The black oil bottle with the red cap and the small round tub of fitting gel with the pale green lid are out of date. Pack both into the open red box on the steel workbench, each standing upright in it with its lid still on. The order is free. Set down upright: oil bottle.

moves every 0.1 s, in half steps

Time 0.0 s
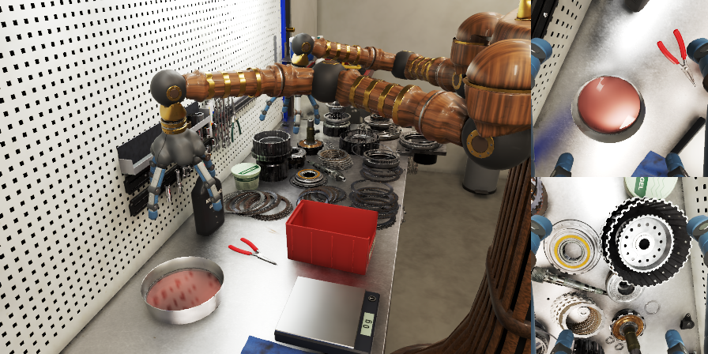C526 R517634651483598504485494599195t500390679i609500679m500609679r391500679e630590665 L441630497498599512556491583195t500610679i610500679m500390679r390500679e538569528

R502498497 L502498497
Ri503500499r497500499
Ri513500494r487500494
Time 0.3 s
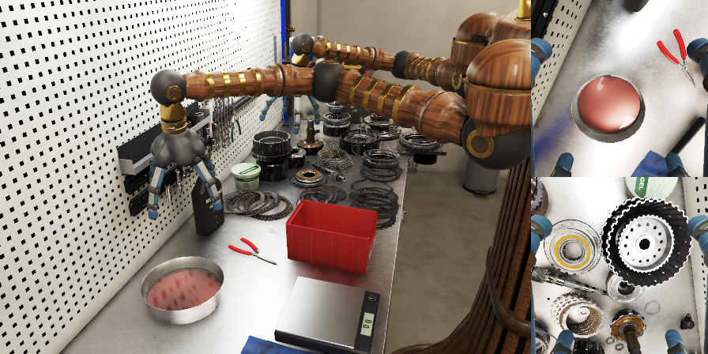C526 R517634651483598503485494599195t500390679i611500679m500609679r389500679e630590665 L441630497498599512556491583195t500610679i610500679m500390679r390500679e538569528

Ri523500489r477500489
Ri526500486r474500486
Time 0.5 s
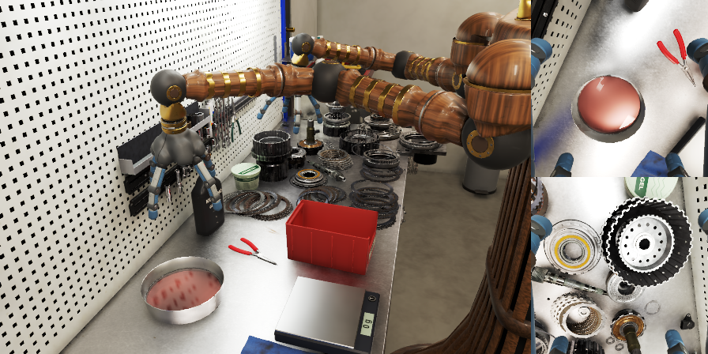C526 R517634651483598503485494599195t500390679i625500672m500609679r375500672e630590665 L441630497498599512556491583195t500610679i610500679m500390679r390500679e538569528

Ri523500486r477500486
Ri516500488r484500488
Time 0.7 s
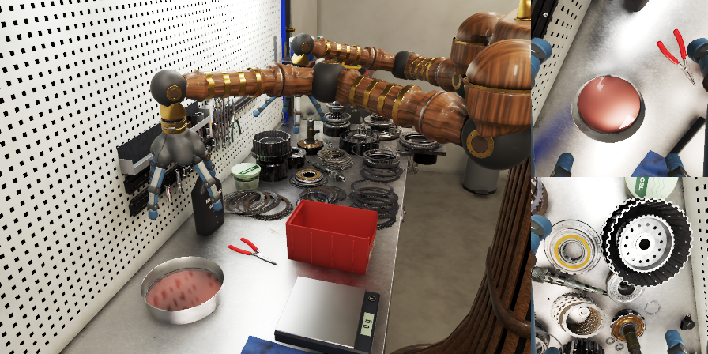C526 R517634651483598503485494599195t500390679i639500663m500609679r361500663e630590665 L441630497498599512556491583195t500610679i610500679m500390679r390500679e538569528

hold
hold
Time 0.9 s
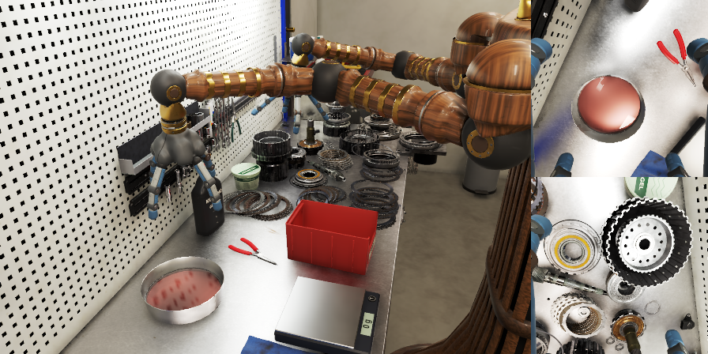C526 R517634651483598503485494599195t500390679i644500659m500609679r356500659e630590665 L441630497498599512556491583195t500610679i610500679m500390679r390500679e538569528

R501498496t500501500i502500498r498500498 L501500496
R496498492501494498500t500506500m500494500 L501500486500498500500
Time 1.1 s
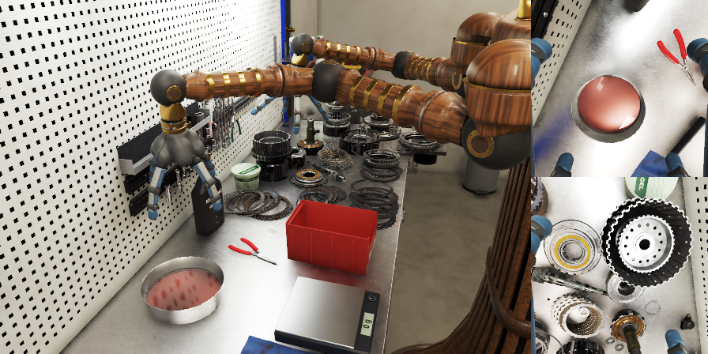C526 R517634650483598503485494599195t500391679i645500658m500609679r355500658e630590665 L440630497498599512556491583195t500610679i610500679m500390679r390500679e538569528

R488500486501488498500t500511500m500489500 L502498470500496500500
R476504475504478498500t500512500m500489500 L501498444500492500500
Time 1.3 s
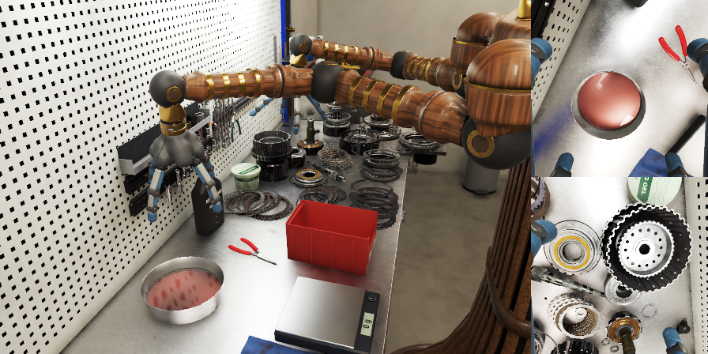C526 R515634649483599503479494597183t500399679i646500658m500601679r354500658e628589664 L441629493497599512554491584195t500610679i610500679m500390679r390500679e537569528

R466508465505466496500t500509500m500489500 L501500421500488500500
R456510455508456493500t500506500m500489500 L500500401500484500500e464500468
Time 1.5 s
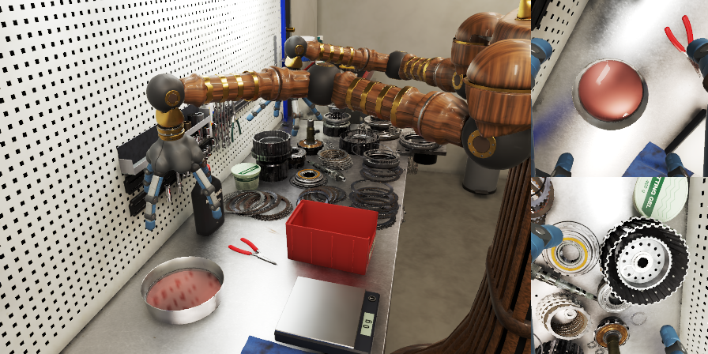C526 R511636645485599503464492593171t500404679i646500657m500595679r354500657e623589663 L440630483497599512549492587195t500610679i610500679m500390679r390500679e535570525

R449510451506450492500t500505500m500489500 L501500394500482500500e462498464
R446512448506448492500t500505500m500489500 L501498390500482500500e459500461
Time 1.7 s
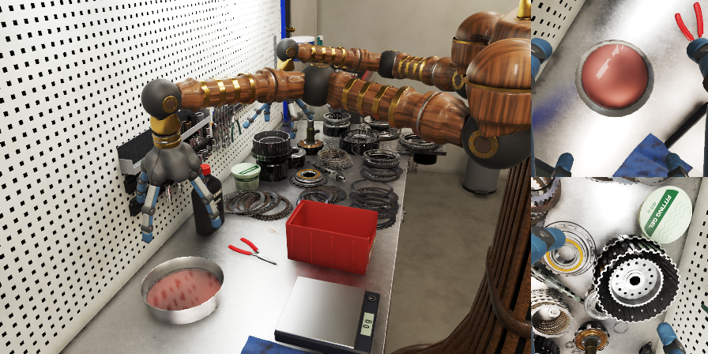C526 R505637639488599502446492584161t500408679i646500657m500588679r354500657e615588661 L440630471496599512543491590195t500610679i610500679m500390679r390500679e531569522

R448514449505448494500t500507500m500489500 L501498390500482500500e457504457
R448512449505448494500t500507500m500489500 L501498390500482500500e455498450
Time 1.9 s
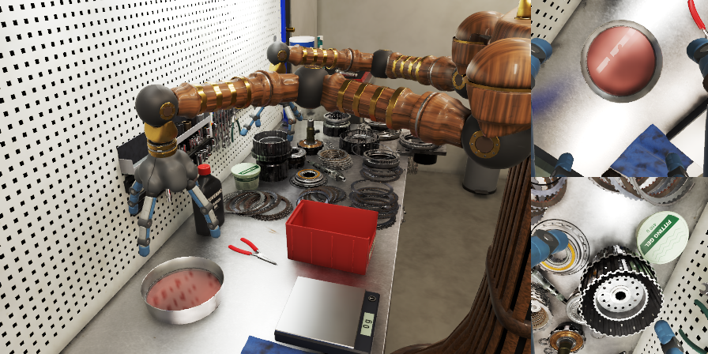C526 R499639634491600501430492571151t500412679i646500657m500582679r354500657e608586659 L440630459495599512537491593195t500610679i610500679m500390679r390500679e526569517

R448512449505448494500t500508500m500489500 L503500391498482499500e455502447
R446512448504448495500t500508500m500489500 L501498390498482499500e457506447
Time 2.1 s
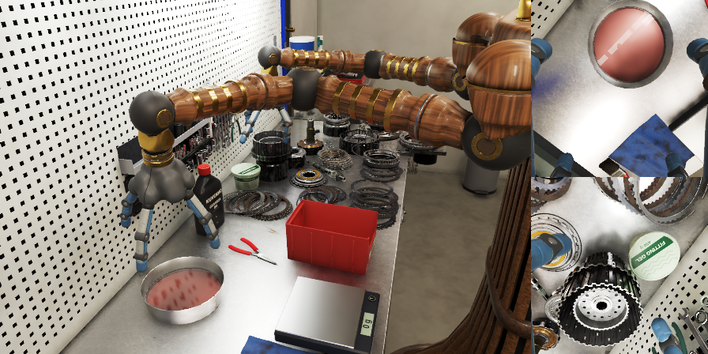C526 R493641629493600501416494555139t500416679i646500657m500576679r354500657e600586656 L440630448495599511530491595195t500610679i610500679m500390679r390500679e521569511

R446512448502448494500t500508500m500491500 L501498390499482502500e455500440
R448514449502448494500t500508500m500495500 L503500388500482500500
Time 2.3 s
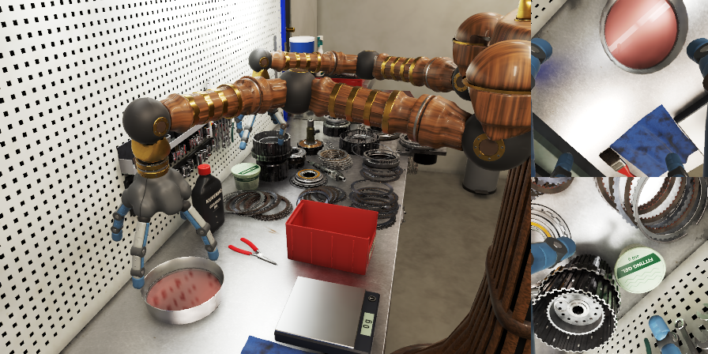C526 R487643623496600500407496536129t500421679i646500657m500570679r354500657e592585652 L440630435494599511524491597195t500610679i610500679m500390679r390500679e517568505

R449512451501448496500t500508500m500497500e427496454 L501498390500482500500
R456510455501454496500t500508500e437494457 L501498390499482502500
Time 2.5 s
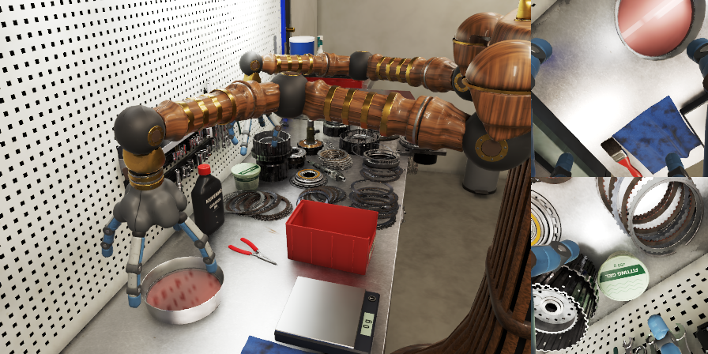C526 R481644618498600500401498517123t500426679i646500657m500569679r354500657e585585647 L440630423493599510517491598195t500610679i610500679m500390679r390500679e512568498

R463508463500462497500t500498500m500497500e445496460 L501498390499482502500
R474506474501474498500t500508499i497500503m500483497r503500503 L503498391500482500500
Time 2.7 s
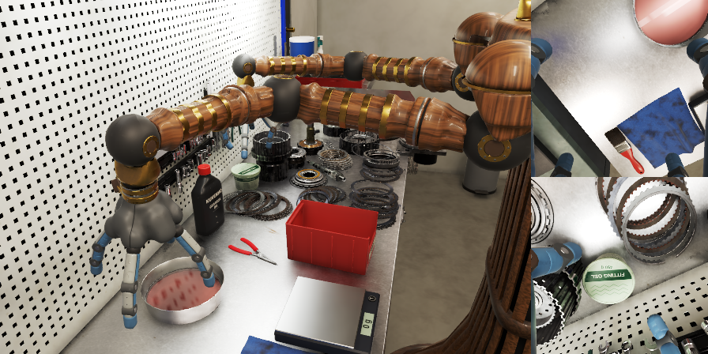C526 R477645614500600500400500504121t500427679i646500657m500568679r354500657e579584643 L439630411492599510510491599195t500610679i610500679m500390679r390500679e508568490

R486502485500484500500t500502500i501500500m500499500r499500500 L503498394500482500500
R496500492t500508499i499500501m500492499r501500501 L502500402499484502500e473500428
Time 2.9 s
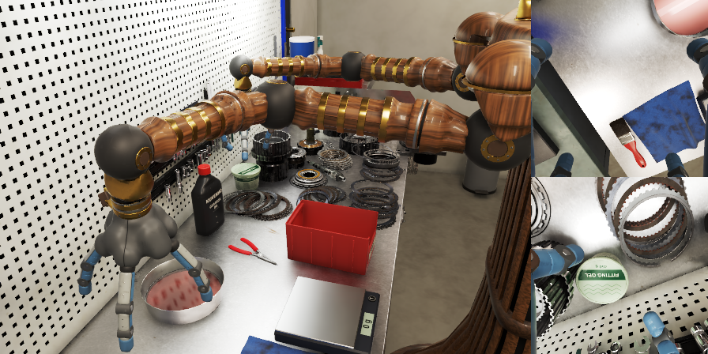C526 R475646613500600500400500499109t500432679i646500658m500561678r354500658e577584641 L439630399492599509503491600195t500610679i610500679m500390679r390500679e504569481

Rt500501500i501500499m500508501r499500499 L503498418499486502500
Rm500506500 L502496442499490502500
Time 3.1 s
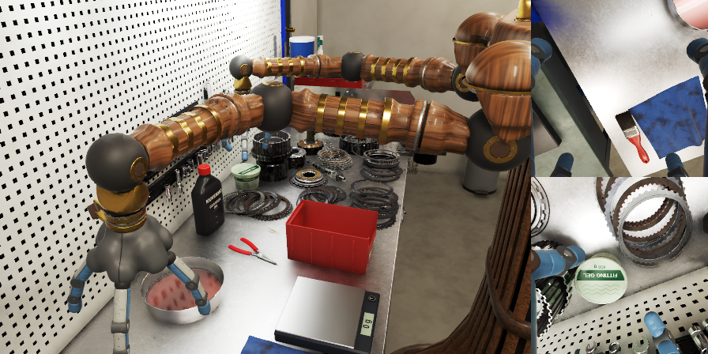C526 R475646613500600500400500499109t500433679i644500660m500562679r356500660e577584641 L439630390492599509498491600195t500610679i610500679m500390679r390500679e501568474

L503498465
Rt500499500 L502498487499498502500
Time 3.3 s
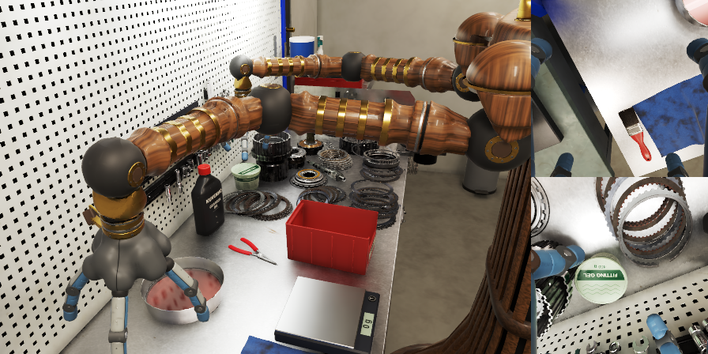C526 R475645613500600500400500499114t500433679i644500660m500567679r356500660e577584641 L439630387491599509497491600195t500610679i610500679m500390679r390500679e500568470

hold
hold
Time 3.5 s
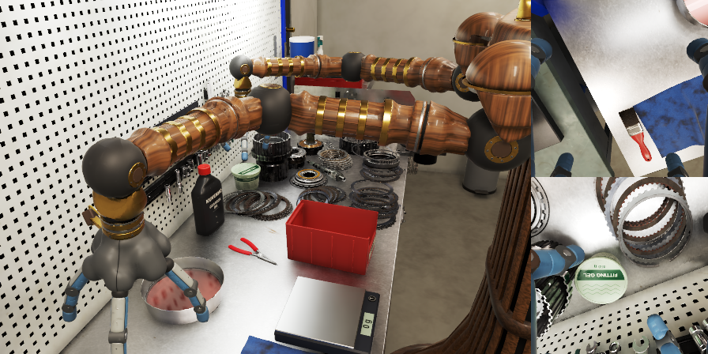C526 R475646613500600500400500499115t500432679i644500660m500567679r356500660e577584641 L439630388491599509497491600195t500610679i610500679m500390679r390500679e500568470

hold
L503498500
hold
L504498498
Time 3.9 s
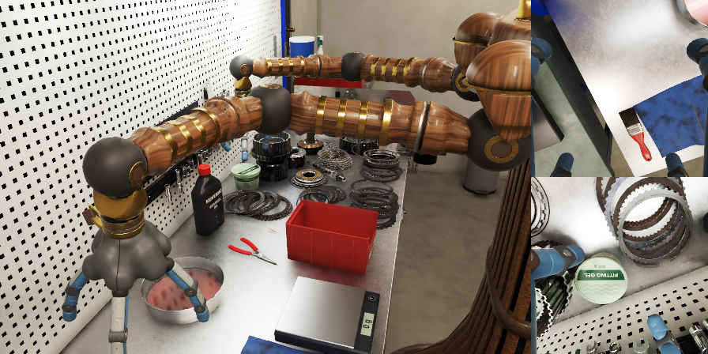C526 R475646613500600499400500499115t500432679i644500660m500568679r356500660e577584641 L439630388491599508497491600195t500610679i610500679m500390679r390500679e500568470

R506496499
L504496501
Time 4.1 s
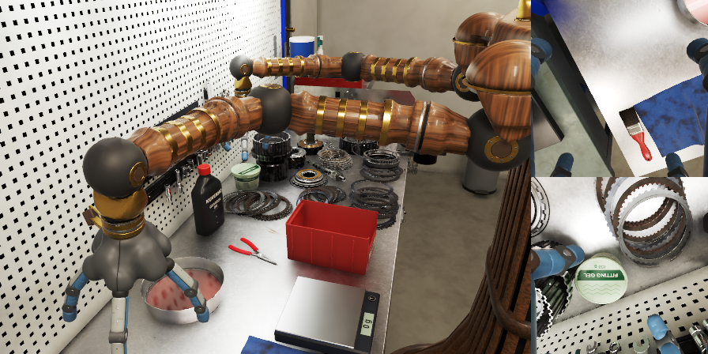C526 R476645613500600500400500499115t500432679i644500659m500568679r356500660e577584641 L439630387491599508497491600195t500610679i610500679m500390679r390500679e500568470

hold
hold
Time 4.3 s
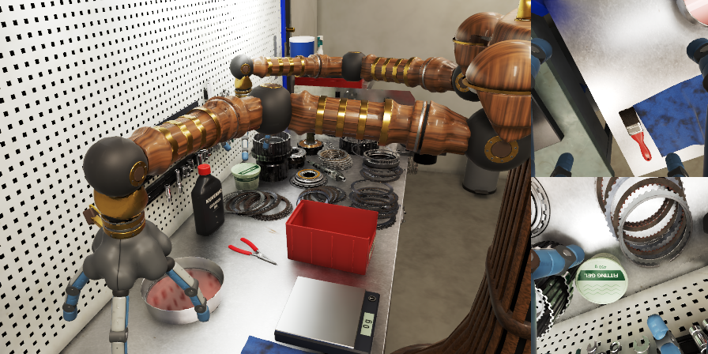C526 R476645613500600500400500499115t500432679i644500660m500568679r356500660e577584641 L440629388491599508497491600195t500610679i610500679m500390679r390500679e500568470

hold
R500510500
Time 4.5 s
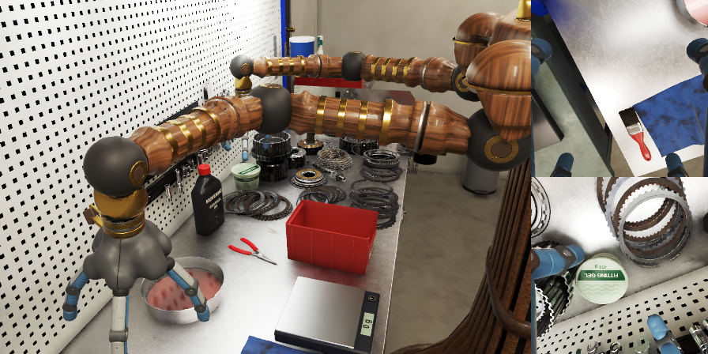C526 R476645613500600500400500499115t500432679i644500659m500568679r356500660e577584641 L440629388491599508497491600195t500610679i610500679m500390679r390500679e500568470

R499524502
R495548504501500498500
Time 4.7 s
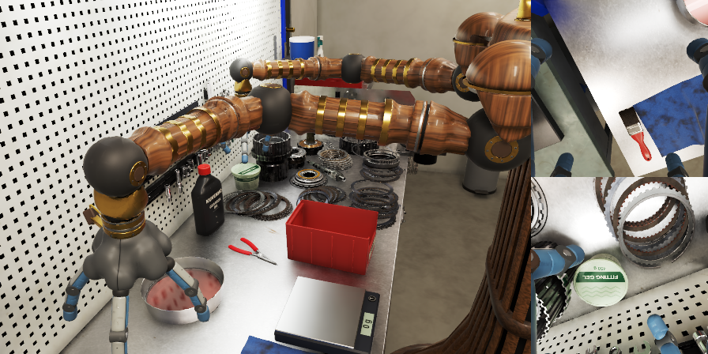C526 R475649613500600500400500499115t500432679i644500659m500568679r356500660e577586641 L440629388491599508497491600195t500610679i610500679m500390679r390500679e500568470

R491568506e481530481
R488580506502498501500
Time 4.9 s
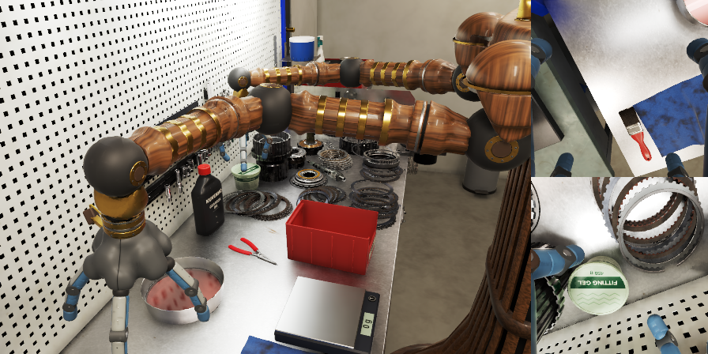C526 R473658614501600500400501499115t500432679i644500659m500568679r356500660e575589640 L439629388491599508497491600195t500610679i610500679m500390679r390500679e500568470

R488584506
R491580509
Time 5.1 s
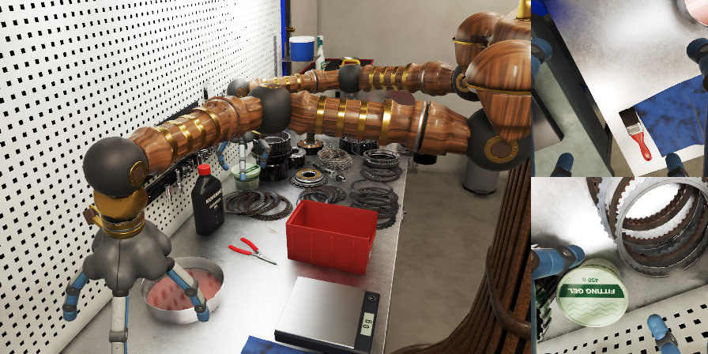C526 R472668615501600500400501498115t500432679i644500659m500568679r356500660e575594638 L439629388491599508497491600195t500610679i610500679m500390679r390500679e500568470

R495570511500502500500e487534481
R497552518
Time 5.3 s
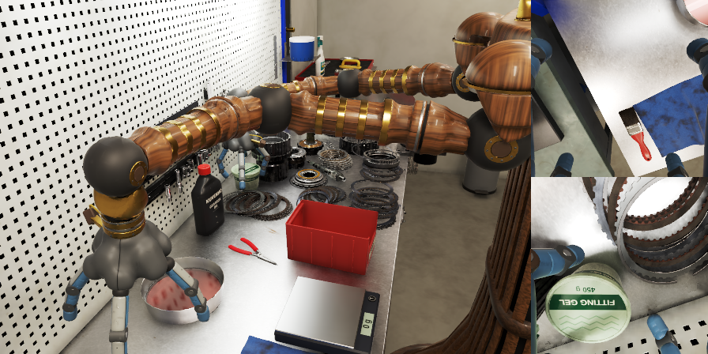C526 R471675616501600500400501499115t500432679i644500659m500568679r356500660e574598637 L439629388491599508497491600195t500610679i610500679m500390679r390500679e500568470

R500530524502504501500
R504518532502506501500
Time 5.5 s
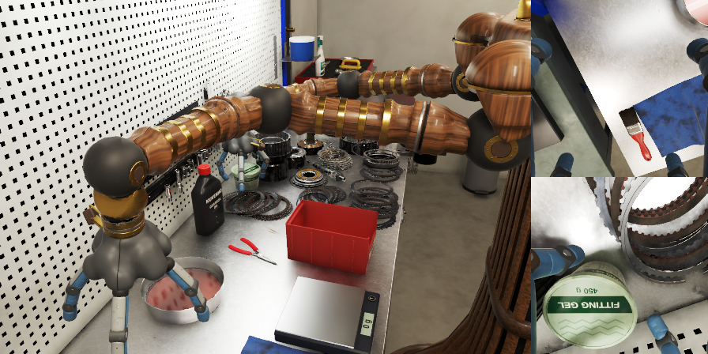C526 R471678619501600500400501501115t500432679i644500659m500568679r356500660e574599636 L439629388491599508497491600195t500610679i610500679m500390679r390500679e500568470

R506512536500506503500
R506510536499506502500
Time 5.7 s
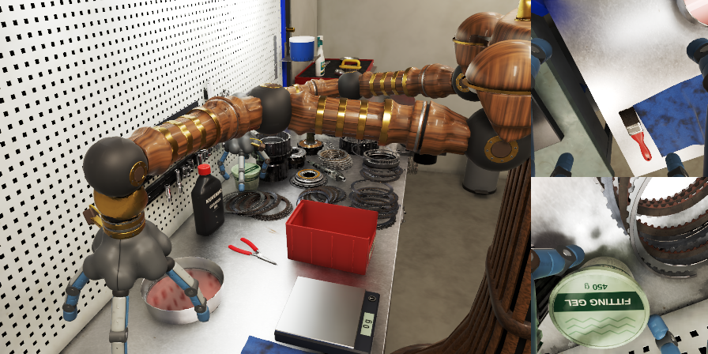C526 R471679623500600500400500503115t500432679i644500659m500568679r356500660e575600637 L440629387491599508497491600195t500610679i610500679m500390679r390500679e500568470

R504508535500506500500
R503506530502506501500
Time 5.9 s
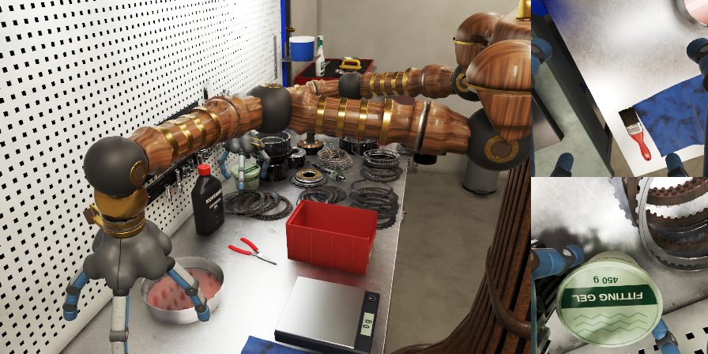C526 R471681627501600500400501505115t500432679i644500659m500568679r356500660e576601637 L440629388491599508497491600195t500610679i610500679m500390679r390500679e500568470

R503504522502504501500
R505500514500502500500
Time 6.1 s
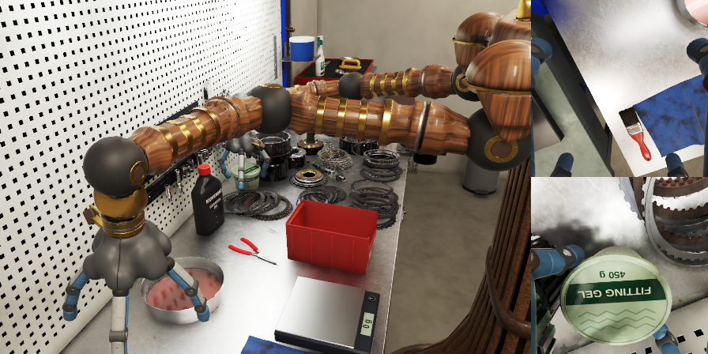C526 R472681630500600500400500507115t500432679i644500659m500568679r356500660e576602638 L439629388491599508497491600195t500610679i610500679m500390679r390500679e500568470

hold
hold
hold
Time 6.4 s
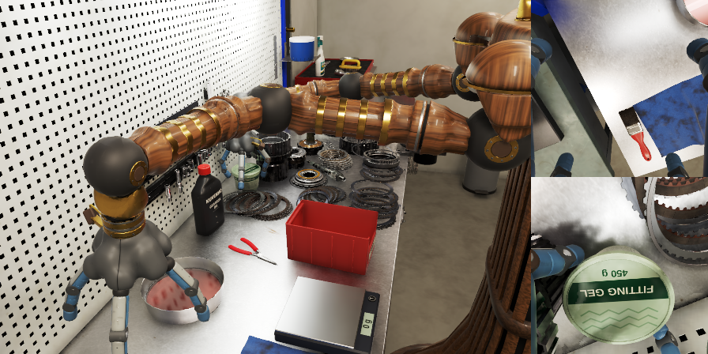C526 R472681630500600500400500507115t500432679i644500659m500568679r356500660e576602638 L440629388491599508497491600195t500610679i610500679m500390679r390500679e500568470

Rt500506500m500495500
Rt500511500m500489500
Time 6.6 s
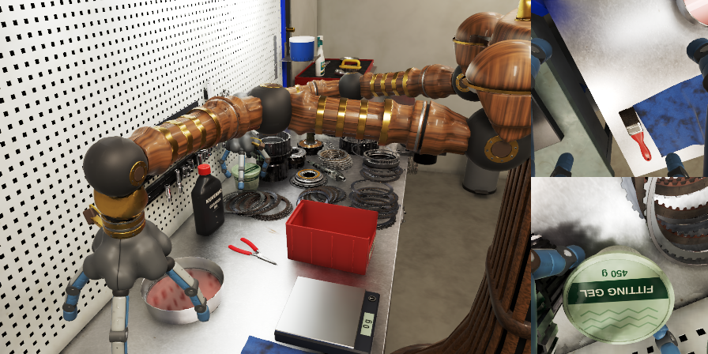C526 R472681630500600500400500507111t500435679i644500659m500566679r356500660e576602638 L440629388491599508497491600195t500610679i610500679m500390679r390500679e500568470

Rt500512500m500488500
Rt500499500m500488500
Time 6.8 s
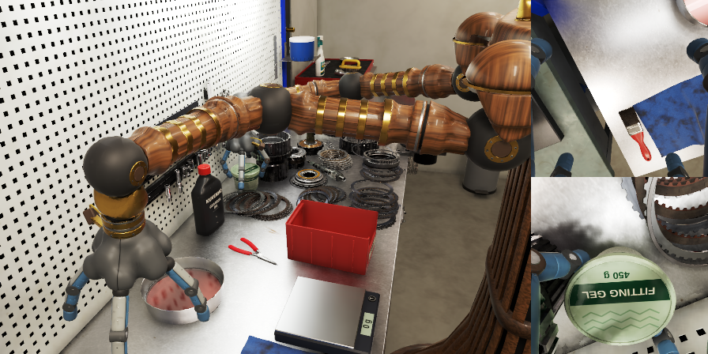C526 R472681630500600500400500507099t500441679i644500659m500560679r356500660e576602638 L440629388491599508497491600195t500610679i610500679m500390679r390500679e500568470

Rt500501500m500499500
Rt500507498i500500499m500491498r500500499
Rt500516497i497500503m500485496r503500503
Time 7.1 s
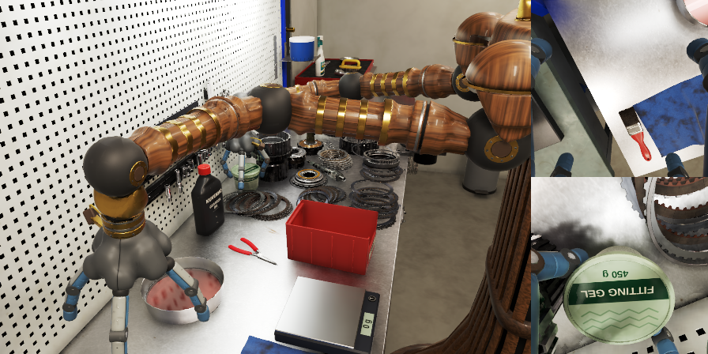C526 R472681630500600500400500507099t500439679i644500660m500558679r356500660e576602638 L439629388491599508497491600195t500610679i610500679m500390679r390500679e500568470

Rt500519495i493500506m500478494r507500506
R502494497t500517496i492500506r508500506
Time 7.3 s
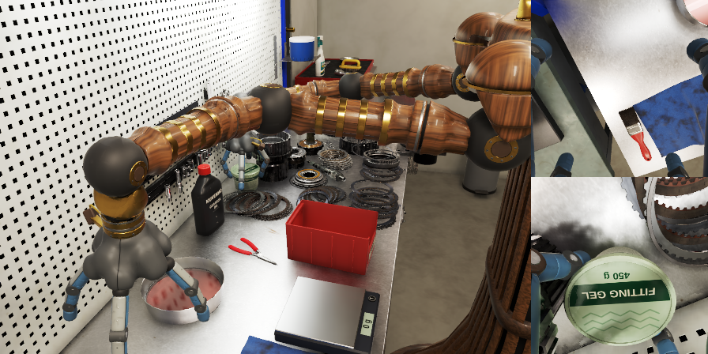C526 R472681630500600500400500507096t500442678i640500663m500558679r360500663e576602638 L440629388491599508497491600195t500610679i610500679m500390679r390500679e500568470

R500488493t500516496i492500506m500476493r508500506e487490491
R498478489t500515497i493500505r507500505
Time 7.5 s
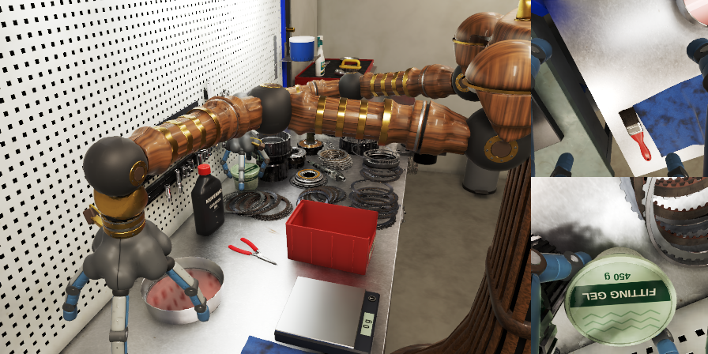C526 R472681629500600500400500507095t500443678i634500667m500558679r366500667e576601638 L439629388491599508497491600195t500610679i610500679m500390679r390500679e500568470

R501468486i493500505r507500505
R503460480
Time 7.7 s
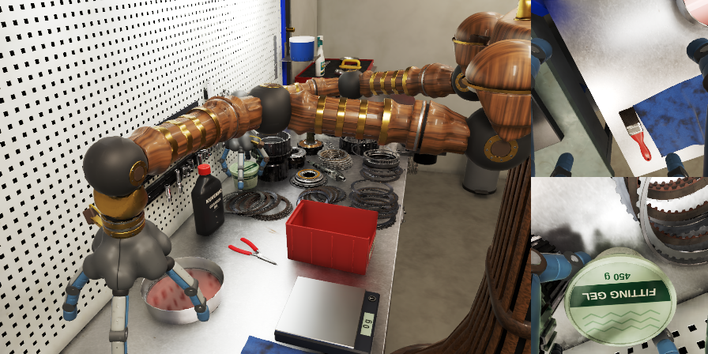C526 R471678628500600500400500507095t500443678i631500669m500558679r369500669e576599638 L439629388491599508497491600195t500610679i610500679m500390679r390500679e500568470

R503454475
R502452467i499500500r501500500
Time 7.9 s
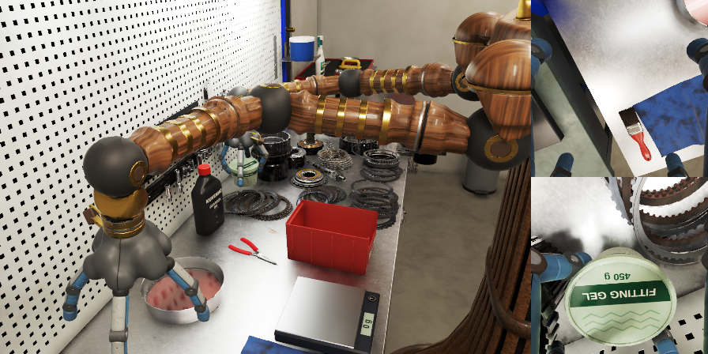C526 R471673625500600500400500507095t500443678i628500672m500558679r372500672e576598638 L440629388491599508497491600195t500610679i610500679m500390679r390500679e500568470

R499448460e481476489
R501444451e481472489
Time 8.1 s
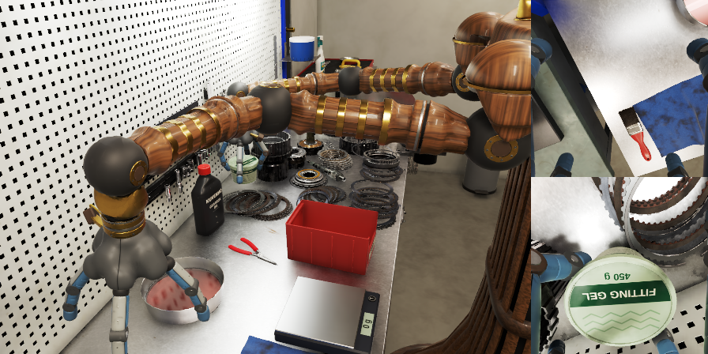C526 R471668621500600500400500507095t500443678i627500672m500558679r373500672e575595638 L440629388491599508497491600195t500610679i610500679m500390679r390500679e500568470

R506440448i496500502r504500502e483474490
R509440447i494500503r506500503e487478491
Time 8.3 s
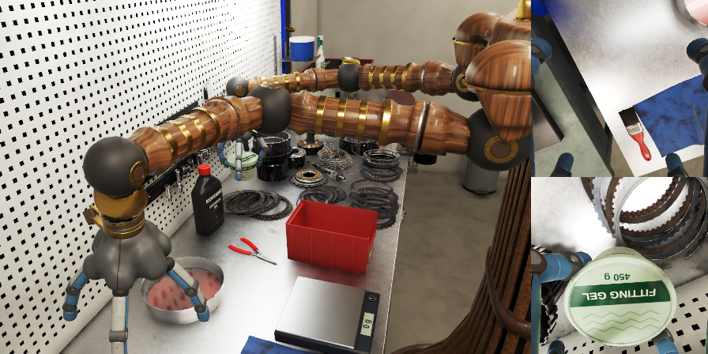C526 R471662615500600501400500507095t500443678i627500671m500558679r373500671e574592638 L439630388491599508497491600195t500610679i610500679m500390679r390500679e500568470

R511444451i493500504r507500504e485480489
R511456461e485484489
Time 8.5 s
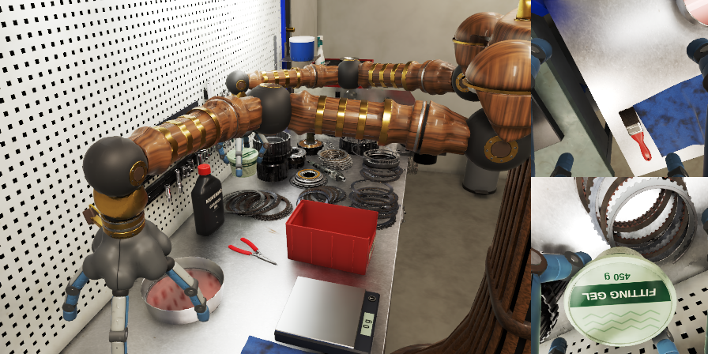C526 R472656609500600501400500507095t500443678i623500674m500558679r377500674e573589638 L440629388491599508497491600195t500610679i610500679m500390679r390500679e500568470

R509470474i495500502r505500502e485488489
R505484486
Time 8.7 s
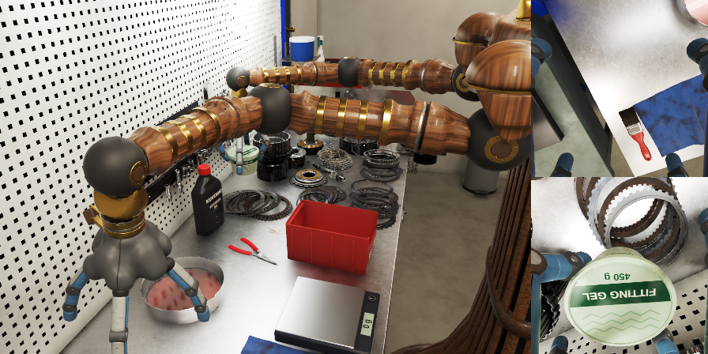C526 R473653606500600501400500507095t500443678i620500675m500558679r380500675e573588638 L440629387491599508497491600195t500610679i610500679m500390679r390500679e500568470

R504492495
Ri497500501r503500501
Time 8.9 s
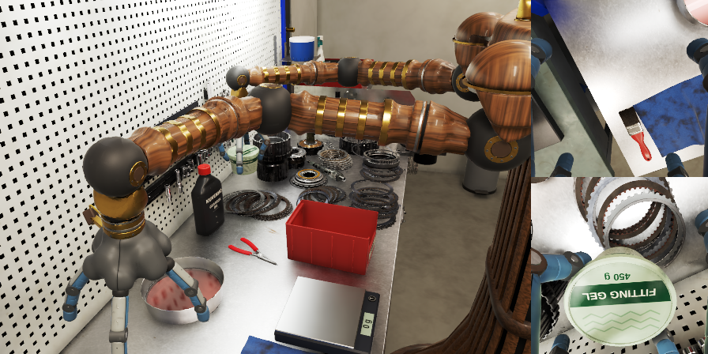C526 R473652606500600500400500507095t500443678i618500676m500558679r382500676e573588637 L439629388491599508497491600195t500610679i610500679m500390679r390500679e500568470

hold
hold
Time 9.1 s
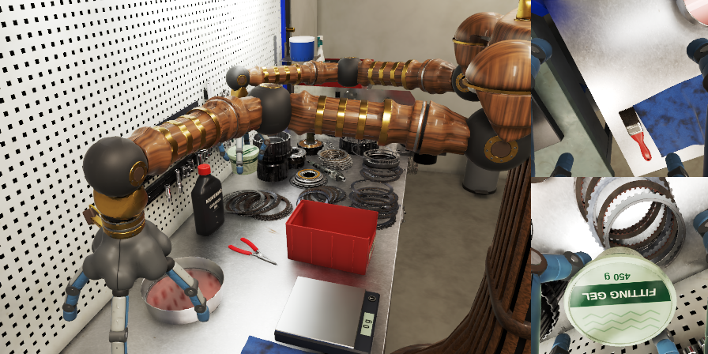C526 R473652606500600500400500507095t500443678i616500677m500558679r384500677e573588637 L439629388491599508497491600195t500610679i610500679m500390679r390500679e500568470

R503498500i504500497r496500497
Ri506500497r494500497
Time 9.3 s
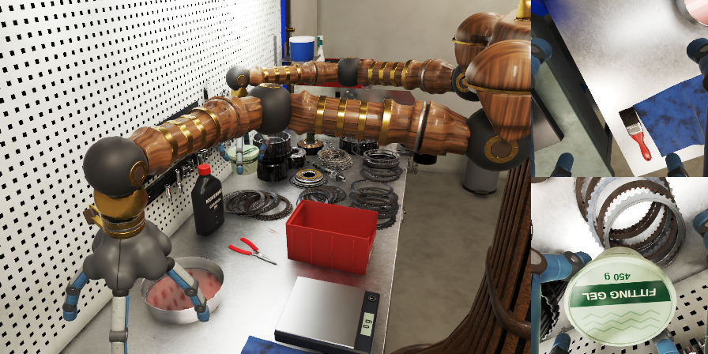C526 R473653606500600500400500507095t500443678i617500676m500558679r383500676e573588637 L440629388491599508497491600195t500610679i610500679m500390679r390500679e500568470

Ri507500496r493500496
Ri508500496r492500496
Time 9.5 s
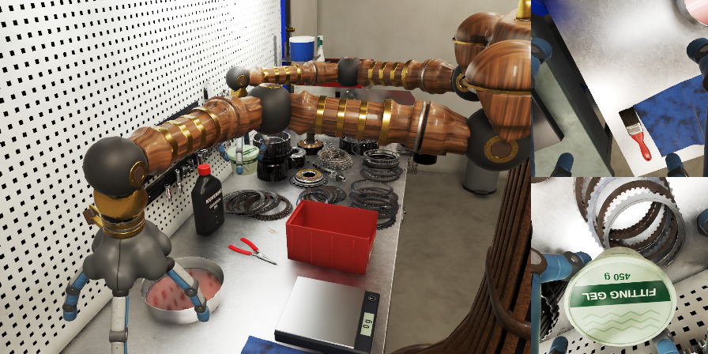C526 R473653606500600500400500507095t500443678i622500674m500558679r379500674e573588637 L439629388491599508497491600195t500610679i610500679m500390679r390500679e500568470

Ri506500496r494500496
Ri506500496r494500496
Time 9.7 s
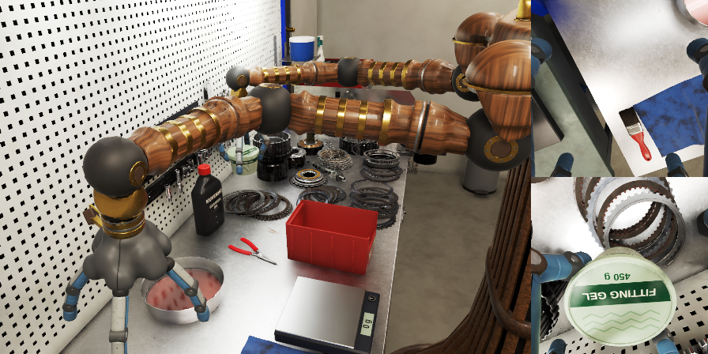C526 R473653606500600500400500507095t500443678i625500671m500558679r375500671e573588637 L439629388491599508497491600195t500610679i610500679m500390679r390500679e500568470

Ri506500496r494500496
Ri507500496r493500496
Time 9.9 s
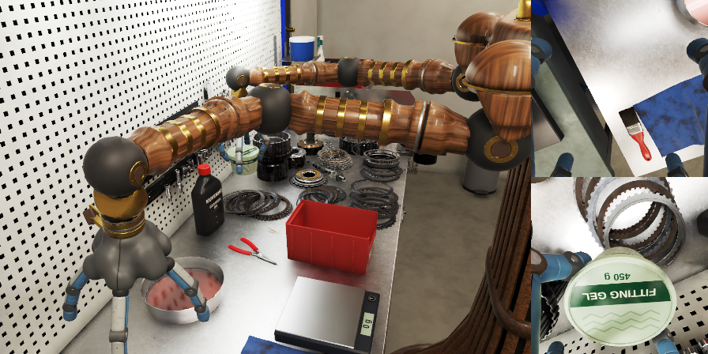C526 R473653606500600500400500507095t500443678i629500669m500558679r371500669e573588637 L439629388491599508497491600195t500610679i610500679m500390679r390500679e500568470

Ri507500495r493500495
Ri505500496r495500496
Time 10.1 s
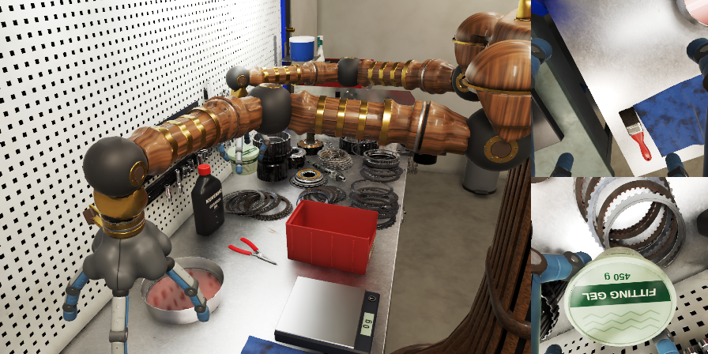C526 R473653606500600500400500507095t500443678i633500666m500558679r367500666e573588637 L439629388491599508497491600195t500610679i610500679m500390679r390500679e500568470

Ri504500496r496500496
Ri506500496r494500496
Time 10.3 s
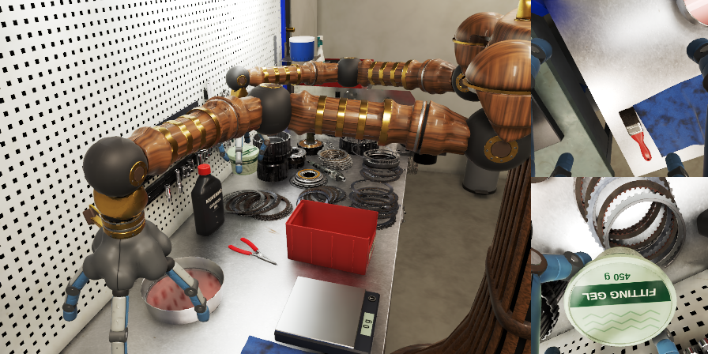C526 R473653606500600500400500507095t500443678i635500664m500558679r365500664e573588637 L439629388491599508497491600195t500610679i610500679m500390679r390500679e500568470

R504496498i506500496r494500496
R510494490500502500500
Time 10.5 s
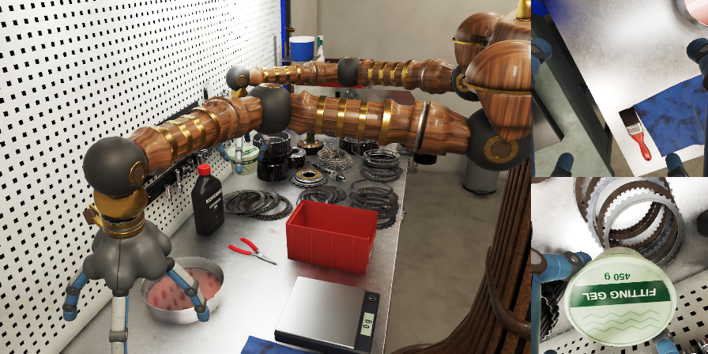C526 R473653605500600500400500507095t500443678i639500662m500558679r361500662e573588637 L439629388491599508497491600195t500610679i610500679m500390679r390500679e500568470

R520490480r498500498
R534484460500504500500
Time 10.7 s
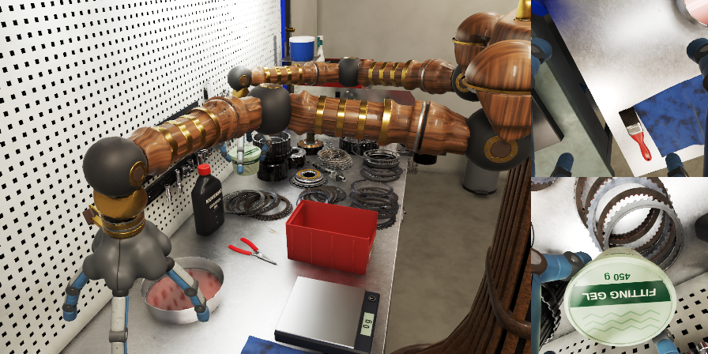C526 R476652602500600500400500508095t500443678i640500661m500558679r360500661e574588638 L439629388491599508497491600195t500610679i610500679m500390679r390500679e500568470

R547480443500506500500e510500507
R557478428500508500500i500500499e508500506
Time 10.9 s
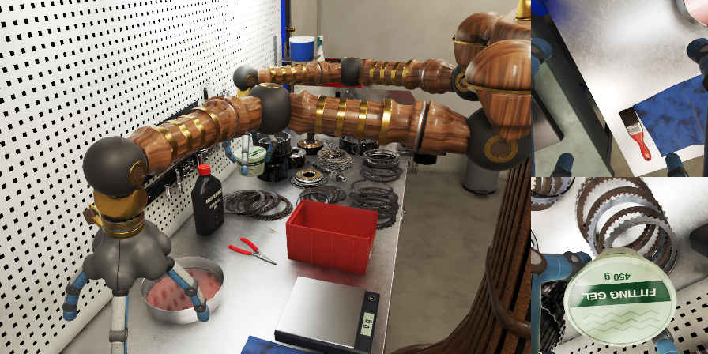C526 R481650595500600501401500511095t500443678i640500661m500558679r360500660e575588639 L439629388491599508497491600195t500610679i610500679m500390679r390500679e500568470

R566478420500508500500e506502505
R567480415498508499500e502502501
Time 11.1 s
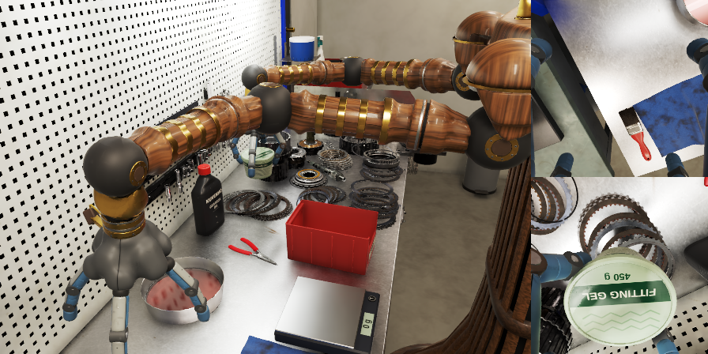C526 R488648586499600501401499514095t500443678i639500661m500558679r360500660e577588641 L440629387491599508497491600195t500610679i610500679m500390679r390500679e500568470

R567480415498508499500e495500496
R567480415498508499500e494500495
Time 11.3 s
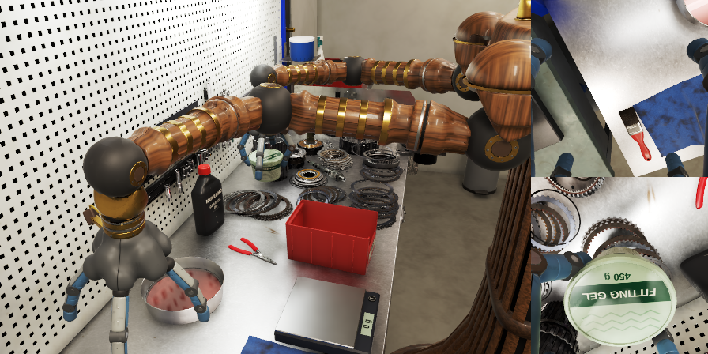C526 R495646577499600501402499518095t500443678i639500661m500558679r360500660e577588641 L439629388491599508497491600195t500610679i610500679m500390679r390500679e500568470

R567484415498508499500 L503498500
R567486415498508499500
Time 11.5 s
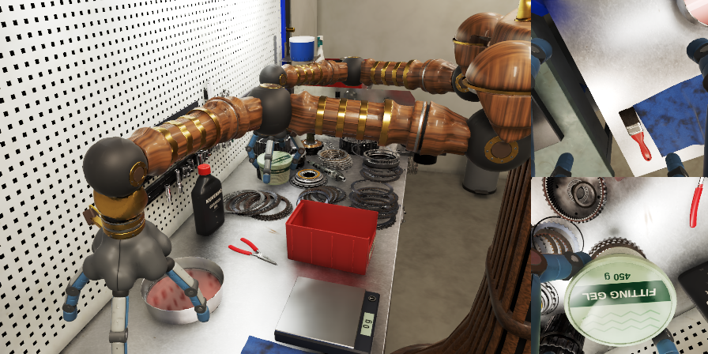C526 R502645567499600501402499521095t500443678i639500661m500558679r360500660e577588641 L440630387491599508497491600195t500610679i610500679m500390679r390500679e500568470

R567488415498508499500
R569490416500508497500e475504477
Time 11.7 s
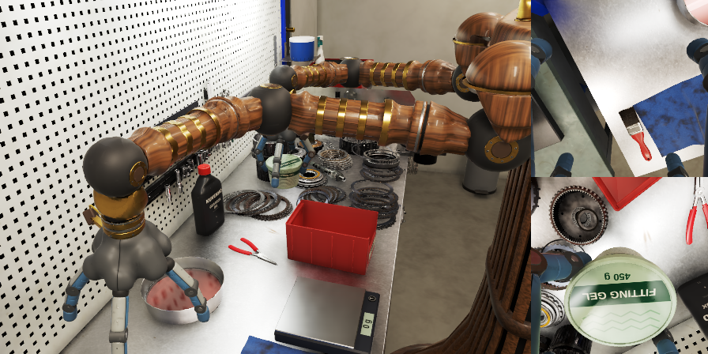C526 R508644560499600501403499523095t500443678i639500661m500558679r360500660e575589639 L440629387491599508497491600195t500610679i610500679m500390679r390500679e500568470

R569492416500508497500e472498474
R568492414498508499500e470472476
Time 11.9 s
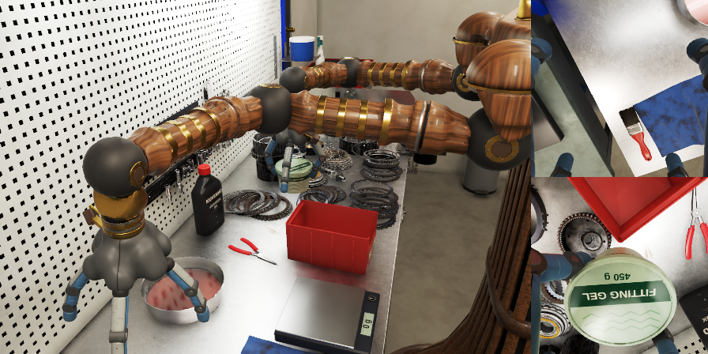C526 R517644548499600501404499528095t500443678i639500661m500558679r360500660e572589636 L440630387491599508497491600195t500610679i610500679m500390679r390500679e500568470

R568494414498508499500e469460475
R569496416498508499500e466476468
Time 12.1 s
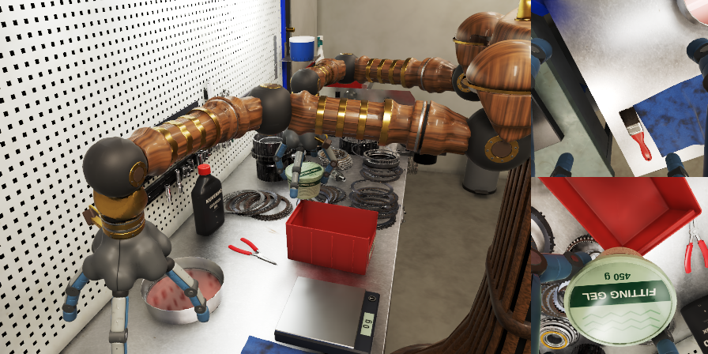C526 R524643539499600501405499531095t500443678i639500661m500558679r360500660e568584634 L439629387491599508497491600195t500610679i610500679m500390679r390500679e500568470

R569498416498508499500e462498460
R569500416498508499500e458502452
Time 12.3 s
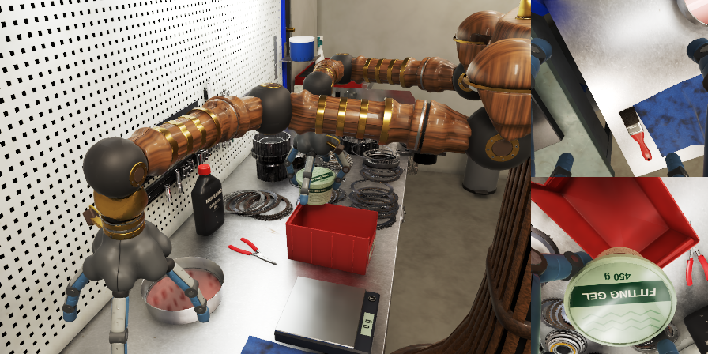C526 R532644529499600501406499534095t500443678i639500661m500558679r360500660e564583629 L440630387491599508497491600195t500610679i610500679m500390679r390500679e500568470

R566502417498508499500e456504445
R560502425498506499500e461508449
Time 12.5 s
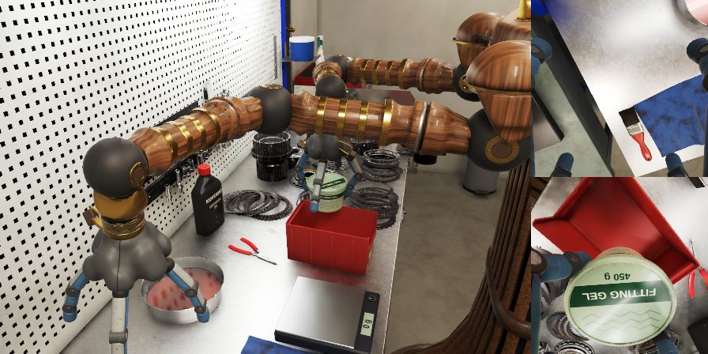C526 R539645520499600501407499537095t500443678i639500661m500558679r360500660e559583623 L439630387491599508497491600195t500610679i610500679m500390679r390500679e500568470

R554502436498506499500e467508454
R540500455e478504469
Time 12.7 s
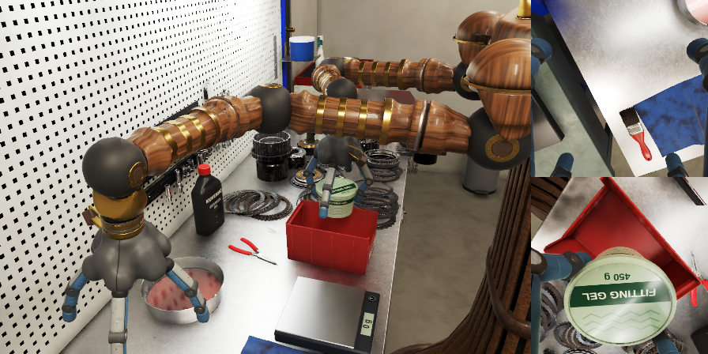C526 R544645513500600501408499539095t500443678i639500661m500558679r360500660e555583617 L439630387491599508497491600195t500610679i610500679m500390679r390500679e500568470

R524500473498502499500
R511498491
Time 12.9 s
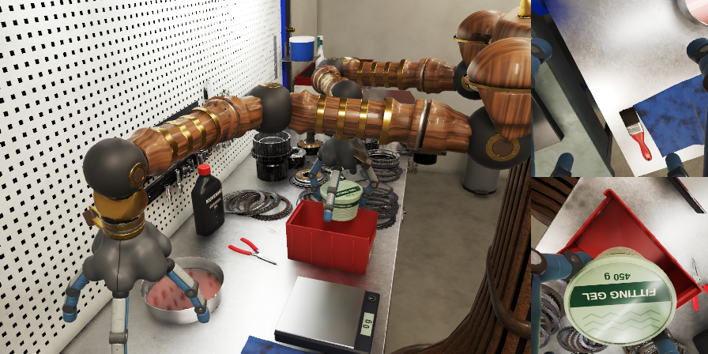C526 R546645511500600501408499540095t500443678i639500661m500558679r360500660e553583614 L440630387491599508497491600195t500610679i610500679m500390679r390500679e500568470

hold
R502496501
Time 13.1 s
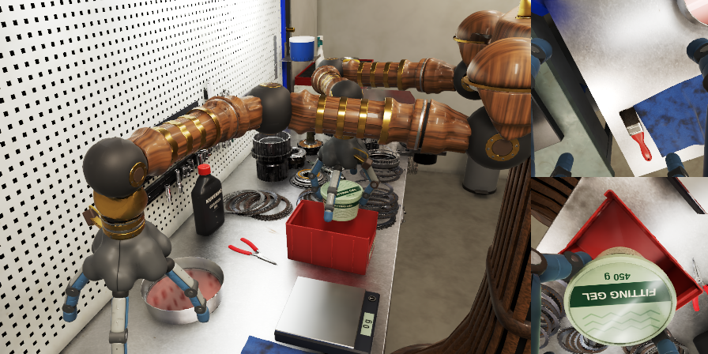C526 R546645511500600501408500540095t500443678i639500661m500558679r360500660e553583614 L439630387491599508497491600195t500610679i610500679m500390679r390500679e500568470

hold
hold
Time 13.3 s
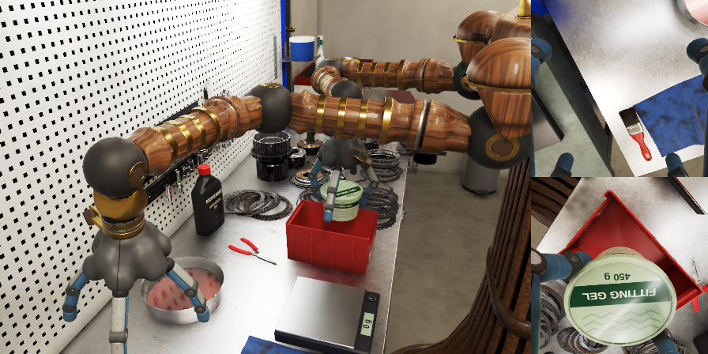C526 R546645511500600500408500540095t500443678i639500661m500558679r360500660e553584614 L439630387491599508497491600195t500610679i610500679m500390679r390500679e500568470

R504506501
R504520501499498502500
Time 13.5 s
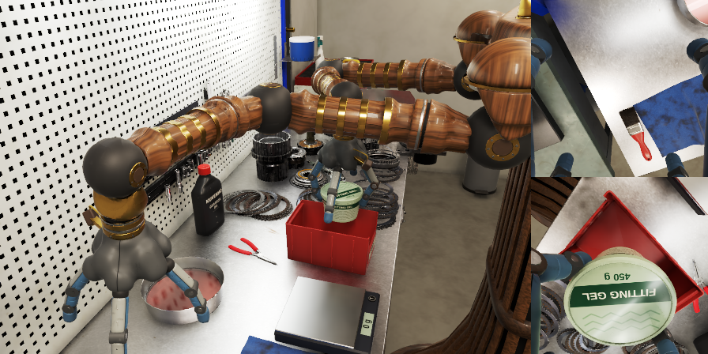C526 R546647511500600500408500539095t500443678i639500661m500558679r360500660e553584614 L440630387491599508497491600195t500610679i610500679m500390679r390500679e500568470

R504538501
R503554502
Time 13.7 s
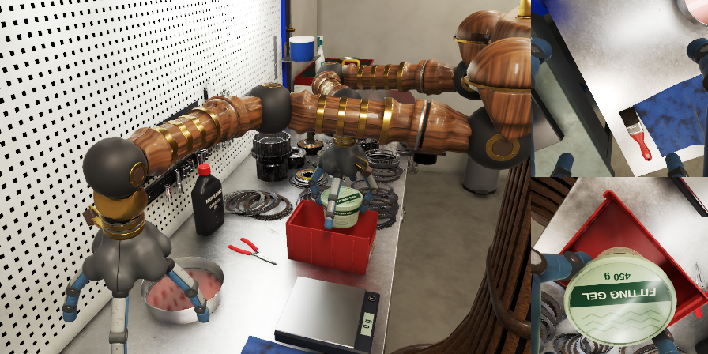C526 R546652511500600500408500539095t500443678i639500661m500558679r360500660e553587614 L440630387491599508497491600195t500610679i610500679m500390679r390500679e500568470

R502566501
R503570500e508538503
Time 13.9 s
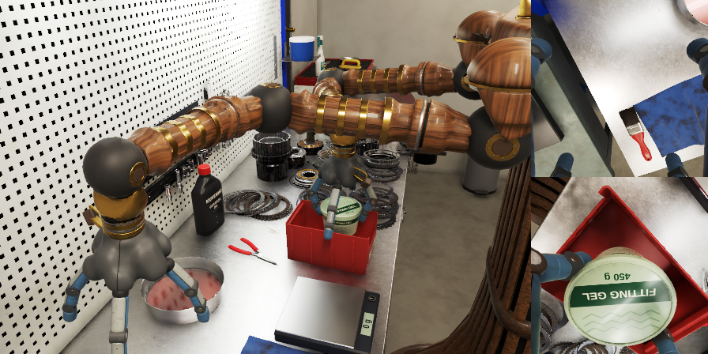C526 R546661511500600500408500539095t500443678i639500661m500558679r360500660e554592614 L439630387491599508497491600195t500610679i610500679m500390679r390500679e500568470

R504570501e509538504
R503566502e511540505
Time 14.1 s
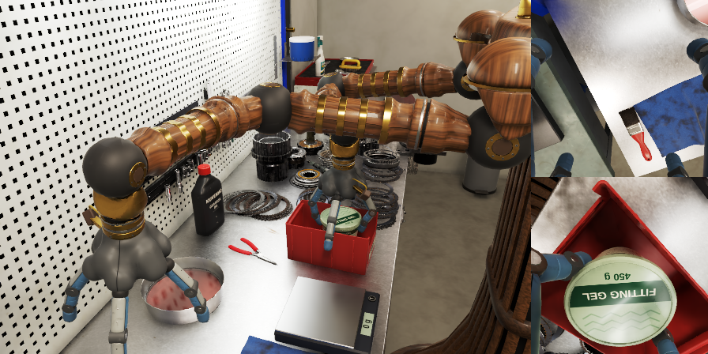C526 R546669511500600500408500539095t500443678i639500661m500558679r360500660e555596614 L439630387491599508497491600195t500610679i610500679m500390679r390500679e500568470

R503554502e508528503
R503538502
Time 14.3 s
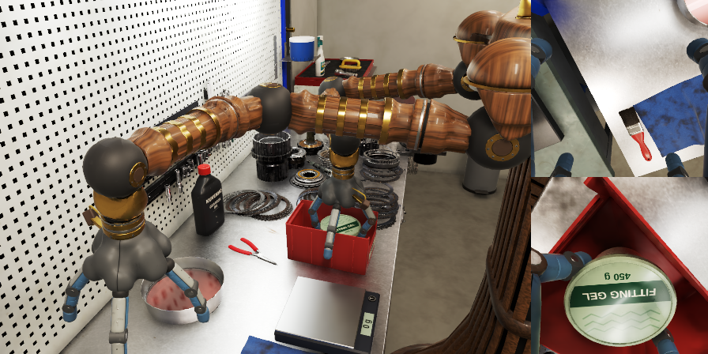C526 R546675511500600500408500539095t500443678i639500661m500558679r360500660e555600614 L439630387491599508497491600195t500610679i610500679m500390679r390500679e500568470

R504526501
R503520500
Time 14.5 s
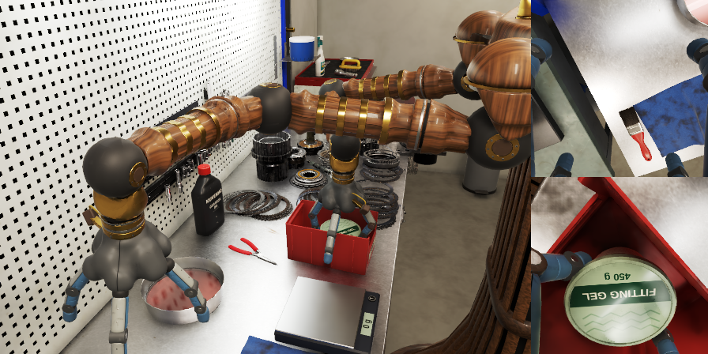C526 R546678511500600500408500539095t500443678i639500661m500558679r360500660e556602614 L439630387491599508497491600195t500610679i610500679m500390679r390500679e500568470

R502516501
R503512502
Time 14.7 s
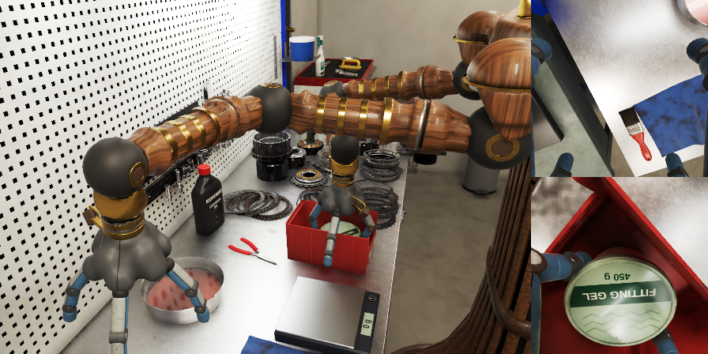C526 R546680511500600500408500539095t500443678i639500661m500558679r360500660e556603614 L439630387491599508497491600195t500610679i610500679m500390679r390500679e500568470

R503504502
hold
hold
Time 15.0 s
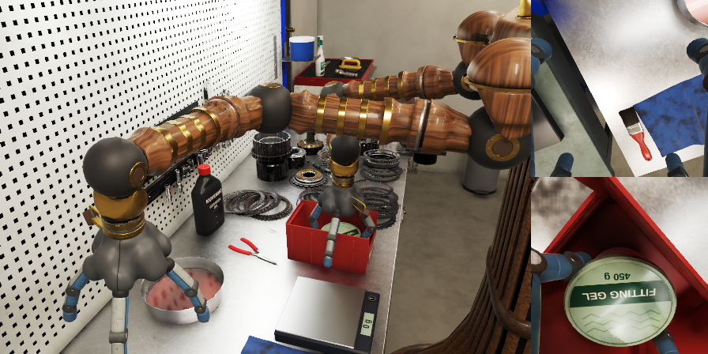C526 R546681511499600500408499539095t500443678i639500661m500558678r360500660e556604614 L440630387491599508497491600195t500610679i610500679m500390679r390500679e500568470

R503494500t500511498m500482496
R503492500t500504499i501500500m500494499
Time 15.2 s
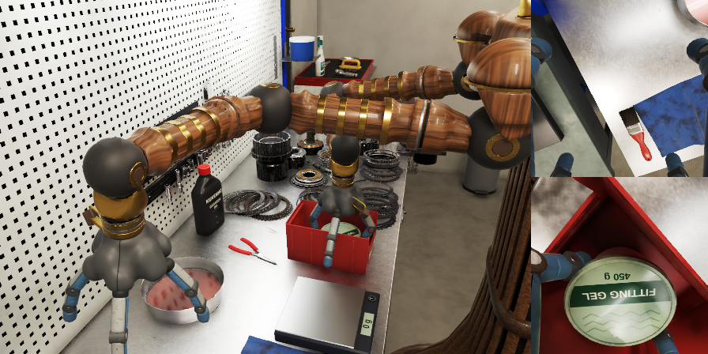C526 R546680511499600500408499539096t500443678i639500661m500558679r360500660e556604614 L439630387491599508497491600195t500610679i610500679m500390679r390500679e500568470

R502490501t500499500i499500500m500501500
R502488501t500499500i499500500m500501500
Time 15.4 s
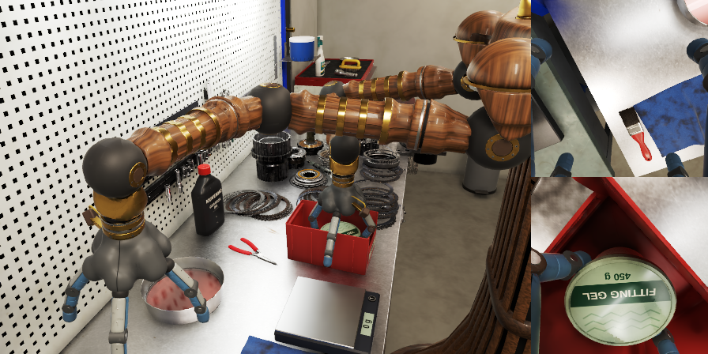C526 R546680511500600500408500539099t500442678i639500661m500560679r360500660e556603614 L439630387491599508497491600195t500610679i610500679m500390679r390500679e500568470

R503486502t500498500i499500500m500501500
R503488502t500498500m500501500
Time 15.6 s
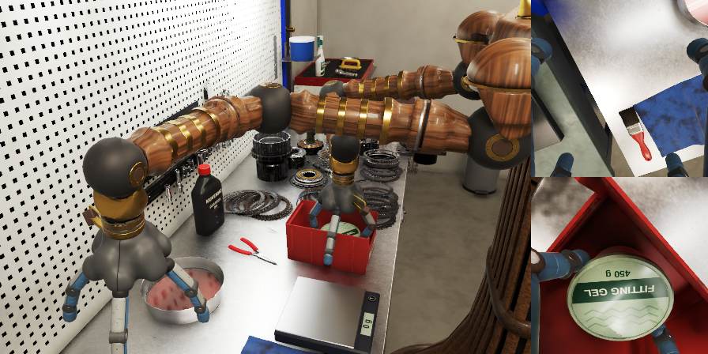C526 R546678511499600500408499539103t500439679i637500662m500562679r360500660e556603614 L439630387491599508497491600195t500610679i610500679m500390679r390500679e500568470

R502490501t500495500i504500498m500504500r499500500
R503488500t500489500i505500498m500510499r497500499
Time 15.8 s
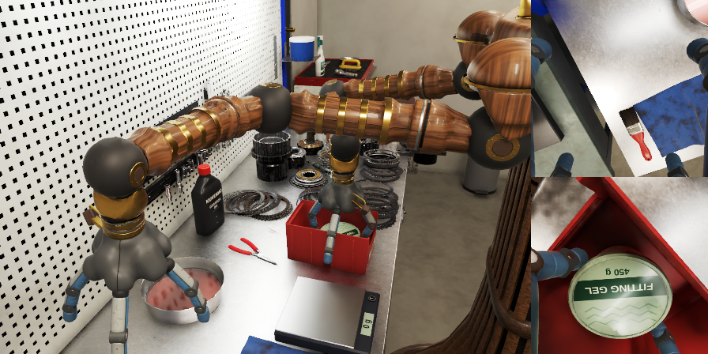C526 R546677511499600500408500539108t500436679i639500661m500565679r359500660e556602614 L440630387491599508497491600195t500610679i610500679m500390679r390500679e500568470

R503488500t500486500i507500497m500512499r496500498
R503488502t500491500i503500499m500511499r497500498
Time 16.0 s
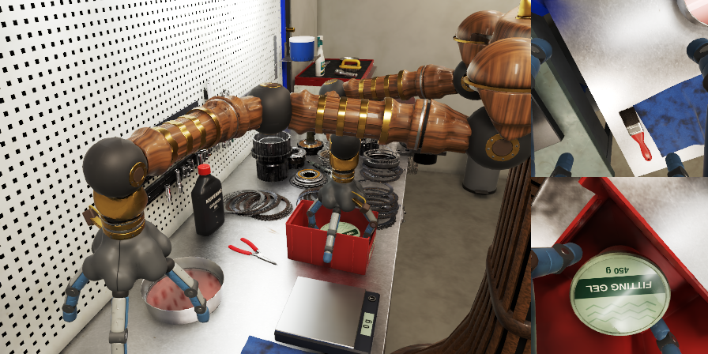C526 R546676511500600500408500539125t500427679i644500659m500572679r356500659e556602614 L439630387491599508497491600195t500610679i610500679m500390679r390500679e500568470

R503486502t500497500i502500499m500504500r498500499
R503482502t500501500i501500499m500499500
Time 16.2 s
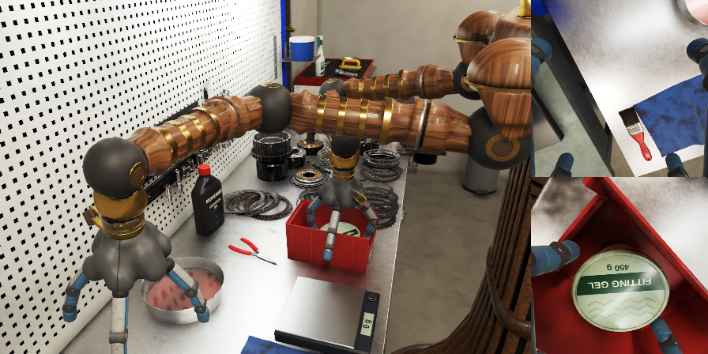C526 R546675511499600500408500539130t500426679i644500659m500575679r354500658e556601614 L440630387491599508497491600195t500610679i610500679m500390679r390500679e500568470

R502466501t500502500e496478502
R502446501e493464502
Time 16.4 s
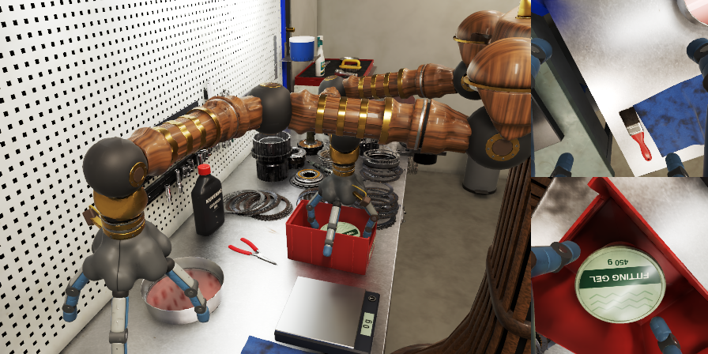C526 R546670511499600500408499539127t500427679i645500658m500574679r354500658e555599614 L439630387491599508497491600195t500610679i610500679m500390679r390500679e500568470

R503422500i501500499e492456501
R503410500e492452501
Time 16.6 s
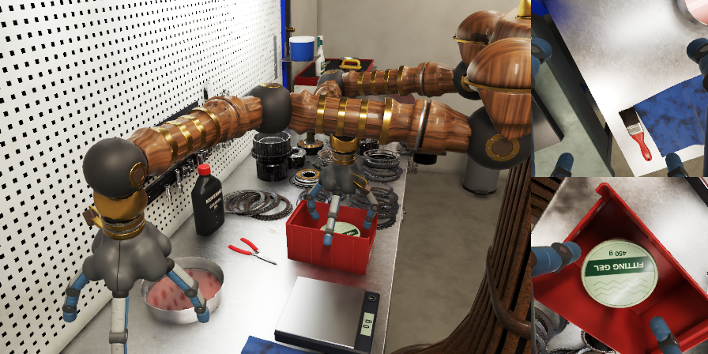C526 R546661511499600500408499539126t500427679i646500658m500573679r354500658e554594614 L439630387491599508497491600195t500610679i610500679m500390679r390500679e500568470

R504412501
R504424501
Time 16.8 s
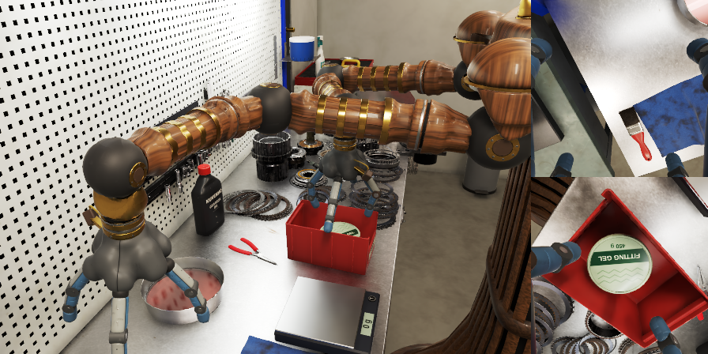C526 R546651511499600500408499539126t500427679i646500657m500573679r354500658e554589614 L440630387491599508497491600195t500610679i610500679m500390679r390500679e500568470

R502446501
R502468501
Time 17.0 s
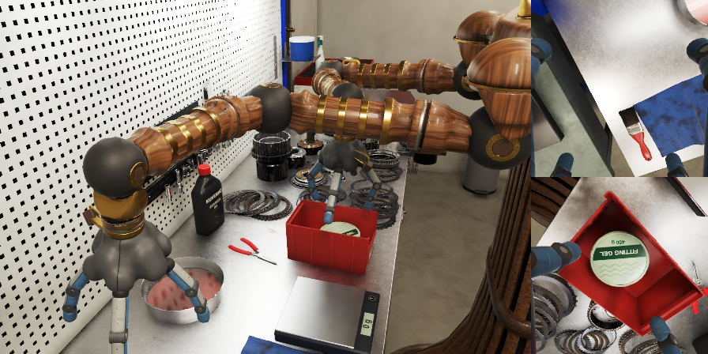C526 R546646511499600500408499539126t500427679i646500657m500573679r354500658e553585614 L440630387491599508497491600195t500610679i610500679m500390679r390500679e500568470

R502486501
hold
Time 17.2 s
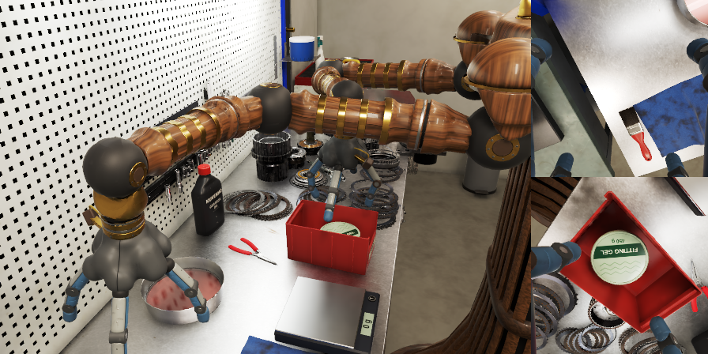C526 R546646511499600500408500539126t500427679i646500657m500573679r354500658e553584614 L439630387491599508497491600195t500610679i610500679m500390679r390500679e500568470

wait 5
Rt500498501i498500502m500502501r501500501
Rt500489502i490500508m500510502r510500507
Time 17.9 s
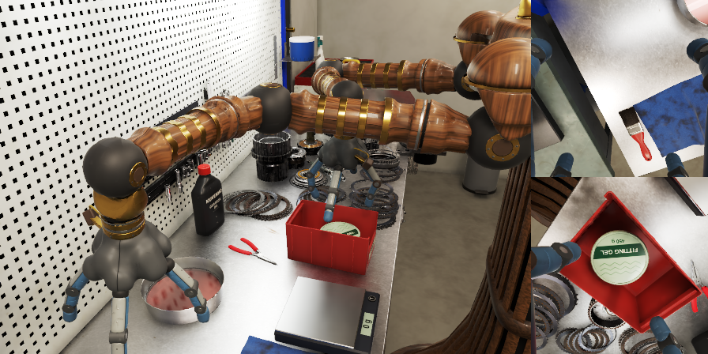C526 R546646511500600500408500539127t500427679i646500658m500573679r354500658e553585614 L439630387491599508497491600195t500610679i610500679m500390679r390500679e500568470

Rt500479502i477500515m500523502r522500515
Rt500472500i469500518m500531500r531500518
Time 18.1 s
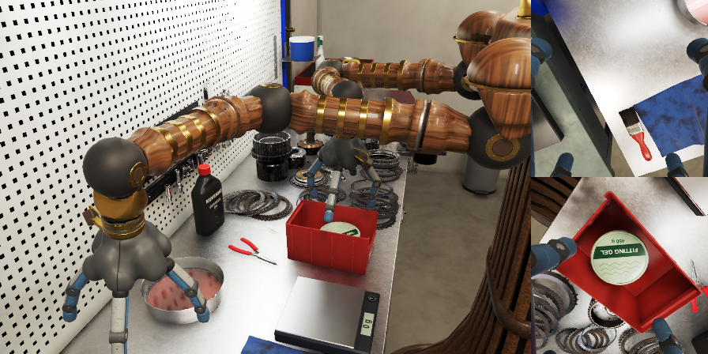C526 R546646511500600500408500539146t500417681i637500665m500583681r364500665e553585614 L439630387491599508497491600195t500610679i610500679m500390679r390500679e500568470

R503498502t500475499i473500514m500527498r527500514
Rt500484498
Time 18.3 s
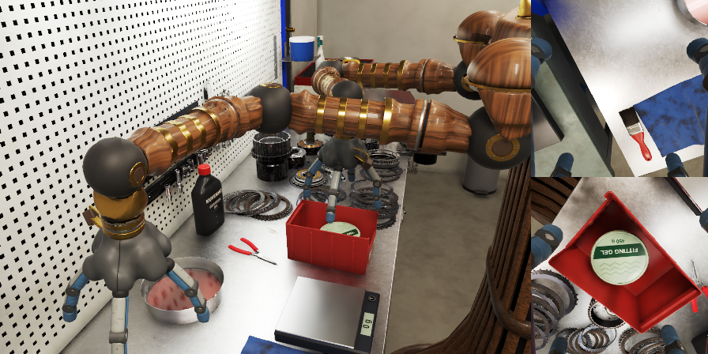C526 R546646511500600500408500539185t500398680i617500675m500603680r383500676e553585614 L439630387491599508497491600195t500610679i610500679m500390679r390500679e500568470

Rt500490498
hold
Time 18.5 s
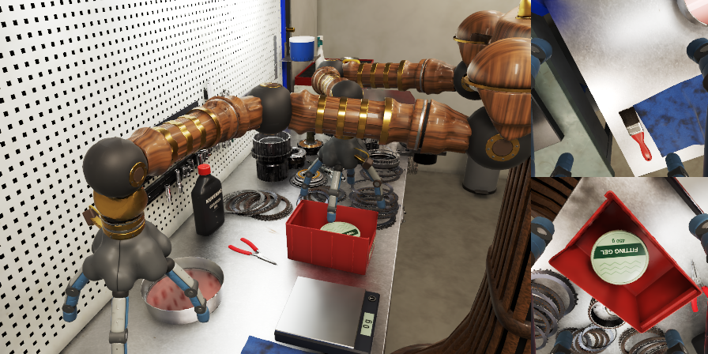C526 R546646511500600500408500539195t500392679i611500678m500609679r389500678e553585614 L439630387491599508497491600195t500610679i610500679m500390679r390500679e500568470

Rt500499500
R499498502500498500500t500512500i494500500m500496500r505500500
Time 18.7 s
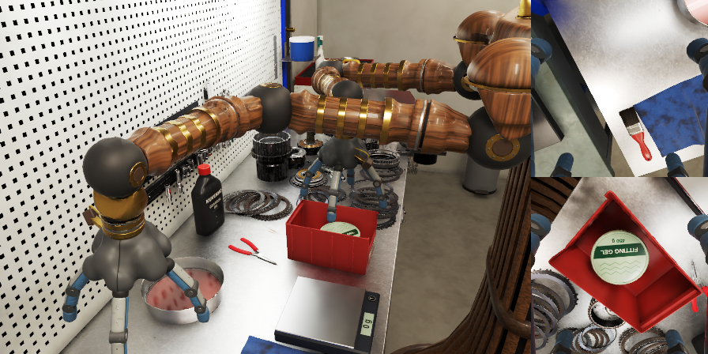C526 R546646511500600500408500539195t500389679i610500678m500609679r390500679e553584614 L439630387491599508497491600195t500610679i610500679m500390679r390500679e500568470

R491498506502494501500t500514500i489500500m500490500r511500500
R479494512504488505500i487500500m500488500r512500500
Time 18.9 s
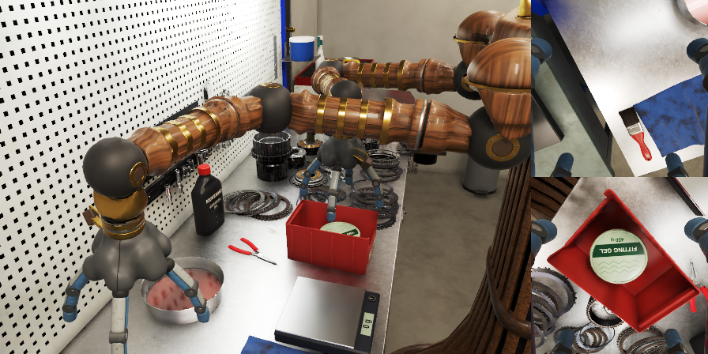C526 R545645511500600500407500538191t500396679i607500679m500607679r393500679e553584614 L440630387491599508497491600195t500610679i610500679m500390679r390500679e500568470

R461490519507478510500t500507500i488500500m500489500r512500500e500476503
R441488526511468513500t500505500i488500500m500489500r512500500e502468507
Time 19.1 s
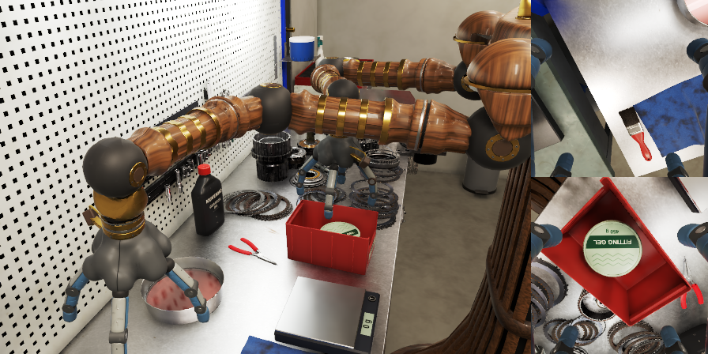C526 R540645513496600503404495529174t500403679i597500679m500597679r403500679e553582614 L439630387491599508497491600195t500610679i610500679m500390679r390500679e500568470

R424486533513458517500t500505500i487500500m500489500r512500500e504464508
R414484539516452519500t500505500i487500500m500489500r512500500e508462513
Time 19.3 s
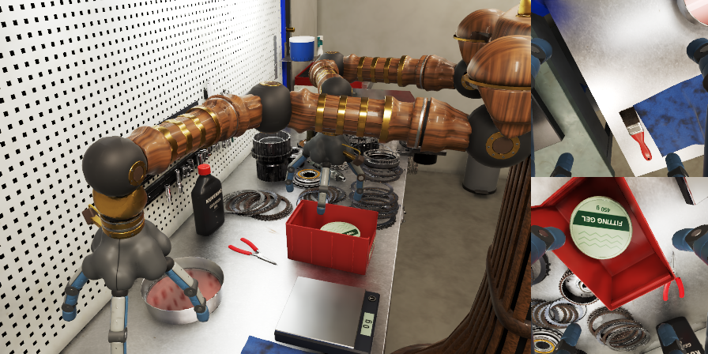C526 R531643517489599506402489513164t500407679i589500679m500591679r411500679e553577615 L439629387491599508497491600195t500610679i610500679m500390679r390500679e500567470

R409484543519452519500t500506500i487500500m500489500r512500500e507464510
R406480540521454518500t500507500i487500500m500489500r512500500e503462502
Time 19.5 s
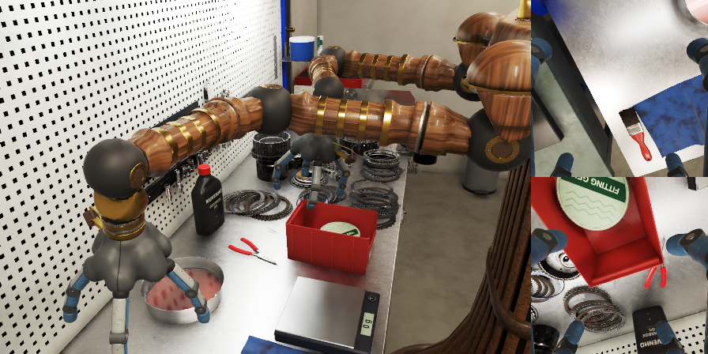C526 R520641522481598510402482493154t500410679i581500679m500584679r417500679e554573616 L440630387491599508497491600195t500610679i610500679m500390679r390500679e500568470

R409482540523452517500t500508500i494500500m500489500r511500500e505460504
R409484540525452516500t500509500i495500500m500495500r505500500e505464504
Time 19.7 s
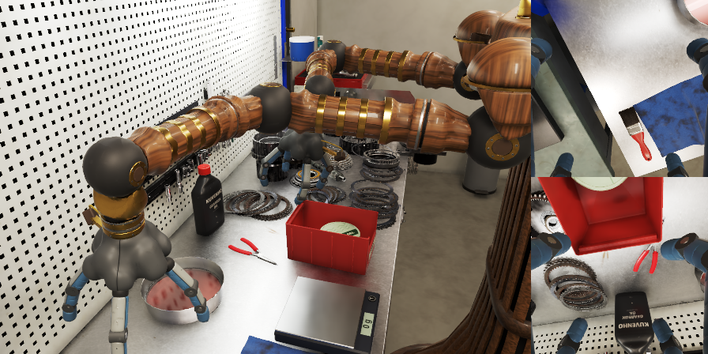C526 R509639526474595515406478473143t500415679i575500679m500578679r424500679e555569616 L439630387491599508497491600195t500610679i610500679m500390679r390500679e500568470

R408482542528454516500t500509500i497500500m500495500r504500500e502462497
R408482542529456514500t500510500m500496500e500464493
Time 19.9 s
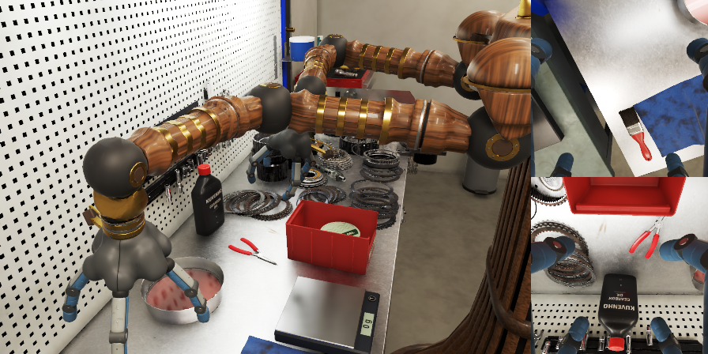C526 R499638531466592519414477455135t500421679i574500679m500575679r426500679e555564616 L440630387491599508497491600195t500610679i610500679m500390679r390500679e500568470

R408482542529456514500t500499500i495500500m500495500r505500500e502466494
R408484542532456514500t500498500i499500500m500499500r501500500e500468490
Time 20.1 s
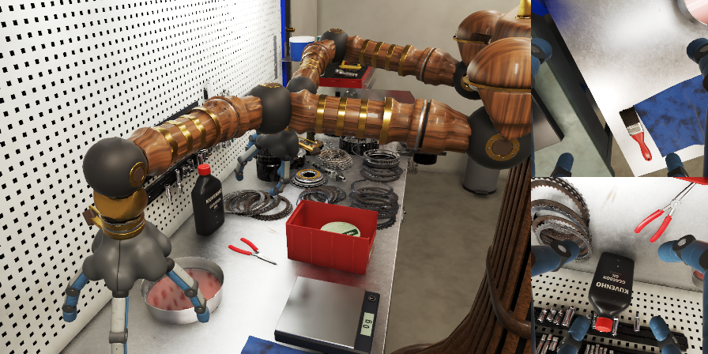C526 R488635535458588523424480438127t500425679i572500679m500572679r428500679e555560615 L439630387491599508497491600195t500610679i610500679m500390679r390500679e500568470

R411484541536458512500t500503500m500499500e496470485
R416484537535462510500t500507500i494500500m500493500r506500500e496474485
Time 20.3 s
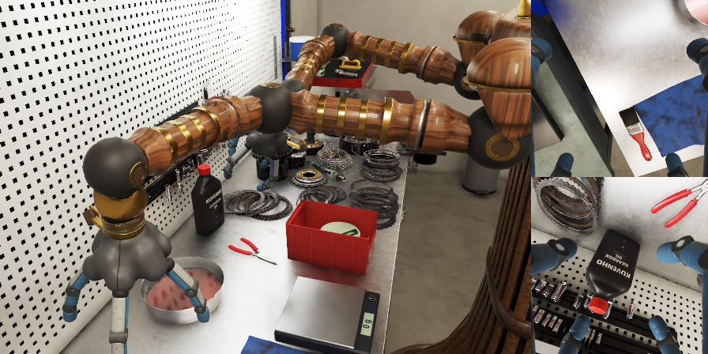C526 R479634539453584526433485427130t500422679i571500679m500572679r429500679e555556614 L439630387491599508497491600195t500610679i610500679m500390679r390500679e500568470

R428488531529468508500t500501500i501500500m500500499r499500500e497482488
R445490524522476507500t500502500m500501500e495490489
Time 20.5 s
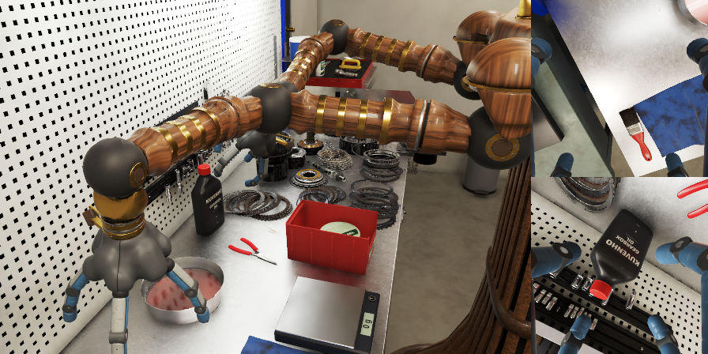C526 R468632544445578530447495416121t500427679i568500679m500568679r432500679e555553613 L439630387491599508497491600195t500610679i610500679m500390679r390500679e500568470

R465492517515484506500e496496492
R483496510509492504500e498500496
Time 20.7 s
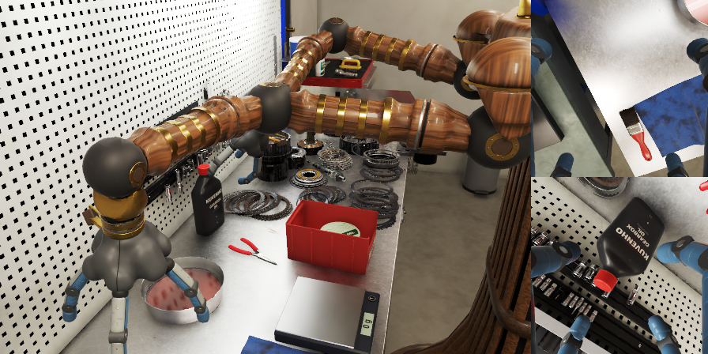C526 R463631546442575531452500412124t500427679i571500679m500571679r429500679e555552612 L439630387491599508497491600195t500610679i610500679m500390679r390500679e500567470

R496498505503496502500e498504499
Re498504499
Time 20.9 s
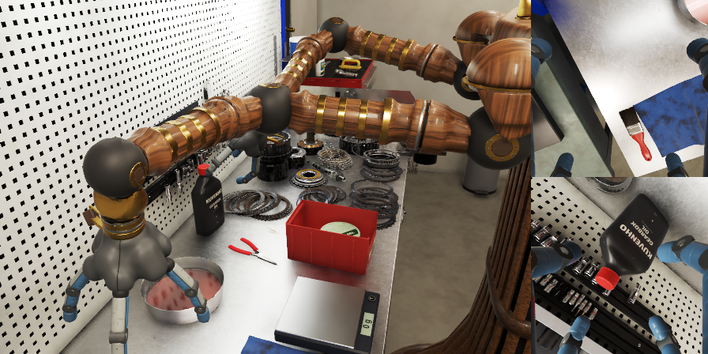C526 R462631546441574531454501411123t500428679i571500679m500571679r429500679e555552612 L439630387491599508497491600195t500610679i610500679m500390679r390500679e500568470

hold
hold
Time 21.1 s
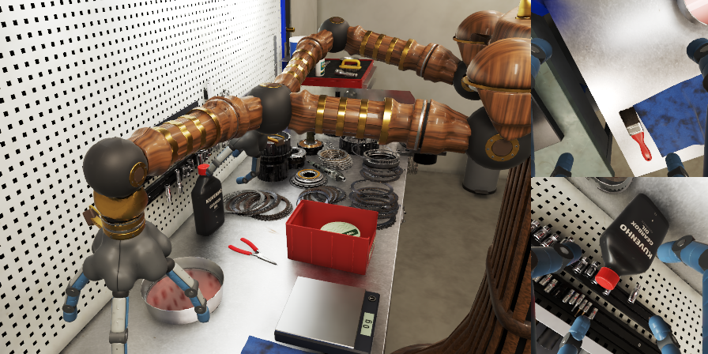C526 R462631546441574531454501411123t500428679i572500679m500571679r429500679e555552612 L440630387491599508497491600195t500610679i610500679m500390679r390500679e500568470

R496506505
R489516509
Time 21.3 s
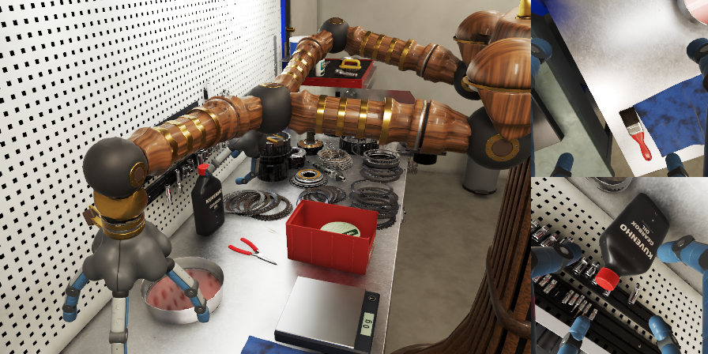C526 R461632547441574531454501411123t500428679i572500679m500571679r429500679e555552612 L440630387491599508497491600195t500610679i610500679m500390679r390500679e500568470

R477532515
R466546522499500502500
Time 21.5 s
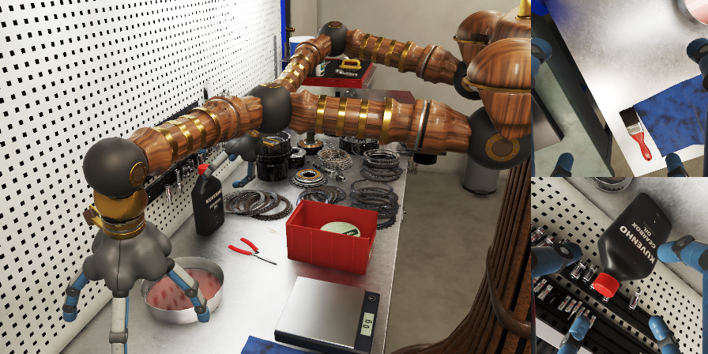C526 R459635548441575531454501411123t500428679i572500679m500571679r429500679e554555612 L440630387491599508497491600195t500610679i610500679m500390679r390500679e500568470

R458556527e490542497
R456560527e489542495
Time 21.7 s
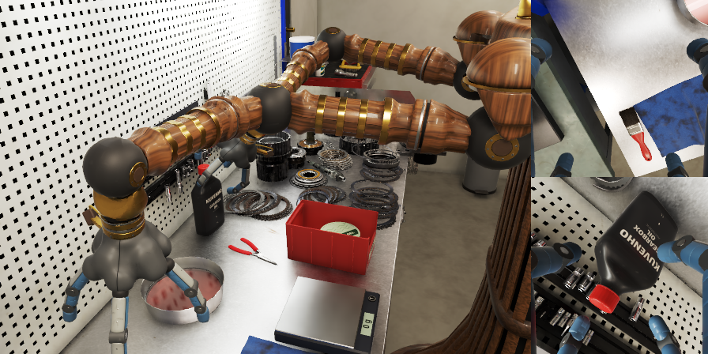C526 R452643552441574531454500411123t500428679i572500679m500571679r429500679e553559611 L439630387491599508497491600195t500610679i610500679m500390679r390500679e500568470

R462556522e487546491
R474552516e490542493
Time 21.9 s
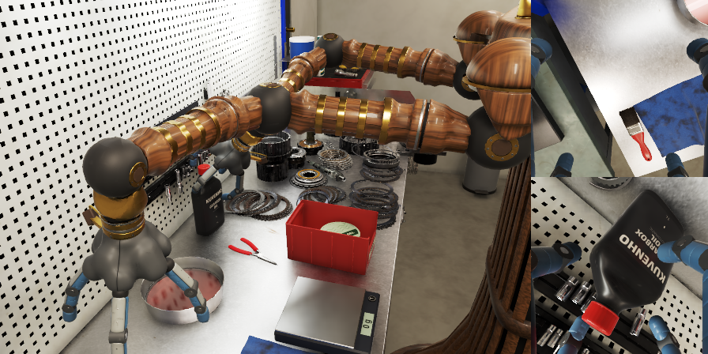C526 R449648553441575531454500411123t500428679i572500679m500571679r429500679e552564611 L439630387491599508497491600195t500610679i610500679m500390679r390500679e500568470

R484544508
R492536507
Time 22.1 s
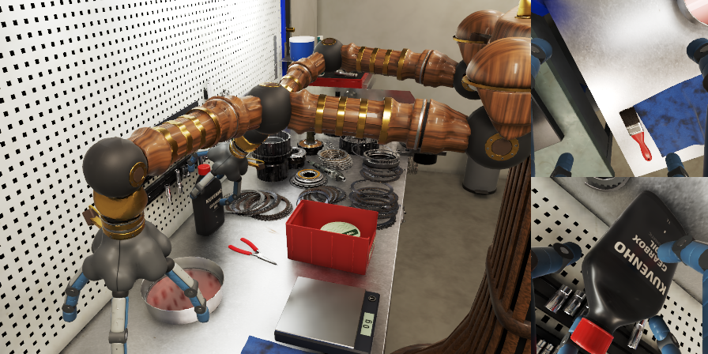C526 R447654554441574531454500411123t500428679i572500679m500571679r429500679e551567610 L439630387491599508497491600195t500610679i610500679m500390679r390500679e500567470

R499530504
R502522501
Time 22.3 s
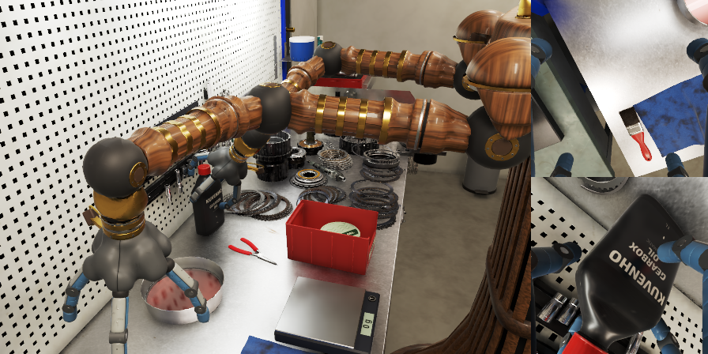C526 R446658555441574531454500411123t500428679i572500679m500571679r429500679e550570610 L440630387491599508497491600195t500610679i610500679m500390679r390500679e500568470

hold
R504502501
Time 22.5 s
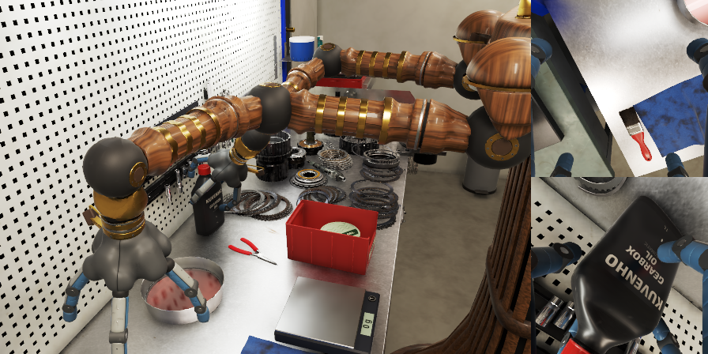C526 R446659555441574531454500411123t500428679i572500679m500571679r429500679e550571610 L439630387491599508497491600195t500610679i610500679m500390679r390500679e500568470

hold
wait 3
Rt500505500i494500500m500494500r506500500
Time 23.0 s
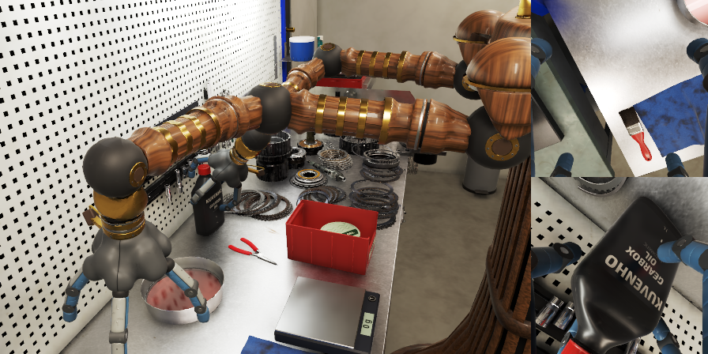C526 R446659555441574531454500411123t500428679i572500679m500571679r429500679e550571610 L439630387491599508497491600195t500610679i610500679m500390679r390500679e500568470

Rt500511500i489500500m500489500r511500500
Rt500512500i488500500m500488500r512500500
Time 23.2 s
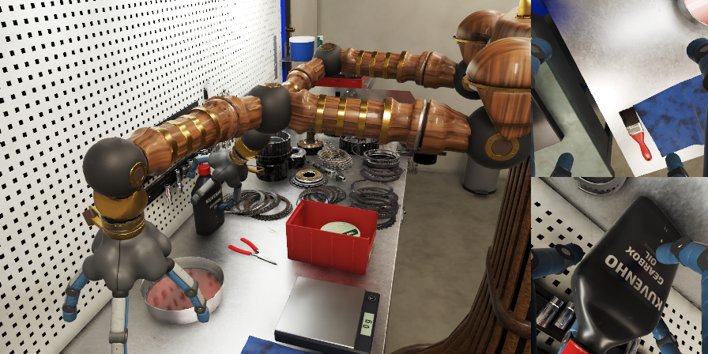C526 R446659555441574531454500411115t500433679i567500679m500568679r433500679e550571610 L439630387491599508497491600195t500610679i610500679m500390679r390500679e500568470

Rt500502500i497500500m500496500r503500500
Rt500515497i481500496m500476495r519500496
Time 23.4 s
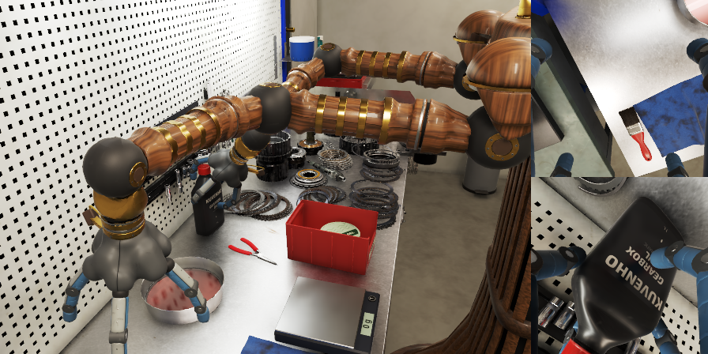C526 R446659555441574531454500411112t500435680i562500679m500567679r438500679e550571610 L439630387491599508497491600195t500610679i610500679m500390679r390500679e500567470

Rt500529492i463500488m500457486r537500488
Rt500537488i455500482m500447479r545500482
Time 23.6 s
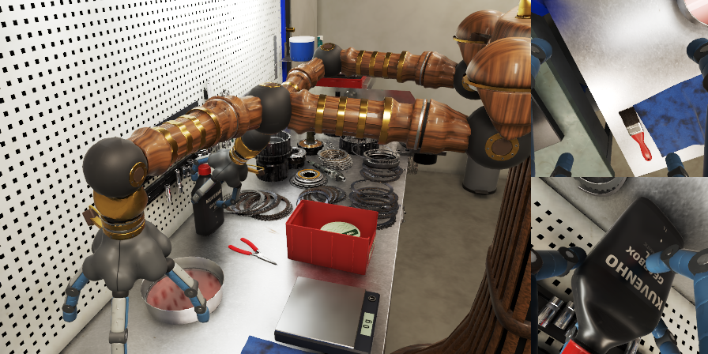C526 R446659555441574531454500411109t500436679i547500675m501565679r450500676e550571610 L439630387491599508497491600195t500610679i610500679m500390679r390500679e500567470

Ri470500487m499448480r529500489
R499494504t500534489i474500490m499451482r516500496
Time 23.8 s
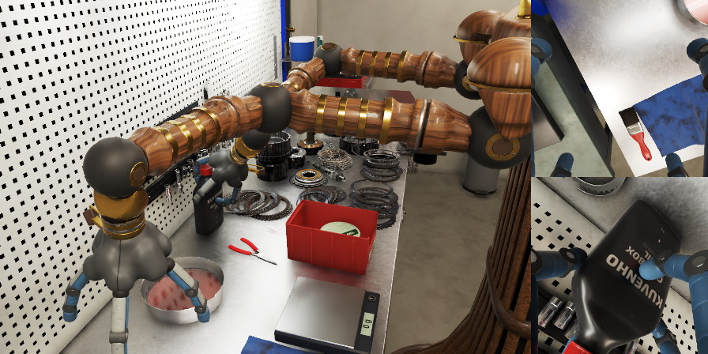C526 R447659554441575530454500411106t500437678i544500674m501563678r456500674e550571610 L440629387491599508497491600195t500610679i610500679m500390679r390500679e500568470

R499486504t500530491i479500493m500456485r512500497
R507470500t500527492i483500495m500459487r509501498e500484497
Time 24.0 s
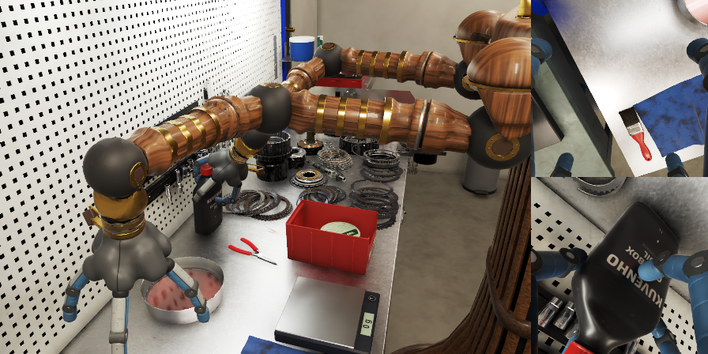C526 R446659555442575530454500411106t500437678i542500673m501563678r458500674e550571610 L439630387491599508497491600195t500610679i610500679m500390679r390500679e500568470

R518452493t500525493i490500497m500463489r504501500e505472504
R529440487t500522495i497500500m500467491r497500502e506466505
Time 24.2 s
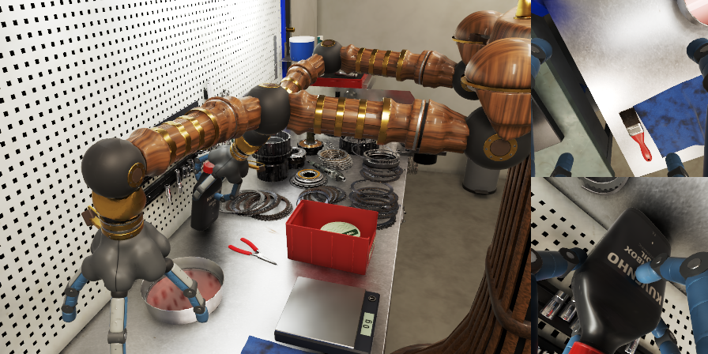C526 R448655554441575530454500411107t500437678i539500673m502564678r459500674e551568610 L439630388491599508497491600195t500610679i610500679m500390679r390500679e500568470

R537430487t500520495i501500501m500470492r494500502e508464506
R541428485t500518496i503500502m501472493r493500502e510462507 L504496501
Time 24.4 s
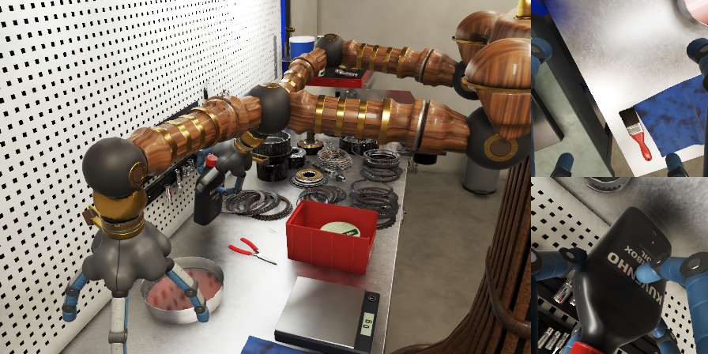C526 R451648552441575530454500411108t500436679i540500674m502564679r457500675e552563612 L439630387491599508497491600195t500610679i610500679m500390679r390500679e500568470

R542430483t500516496i504500502m498474494r503500498e508464503
R534442488t500518496m497473493r506500497e508470503
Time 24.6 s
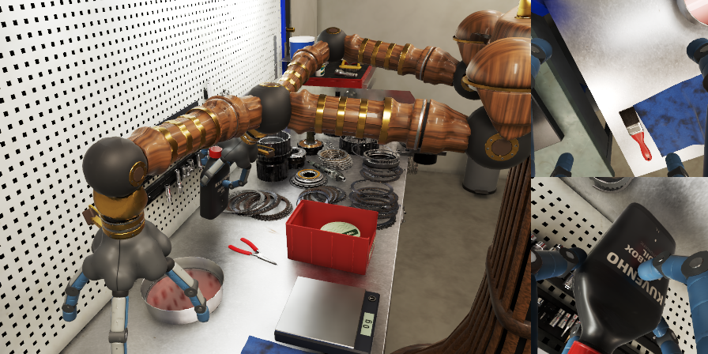C526 R456640550441574530454500411108t500436679i544500675m504564679r454500676e554558613 L439629387491599508497491600195t500610679i610500679m500390679r390500679e500567470

R523458492t500521495i496501499m495469492r511500496e502480497
R515474496t500524494i491501497m495465490r510500497e499490494
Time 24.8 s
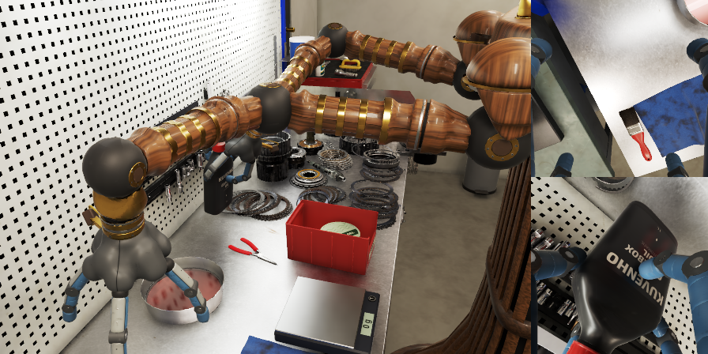C526 R458636549441574531454500411108t500436678i544500675m504564678r458500674e554556613 L439630387491599508497491600195t500610679i610500679m500390679r390500679e500568470

Rt500525494i490501496m494464490r510500497e498498496
Rt500524494i491500497r508500498
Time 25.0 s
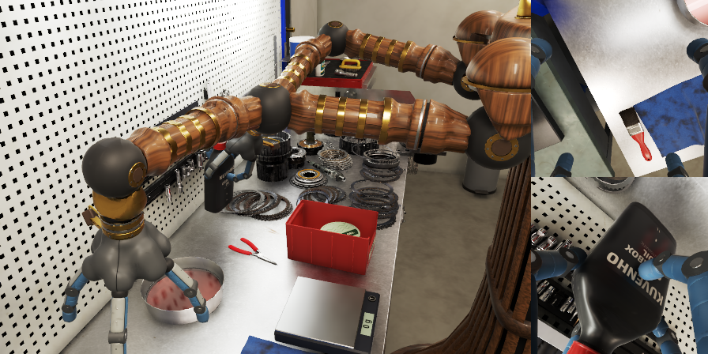C526 R459635549441574531454500411108t500436678i544500675m503564678r458500674e555555613 L439630387491599508497491600195t500610679i610500679m500390679r390500679e500568470

Rt500523494i493500497m494466490
Rt500522494i495500498m494468491r506500498
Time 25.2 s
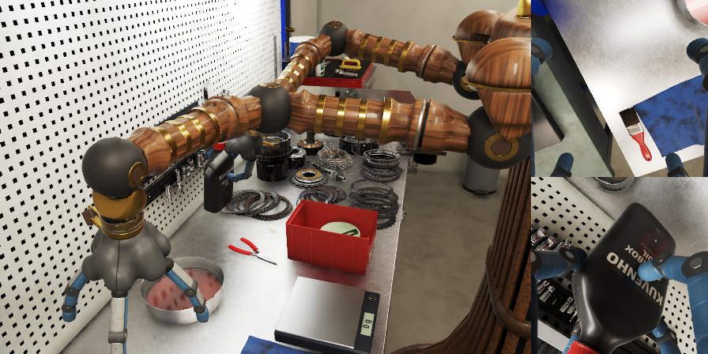C526 R459635549441575531454500411108t500436678i543500675m502564679r458500674e555555613 L439630387491599508497491600195t500610679i610500679m500390679r390500679e500567470

R510492497t500521495i497500499r505500498
R518488493
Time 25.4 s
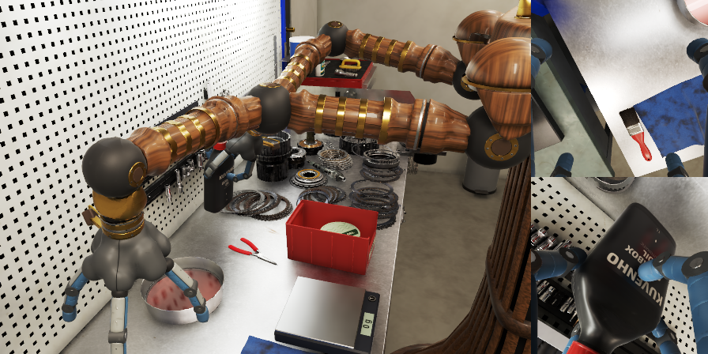C526 R459635549441575531454500411108t500436678i543500674m502564679r458500674e555555613 L439630387491599508497491600195t500610679i610500679m500390679r390500679e500567470

R533482489498500499500m493469491
R550476482e505488504
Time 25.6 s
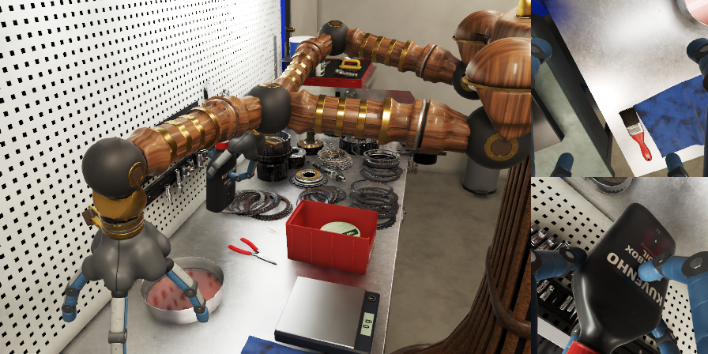C526 R461635548441575530454500411108t500436678i542500674m502564679r458500674e555554613 L439630387491599508497491600195t500610679i610500679m500390679r390500679e500567470

R566472474498498496500e506480499
R579466466496498495500t500522495i497499500m493468491r507501498e509476501
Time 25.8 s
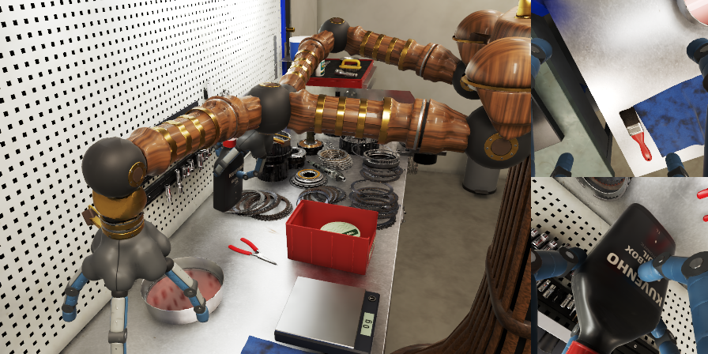C526 R468632545442576529455499411108t500436678i542501674m501564679r457500674e556551614 L439630387491599508497491600195t500610679i610500679m500390679r390500679e500567470

R588464465496500495500e507476500
R590462464498500493500e506476499
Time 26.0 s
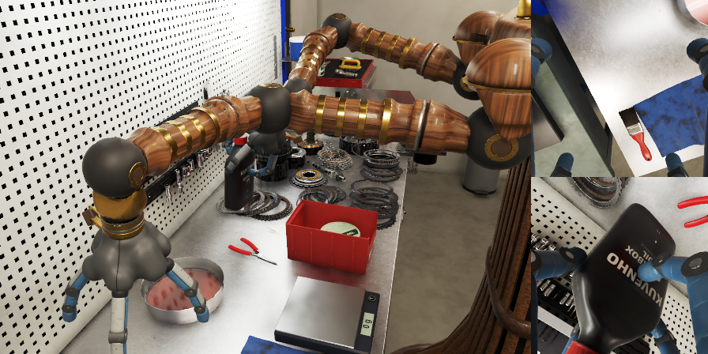C526 R478628540443577528455499411108t500436678i542500675m500564679r457500674e557548614 L439630387491599508497491600195t500610679i610500679m500390679r390500679e500567470

R589462463498498493500e505478496
R589464463498498493500t500520495i499498499m493469491r506501498e505478494
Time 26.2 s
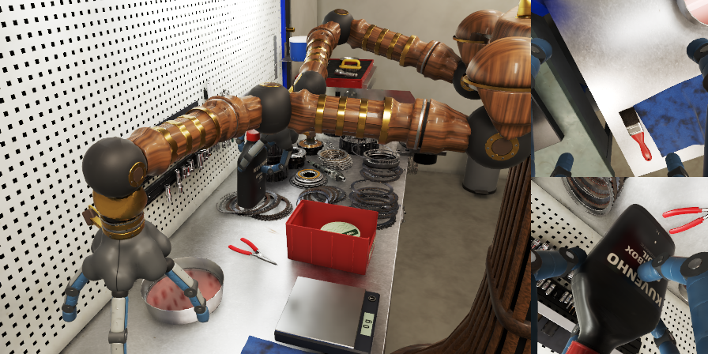C526 R487625536445579526456499410108t500436678i542500675m500564679r457500674e558546614 L439630387491599509497491600195t500610679i610500679m500390679r390500679e500568470

R589466463498500493500i500498500m493470492e501478488
R589468463496500495500e499480487
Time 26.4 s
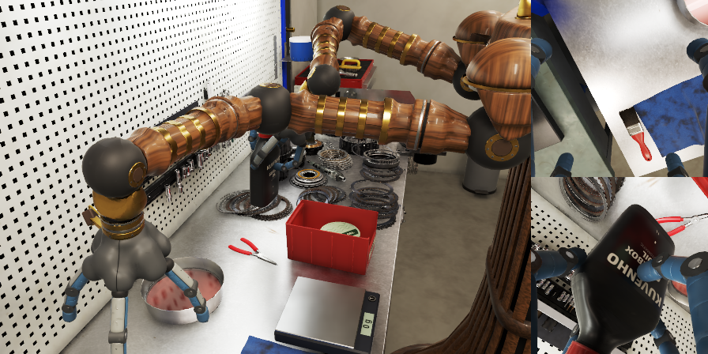C526 R497621532446581525456499410108t500436678i542500674m499564679r457500674e559543613 L439630387491599508497491600195t500610679i610500679m500390679r390500679e500568470

R590476462496500495500e496486485
R592486463498500493500e491492481
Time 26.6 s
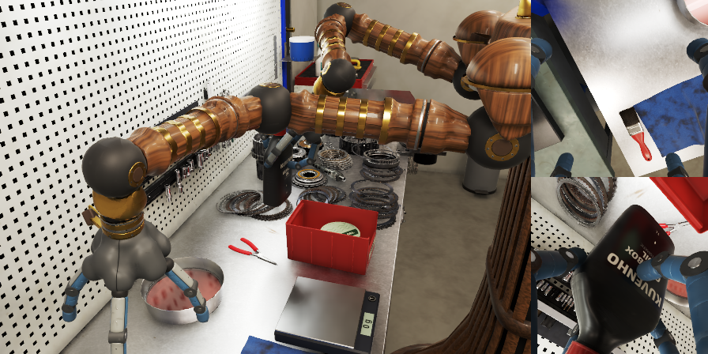C526 R506619528448582524456498410108t500436678i542499675m499564679r457500674e558541612 L439630387491599508497491600195t500610679i610500679m500390679r390500679e500568470

R586498464498498493500e487500481
R575508468498498493500i496501498e486504482
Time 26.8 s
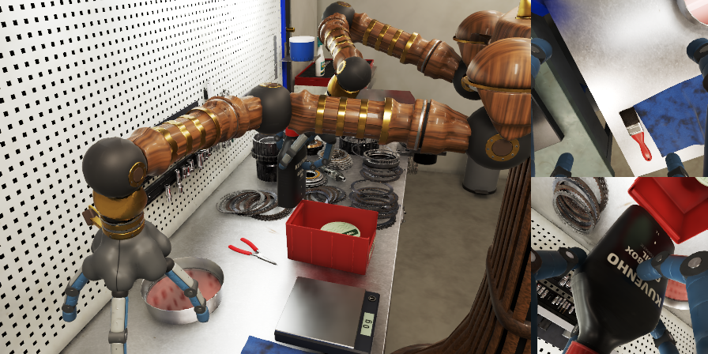C526 R516619524449583523457498410108t500436678i542499675m499564679r457500674e557540609 L439629387491599508497491600195t500610679i610500679m500390679r390500679e500568470

R558512478i494501498m495470492e487508483
R537510487498500496500i496501498e493506490
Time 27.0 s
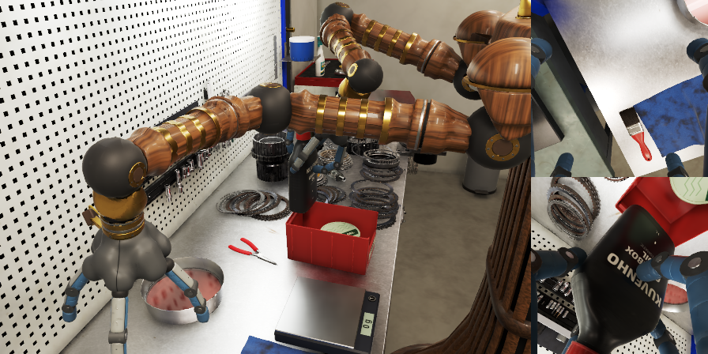C526 R522621521450584522457498410108t500436678i541499674m499564679r457500674e556541607 L439630387491599508497491600195t500610679i610500679m500390679r390500679e500568470

R520504493
R511498498
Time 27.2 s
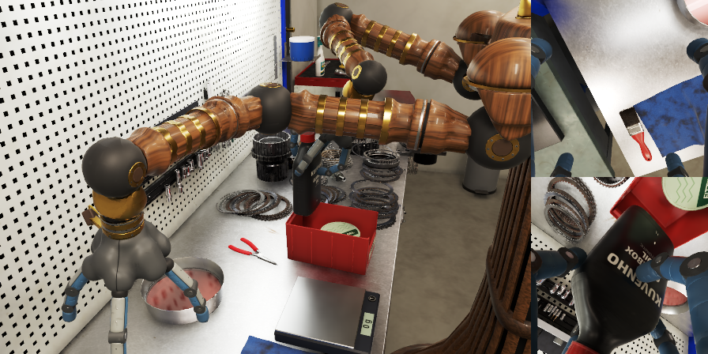C526 R524622520451585521457498410108t500436678i540499674m499564679r457500674e555541606 L439630387491599508497491600195t500610679i610500679m500390679r390500679e500568470

hold
hold
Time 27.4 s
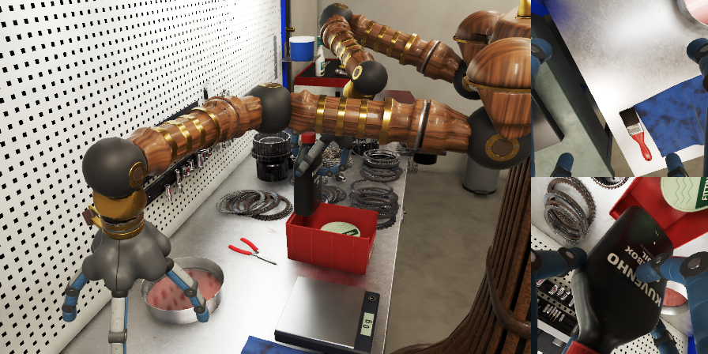C526 R524622520452585521457498410108t500436678i540500673m499564679r457500674e555541606 L439630387491599508497491600195t500610679i610500679m500390679r390500679e500568470

hold
R503504502501496498500i498499500m496469492r507502498
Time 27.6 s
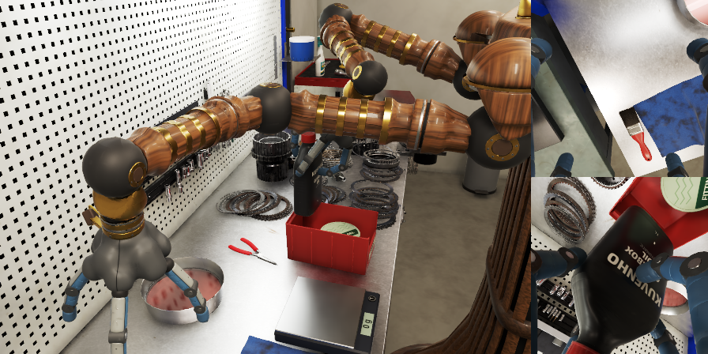C526 R524622520452585521457498410108t500436678i540500673m499564679r457500674e555541606 L439630387491599508497491600195t500610679i610500679m500390679r390500679e500568470

R503516502503490500500
R503536502503488500500
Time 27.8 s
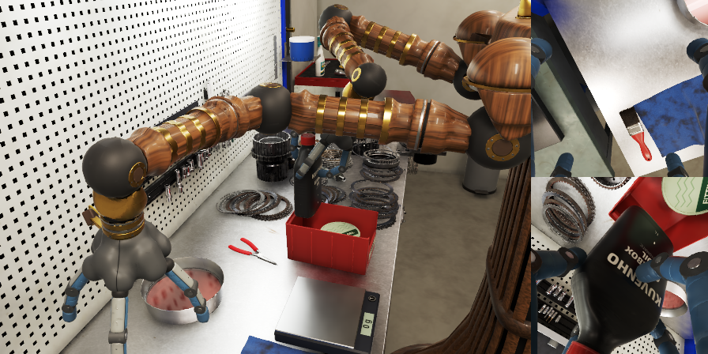C526 R524625520451585521460499408108t500436678i540499674m499564679r457500674e555542607 L439630387491599508497491600195t500610679i610500679m500390679r390500679e500568470

R504552501503492500500
R504562501e485536497
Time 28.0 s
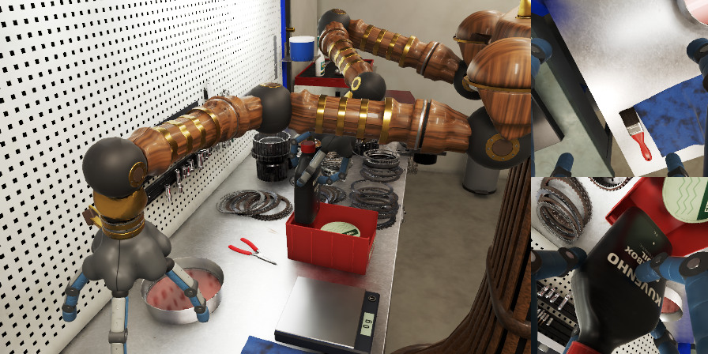C526 R524631520451585520464501407108t500436678i540499674m499564679r458500674e553546607 L439630387491599508497491600195t500610679i610500679m500390679r390500679e500568470

R504564501500498500500e486540495
R507564500i499500499m496470492r505501498e486544495
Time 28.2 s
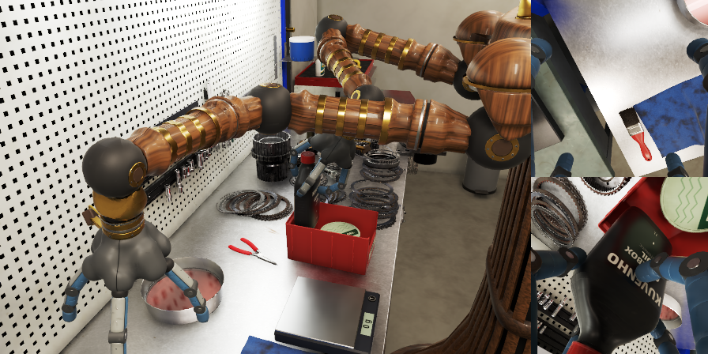C526 R524639520451585520464501407108t500436678i540499674m499564679r458500674e552551606 L439630387491599508497491600195t500610679i610500679m500390679r390500679e500568470

R507560500e488542493
R504554501e490540497
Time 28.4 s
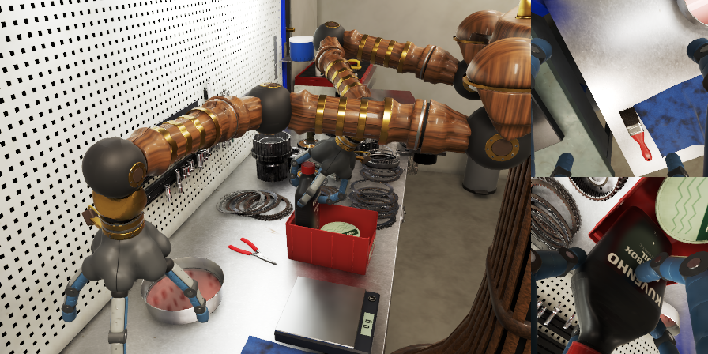C526 R524647520451585520464501407108t500436678i540499674m499564679r457500674e550555605 L439630387491599508497491600195t500610679i610500679m500390679r390500679e500568470

R504546501e492534494
R506532502e496524499
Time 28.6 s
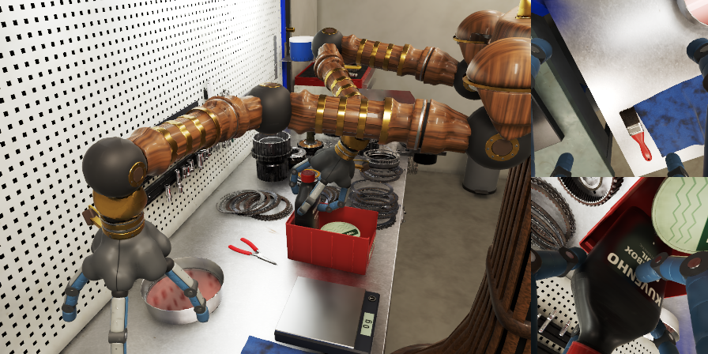C526 R524653520451585520464501407108t500436678i540499673m499564679r457500674e549559604 L439630387491599508497491600195t500610679i610500679m500390679r390500679e500568470

R506520502m497469492r506501498e498520499
R504514501e498514499
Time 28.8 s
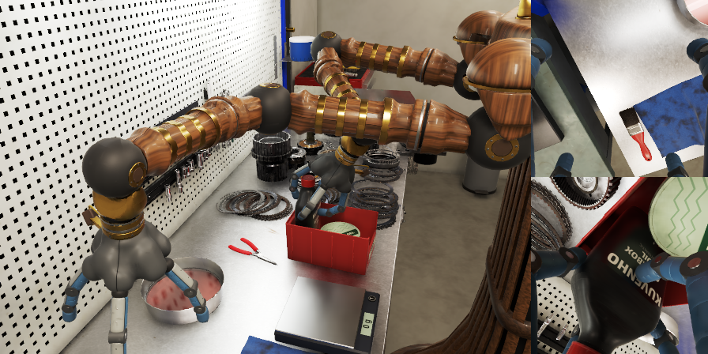C526 R524656520451585520464501407108t500436678i540499673m499564679r458500674e548562604 L439630387491599508497491600195t500610679i610500679m500390679r390500679e500568470

R504512501e499512502
R504504501e500506503
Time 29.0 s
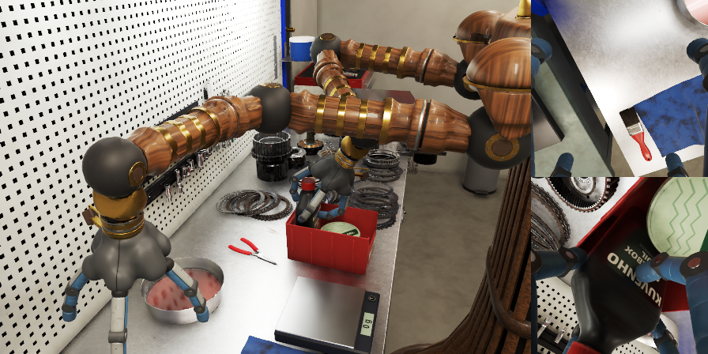C526 R524658520451585520464501407108t500436678i540499673m499564679r458500674e548563603 L439630387491599508497491600195t500610679i610500679m500390679r390500679e500568470

Re502502501
hold
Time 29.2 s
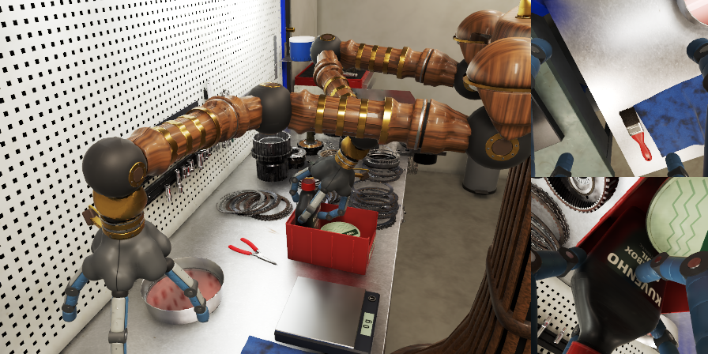C526 R524658520451585519464501407108t500436678i540499673m499564679r458500674e548563603 L439630387491599508497491600195t500610679i610500679m500390679r390500679e500568470

hold
R502500501t500516496i499499500m498476494r505500498
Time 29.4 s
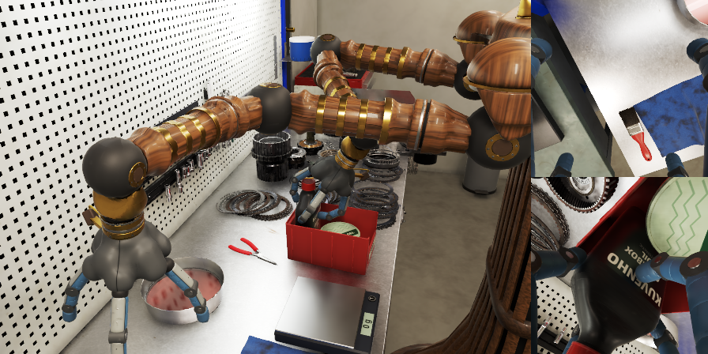C526 R524658520451585519464501407108t500436678i540499673m499564679r458500674e548563603 L439630387491599508497491600195t500610679i610500679m500390679r390500679e500568470

Rt500505499i499500500m499492499r502500499
R504498501t500499500i501500500m500501500r499500500
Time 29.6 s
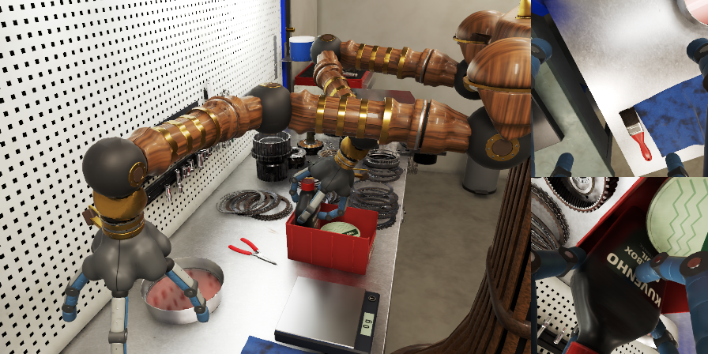C526 R524658520451585519464501407109t500435678i540499673m499564678r457500674e548563604 L439630387491599508497491600195t500610679i610500679m500390679r390500679e500568470

Rt500499500i502500500m500501500
Rt500499500i503500500m500501500r498500500
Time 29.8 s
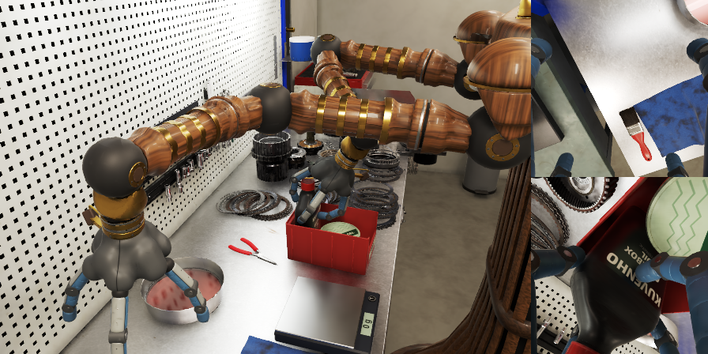C526 R524658520451585519464501407113t500433678i540499673m499566679r456500675e548563604 L439630387491599508497491600195t500610679i610500679m500390679r390500679e500568470

Rt500499500i503500500m500501500r498500500
Rt500495500i509500502m500505500r491500501
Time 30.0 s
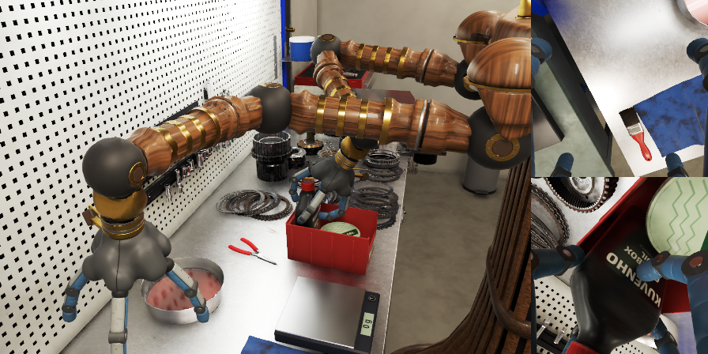C526 R524658520451585519464501407115t500432678i542499673m499567679r455500675e548563604 L439630387491599508497491600195t500610679i610500679m500390679r390500679e500568470

Rt500489500i523501504m501512500r478500503
Rt500488500i527501505r475500504
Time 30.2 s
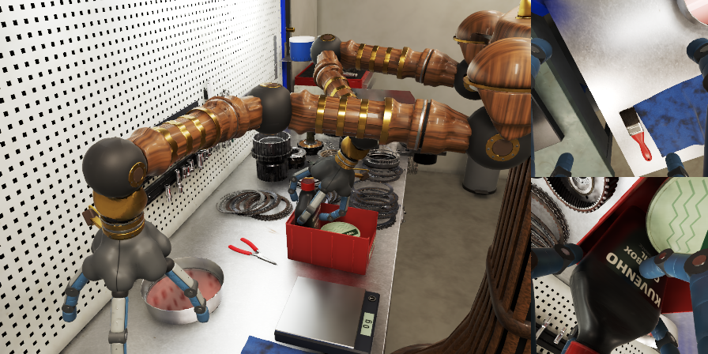C526 R524658520451585519464501407123t500428678i550499675m499571679r448500676e548563603 L439630387491599508497491600195t500610679i610500679m500390679r390500679e500568470

Rt500495500i523501503m501506500r480500503
Rt500501500m500499500r489500501
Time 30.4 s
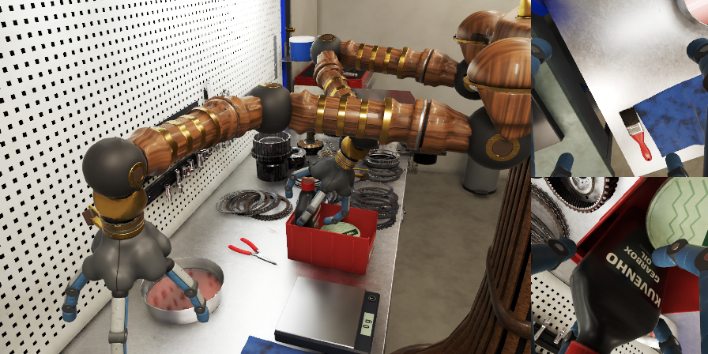C526 R524658520451585519464501407136t500421678i567500678m500577679r431500679e548563603 L439630387491599508497491600195t500610679i610500679m500390679r390500679e500568470

Rt500505500i506500500m500497500
Rm500497500
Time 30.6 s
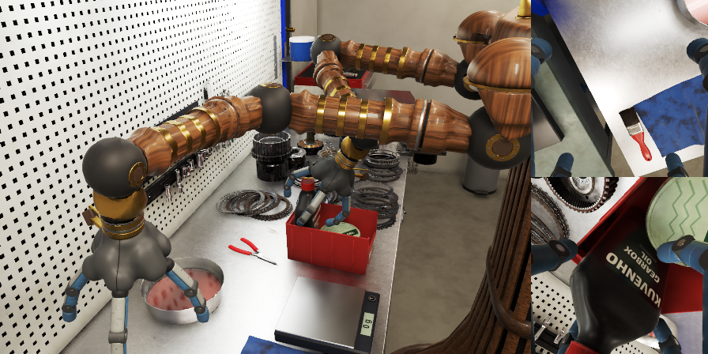C526 R524658520451585519464501407132t500424679i572500678m500576679r428500679e548563603 L439630387491599508497491600195t500610679i610500679m500390679r390500679e500568470

R504488501
R504472501r499500500
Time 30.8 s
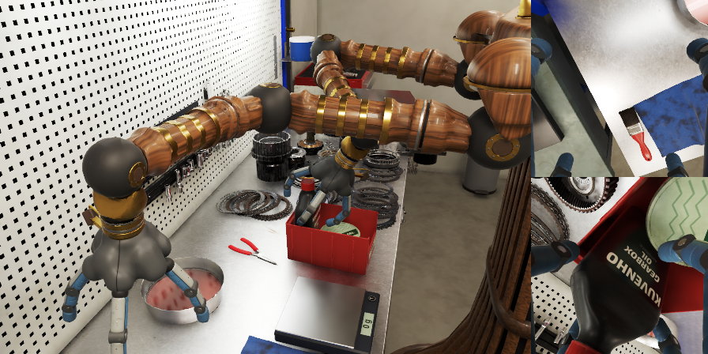C526 R524657520451585519464501407129t500426679i573500678m500575679r427500679e548563604 L439630387491599508497491600195t500610679i610500679m500390679r390500679e500568470

R504450501e510466507
R507432500e512452507
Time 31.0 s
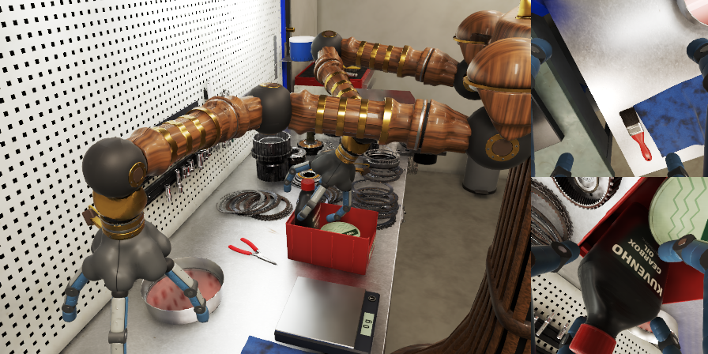C526 R524652520451585519464501407129t500426679i573500678m500574679r427500679e549559604 L439630387491599508497491600195t500610679i610500679m500390679r390500679e500568470

R519418494e513446502
R530410490
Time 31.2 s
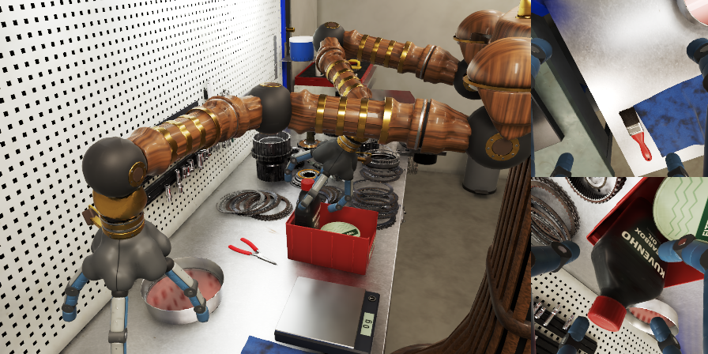C526 R526643520451585519464501407129t500426679i573500678m500574679r427500679e550553604 L439630387491599508497491600195t500610679i610500679m500390679r390500679e500568470

R531404488
R526402492
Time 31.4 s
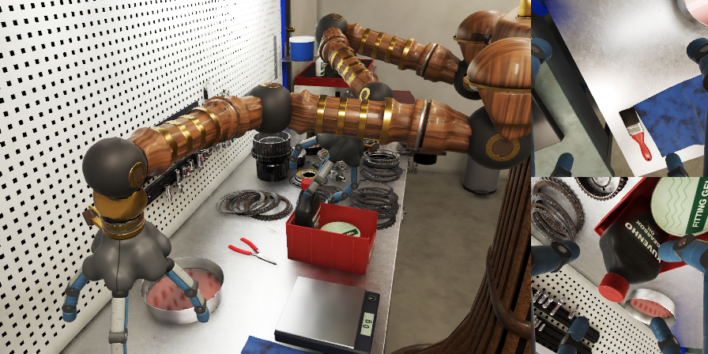C526 R529633518451585519465501406129t500426679i573500678m500574679r427500679e552547604 L439630387491599508497491600195t500610679i610500679m500390679r390500679e500568470

R518408496e522444507
R510418500
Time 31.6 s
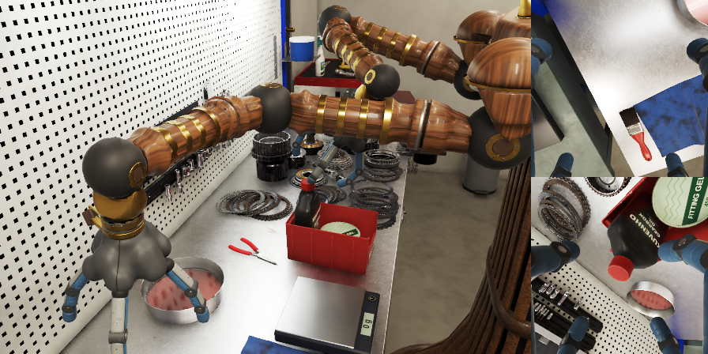C526 R531622517451585519465501406129t500426679i573500678m500574679r427500679e554541605 L439630387491599509497491600195t500610679i610500679m500390679r390500679e500568470

R506440499
R503464500
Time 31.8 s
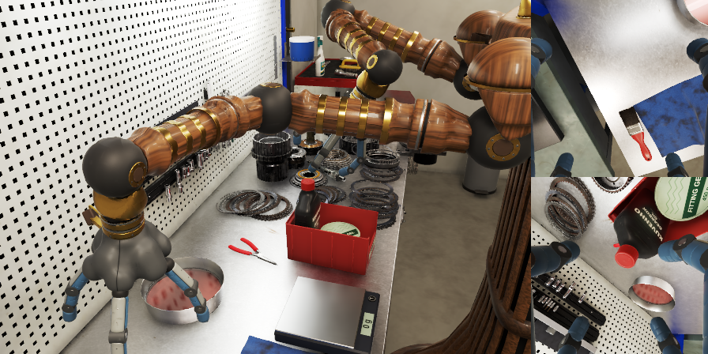C526 R532615517451585519465501406129t500426679i573500678m500574679r427500679e556537605 L439630387491599508497491600195t500610679i610500679m500390679r390500679e500568470

R502484501
hold
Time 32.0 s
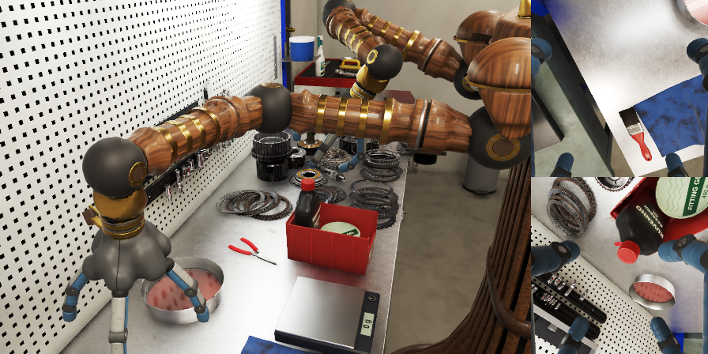C526 R532613517451585519464501407129t500426679i573500678m500574679r427500679e557536605 L439630387491599508497491600195t500610679i610500679m500390679r390500679e500568470

hold
hold
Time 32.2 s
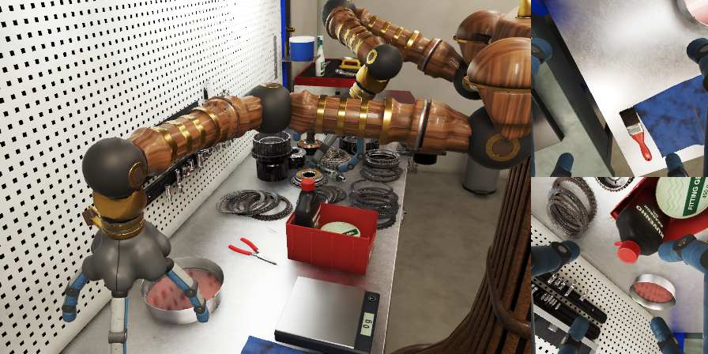C526 R532614517451585519464501407129t500426679i573500678m500574679r427500679e557536605 L439630387491599508497491600195t500610679i610500679m500390679r390500679e500568470

hold
hold
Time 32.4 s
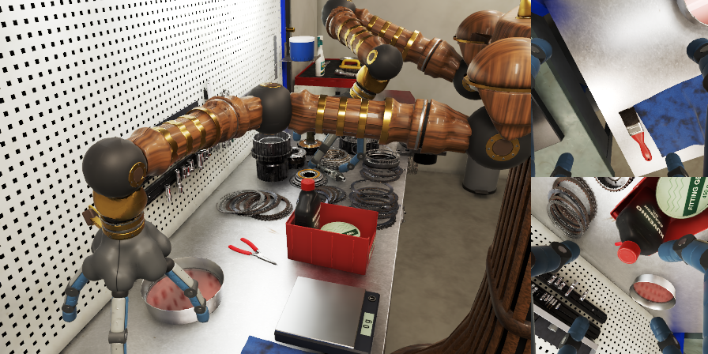C526 R532614517451585519464501407129t500426679i573500678m500574679r427500679e557536605 L439630387491599508497491600195t500610679i610500679m500390679r390500679e500568470

hold
hold
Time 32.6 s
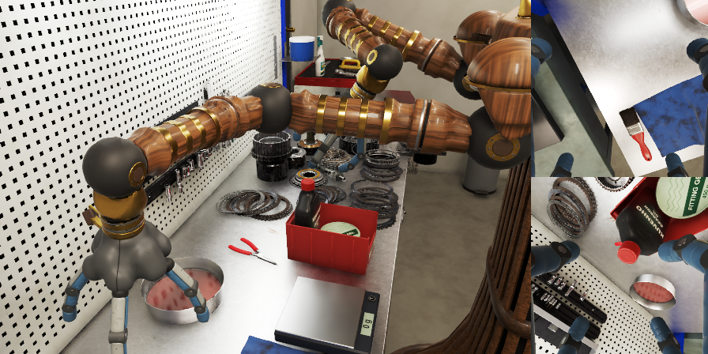C526 R532614517451585519464501407129t500426679i573500678m500574679r427500679e557536605 L439630387491599508497491600195t500610679i610500679m500390679r390500679e500568470

hold
hold
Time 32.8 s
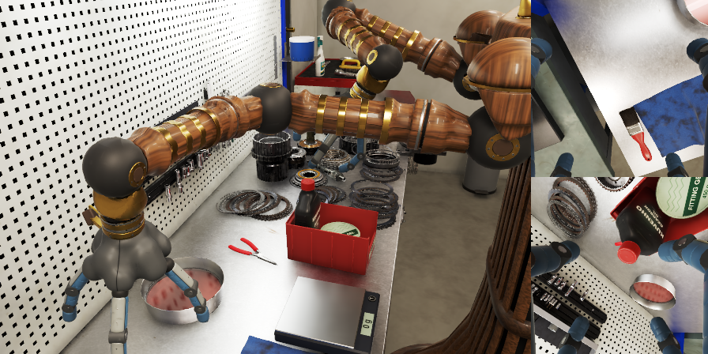C526 R532614517451585519464501407129t500426679i573500678m500574679r427500679e557536605 L439630387491599508497491600195t500610679i610500679m500390679r390500679e500568470

done
